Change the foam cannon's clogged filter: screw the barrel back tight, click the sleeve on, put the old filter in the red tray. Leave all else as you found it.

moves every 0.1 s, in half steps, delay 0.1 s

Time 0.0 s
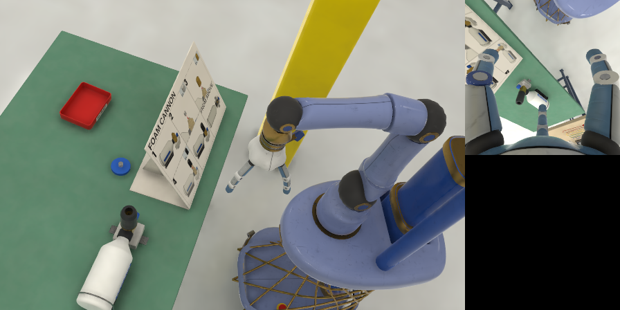C558 R556755394500600500507500400142t500418647i571541647m429541647e637697405

hold
R500494500
R500480500e500482500
R500464500e500464500
R500452500e500454500
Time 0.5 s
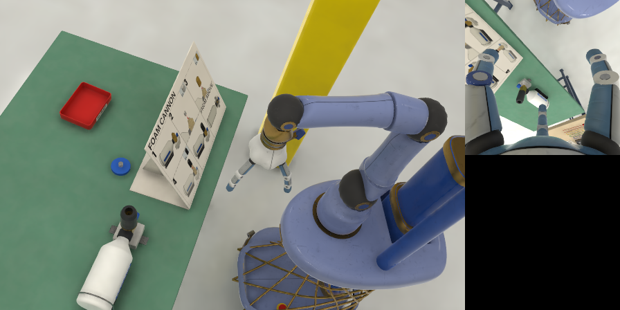C558 R556752394500600500507500400142t500418647i571541647m429541647e637696405

R500448500e500456500
R500450500e500456500
R500462500e500456500
R500480500e500466500
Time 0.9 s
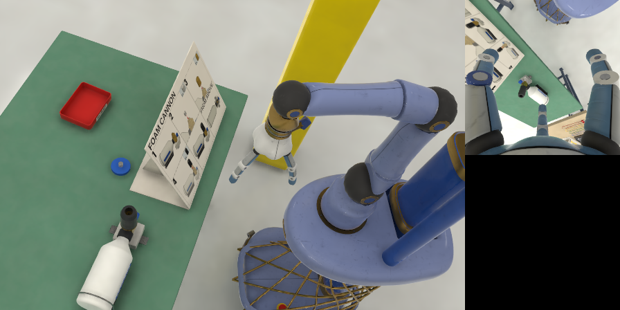C558 R556741394500600500507500400142t500418647i571541647m429541647e637684405

hold
hold
hold
hold
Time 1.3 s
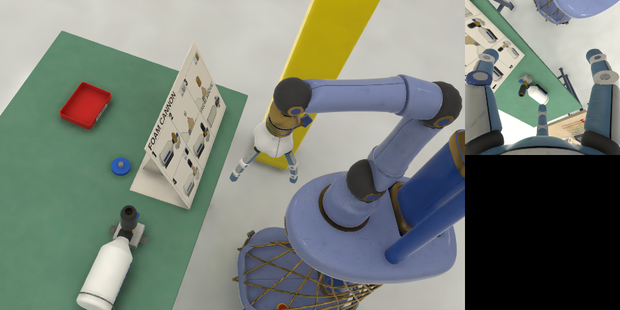C558 R556740394500600500507500400142t500418647i571541647m429541647e637682405

hold
B503497500
B511490500
B521481500
B530472500
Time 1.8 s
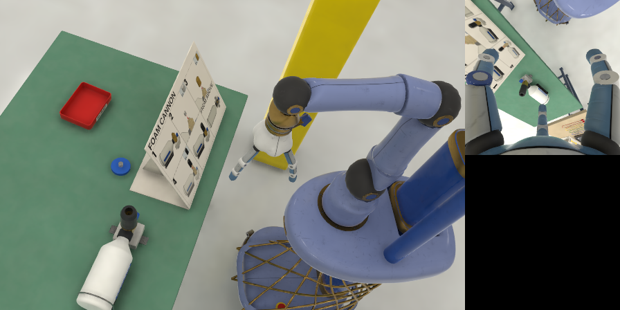C558 R553740396499600500507500400142t500418647i571541647m429541647e632682408

B537466500
B540463500
B542461500
B541462500
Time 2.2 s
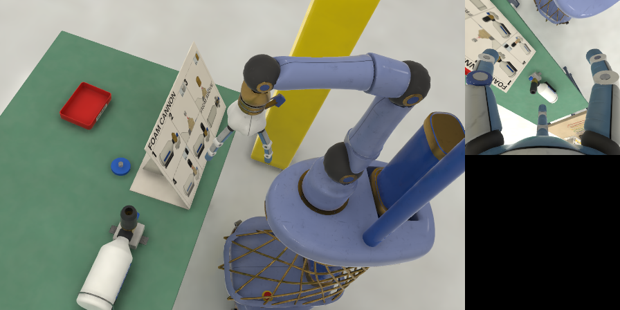C558 R536740409500600500507500400142t500418647i571541647m429541647e615682422

R500500502 B537466500
B530472500
B521481500
B511490500
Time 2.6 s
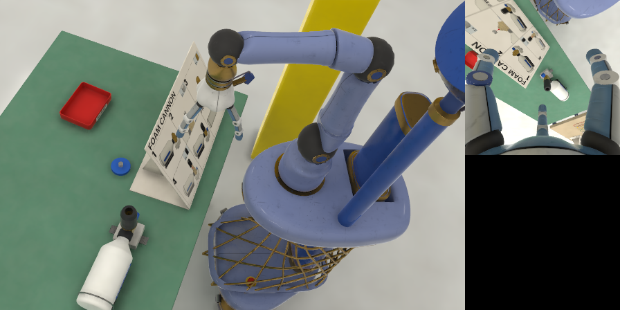C558 R521740422500600500507500400142t500418647i571541647m429541647e601682433

hold
hold
hold
hold
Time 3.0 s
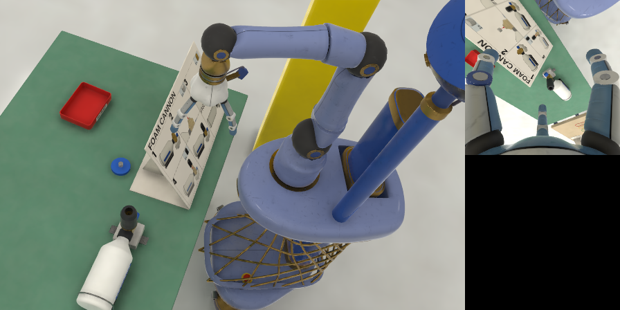C558 R520740423500600500507500400142t500418647i571541647m429541647e600682434

hold
hold
hold
R492492492500516500500t500501500i499500500m501500500
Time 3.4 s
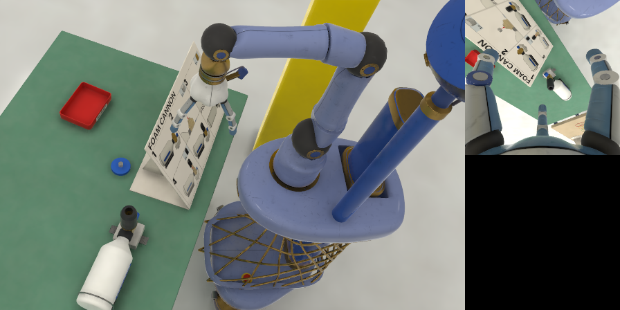C558 R520740423500600500507500400142t500418647i571541647m429541647e600682434

R482488482500532500500t500507500i494497500m506497500
R469500469500538500500t500512500i490494500m510494500
R459518459500538500500t500511500i490494500m510494500
R457530455500538500500t500509499i491495499m509495499
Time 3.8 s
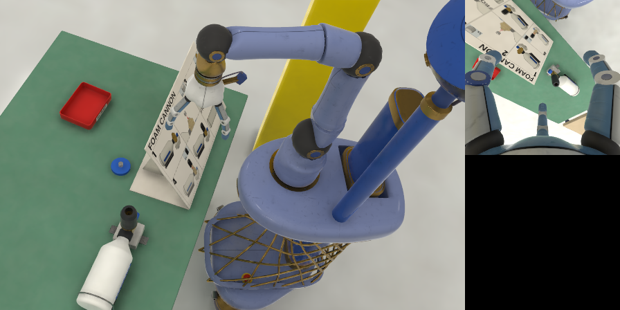C558 R516739419500600500489500401134t500425647i565538647m435538647e596682433

R455534455500538500500t500506500i491495500m509495500
R457538457500538502500t500505500i491494500m509494500
R459540457500538502500t500505500i490494500m510494500
R461542457500538502500t500507500i490494500m510494500
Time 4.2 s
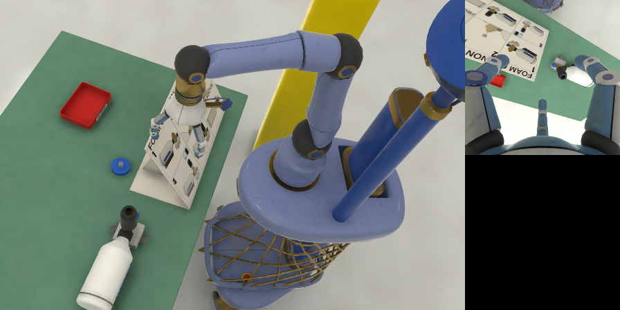C558 R506747409500600500459500409108t500435647i552530647m448530647e583684430

R459542459500538502500t500508500i490494500m510494500
R459542459498538502500t500508500i490494500m510494500
R461544459498536502500t500508500i491495500m509495500
R461544461500538502500t500508500i496498500m504498500
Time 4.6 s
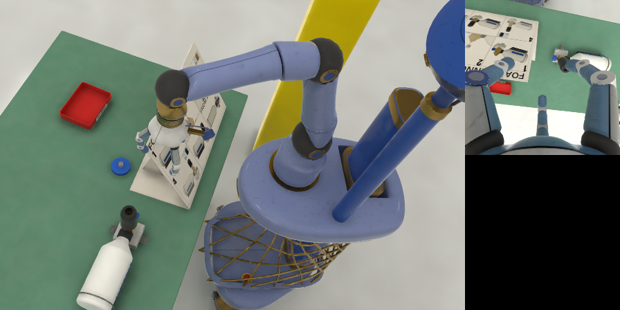C558 R499755401500600500438501422087t500443647i542524647m458524647e575686428

R461546461500538502500t500509500i497498500m503498500
R463546463498538502500t500510500
R463548463498538502500t500510498i484491496m516491496
R465550465500538502500t500501500i499500500m501500500
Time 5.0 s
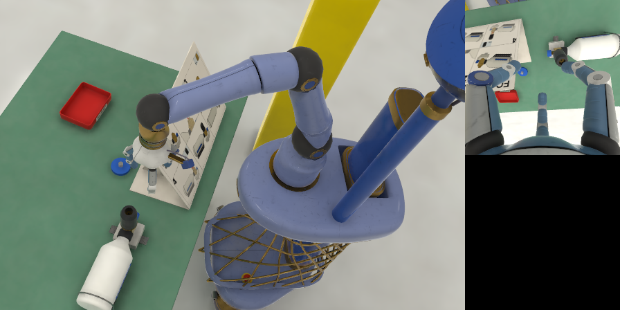C558 R490765392500600500418500442072t500454647i537521647m463521647e565690423

R465550463500538502500t500501500
R469552467500538502500
R471554471498538502500
R480548478498536502500
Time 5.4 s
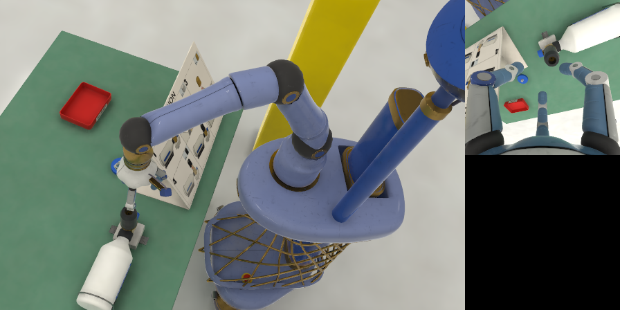C558 R483777384500600501404501471067t500458646i535521647m465521647e554697416

R488538488500534502500
R496524496500522500500
R498514498
hold
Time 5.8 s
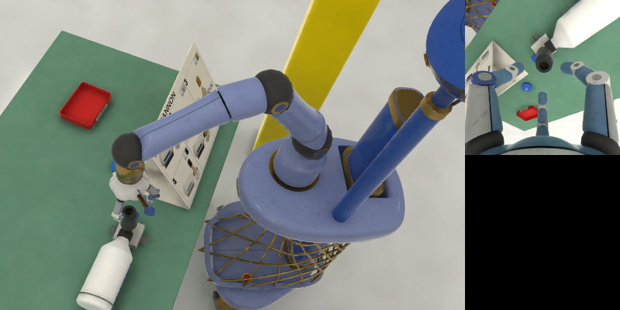C558 R480784381501600500400501491068t500458646i536521647m464521647e551700414

R500504502
hold
hold
hold
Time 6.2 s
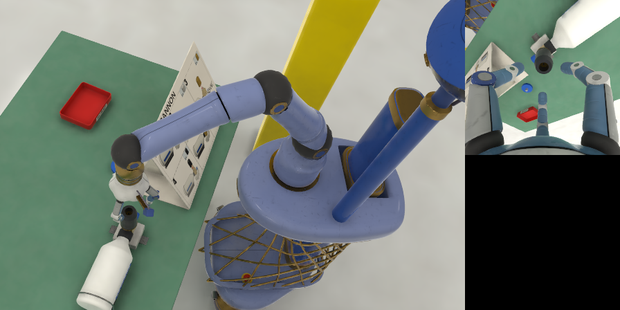C558 R480785382500600500400500490068t500458646i536521647m464521647e551700414

R500520498t500503500i497498500m503498500
R498542498t500504500i495497499m505497499
R496558498t500516497i480488494m520488494
R498564500t500503500i498499500m502499500
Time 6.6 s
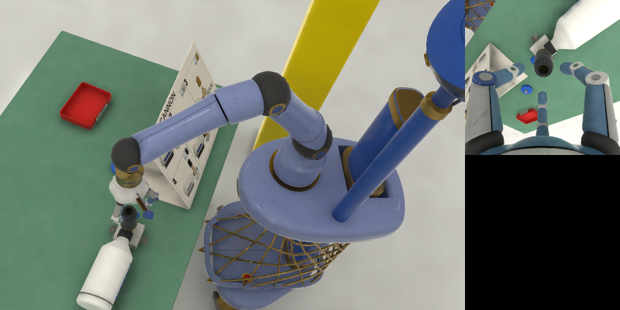C558 R480790381501600500400501490063t500460646i534520647m466520647e550701413

R500558502t500513497i485491496m515491496
R500544500t500494502i508505503m492505503
R500528500t500495501
R502516500t500502500i496498500m504498500
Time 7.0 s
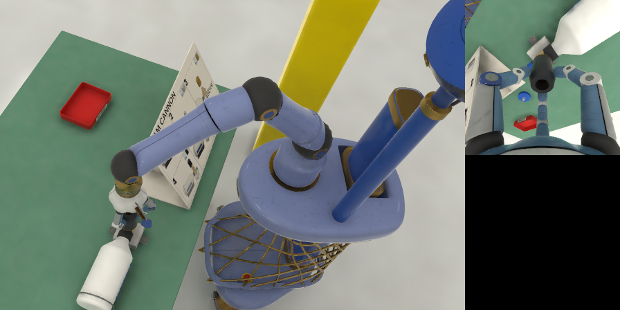C558 R479801381501600500400501490041t500470645i525514645m476514645e546704412

R500506500t500521493i475485489m525485489
R500502500t500535484i460477474m540476474
Rt500499501i498499500m502499500
Rt500512496i481490492m518490492
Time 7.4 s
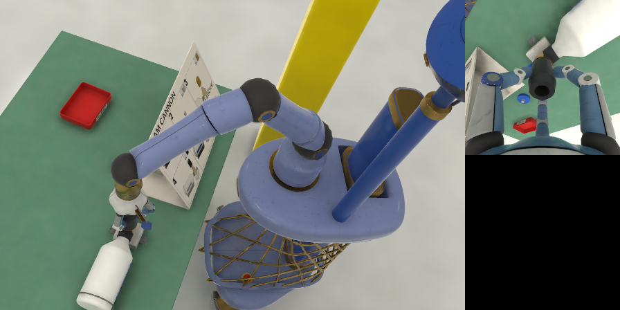C558 R479804381500600500400500490037t500473645i523513645m477513645e546705411

R502500502t500525488i467482479m533482479
Rt500533481i460477468m540477468
Rt500532482i460478469
R500494500m539477469
R500484500
R500466500
R502446500m539478469
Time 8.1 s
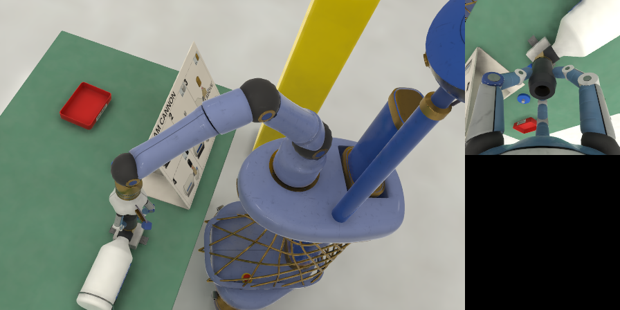C558 R480803381501600500400501490037t500473645i523513645m478513645e546704412

R500434500
R496428502500504500500
R478442508500516500500
R460470515500528500500
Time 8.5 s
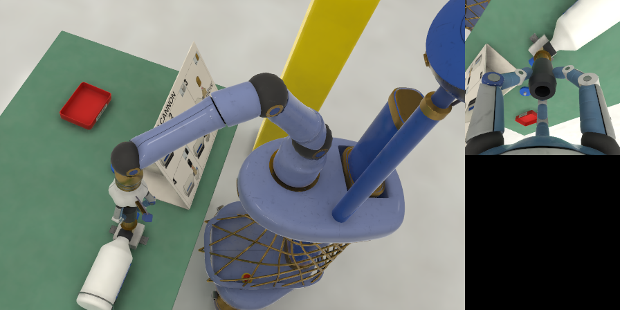C558 R479788381500600500400500493037t500473645i523514645m478513645e549701413

R446506519500532500500
R444530521500534500500
R448546519500534502500
R452554517500536502500
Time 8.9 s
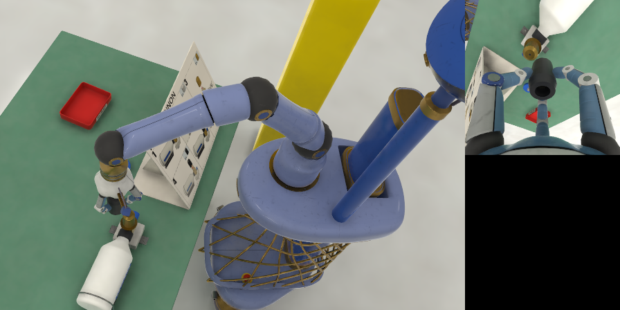C558 R470789385501600500401501513037t500473645i523514645m478513645e543706412

R456558517500536502500
R460560515500534502500
R464564515500534502500
R470566513500534502500
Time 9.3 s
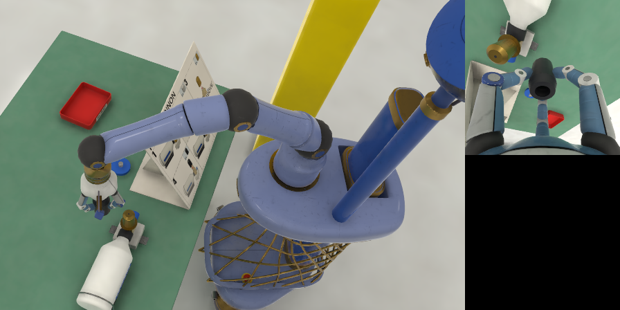C558 R460801388500600500408501539037t500473645i523514645m478513645e535716411

R476568508500536502500
R482568506500534502500
R488562504500534502500t500530483m540479469
R494554504500532502500
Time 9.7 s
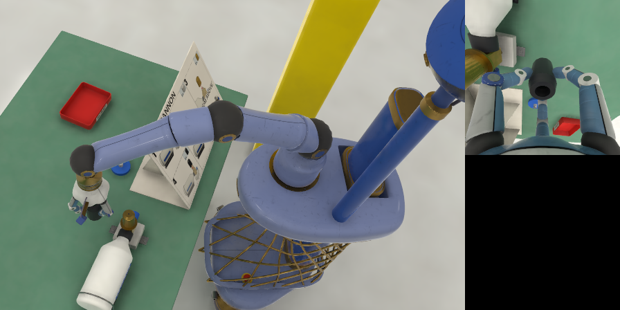C558 R455816390500600500421500561037t500474645i523514645m478513645e529726409

R498544502500520502500
R500536500t500523489i468482479m532483479
R500524500t500508497i487493495m512493495
R500514500t500499500i500501500m500499500
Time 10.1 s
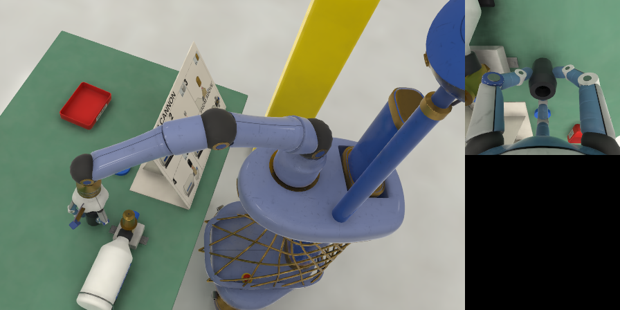C558 R454827391500600500431500572037t500473644i523513645m478514645e526731408

Rt500499500i500501500m499500500
Rt500499500i501501500m499500500
Rt500498500i501501500m499501500
Rt500494500i505503500m494503500
Rt500492501i507504500m492504500
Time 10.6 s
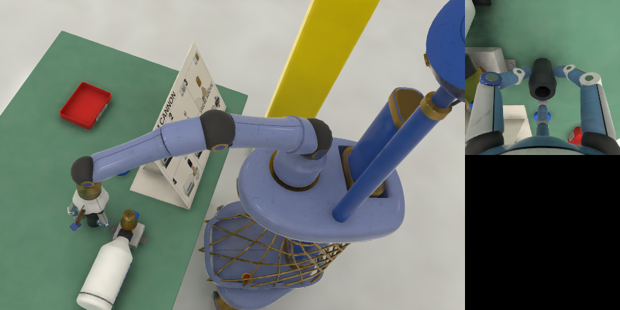C558 R454828391500600500431500572043t500470645i526515646m475515646e526732408

hold
R500496500t500497502i503502501m497502501
R500488500
R500472500t500502501i498499501m502498501
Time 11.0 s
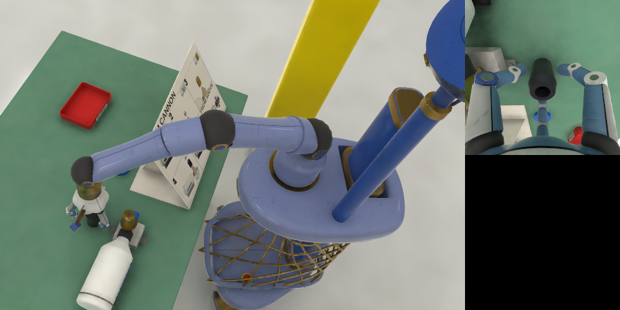C558 R454828391500600500431500572058t500463646i532518646m468519646e526732408

R500450500t500505500i496498500m504497500
R502436500500506500500t500506500i495497500m504497500
R504442500500518500500t500506498i492495498m508496498
R508456498500530500500t500501500i499499500m501500500
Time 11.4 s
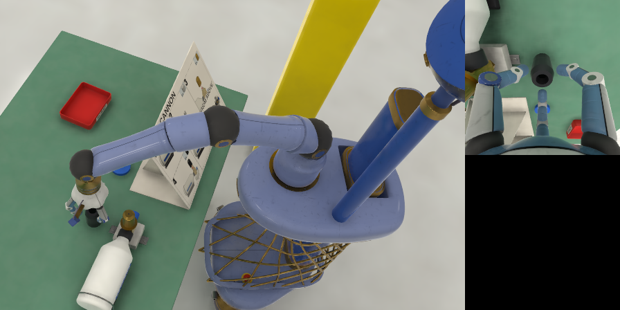C558 R454818391499600500432500573051t500467647i529517647m471517647e528727408

R514464494500536500500t500501500i500499500m501500500
R518464494500538500500t500499501i502501501
R520466494500536500500
R522468492500536500500
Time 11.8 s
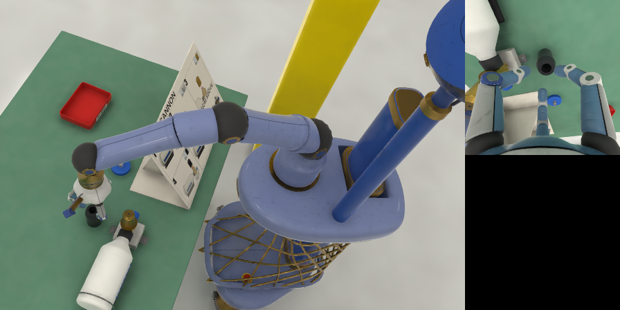C558 R456810390499600500451500587046t500469647i527515646m473516646e532722407

R524470492500536500500
R526470489500536500500
R526472491500536500500
R528474489500536500500
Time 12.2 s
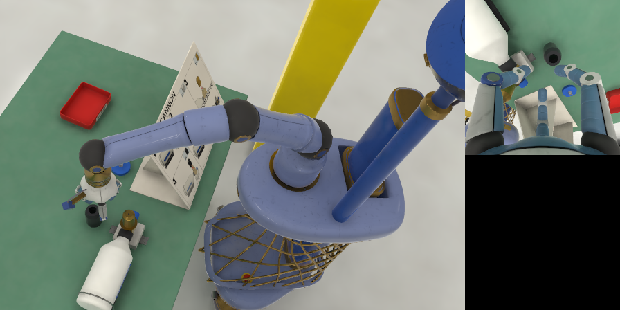C558 R461803388499600500476500597046t500469647i527515647m473516646e537716405

R528474491500536500500
R530474489500536498500
R530476489500536498500
R532478489500536500500
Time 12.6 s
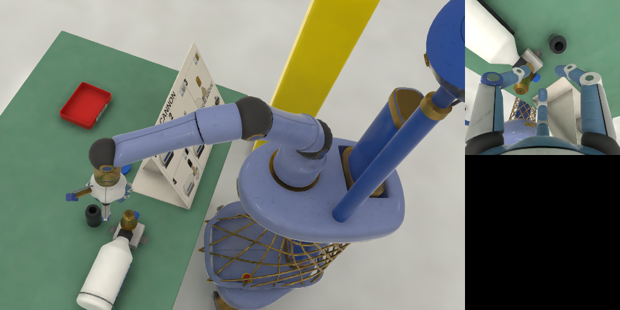C558 R468797385500600500505500600046t500469647i527515647m473516646e545710403

R534482487500536500500
R534484487500536500500
R534490487500536500500
R532498489502536500500
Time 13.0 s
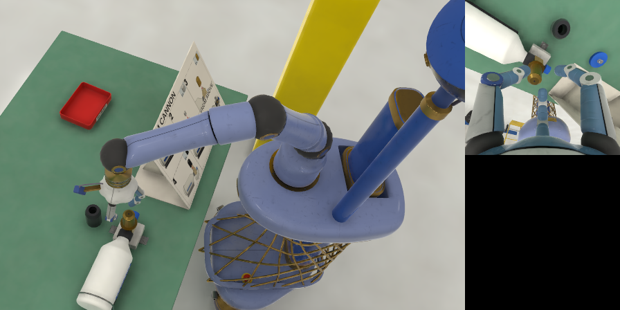C558 R474794383499600500528500596046t500469647i527515647m473516646e550706402

R526512491502536498500
R516526494500532498500
R506538498500518500500
R502542500
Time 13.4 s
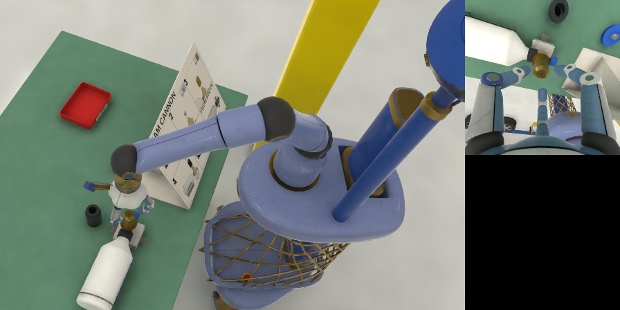C558 R479797381500600500553500585046t500469647i527515647m473516646e553705399

R502536500
R500526500
R500516500
R500510500t500504500i496498500m503498500
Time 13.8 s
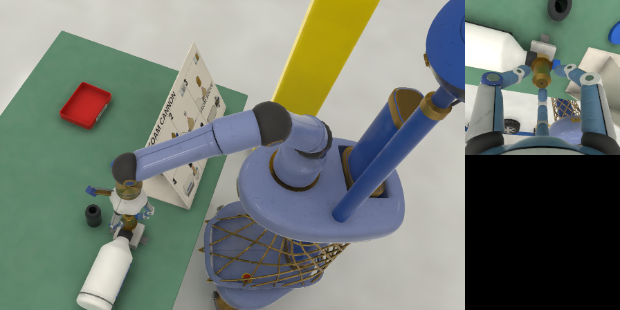C558 R480804381500600501554499584046t500469647i527515647m473516646e552706398

R500506500t500510500i491495500m508495500
Rm508495500
Rt500511496i486492494m514492495
Rt500501500i498499500m501499500
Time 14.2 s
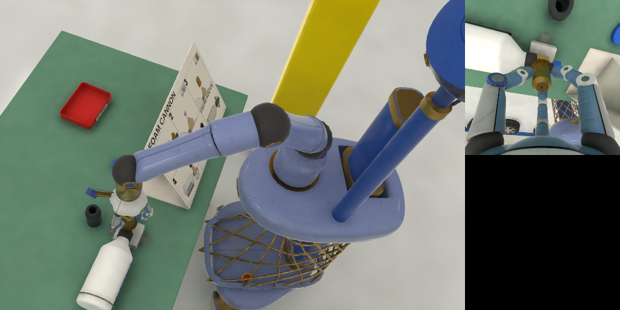C558 R479806381500600501554500584032t500476647i521512647m479512647e551707397

Rt500506497i494497497m507496497
Rt500520491i478487488m523487487
Rt500532481i464479472m537479471
Rt500535478i461478466m540477465
Rt500531481i465480471m537478470
Rt500533479i463478468m539477466
Rt500530481i466480471m537478470
Rt500525486i471483479m531482478
Rt500527485i469482477m533481475
Rt500524487i472483480m530482479
R502496502500492500500
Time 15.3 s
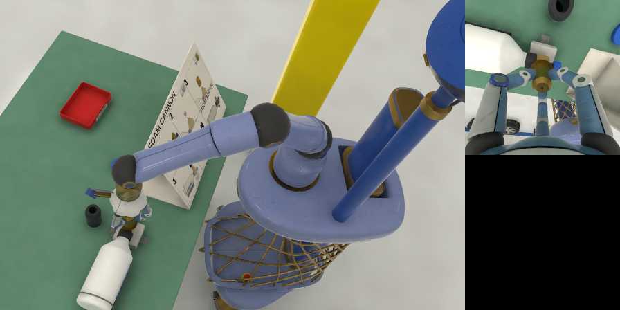C558 R479806381500600501554500584025t500480646i516510645m481511646e551707397

R502496500500482500500
R502498500500472500500t500527485i469482477m533481475
R504498500500464500500t500530481i467479472m537480470
R504498500500460498500t500533479i464476468m541479466
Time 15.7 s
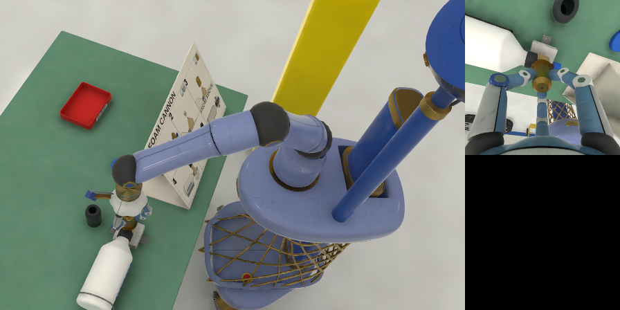C558 R479806381499600500541500591025t500479646i515511645m480509646e551707398

R504498498500460498500t500534478i466475468m542480465
R506498498500460498500
R506498500500460500500i468473468m543482465
R506498500500458500500
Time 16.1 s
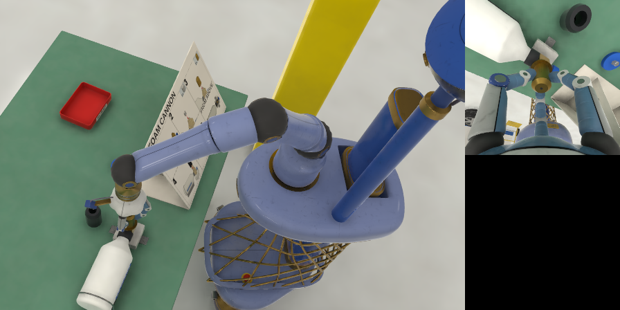C558 R479806381500600500515500599024t500480646i513513645m479507646e550706400

R506498500500454500500i469472468m544483465
R506498500500446498500
R506498500500434498500
R504498500502414500500
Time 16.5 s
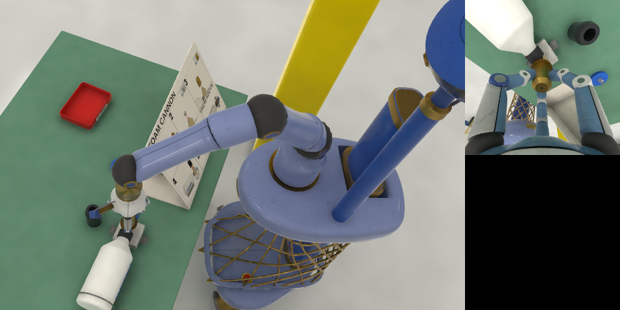C558 R480806381500600500480500598024t500480646i517510645m482511646e549706403

R502498500500392500500t499533479i463475467m539478466
R502498500500382498500
R500500500500378496500t499533479i461478466m536476466
R500500500502376498500
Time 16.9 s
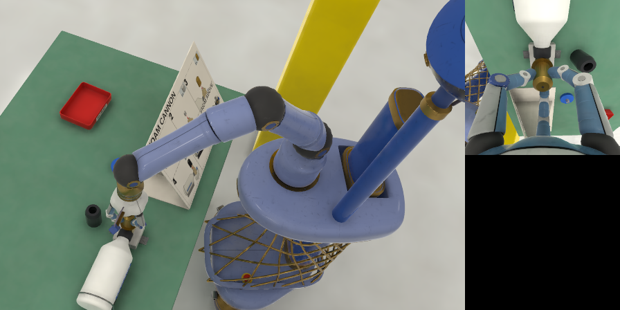C558 R480806381499600500423500564024t500480645i519507645m485513645e548705407

R502500500502376498500
R502500500500378498500
R502500500500378498500i460479467m536475467
R502500500502376498500
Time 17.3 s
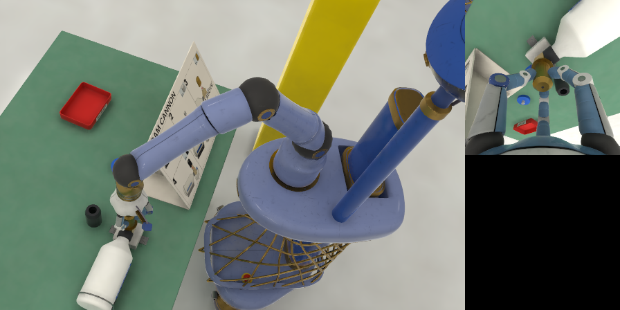C558 R480805381499600499402499481024t500480645i519508645m485513645e545705413

R502500500502378498500
R502500500502376498500
R502502500500378498500i460480467m536475466
R502502500500378498500
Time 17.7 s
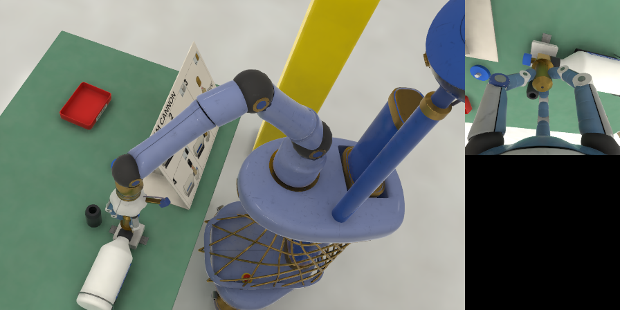C558 R480805381500600499454499411024t500480646i518508645m484512646e542706419

R502502500502378498500
R502502500502376500500
R502502500500376500500
R502502500500378498500
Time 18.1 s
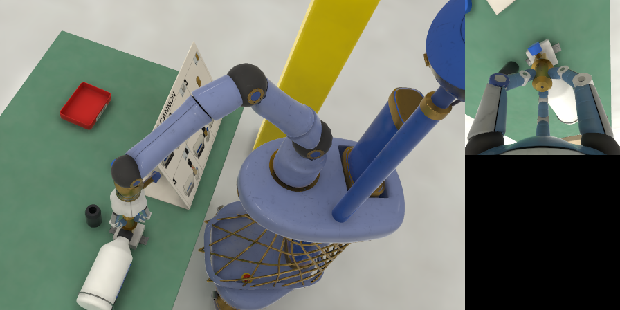C558 R480805381500600500540500408024t500480646i518508645m484512645e539707424

R502502500500378498500t500531482i463482471m534477471
R502502500500376498500t500515493i481491490m517487490
R502504500500378500500t500499500i499500500m500500501
R502504500500412500500i501500500m499501500
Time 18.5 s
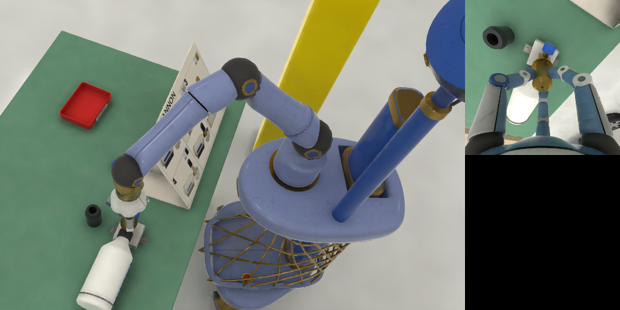C558 R480805381501600500597499474025t500479646i518508646m483511646e536710430

R500504500500462500500t500499500i501500500
Rt500499499i501500499m499501499
Rt500497500i503501500m498502500
Rt500494500i505503500m494503500
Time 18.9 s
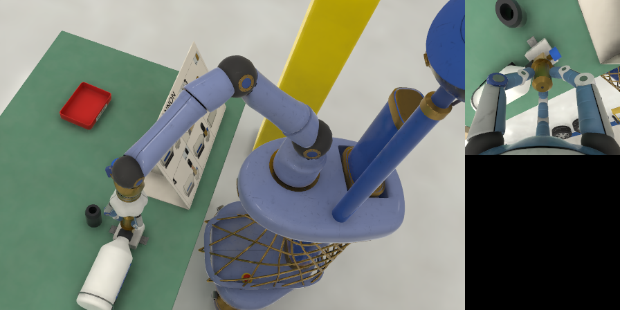C558 R480805381500600500599500514030t500476646i521510646m482513646e535711432

Ri506505501m494502501
Rt500497500i503504500
R500500500i501502500
hold
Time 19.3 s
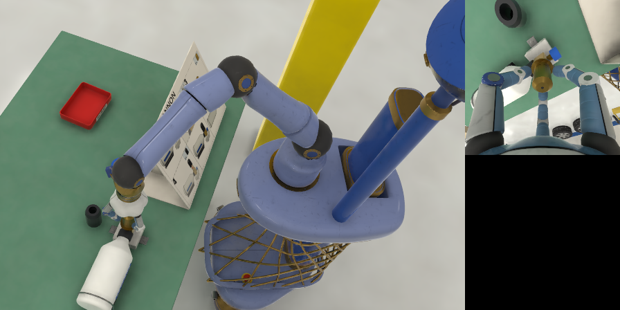C558 R480805381500600500599500513042t500471646i525514646m475515647e535711432

Rt500500501
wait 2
R500500500500548500500
R500500500500598500500
R502498500500620502500
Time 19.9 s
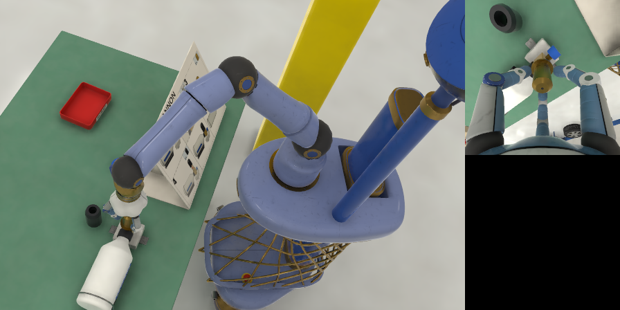C558 R480806381500600500598500479042t500471647i525514646m475515647e536710430

R500498502500620502500
R500498502500620502500
R500498500500622502500
R500500500500620500500
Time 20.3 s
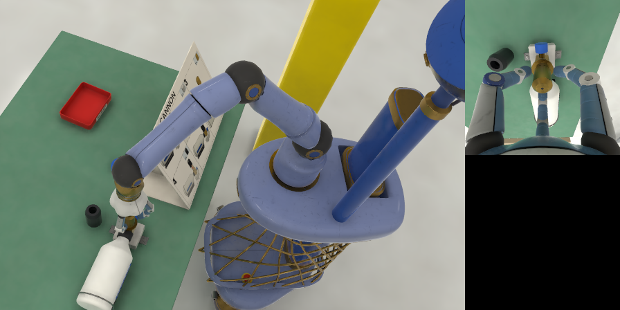C558 R480805381500600500546500411042t500471647i525514646m475515647e539707424

R500498500500620500500
R500498500500620502500
R500500500500620502500
R500500500500620502500
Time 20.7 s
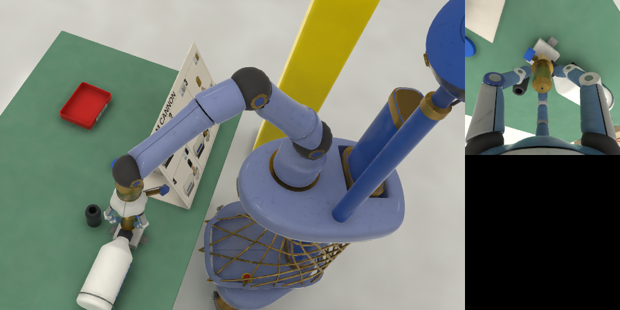C558 R480805381500600500472500404042t500471647i525514646m475515647e541706420

R498498500500622502500
R500498500500620502500
R500498500500620500500
R500500502500622500500
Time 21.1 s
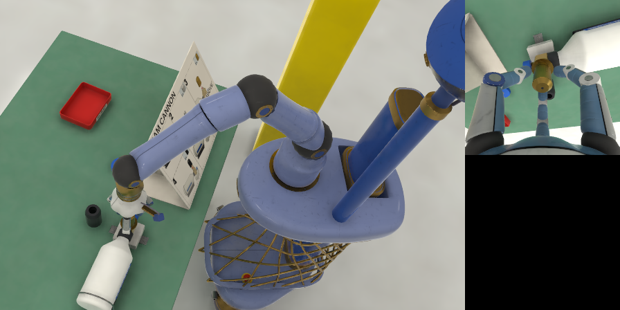C558 R480805381500600500408500461042t500471647i525514646m475515647e544705414

R500500502500622502500
R502500500500620502500
R502498500500620502500
R500498500500622502500
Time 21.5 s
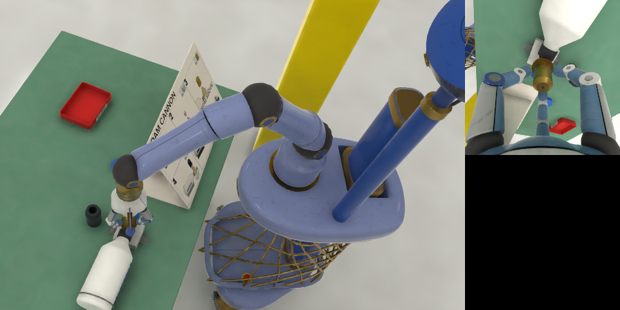C558 R480805381500600500417500556042t500471647i525514646m475515647e547705407

R500498500500622502500t500504500i498499501m502498500
R500500500500620502500t500506500i493497501m504497500
R500500500500620502500t500506500i496498500
R500498500500622502500t500506500i495497500m505497500
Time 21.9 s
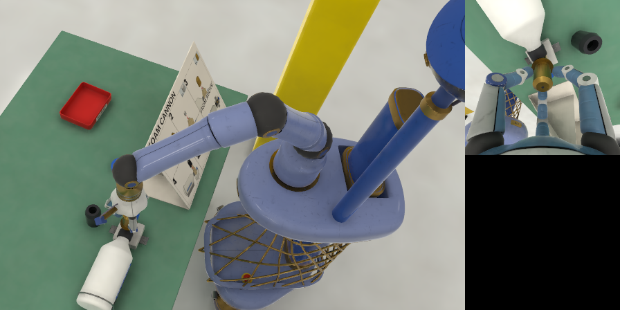C558 R480806381500600500480500598035t500475647i522513647m477513647e549706403

R500498500500612502500t500502500m502499500
R500500500500568500500t500511495i486492494m513493494
R500500502500510500500t500523487i472484481m527484482
R500500502500448500500t500526485i468482477m530482478
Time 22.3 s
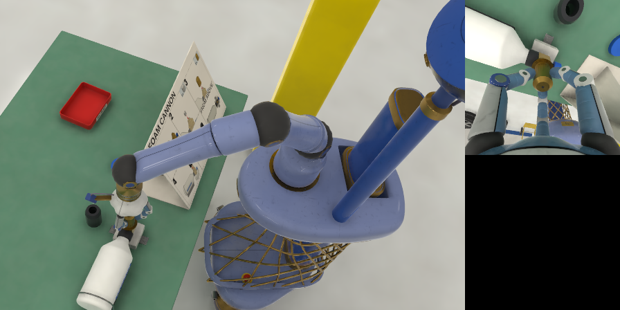C558 R480806381500600500539500592026t500479646i519511646m482511646e551707398

R500500502500404500500t500519490i476486485m522487486
R502498502502382498500t500522488i472483481m527485482
R502498502502376498500t500526484i467481475m532482476
R500500502500376498500t500530481i463479469m536480471
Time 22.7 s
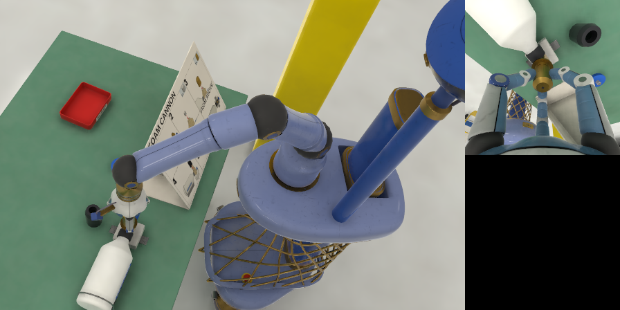C558 R480806381500600501463499593025t500480646i518511646m482510645e549706403

R500500502500378498500t500530481i463478469
R500498502500376498500t500531480i462477467m537479469
R500500502500376498500m537478468
R500500502500378498500
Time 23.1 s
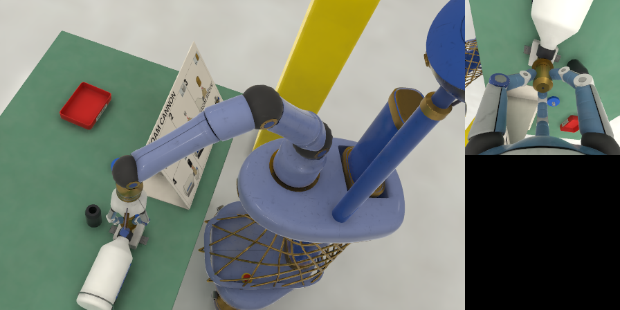C558 R480805381500600500408500540025t500481645i518511646m482510645e547705407

R500500502500378498500
R500500502500376498500
R500500502500376498500
R500500500500378498500
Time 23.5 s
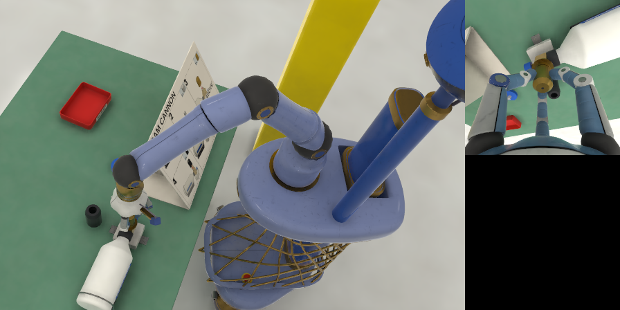C558 R480805381500600500411500454025t500481645i517511645m482510645e545705413

R500500500500376498500
R500500500500376498500
R500500500500378498500
R500502500500378498500
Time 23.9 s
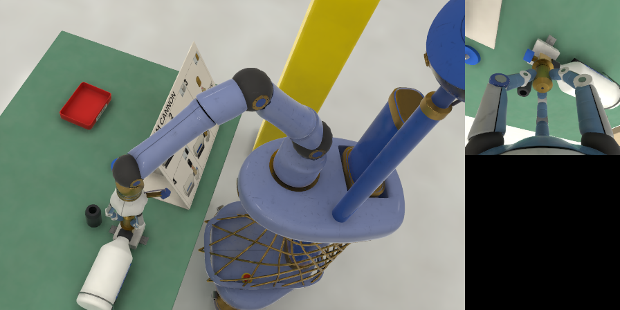C558 R480805381500600500480500402024t500480645i517511645m481510645e542706419

R500502500500378498500i463477467m538480468
R500502500500378498500
R500502498500376498500t500524486i470481477m531484478
R502502498500378498500t500509496i488493494m512494494
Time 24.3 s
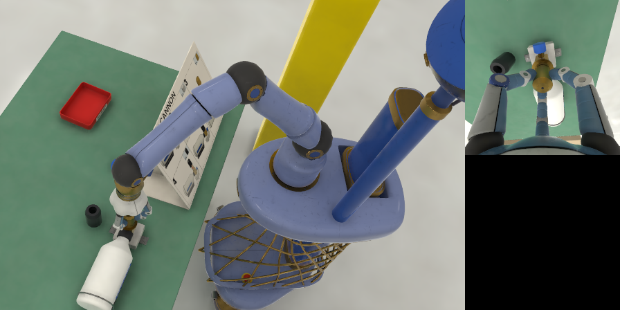C558 R480805381500600500572500431025t500480645i517510645m482510645e538708426

R502502498502386498500t500499500i500501500m499500500
R502502500502428500500t500499500i500501500
R502502500500472500500t500499500i501501500m499501500
Rt500499500i501501500m499501500
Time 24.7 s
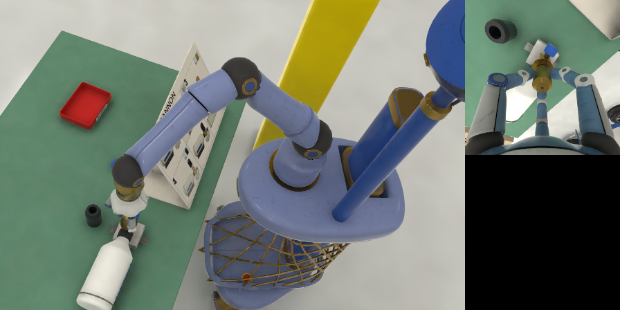C558 R480805381500600500598500478029t500477646i518512646m479510645e536710430

R500502498t500496500i505502500m497503500
Rt500494500i506502500m495504501
Rt500494500m496503501
R500500500500514500500t500497501m498502501
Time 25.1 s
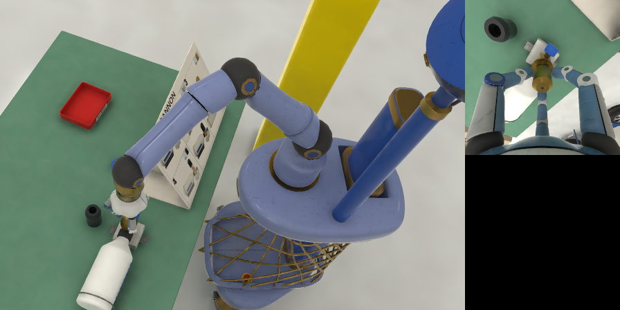C558 R480805381500600500598500478038t500473646i523514646m476513646e536710430

R500500502500560500500i501501501
R500498500500602500500
R502498500500620502500
R500498500500624502500
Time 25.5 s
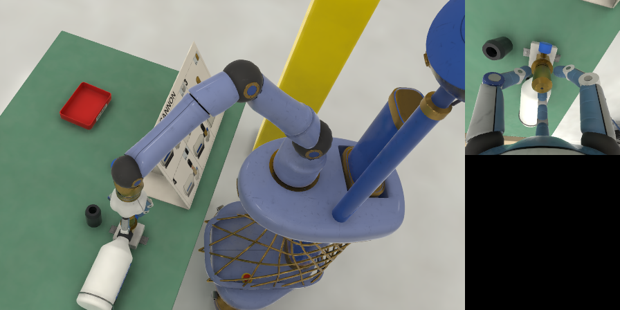C558 R480805381501600500575499434042t500471647i525515647m475514647e537709427

R500498502500624502500
R498498502500624502500
R500500500500622502500
R500500500500622500500
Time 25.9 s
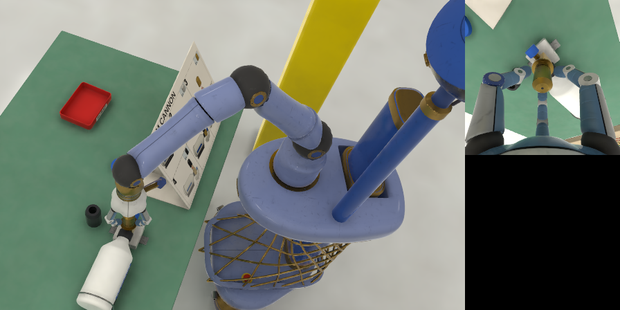C558 R480805381500600500495500400042t500471647i525515647m475514647e541706421

R500498500500622500500
R500498500500622502500
R500498500500624502500
R500498500500624502500
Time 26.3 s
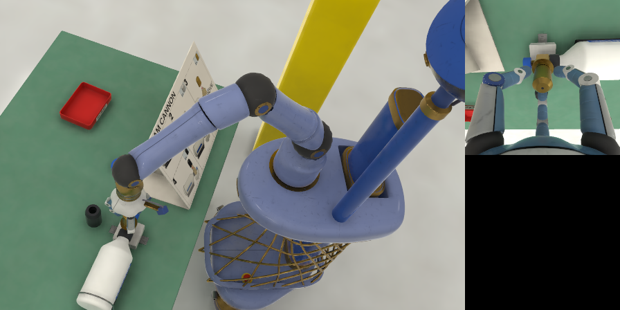C558 R480805381500600500412500452042t500471647i525515647m475514647e544705414

R500500500500622502500
R500500500500622502500
R500500500500622502500
R500498502500624502500
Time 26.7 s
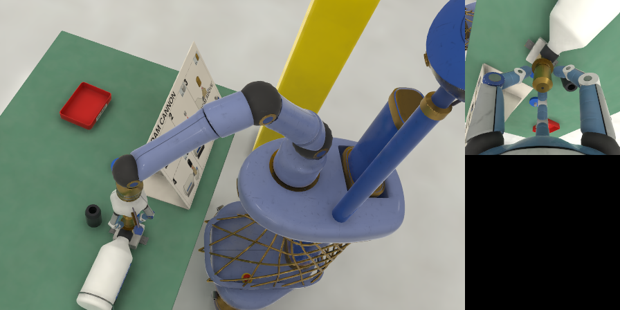C558 R480805381500600500404500527042t500471647i525515647m475514647e546705410

R500498502500622502500
R500500500500624502500t500505500i496497500m503498500
R500500500500622502500t500506500i495497500m504498500
R500498500500622502500t500506500i495497500m504498500
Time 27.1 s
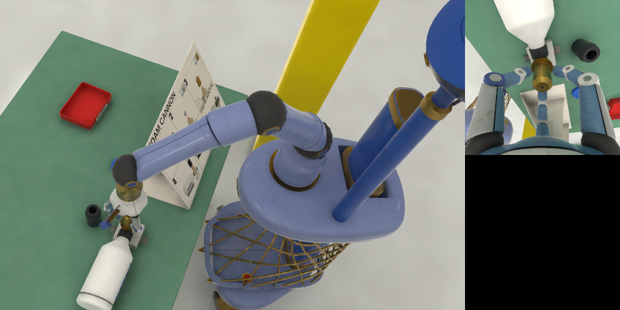C558 R480805381500600500462500592039t500473647i523514647m476514647e549705404

R502498500500622502500t500506500i495497500m504498500
R502500500500608502500t500501500m504498500
R500500500500560500500t500503499i497498499m503498499
R500500500500498500500t500516492i480489488m518490490
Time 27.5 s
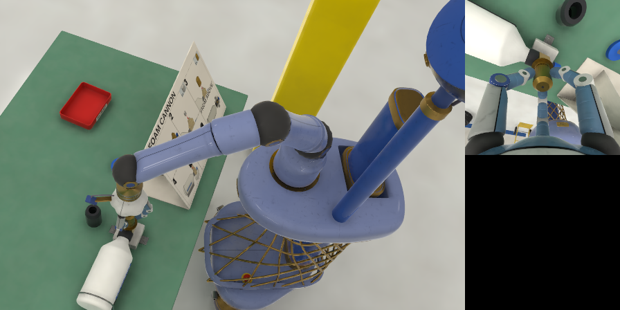C558 R480805381500600500541500591030t500477647i520511647m481512647e551707398

R500500500500438500500t500526486i469483479m528483481
R500500502500396500500t500520490i475486484m523487486
R502498502500380498500t500521489i474484483m525486484
R502498502500376498500t500525485i470481477m530483478
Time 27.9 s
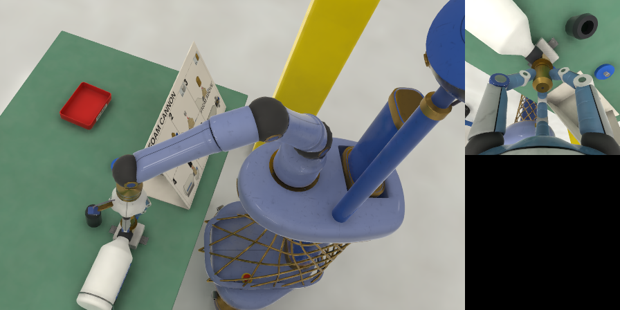C558 R480805381500600500491500600025t500480646i517511646m482510645e550706400

R502500502500376498500t500529483i466479472m534481474
R502500502500378498500t500530482i465478471m535480473
R500500502500378498500t500530481i463477469m536479471
R500500502500378498500
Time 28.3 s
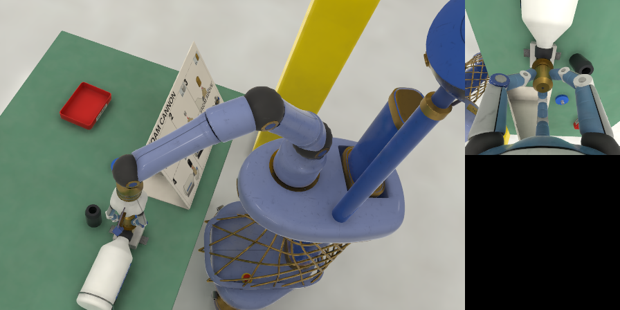C558 R480805381500600500411500546025t500480645i517511646m482510645e547705408

R500500502500376498500i464478469m536480471
R500500502502376500500
R500500502500378500500
R500500500500378498500t500531481i463477468m537479470
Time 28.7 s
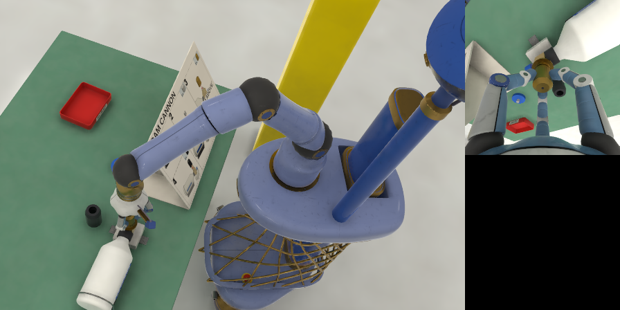C558 R480805381499600500405499470025t500480645i517511646m482511645e545705412

R500500500502378498500i463477467m537479469
R500500500502378498500
R500502500500378498500
R500502500500378498500i464477468
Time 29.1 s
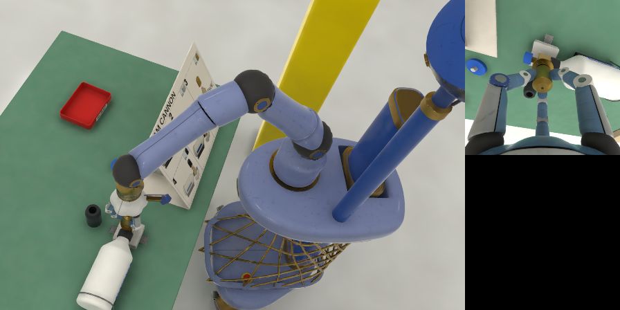C558 R480805381500600500463500407024t500480645i517511645m482510645e543705418

R500502500500378498500
R500502500500376498500
R500502500500376498500
R502502498500378498500t500521489i474483482m527486483
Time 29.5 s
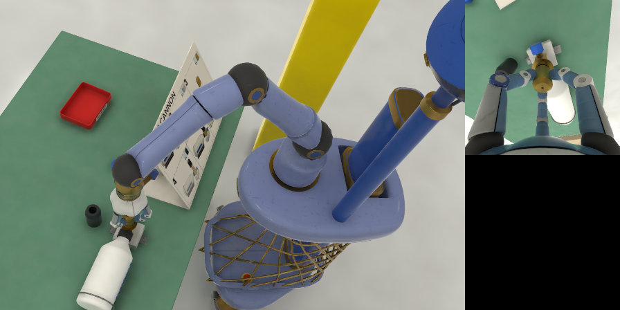C558 R480805381500600500558500419024t500480645i517511645m482510645e539707425

R502502498500378498500t500505498i493495497m507496497
R502502498500392498500t500499500i500501500m499500500
R502502500500436500500t500499500i501501500m499501500
Rt500499500i501501500m499501500
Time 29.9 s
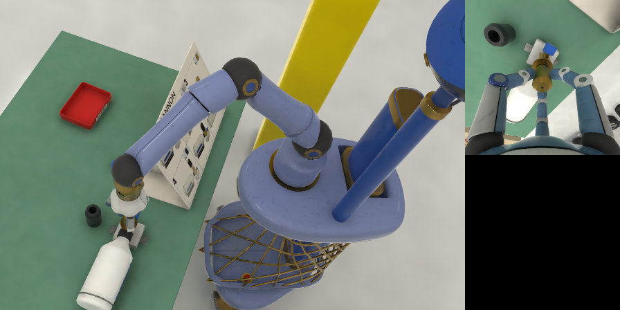C558 R480804381500600500597500475028t500478646i518512646m480510645e537709429

Rt500499500i502500500m499502500
R500502498t500496500i505502500m496503500
Rt500494500i506502500m495503501
R500500500t500494500m497502501
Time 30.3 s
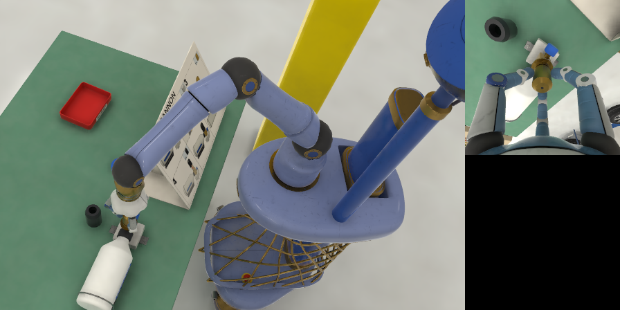C558 R480805381500600500598500478037t500474646i522514646m477513646e536710430

R500500502500514500500t500497501m498501501
R500500502500560500500
R500498500500602500500
R500498498500620502500
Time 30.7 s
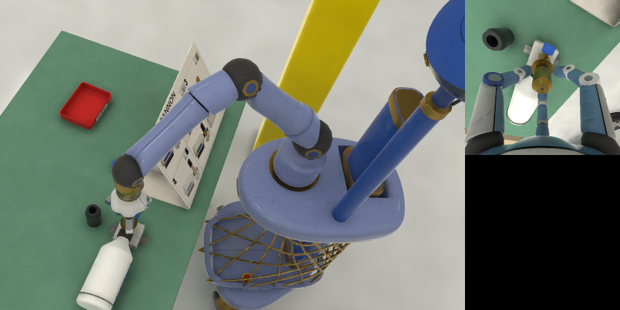C558 R480805381500600500588500452042t500471647i525515646m475514647e537709428

R500498500500622502500
R500498502500622500500
R500498502500624500500
R500498500500624502500
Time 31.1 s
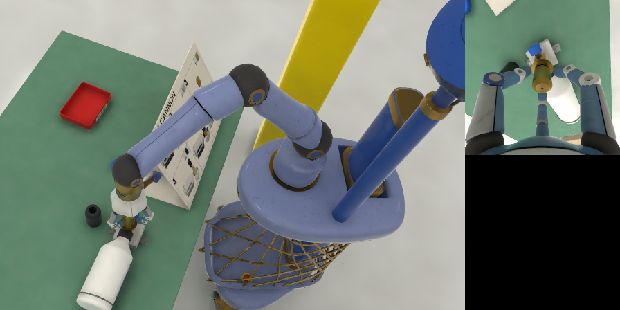C558 R480805381500600499506499400042t500471647i525515646m475514647e541706421

R500500500500622502500
R500498500500622502500
R500498500500622500500
R500498500500624500500
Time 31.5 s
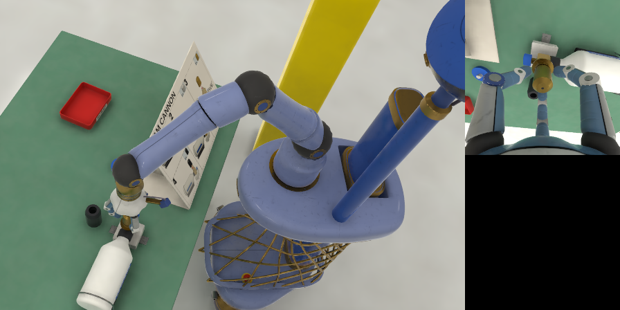C558 R480805381500600500434499425042t500471647i525515646m475514647e543705417

R500500500500624502500
R500500500500624502500
R500500500500622502500
R500498500500622502500
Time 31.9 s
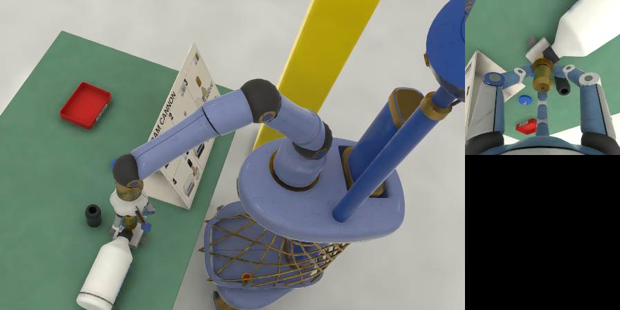C558 R480805381500600500400500506042t500471647i525515646m475514647e546705411

R500498500500622502500
R500498502500624502500
R500500502500624502500t500505500i497498501m504498500
R502500500500622500500t500506500m505498500
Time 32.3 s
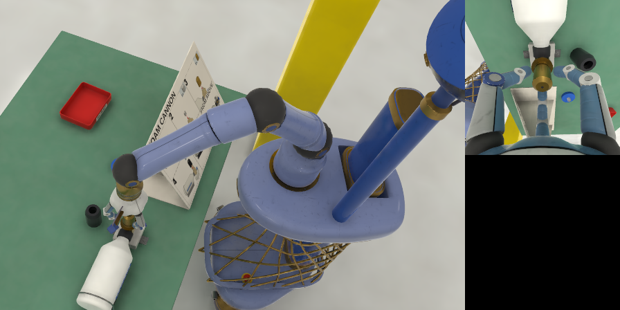C558 R480805381500600500451500587041t500472647i525514646m475514647e549705404

R502500500500624500500t500506499i496498500m505498500
R500498500500622502500t500506500i495497500m505497500
R500498500500608502500t500502499i498499499m501499499
R500500500500558502500t500511495i486492493m513492493
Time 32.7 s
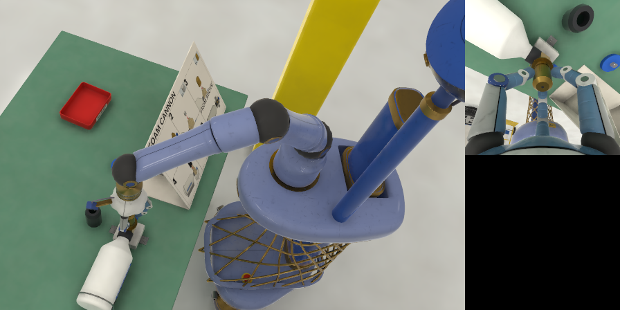C558 R480805381500600500526500596030t500477647i521512647m480512647e551706399

R500500500500498500500t500521489i474485484m525485484
R500500502500436500500t500530482i465480473m534480473
R500500502500396500500t500532479i462478468m537479469
R500500502502380498500t500532479m538480468
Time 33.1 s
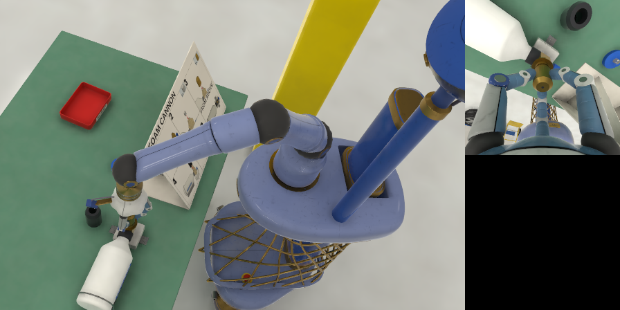C558 R480805381500600500513500599025t500480645i518511645m482509645e551706399

R500498500502376498500
R500498502500376498500i464477468
R500500502500376498500
R500500500500374498500
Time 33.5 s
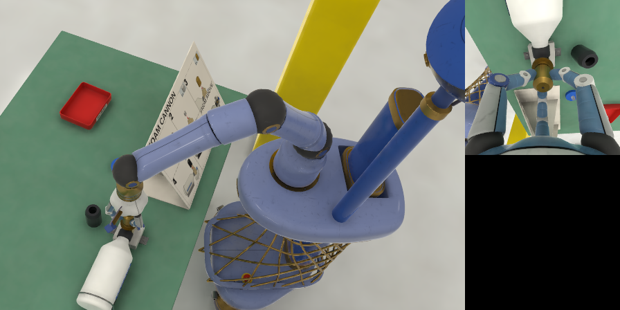C558 R480805381500600500430500572024t500480645i518511645m483509645e549705405

R500500500500378498500
R500500500500376498500
R500500500500376498500
R500500500500376498500
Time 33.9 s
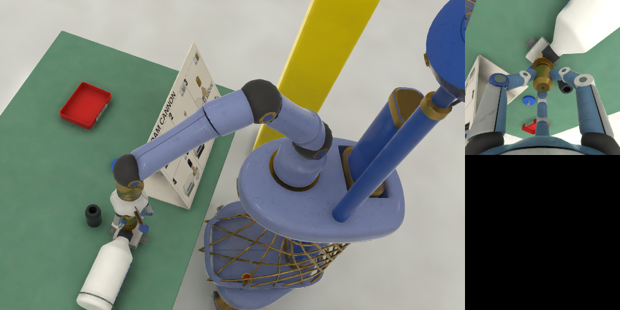C558 R480805381499600500401499490024t500480645i517511645m482509645e546705411

R500500500500378498500
R500500500500376498500
R500500500500378498500
R502502500502376498500
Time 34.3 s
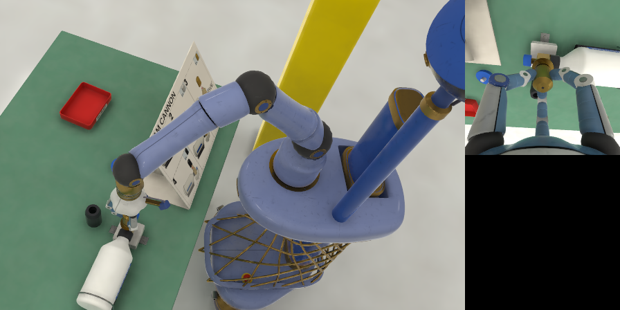C558 R480805381500600499445499416024t500480645i517511645m482509645e544705417

R502502500502376498500
R502502500502376498500
R502502500500378498500i465476469m539481468
R502502500500376498500
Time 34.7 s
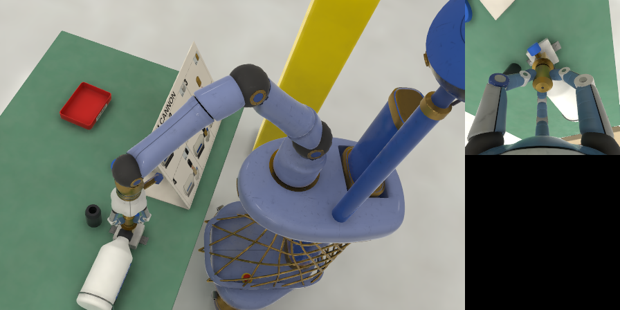C558 R480804381500600500542500409024t500480645i517511645m482509645e540707424

R502502500502376498500
R502500500502376498500
R502498500500382498500
R502496500500398498500
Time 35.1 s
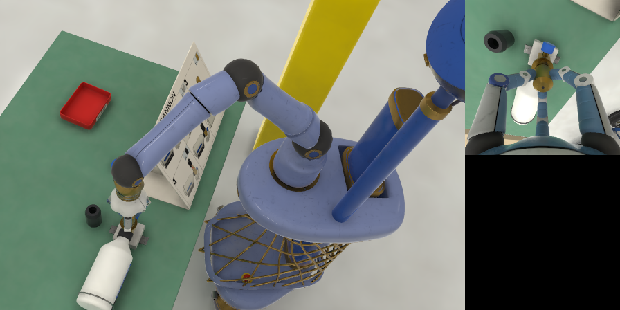C558 R480804381500600500594500465024t500480645i518511645m483510645e537709428

R502494500500420498500
R502494500500458500500
R502496502500486500500
hold
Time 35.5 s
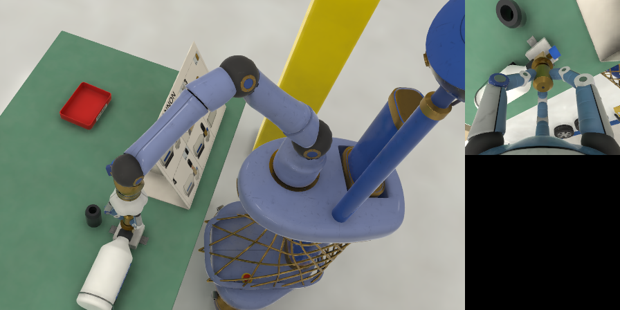C558 R480803381500600500599500512024t500480645i518511645m483510645e536710432

hold
R500484500
R504470498500504500500
R520470490500516500500
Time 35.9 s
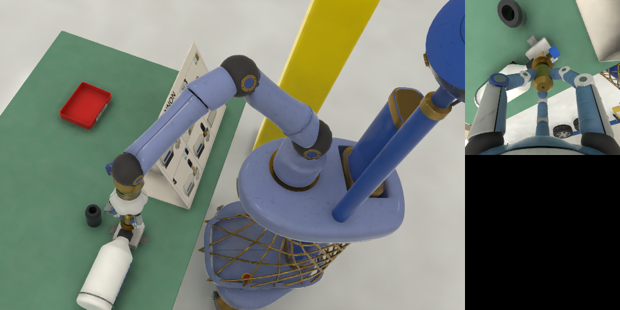C558 R480800381500600500599500511024t500480645i518511645m483510645e537709432

R536484477500530500500e518482492
R549514467500538500500
R557544465500538500500
R557562465500538500500
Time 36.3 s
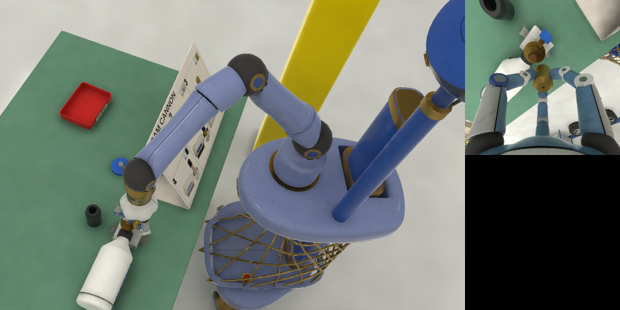C558 R488802376500600500600500490024t500480645i518511645m483510645e539706430

R553568465500538500500
R549572469500538500500
R545574473500538500500i463476468m537481469
R534570481500538500500
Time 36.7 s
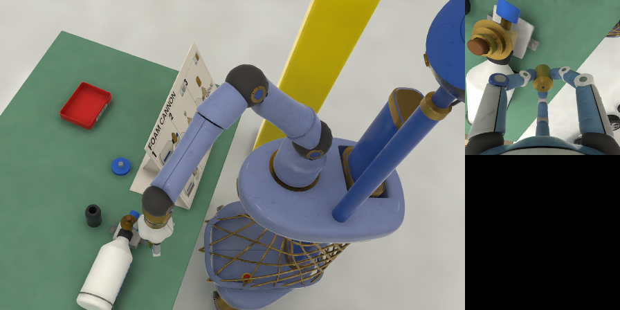C558 R500819368501600500592500460024t500480645i518510645m483510645e539708421

R522564488500534502500
R510550496500522502500
R506536500t500524486i470481478m530484479
R502522502t500509497i488493495m511494495
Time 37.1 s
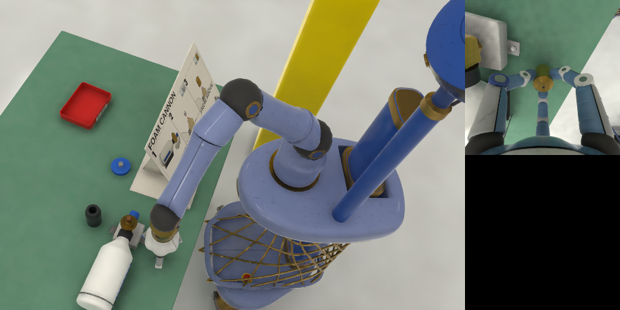C558 R503829367500600500584500445024t500480645i519510645m484510645e537711416

R500512500t500499500i500500501m500500501
Rt500499500i501500500m499501500
R500504500t500499500i501501500m498501500
Rt500499499i501501499
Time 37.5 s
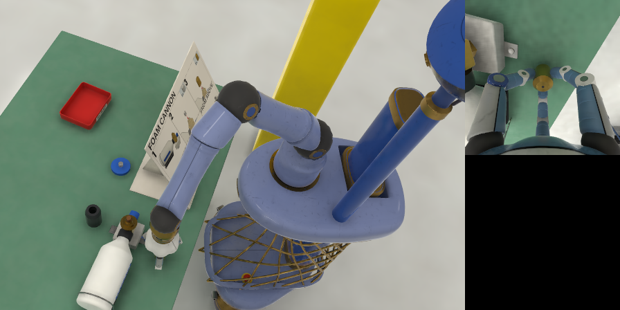C558 R503832367500600500584500445030t500478646i521512646m482512645e536713415

Rt500494500i504503500m494503500
Rt500491500i506504500m492504501
Rt500492501
R500494500t500496501
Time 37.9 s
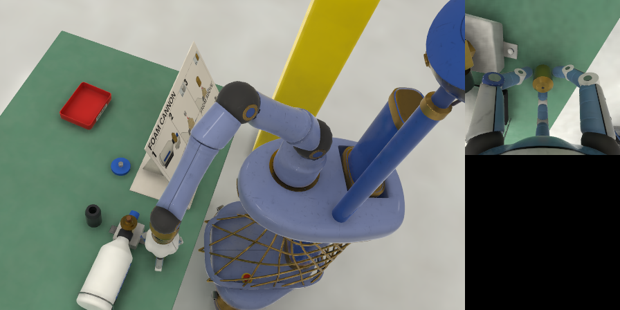C558 R503832367500600500584500445044t500470646i526515646m475515646e536713415

R500486500
R500472500t500504500i496498500m504497500
R500454500t500510500i491495500m508495500
R494436504500506500500t500502500i498499500m502498500
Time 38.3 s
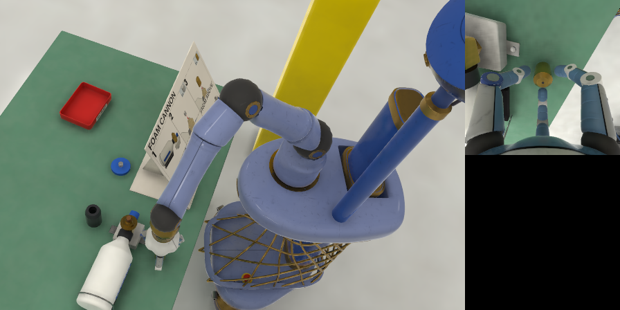C558 R503828366500600500584500445043t500471646i526515646m475515646e537711416

R480420514500520500500t500505499i493496498m507496498
R462414523500530500500t500502500i498499500m502499500
R447418533500534498500t500504501i497498501m503498501
R437428539500534498500t500503501i498499501
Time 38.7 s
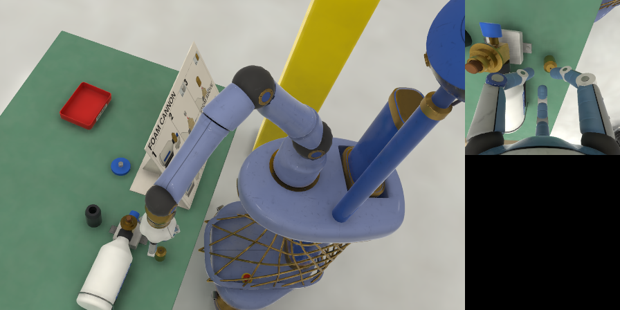C558 R498811370500600500575500433030t500476646i520511646m481511646e543705420

R427438546500536500500t500503499i497498499m504498499
R429460545500534500500t500501500i499499500m501500500
R443494537500534500500
R461520527502528500500
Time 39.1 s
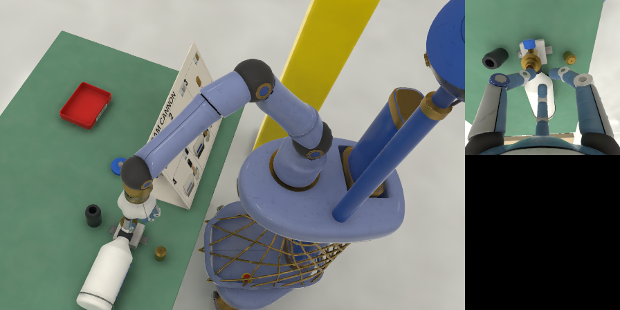C558 R484800379501600499556499417025t500479646i518510646m483510646e543704424

R480528512
R494524504500504502500
R500516500
R502508500t500506500i496498500m504497500
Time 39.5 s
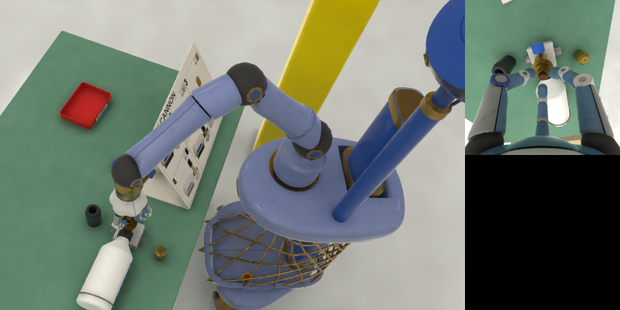C558 R480806381500600500547500412026t500479647i519510647m482510647e539708424

R500504498
R500502500t500506500i496498500m505497500
Rt500506500i495498500m505497500
Rt500506500i496498500m505497500
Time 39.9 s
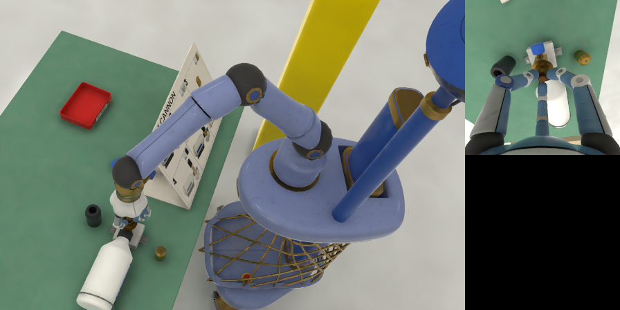C558 R480807381500600500547500412016t500485647i515508647m486508647e539708424

Rt500506500i495498500m505497500
Rt500502499i499499499m502499499
Rt500505497i495497497m506497496
Rt500508495i491494494m510494493
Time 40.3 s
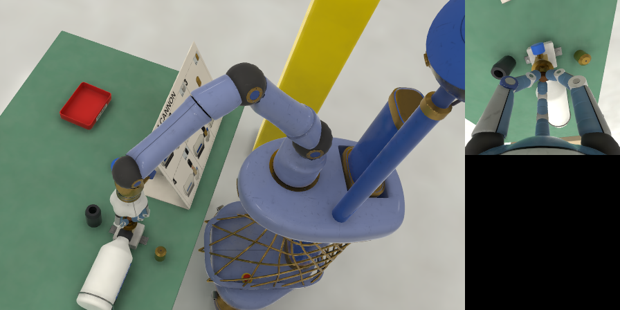C558 R480806381500600500547500412011t500488648i513508647m488507648e539708424

Rt500509495i488493493m512493493
R502494500
R502488500
R500482500i489494494
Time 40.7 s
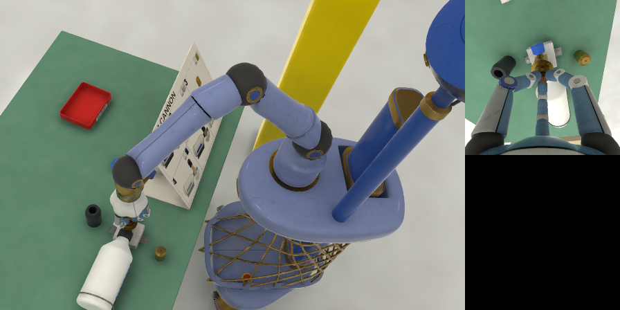C558 R480806381500600500547500412009t500489646i512507646m489506646e539708424

R498470502500506500500
R496452510498516502500
R489438528496524504500
R477434552494526504500
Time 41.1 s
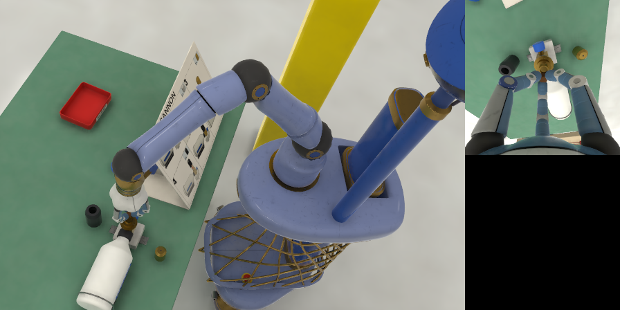C558 R479798382499600499541499409009t500489646i512507646m489506646e541705425

R468446575494526504500
R462462589496526504500
R460476595496528504500
R458488599496528504500
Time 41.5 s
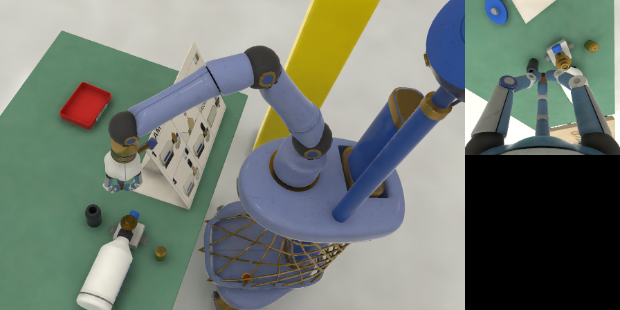C558 R472788398495600496522497403009t500489646i512507646m489506646e546701432

R458496599496526506500
R458502599498526506500
R458508597498528506500
R458514597498528506500
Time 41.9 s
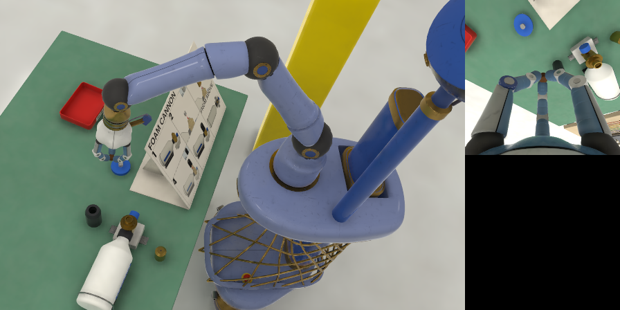C558 R463787419491599494503495400009t500489646i512507646m489506646e545701439

R458516597498526508500
R458520597498526508500
R460522593498526508500
R460526593498528506500
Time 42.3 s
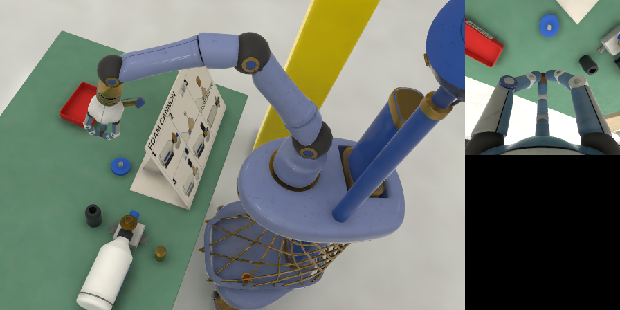C558 R454791439485599495483492402009t500489646i512507646m489506646e542706446

R460528593500528508500
R460532593500526508500
R462536589500526508500
R462540591502528508500
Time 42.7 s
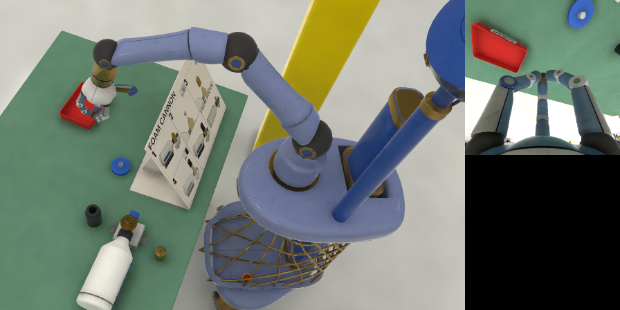C558 R445797459480598497465490407009t500489646i512507646m489506646e536713453

R462544587502526508500
R462550585502526508500
R464556579502526508500
R467564571502528508500
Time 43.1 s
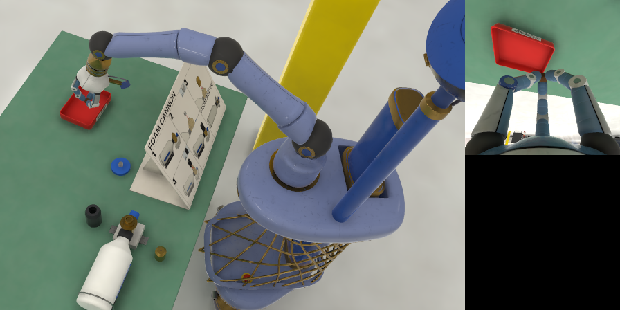C558 R436807478475597502448488416009t500489646i512507646m489506646e530724459

R473566555502528508500
R483560534502526510500
R492544516502522508500
R498524504
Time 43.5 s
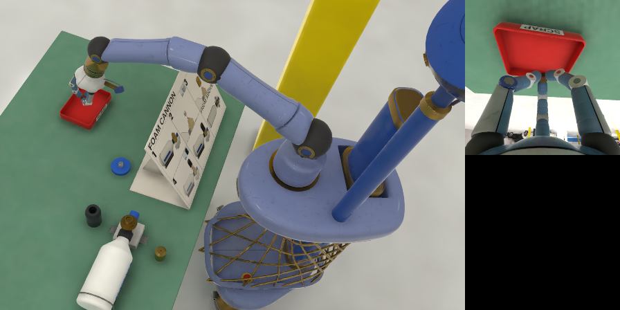C558 R432820488471596508433486427009t500489646i512507646m489506646e525737462

R498510498
R500504498
hold
hold
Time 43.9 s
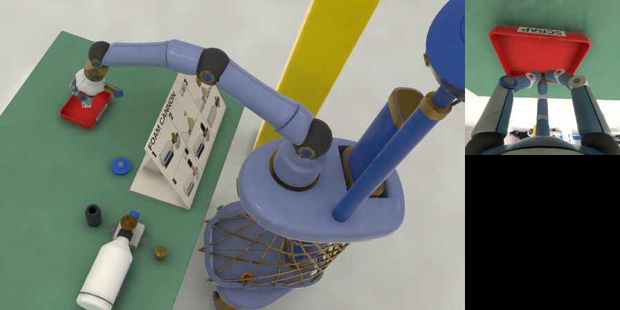C558 R431823488471595509431486429009t500489646i512507646m489506646e524738461

hold
R504504510
R508512518
R508528518
R504538510
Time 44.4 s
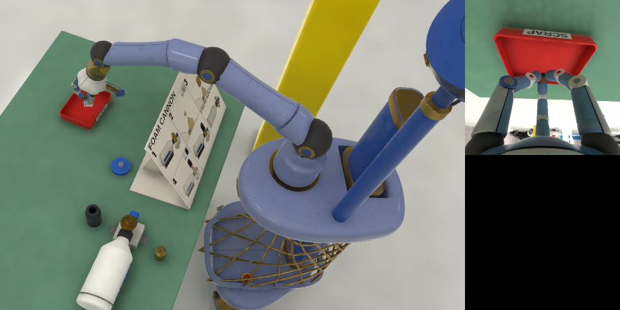C558 R432824491471595509431486429009t500489646i512507646m489506646e524738462

R502542504
R500536500t500506497i491496496m508495496
R502524500t500502499i497499499m503498499
R500510500t500499500i501500500m499500500
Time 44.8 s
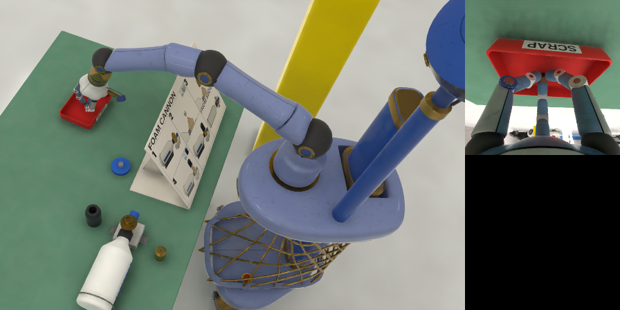C558 R433833491471595509431486429009t500489646i512507646m489506647e523742464

R500504500t500499500i501500500m499501500
Rt500498500i502501500m499501500
Rt500498500i502501500m498501500
Rt500494500i505503500m496503500
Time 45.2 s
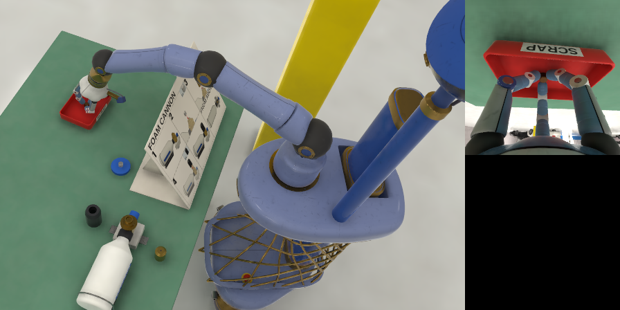C558 R433834491471595509431486429013t500487647i514508647m487507647e523743464

Ri504502500
Rm497502500
R502498500t500498500i502501500
R502492500
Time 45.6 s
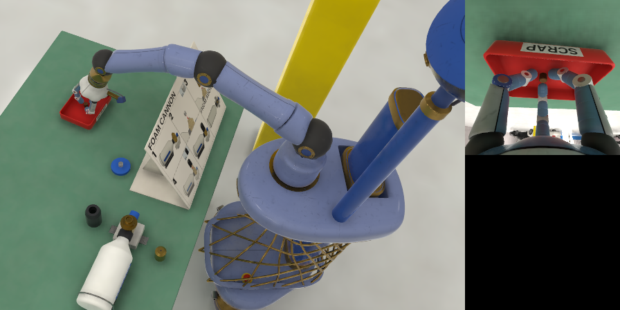C558 R433833491471595509431486429022t500481647i517510646m484510647e523743464

R500482500t500496500i504502500m496502500
R500464500t500494500i504502500m495502500
R506454490500496498500
R521456468500482494500
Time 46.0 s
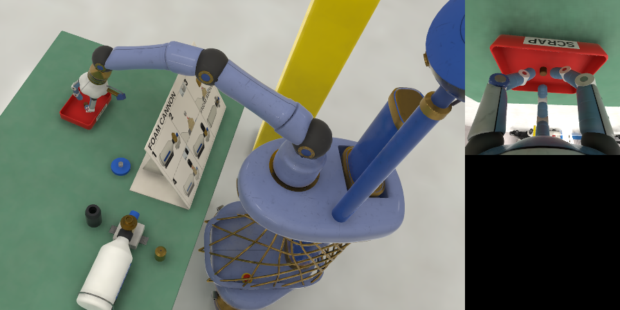C558 R433828491471595509431486429031t500477647i521512646m480511647e524740463

R533462443498470490500
R542472427496466488500
R548480421498466486500
R550486417498466486500
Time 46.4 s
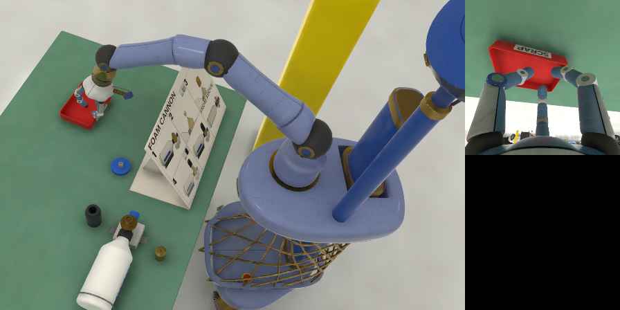C558 R440821479476597503446489417034t500475647i522512646m479512647e528729462

R548488417500466486500
R548492419500466486500
R548494417500464484500
R550496415502464484500
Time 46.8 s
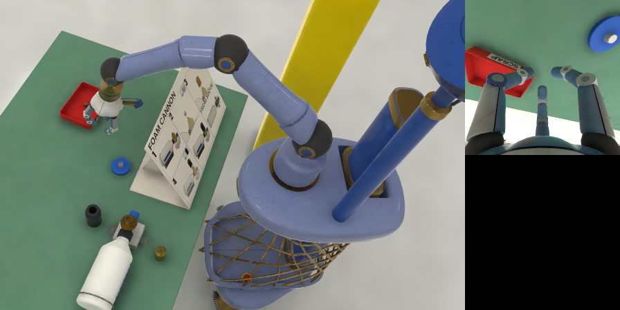C558 R451819462484599498468493406034t500475647i522512646m479512647e532720457

R548498415502466486500
R548502417502466488500
R544506425504466488500
R535514439506466486500
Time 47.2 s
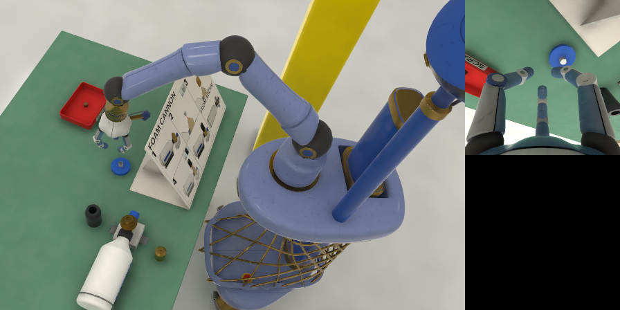C558 R462819444494600498492497400034t500475647i522512646m479512647e535714451

R521516460504472488500
R510516482502484494500
R504512496
R502508500
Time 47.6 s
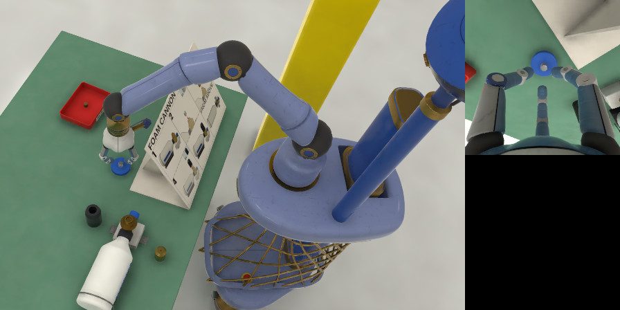C558 R466822437500600500508500400034t500475647i522512646m479512647e533715447

hold
hold
hold
R502514498t500504500i496498500m503498500
R504528496t500503499i496498499m505497498
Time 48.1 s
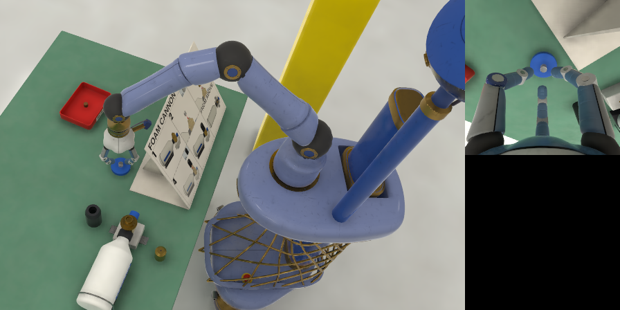C558 R466823437500600500508500400034t500475647i522512646m479512647e533715447

R502532498t500502500i499499500m503499500
R502528500t500502500i499499500m503499499
R500520500t500505499i495497498m505497498
R500512500t500504500i497498500m502499500
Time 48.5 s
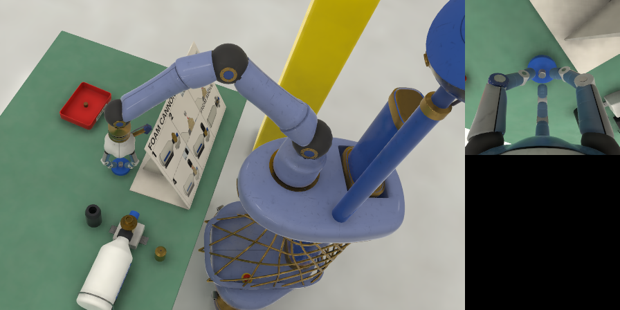C558 R467829436500600500508500400027t500478646i519511646m482510646e531718447

R500506500t500504501i497498501m503498501
R500504502t500503500i498499501
Rt500505500i497499500m503498500
R500500500t500506500i496498500m505497500
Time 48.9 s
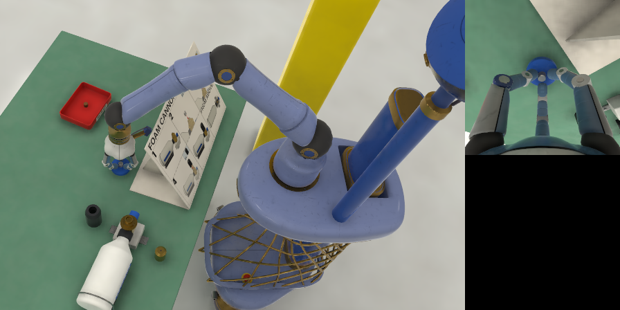C558 R466831437500600500508500400019t500483647i516509647m485508647e530719447

Ri496498500
Rt500505500i496498500m504498500
Rt500502499i498499499m503499499
Rt500505497i494497496m507496496
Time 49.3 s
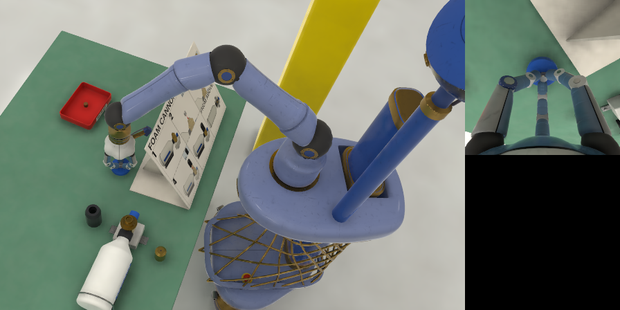C558 R466831437500600500508500400011t500488647i513508647m488507648e530719447

Rt500508495i490494494m511494493
R500496500t500509495i489493494m511493493
R500488500t500508496
R500478500
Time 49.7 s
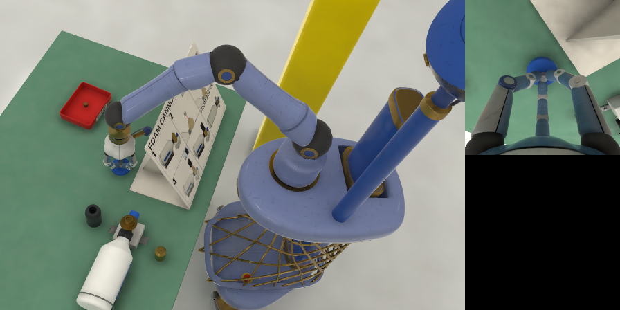C558 R466830436500600500508500400009t500489646i512507646m490506646e531718447

R498470498500496500500i490494494
R486456482500484500500m510494494
R469448461500470498500
R459444437500462498500
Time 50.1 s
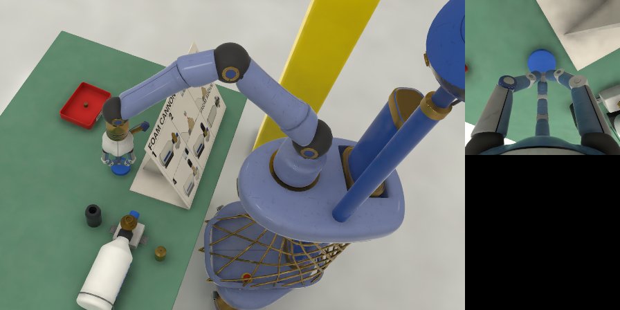C558 R463822433500600500519500402009t500489646i512507646m490506646e532716446

R456444419500460500500
R464446407500460500500
R474448401500460500500
R492450398500460500500
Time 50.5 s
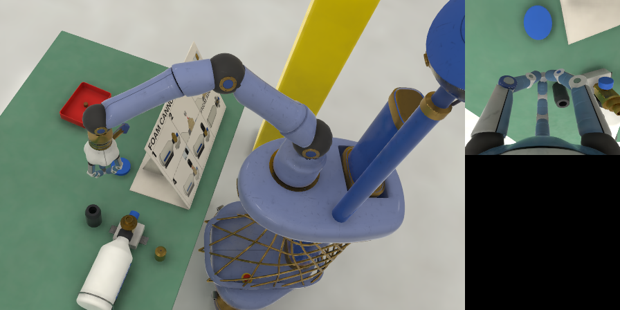C558 R457811417500600500544500410009t500489646i512507646m490506646e529719440

R512450398500460500500
R534452401500460500500
R552458409498460500500
R570466421498462500500
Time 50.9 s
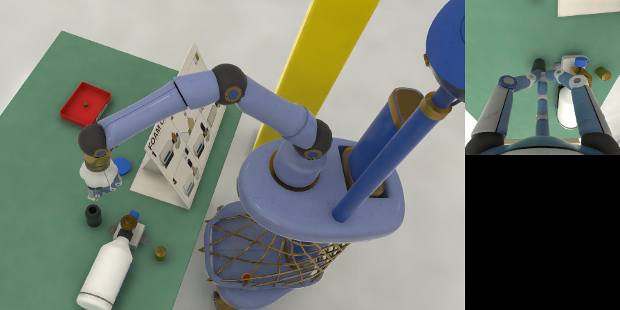C558 R462800393500600500571500429009t500489646i512507646m490506646e532715430

R583474430500460498500
R579488446500460498500
R563500465500464498500
R536512483498478498500
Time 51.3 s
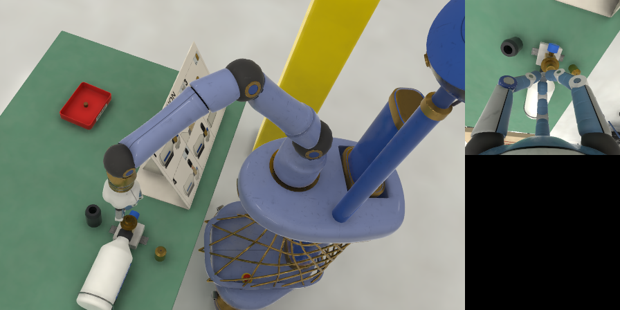C558 R477797382500600500586501449009t500489646i512507646m490506646e538708428

R514518496
R502516500500498498500
R500512502
R500508500
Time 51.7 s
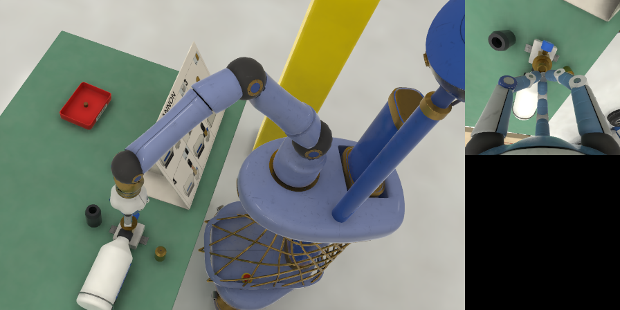C558 R480801381500600500590500455009t500489646i512507646m490506646e539707428

hold
hold
hold
R498508500
R496518498
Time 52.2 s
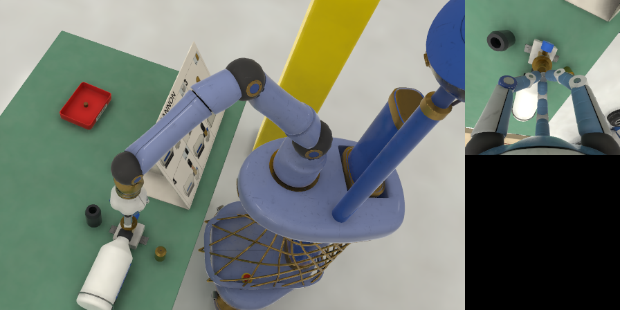C558 R480801381501600500589500455009t500489646i512507646m490506646e538708428

R496520498
R498514500
R500512502
R500510500
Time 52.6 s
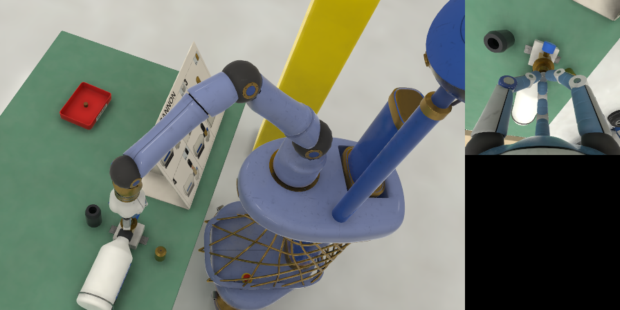C558 R479805381501600500589500455009t500489646i512507646m490506646e537710427

R500508500
R500506500
hold
hold
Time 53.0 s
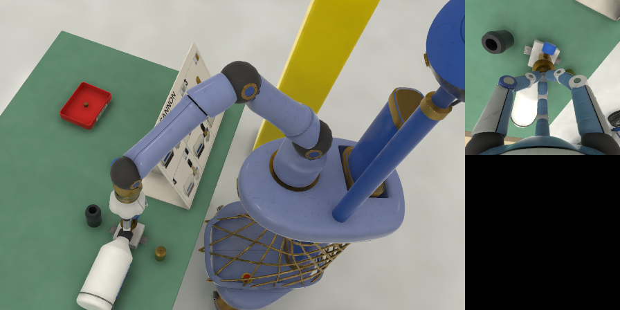C558 R479806381501600500589500455009t500489646i512507646m490506646e536710427

Rt500506497i493496496m508496495
Rt500502499i497499499m503498499
Rt500499500i501500500m499500500
Rt500499500i501501500m499501500
Rt500498500i502501500m499501500
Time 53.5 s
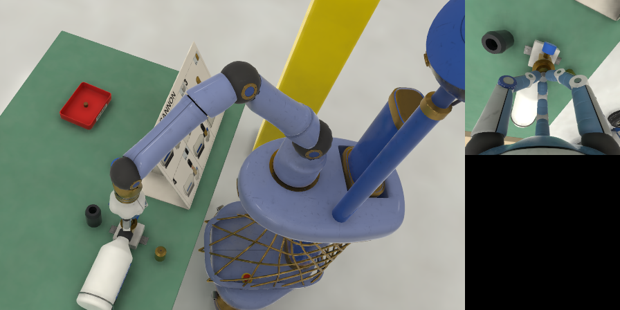C558 R479806381501600500589500455010t500488646i512507646m489506647e536710427

Rt500498499i503501500m498501499
Rt500493500i506503501m495503500
Ri505503501m495503500
Ri503502501
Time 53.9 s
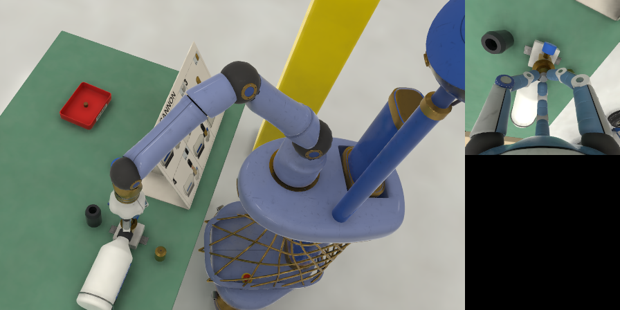C558 R479807381501600500589500455016t500485646i515508646m486508646e536710427

Ri500501500
Ri499500500
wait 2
R500494500t500494500i505503500m495503500
R500488500t500488500i510505500m490506500
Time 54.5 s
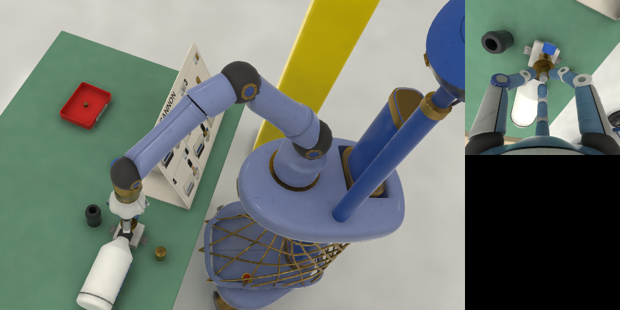C558 R479806381501600500589500455026t500479647i518511646m482510647e536710427

R500478500t500487500i511506500m489507500
R504472498
R522466488500504500500
R543468475500506500500m498501500
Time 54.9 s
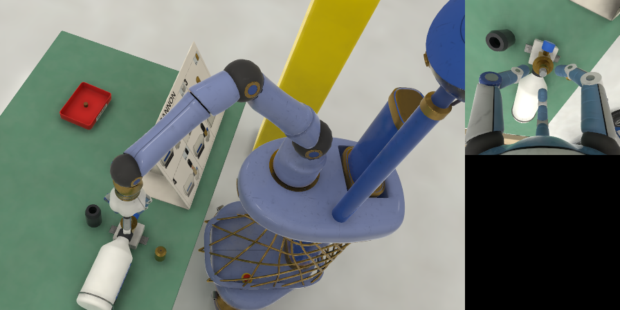C558 R480802380500600500589500455050t500467647i528516646m472516647e538709427

R565496461500508500500
R577530452500508500500
R579556452500508500500
R571566459500508500500
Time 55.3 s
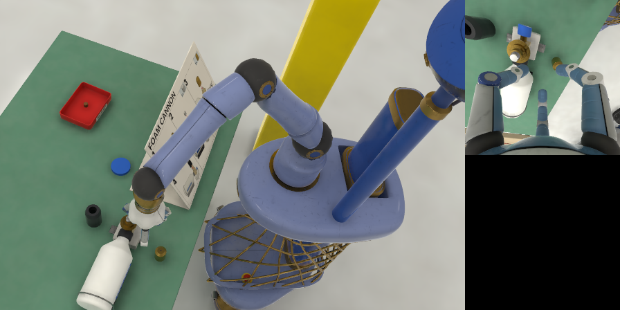C558 R496805371500600500586500449052t500466647i529517646m471517647e544703423

R549564471498508500500
R528556483498506500500
R512538494
R504520500
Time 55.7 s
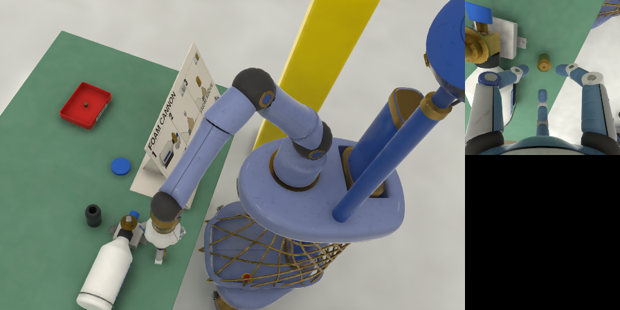C558 R503816366500600500584500446052t500466647i529517646m471517647e543705419

R500508500
hold
hold
R500500502
hold
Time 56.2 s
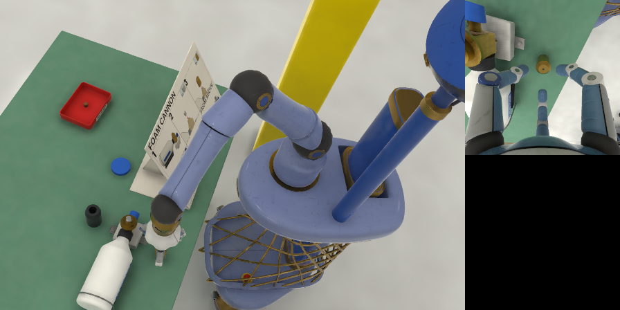C558 R503818366500600500584500446052t500466647i529517646m471517647e542706418

hold
R502514502t500503500i498499500m502499500
R504528502t500509498i489494497m511493497
R502540502t500502500i498499500m502499500
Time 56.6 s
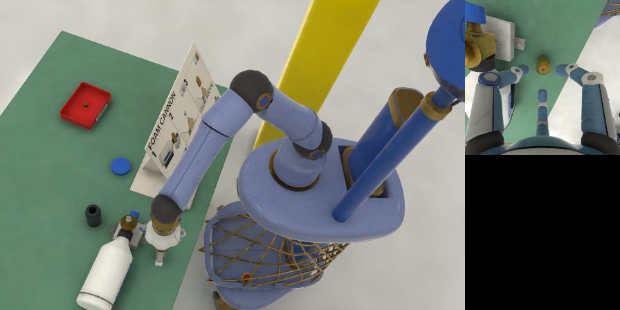C558 R503819367500600500584500446051t500466647i529517646m471517647e542706418

R502546500t500510497i487493496m513492496
R500540500t500497501i504502501m496502501
R500530500i504502501
R500520500
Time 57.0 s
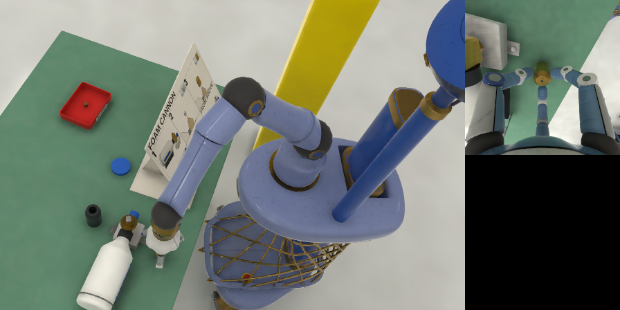C558 R503828367500600500584500446032t500475645i520512644m480511645e538710416

R500512502t500502501i499500501m501499501
R500506502t500509500i492496500m508495500
R500504500t500504499i496498499m504498499
Rt500515494i482489492m518490492
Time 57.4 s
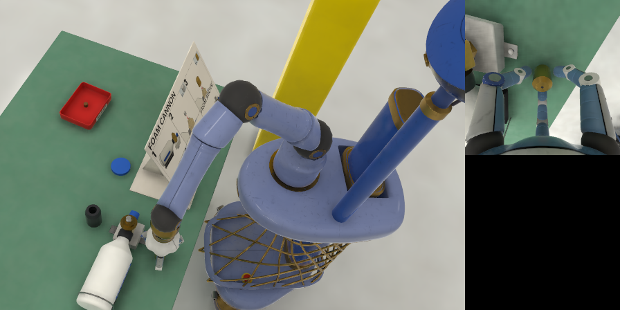C558 R503831367500600500584500446038t500473647i524514646m476513647e537712415

Rt500503500i498499500m502499500
Rt500500501
Rt500513494i483491491m517491491
Rt500527484i468481476m532482476
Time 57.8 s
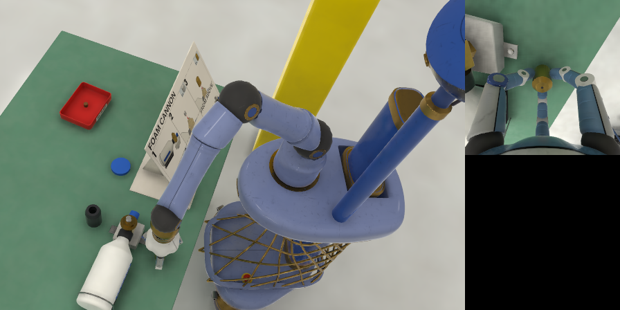C558 R503832367500600500584500446029t500477646i519511646m481511646e537712415

R500494500t500533479i462478467m538478467
R500482502t500531480i463478468
R494462504500494500500t500530481i464478469m536479469
R486444508500486500500
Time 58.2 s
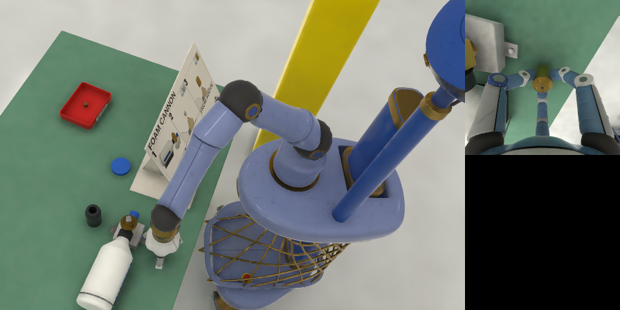C558 R503830367500600500584500446025t500479645i517511645m483510644e538711415

R474426515500480500500
R462416523500480498500
R453414529502480498500
R445416531502480500500
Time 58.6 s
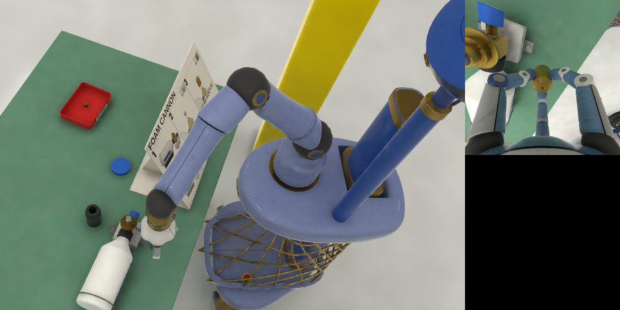C558 R497814371500600500591500458025t500479645i517511645m483510644e541706423

R441422533500480500500
R439432535500482500500
R445462535500482498500
R455490527500482500500
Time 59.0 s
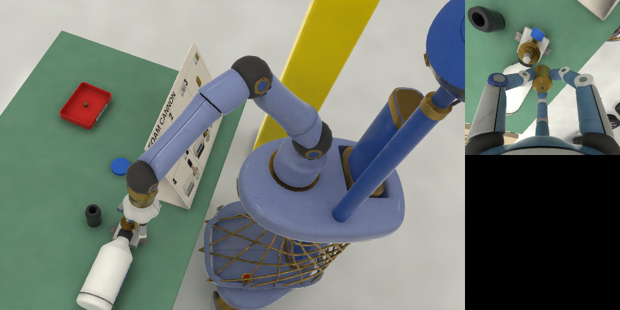C558 R484798378500600500596500471025t500479645i517511645m483510644e540706429

R472514517500488500500
R490522506
R500524500
R502520498
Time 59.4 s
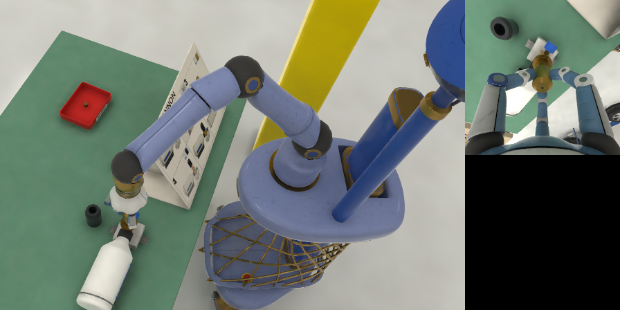C558 R480801381500600500598499478025t500479645i517511645m483510644e537709430

R502514500
R500510500
R500508500
Rm536480470
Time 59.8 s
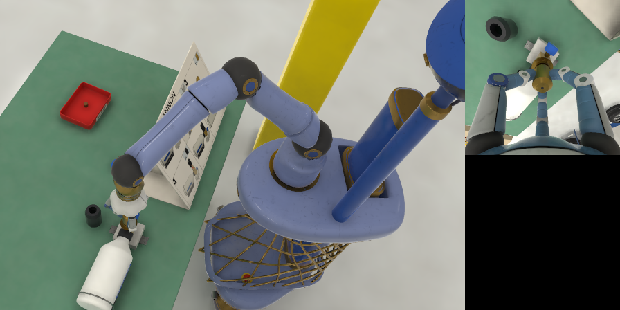C558 R480804381500600500598500478024t500480645i518511645m483510644e536710429

R500504498
hold
hold
R500504498500548500500
R500502498500598500500
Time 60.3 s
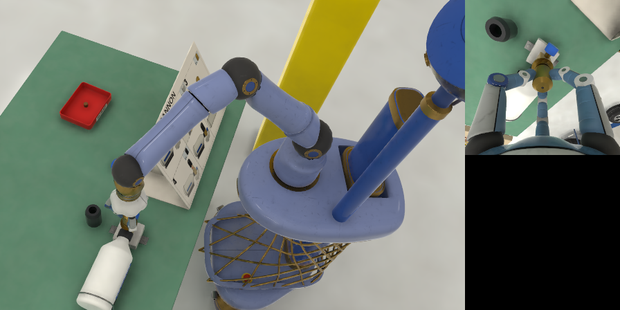C558 R480805381500600500594500466024t500479645i518510645m483510644e537709429

R502502498500620502500
R502502500500626502500
R502502500500626500500
R500502500500624500500
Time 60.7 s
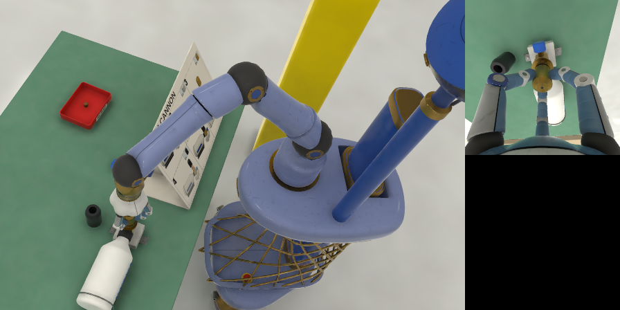C558 R480805381500600500544500410024t500479645i518510644m483510644e539707424

R502502500500624502500
R502500500500622502500
R502500500500624500500
R502500498500626500500
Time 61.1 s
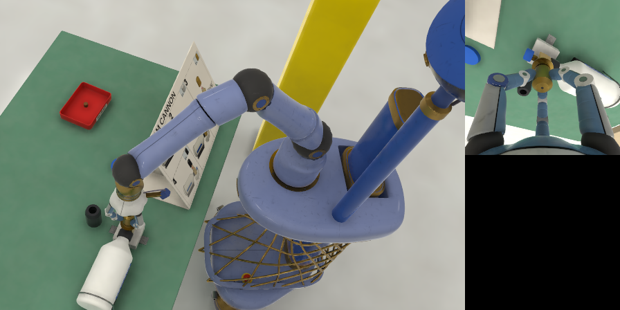C558 R479805381500600500448500415024t500479645i518510644m483510644e543705417

R502500498500624502500
R502500498500624502500
R502500498500624502500
R502500498500624500500
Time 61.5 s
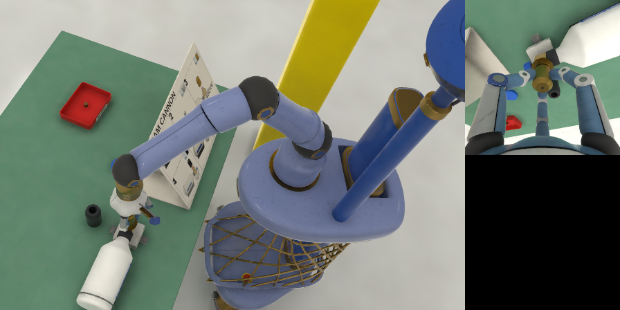C558 R480805381500600500403500476024t500479645i518510644m483510644e545705413

R502498498500624500500
R500498498500622502500
R500498498500622502500
R500498498500622502500
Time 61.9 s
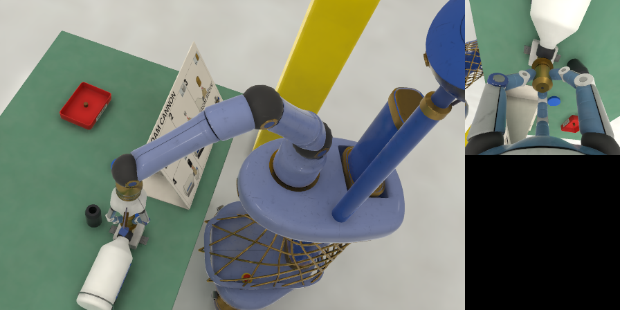C558 R480805381500600500427500569024t500480645i518510645m483510644e548705406

R500498498500622502500
R500498498500624502500t500523487i470483478m529484479
R500498500500622502500t500508497i489493495m511494495
R500498500500614502500t500499500i500500501m500500501
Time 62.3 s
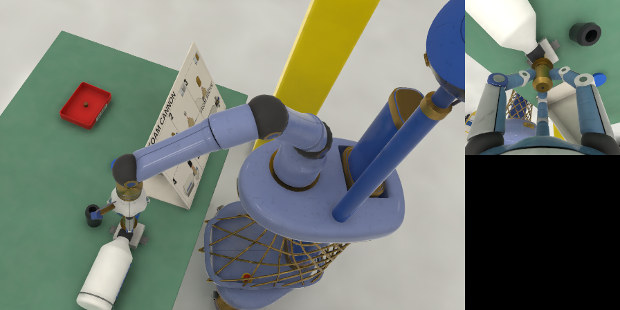C558 R480805381500600500497500600025t500479645i518511645m483510644e550706401

R500498500500578500500t500499500i501500500m499500500
R500498500500528500500t500499499i501501499m499500499
R498500500500462500500t500498499i501501499m498500499
R500500500502406500500
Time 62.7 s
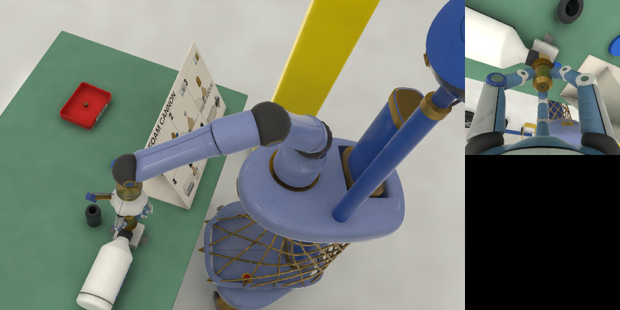C558 R480805381500600500538500593030t500477645i520511645m481512645e551707398

R500500500502380498500t500498500i501501500m499501500
R500500500500376498500t500500501
R500500500500376498500
R500500502500378498500t500501500
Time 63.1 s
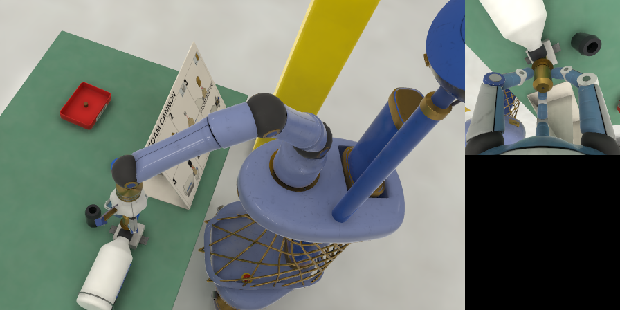C558 R480805381500600500445500584033t500475645i521513645m479512645e549705404

R500500500500378498500t500499500i501500500m499501500
R498500500500378498500t500498501i502501501m497501501
R500500500500378498500t500497501i503501501
R500500500500376498500t500497501m497501501
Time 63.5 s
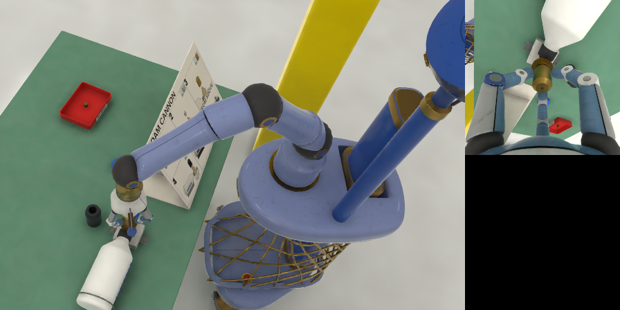C558 R480805381500600500400500510036t500474646i523513646m477513646e546705410

R500500500500376498500i502501501m498501501
R500500500500378498500t500498501
R500500500500378498500
R500500500500378498500m499501500
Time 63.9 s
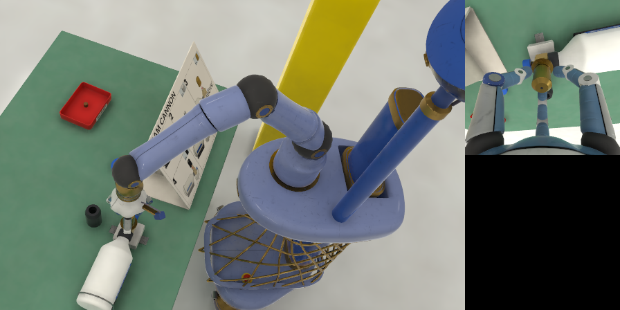C558 R480805381500600500423500436040t500472646i525514647m476514646e544705414

R500500500500378498500
R500500500500376498500
R500500500500376498500
R500502500500378498500
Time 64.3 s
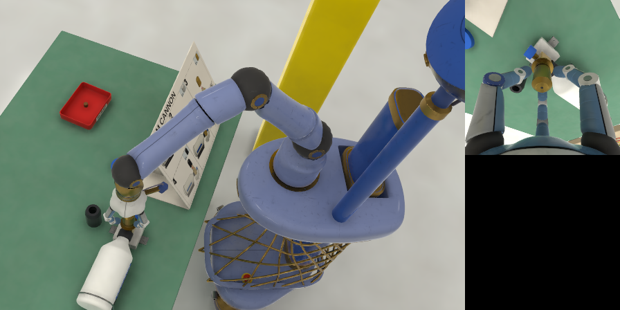C558 R479805381500600500502500400042t500471647i525514647m475515646e541706420

R500502500500378498500
R500500500500378498500t500503500i497499500m502499500
R500500500500376498500t500506500i496497500m504498500
R500500498500384498500i496497500
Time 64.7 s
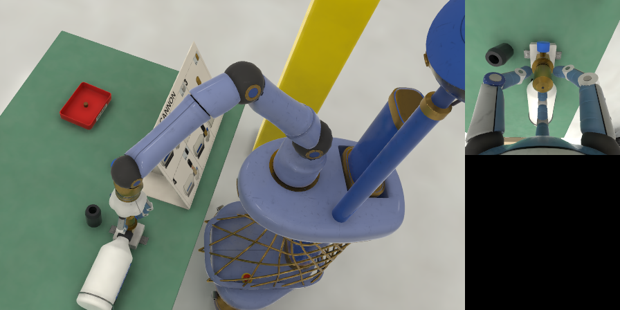C558 R479805381500600500579500439040t500473647i524514647m475514646e538708426

R500500498500426500500t500506500i496497500m504498500
Ri499500500m504498500
Rm504498501
R500500500500500500500t500507497i491495496m507496497
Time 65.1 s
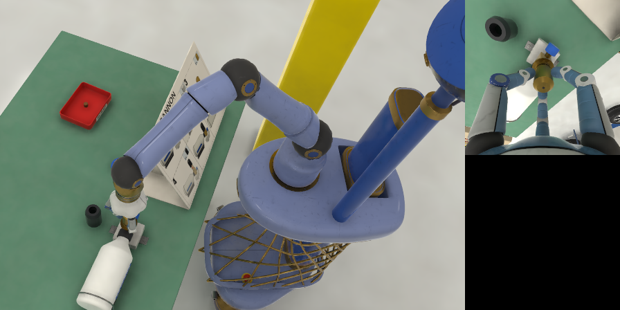C558 R479805381500600500598500478030t500478647i522513647m481512647e536710429

Rt500520490i475485485m522487487
Rt500523488i471483482m525485483
R502498500500508500500t500519490i475485485m520488487
R502498500500550500500i476485486
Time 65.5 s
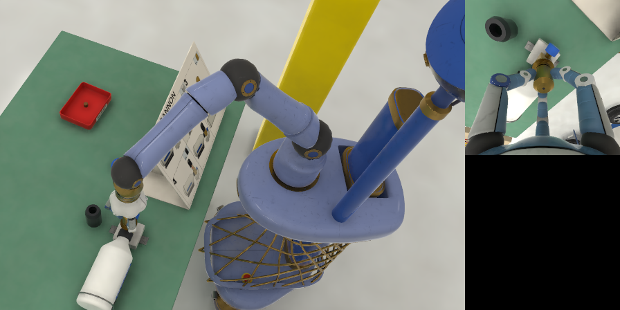C558 R479805381500600500597500477026t500480646i519512646m483510645e536710429

R502498500500596502500m520489488
R502496500500618502500t500520490i475484485m522488487
R502496500498622502500t500523487i471483481m525486483
R502496500498624502500t500526485i468481478m529485480
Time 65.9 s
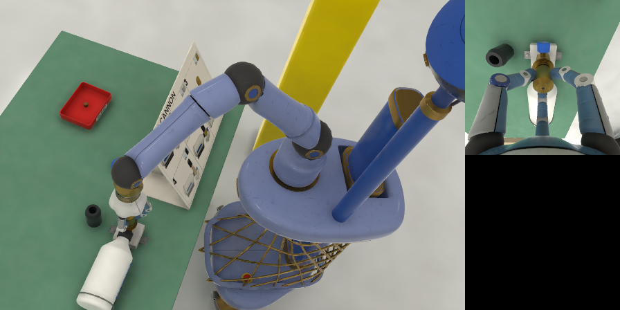C558 R479805381500600500553500415025t500480646i519511646m483510645e539708424

R502496500500622502500t500527484i467481476m530484478
R502496498500622502500
R502496498500622502500
R502496498500622502500
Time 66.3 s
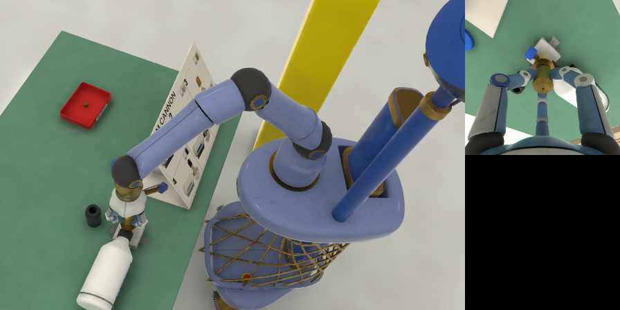C558 R479806381500600500479500402025t500480646i519511646m483510645e541706420

R502494498500624502500
R500494496498622502500t500528483i467479475m531484477
R500494496500622502500
R500494496500620502500
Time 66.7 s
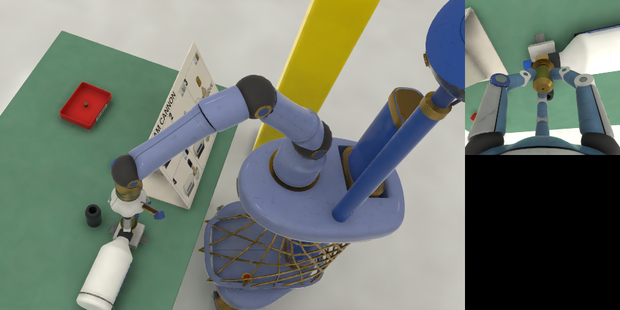C558 R480806381501600500410500455025t500480646i519511646m483510645e544705414

R500494496500622504500
R500494498500622504500
R498494498500622502500
R498494498500622502500m532484477
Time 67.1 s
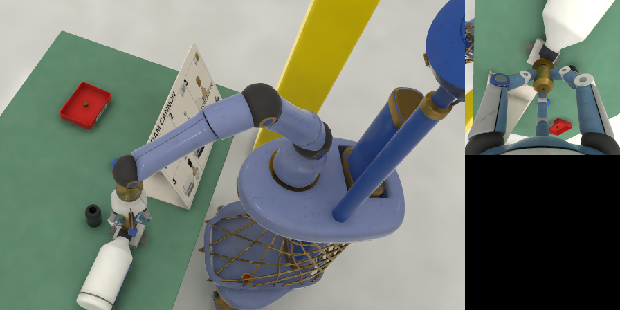C558 R480806381501600500414501551025t500481646i519511646m483510645e547705407

R498494498500622502500i467478474m532483476
R498492498502624504500t500528483
R498492500502622502500t500522488i473483482m526487483
R498492500500622502500t500508497i490494496m509495496
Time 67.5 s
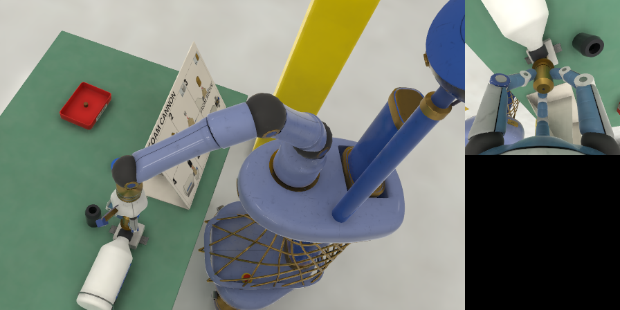C558 R480806381501600500486500599025t500481646i519511646m483510645e549706401

R498492502500614502500t500499500i500501500m499500500
R498494502502578502500t500499500i501501500m499500500
R500494502502528502500t500499499i501501499m499501499
R500498502500460500500t500499499i501501499m499501499
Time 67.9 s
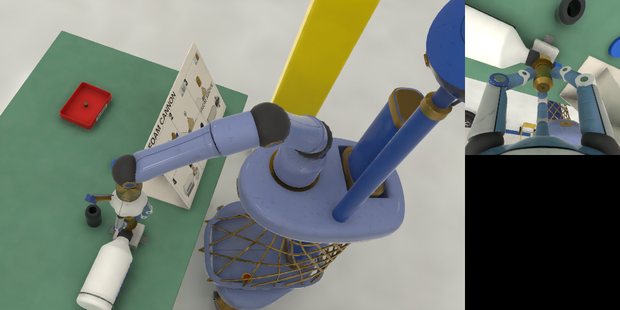C558 R480805381500600500541500591030t500478646i520512646m480511646e551707397

R500500500500406498500t500495500i504502500m497502500
R500502500500382498500t500494500i505502500m495503500
R500500500500378498500t500494501i503501501m496502501
R500500500500376500500t500497501i502501501
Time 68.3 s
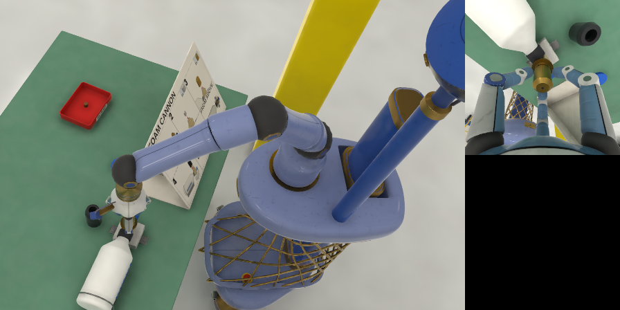C558 R480805381500600500476500597039t500473646i524514646m477513646e550706401

R500500500500378500500
R500500500500378498500
R500500500500376498500
R500500500500376498500
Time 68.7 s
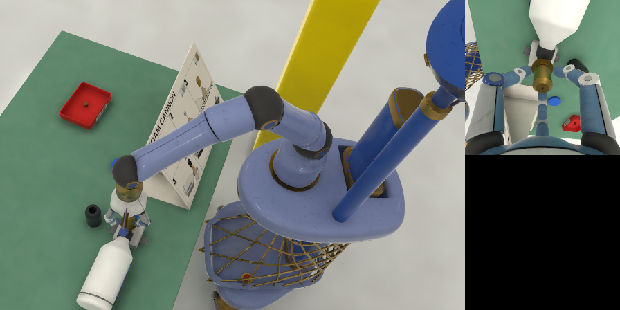C558 R480805381500600500410500543042t500471647i525515647m475514647e547705407

R500500500500376498500
R500500500500376498500
R500500500500378498500
R500500500500378498500
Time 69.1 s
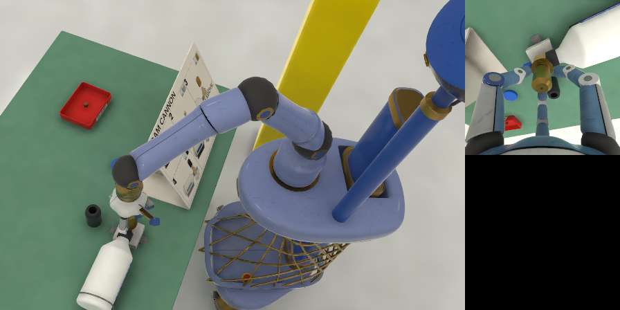C558 R480805381500600500411500455042t500471647i525515647m475514647e545705413

R500500500500378498500
R500500500500378498500
R500500500500376498500
R500500500500378498500
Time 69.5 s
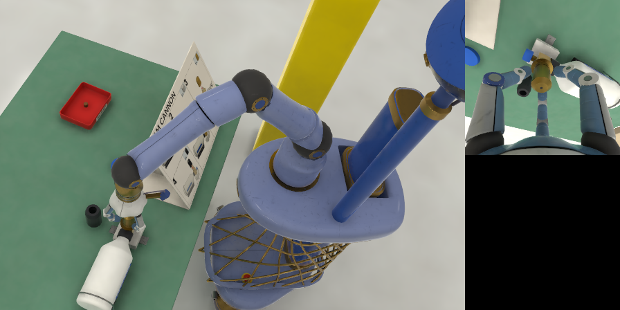C558 R480805381500600500479500402042t500471647i525515647m475514647e542706418

R500500500500378498500
R500500500500376500500
R500500500500376500500t500504500i497498500m502499500
R502500500500378498500t500506500i495497500m504498500
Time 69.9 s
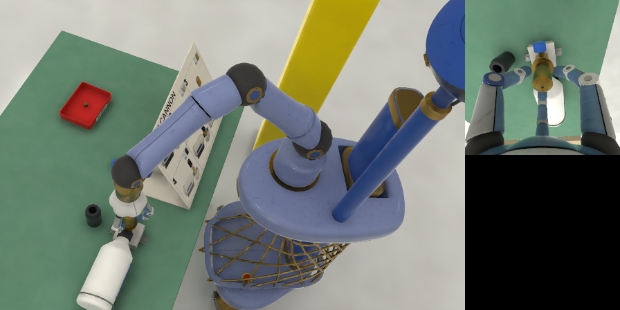C558 R479805381500600500564500423042t500471647i525515647m475514647e539708424

R500502500500386498500t500506500i495497500m504498500
R500500500500428500500t500506500i495497500m504498500
R500500500500472500500i498499500m504497500
Rt500507497i490494496m509495497
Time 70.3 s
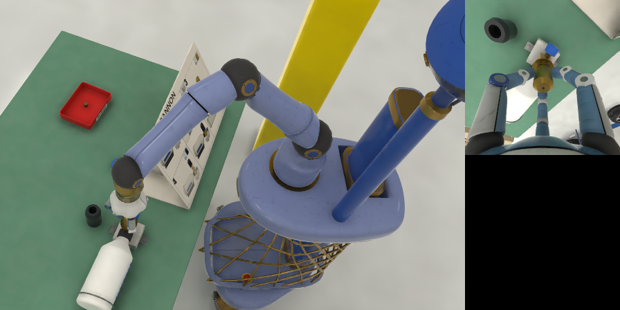C558 R479805381500600500598500478031t500477647i521513647m479512647e536710429

Rt500518491i477486487m521488488
R500500500500510500500t500519490i475485485m521488487
R500498500500550500500t500516492i479486487m518490489
R502498500500594502500m517490490
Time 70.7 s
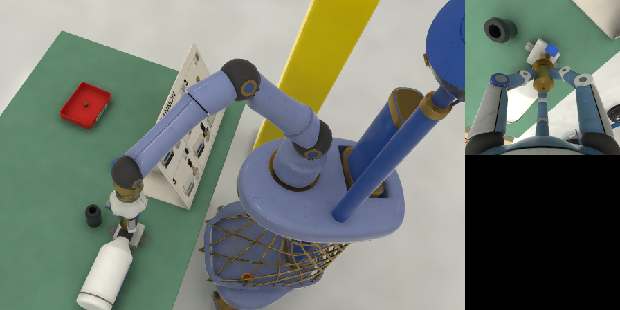C558 R479806381500600500596500472026t500480646i519512647m483510645e536710429

R502498500500618502500t500517492i477486486m519489489
R502496500500622502500t500520489i473485483m522487486
R500496500500624502500t500525486i469483478m527485481
R502496500500622502500t500527485i468481476m529484479
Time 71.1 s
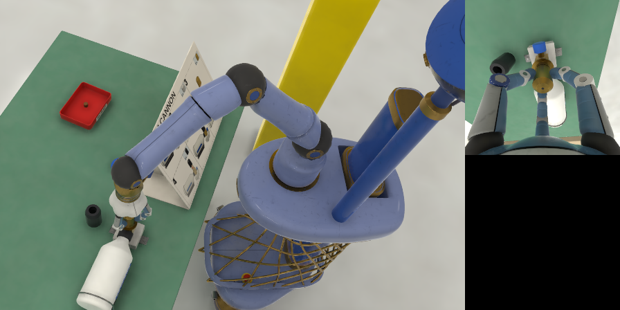C558 R479806381500600500533500406025t500479646i519511646m483509645e540707422

R502496500500622502500t500527484i467481475m530484478
R502496498500622502500
R502494498500622502500i467480475
R502494498498622502500t500528483i467480474m532483476
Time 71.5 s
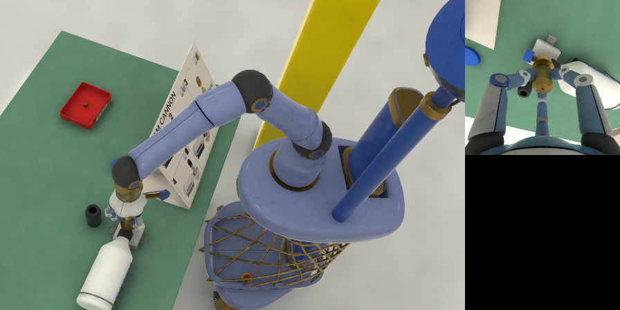C558 R479806381500600500447500415025t500480646i518511646m483509645e543706417

R502494498498622502500i466479473m532483475
R500494498500622502500
R500494498500622502500
R500494498500622502500t500529482i465479472m533482474
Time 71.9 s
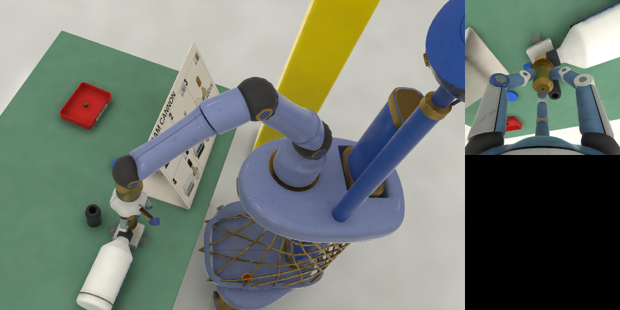C558 R480806381500600500403500476025t500480646i518511646m483509645e545705413

R500494498500622502500
R500494498500622502500
R498492498500624502500m534482474
R498492498500622502500t500529482i465478471m534482473
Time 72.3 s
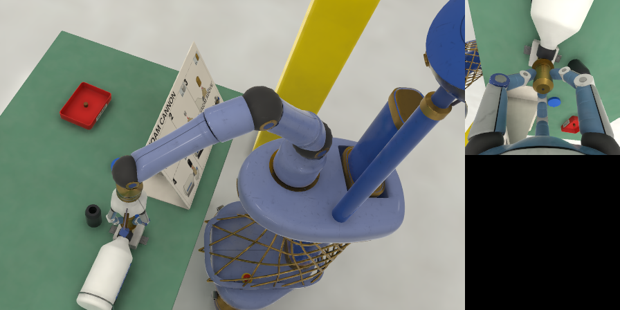C558 R480806381501600500427500569025t500480646i518512646m483509645e548706405

R498492498500622502500
R498492500500622504500t500523487i471482480m527486481
R498492500500622504500t500508496i489493495m510494495
R498492500500616502500t500499500i500501500m499500500
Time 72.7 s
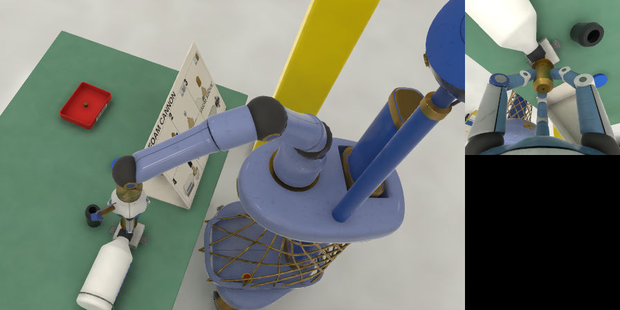C558 R480806381500600500508500600026t500480646i519512646m482510645e550707399

R498492500500578502500t500499500i501501500m499500500
R500494500500528500500t500499500m499500500
R500498502502460500500t500498499i501501499m499500499
R500500502502406500500t500495500i504502500m497502500
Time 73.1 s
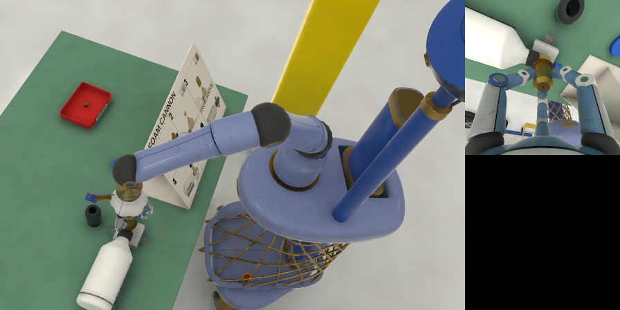C558 R480806381500600500530500595031t500477646i520513646m479511646e551707398

R500500502500382498500t500493500i505502500m495504500
R500500500500378498500t500495501
R500500500500378498500i502500500
R500500500500378498500i501500500m499501501
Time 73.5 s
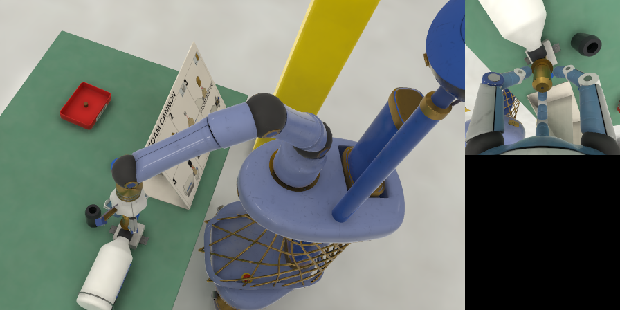C558 R480806381500600500446500584042t500471646i525515646m475514646e548706404

R500500500500376498500
R500500500500376498500
R500500502500378498500
R500500502500376498500
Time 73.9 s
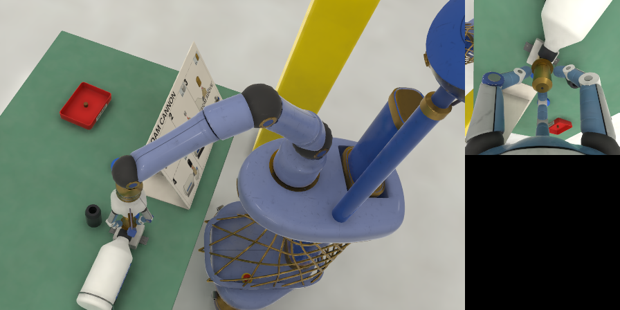C558 R480806381500600500402500521042t500471646i525515646m475515647e547705408

R500502500500376498500
R500502498500376498500
R500500500500376498500
R500498500500376498500
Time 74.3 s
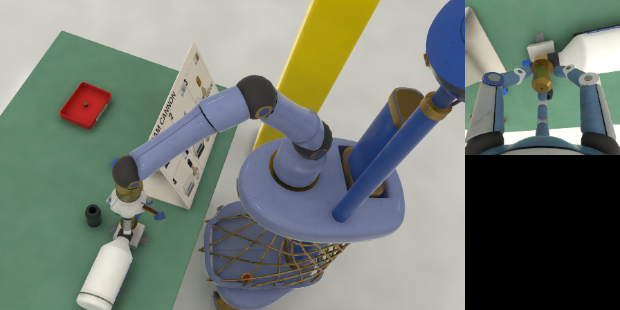C558 R480806381500600500423500436042t500471646i525515646m475515647e544705414

R500500500500378498500
R500500500500378498500
R500500500500378498500
R500500500500376498500
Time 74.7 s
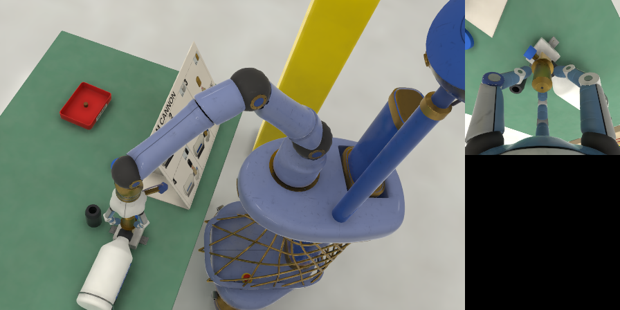C558 R479806381500600500501500400042t500471646i525515646m475515647e541706420

R500500500500376498500
R500500500500378498500t500502500i498499500m503498500
R500500500500378498500t500504500i496498500m505497500
R500502500500386498500t500504500
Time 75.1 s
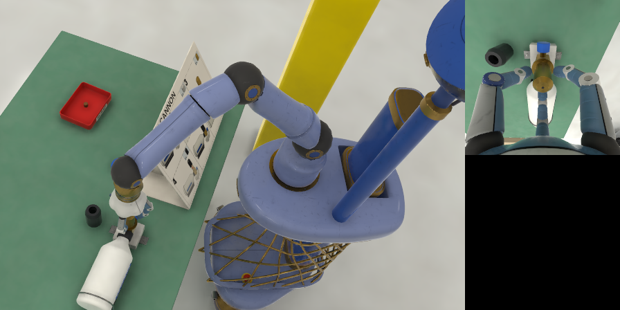C558 R479806381500600500585500448039t500473646i524514646m477514647e537709427

R500500500500426500500t500504500i496497500m505497500
R502500500500472500500t500504500i496497500m504497500
Rt500504500i496497500
Rt500503499i495497498m505497498
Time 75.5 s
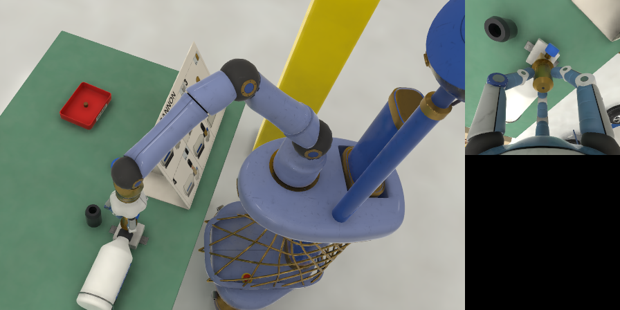C558 R480806381500600500598500479030t500477647i521512647m481511647e536710429

R500500502500510500500t500513494i482490491m518490490
R500500502500550502500t500522488i472484481m529484480
R500498502500596502500t500524487i470483479m531483478
R500498500500618502500t500524486i469482477m532482476
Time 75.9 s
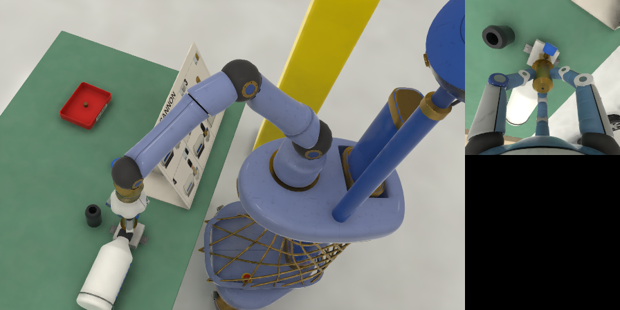C558 R479806381500600500584500446026t500479645i519510646m483510646e537709427

R500498500500622502500t500527484i466481474m535481473
R500496502500622502500t500530481i462479469m537479468
R502496502500624502500t500531480i461479467m538478466
R502496500500624502500
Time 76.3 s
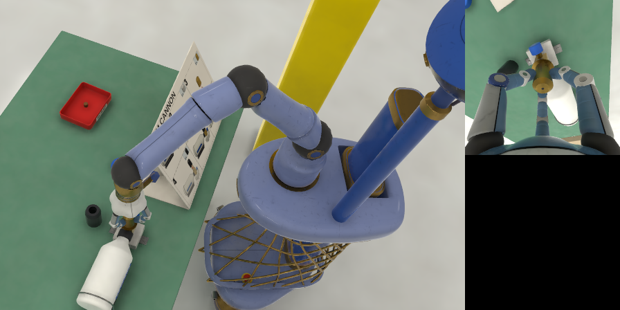C558 R479806381500600500522500403025t500480645i519510646m483510646e540707422

R502496500500624502500
R500496500500624502500
R500494500500624502500
R500494500500622502500
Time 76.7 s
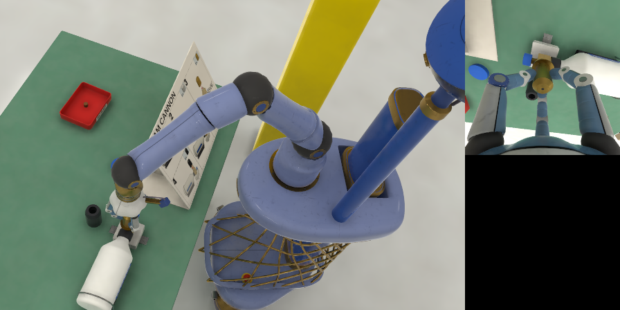C558 R479806381500600500437500422025t500480645i518511645m483509646e542706417

R500494500500622502500
R500494500500624502500
R500494500500624502500
R500494500500622502500
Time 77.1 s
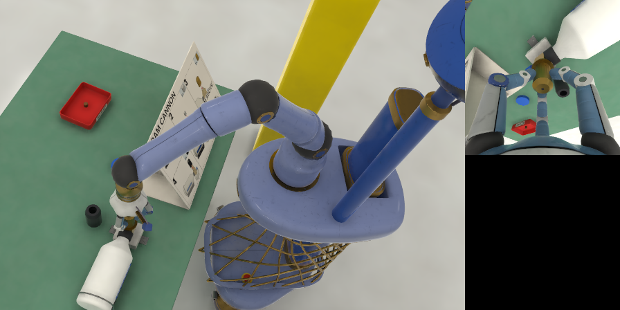C558 R480806381500600500400500501025t500480645i518511645m483509646e545705411

R500494500500618502500
R500494500500602502500
R498494500500582502500i462478467m539479465
R498494500500562500500
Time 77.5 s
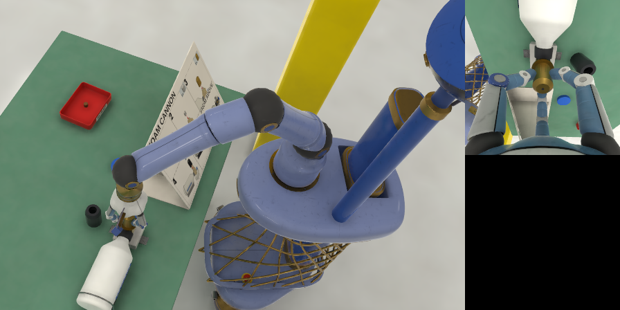C558 R480807381500600500435500576025t500480645i518511645m482509646e548706405

R498494500500552500500
R498492500500542502500
R498492500502538502500
R498492502500536502500
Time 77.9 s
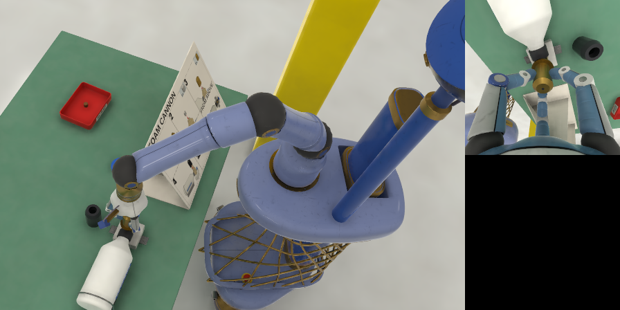C558 R480807381500600500461500592025t500480645i519510645m483510646e549706403

R498492502500536500500
R498492502500534500500
R498492500500534502500
R498492502500536502500i459482467m536475466
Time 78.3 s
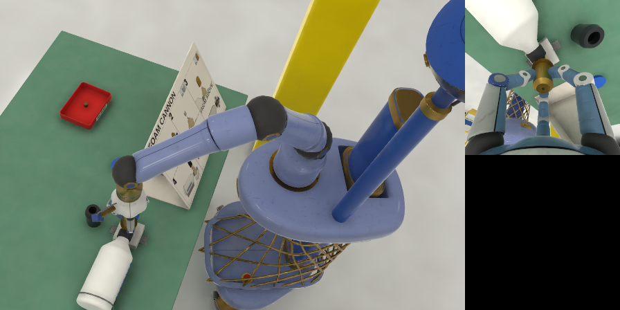C558 R480807381501600500485500599025t500480645i520507645m485512646e549706401

R496492502500536500500
R496492502500536500500i457485467m534472466
R498492502500534502500
R498492502502526502500
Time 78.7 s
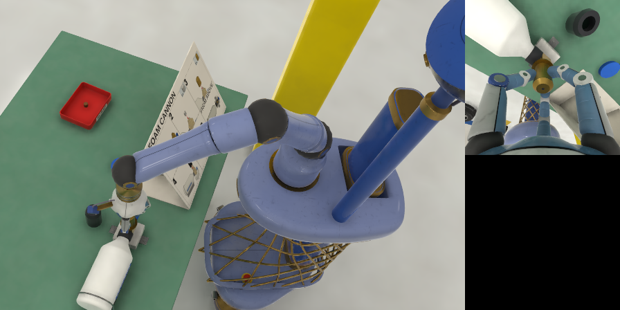C558 R480807381500600500511500599025t500480645i520506645m486514646e550707400

R498492502502518500500i457487467m533469465
R498492502500514500500
R498492504500512502500
R498492504500512502500i456488467m533468465
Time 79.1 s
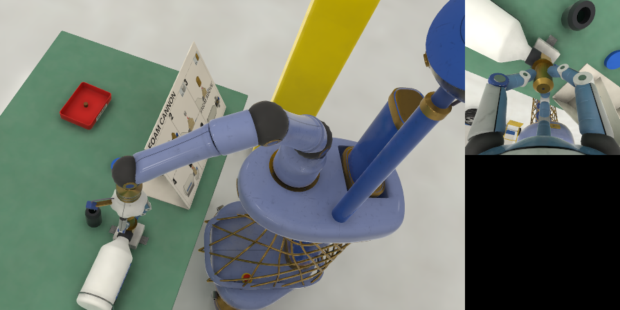C558 R480807381500600500524500597025t500480645i521506645m486514646e550707398

R498492502500512500500
R498492502500514500500i456490466m533467464
R498492502502514500500
R498492504502512502500
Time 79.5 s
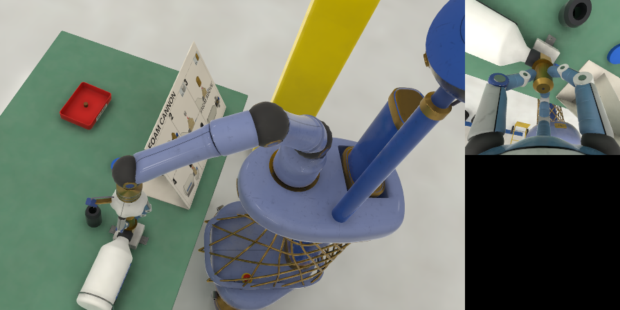C558 R480807381500600500532500595025t500480645i521506645m486514646e551707398

R500498500500498500500t501530481i455491467m532466464
hold
hold
Rt501529481i455492467m531465464
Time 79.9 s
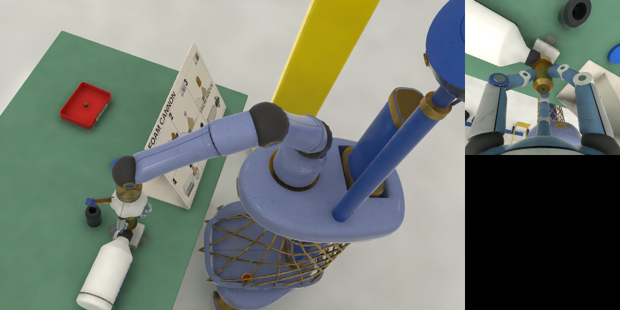C558 R480807381500600500531500595025t500480644i520507645m485514646e550707398

R502498502
R502498502500500500500t501520489i466493480m525473478
R502498500500498500500t500505498i491499497m506493497
R502498500500496500500t500499500i501500500m500501500
R500498500t500499500i501501500m499501500
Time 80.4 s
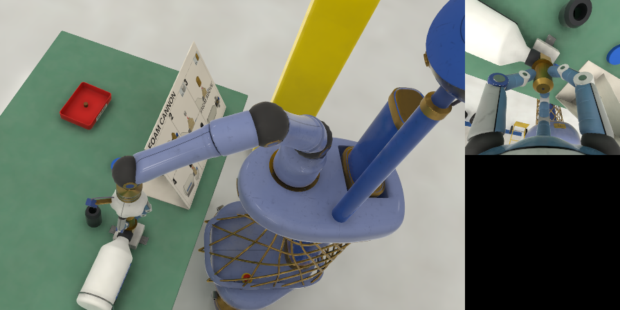C558 R480807381500600500529500596027t500479645i521507646m485514646e550707398

R500496500t500499500m499501500
R500494502t500498500i500501500m498500500
R500490502t500497500i501502500m497501500
R502482500t500488501i507508500m489503500
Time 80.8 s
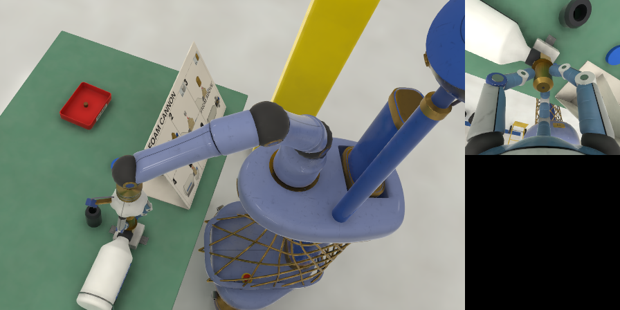C558 R480806381500600500529500596031t500477645i523508646m483516646e551707398

R502470500t500484501i512511500m484505500
R500458500t500486501i511510500m485505500
R496452502500496500500m490503500
R484464506500482500500i503503500
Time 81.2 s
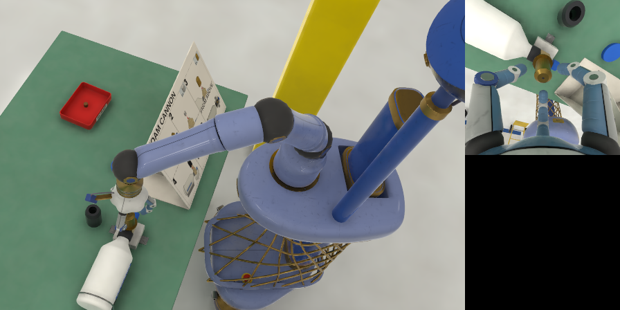C558 R480799381500600500529500596060t500461646i533518646m468520646e552705399

R474482511500470500500t500498500
R466498513500466498500
R462508515500464500500i501501500
R462512515500464500500
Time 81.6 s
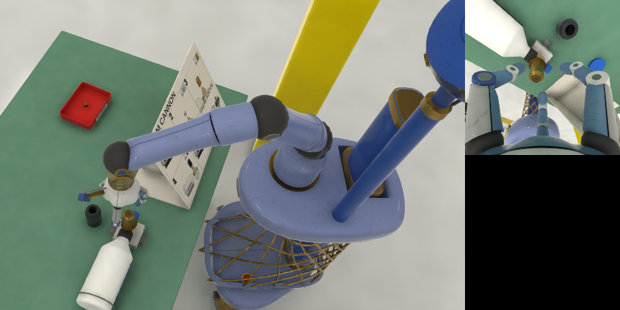C558 R474796383501600500508500600065t500459646i535520646m465521646e550706401

R462516515500464500500
R462518515500464500500
R462518515500464500500
R464520515500464500500
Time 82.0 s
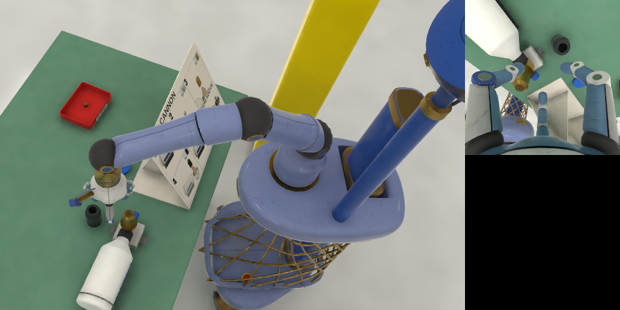C558 R466799386501600500481500598066t500459646i536520646m465521646e543711403

R466522515500466500500
R466524513498466502500
R466524513498464502500
R470526513500464500500
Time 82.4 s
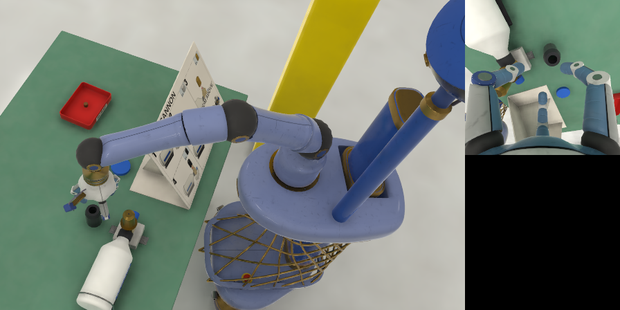C558 R459804389500600500457500590066t500459646i536520646m465521646e536718406

R474528511500464500500
R482526506500464500500
R490520504500468502500
R496516502500482500500
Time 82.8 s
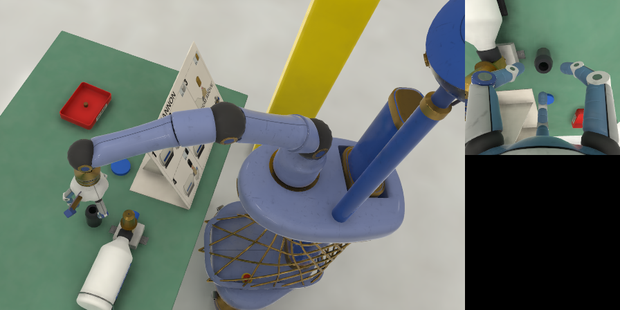C558 R454809391501600500435500576066t500459646i536520646m465521646e531724408

R500510500
R500506500
hold
R500502500
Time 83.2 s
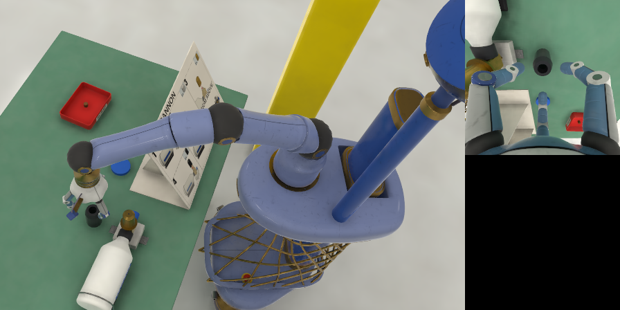C558 R454812391501600500431500573066t500459646i536520646m465521646e530725408

hold
hold
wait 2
R500514500t500503500i497499500m503498500
R500532500t500504500i495497500m505496499
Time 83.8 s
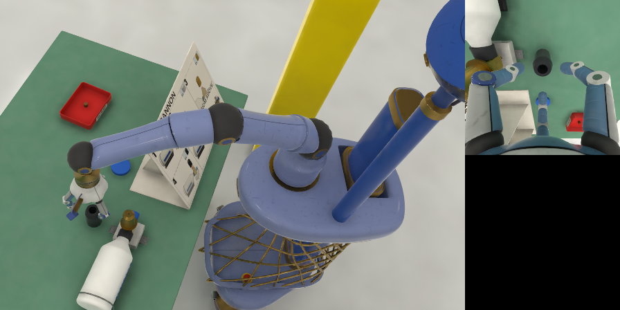C558 R454812391500600500431500573066t500459646i536520646m465521646e529726408

R500548500t500516496i480489494m520488493
R500552500t500502500i498499500m501499500
R502544500t500512497i486492496m513492496
R500536500t500494502i508505503m491505503
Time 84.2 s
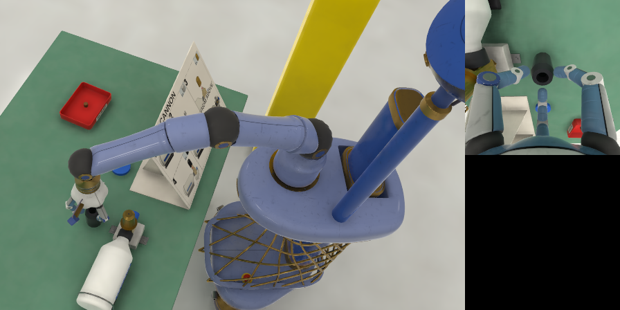C558 R454821391501600500432501573040t500469644i524514644m477513643e528729407

R500522500i507504502m493504502
R500516500t500502500i497498500m503499500
R500508500t500520493i475486489m525486489
Rt500534485i460477475m540477475
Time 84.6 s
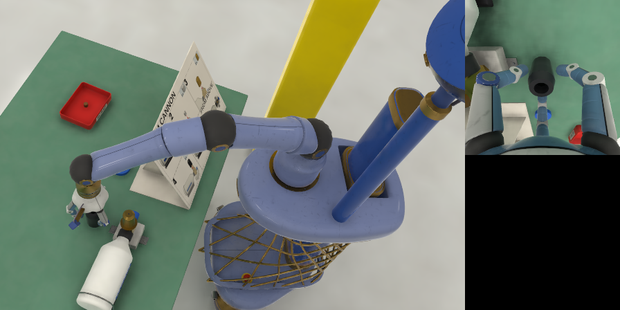C558 R454826391501600500432501573052t500466646i529517646m471517646e527731407

Rt500499501i500500501m500500501
Rt500513496i484491493m516491493
Rt500526488i469482481m530482481
Rt500533482i462478470m538478471
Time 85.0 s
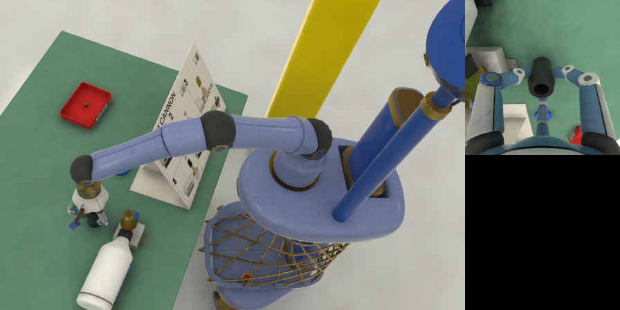C558 R454827391501600500432501573039t500471645i523513645m477513645e526732407

hold
R502492500i463478471
R502482500
R504462500
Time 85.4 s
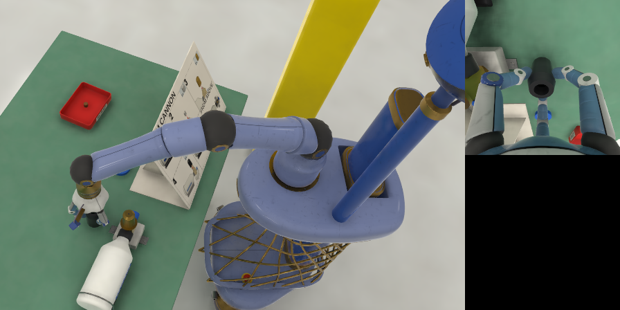C558 R454826391501600500432501573037t500472645i522513645m478513645e527731407

R508446498
R518426494
R528412489500500500500
R536406487
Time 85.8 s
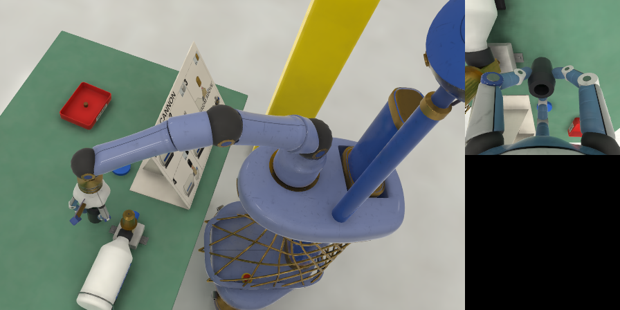C558 R456816390500600500431500573037t500472645i522513645m478513645e530725407

R542410485500500500500
R548412481
R554416481
R560422479
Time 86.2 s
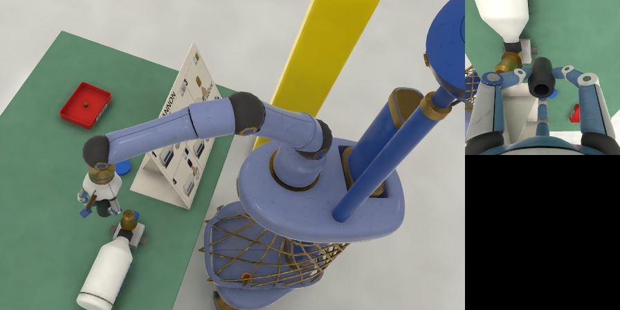C558 R464797387499600500431500573037t500472645i522513645m478513645e540711408

R564434477
R556474479
R542512483
R522532492
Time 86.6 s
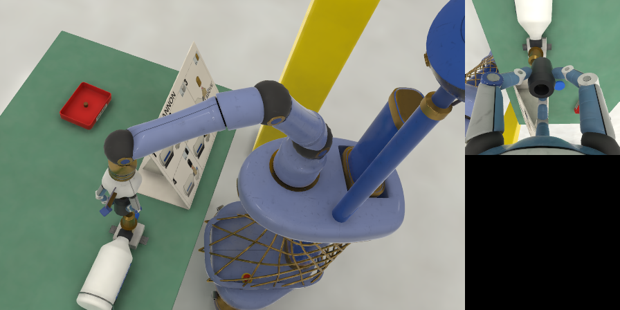C558 R477784382499600500431500572037t500472645i522513645m478513645e552701408

R508534496
R502538500
R500542500
R500546500
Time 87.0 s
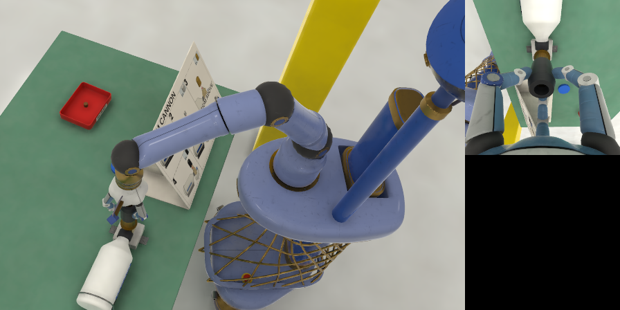C558 R480792381500600500431500573037t500472645i522513645m478513645e552702407

R500544500
R500538502
R500532502m537477472
R500522500
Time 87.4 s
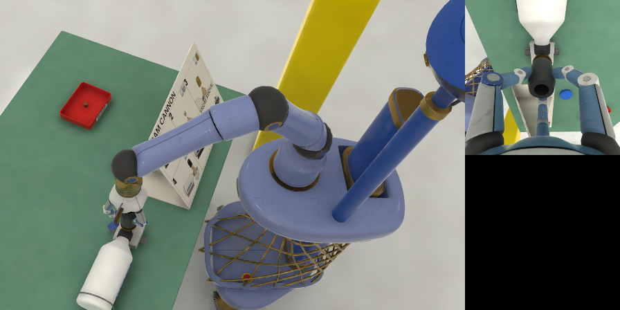C558 R480801381500600500431500573037t500472645i522513645m478513645e549704406

R500516500
R500518500
R500520500
R500520500
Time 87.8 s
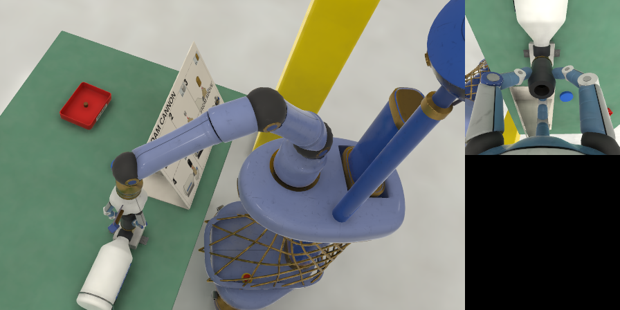C558 R479803381500600500431500573037t500473644i522513644m478513644e548705405

hold
hold
R500510500
R502500500
R502496500
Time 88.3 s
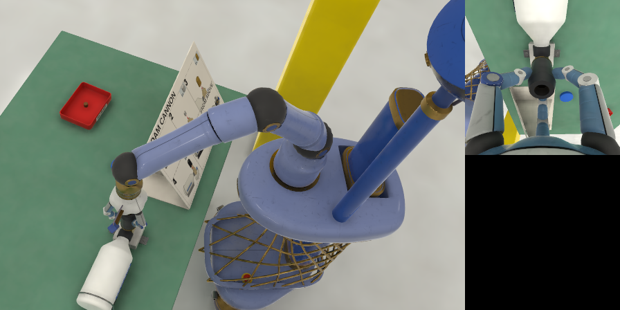C558 R479803381500600500431500573037t500473644i522513644m478513644e548705405

R500494500
R500492500
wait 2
R502496500t500517493i479487489m521487489
R502498500t500500499i499500500m501500500
R502498500498496500500t500499500i501500500m499500500
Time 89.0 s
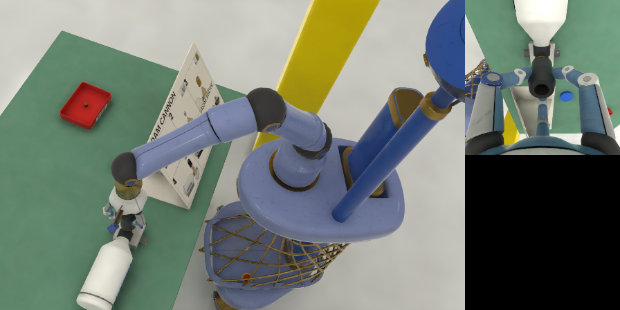C558 R479803381500600500431500573037t500472644i522513645m478513645e549705405

R500500500500494500500t500499500i501500500m499500500
R500498500500496500500t500499500i501500500m499500500
R500494500t500500499i499499500m501500500
R502484502t500493500i507503500m494504500
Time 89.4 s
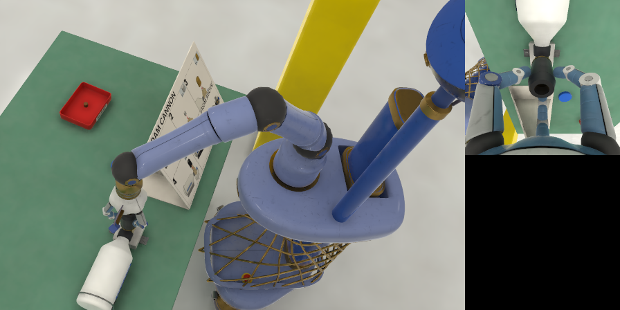C558 R479803381500600500429500571042t500470645i524515646m475515645e549704406

R500470500t500486501i515508500m486508500
R500454500t500481502i521511500m482510501
R502440500t500483502i517510501m484509501
R510426498t500490501i510506501
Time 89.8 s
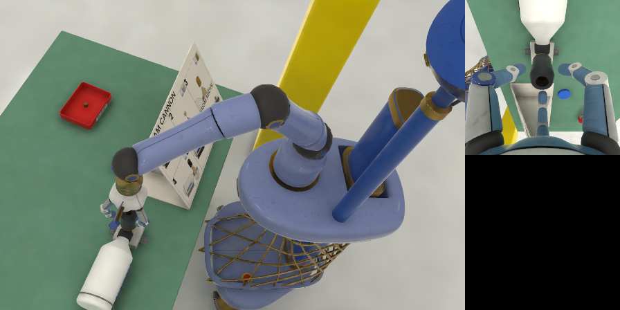C558 R480795381500600500429500570074t500454646i539523646m462522646e552702407

R520416494
R532416489
R542422487
R550426485m499500500
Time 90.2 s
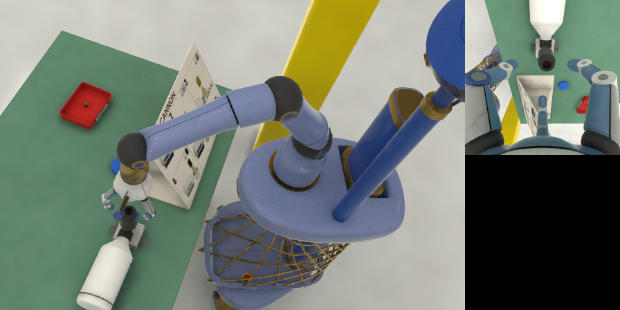C558 R483780380499600500429500570089t500448647i546527647m455526647e557697409

R554434485
R548458485
R536482489
R520500494
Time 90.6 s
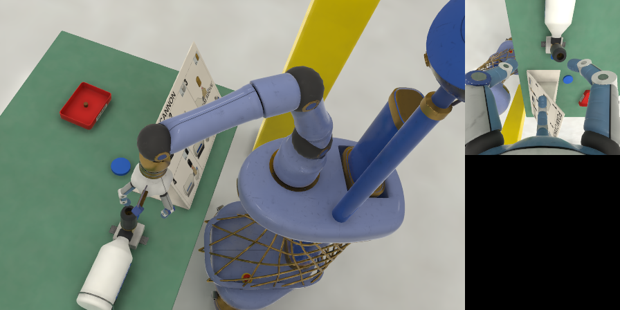C558 R494767377499600500429500570089t500448647i546527647m454526647e567691412

R508506498
hold
hold
hold
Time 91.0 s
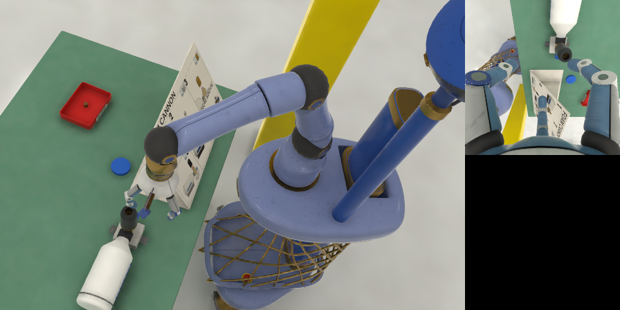C558 R497768376500600500429500570089t500448647i546527647m454526647e568691413

hold
hold
hold
hold
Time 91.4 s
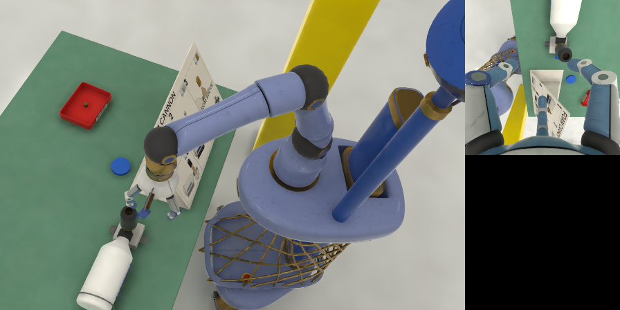C558 R497768376500600500429500570089t500448647i546527647m454526647e568691413

hold
hold
hold
hold
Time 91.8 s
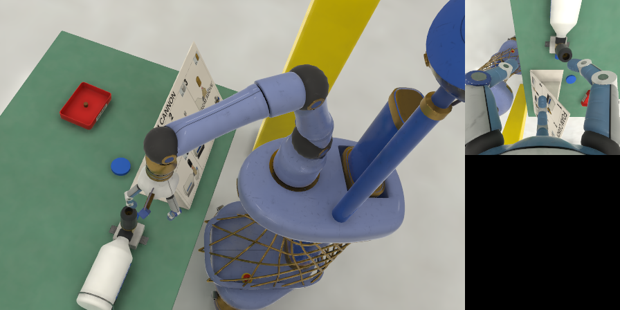C558 R497768376500600500429500570089t500448647i546527647m454526647e568691413

done
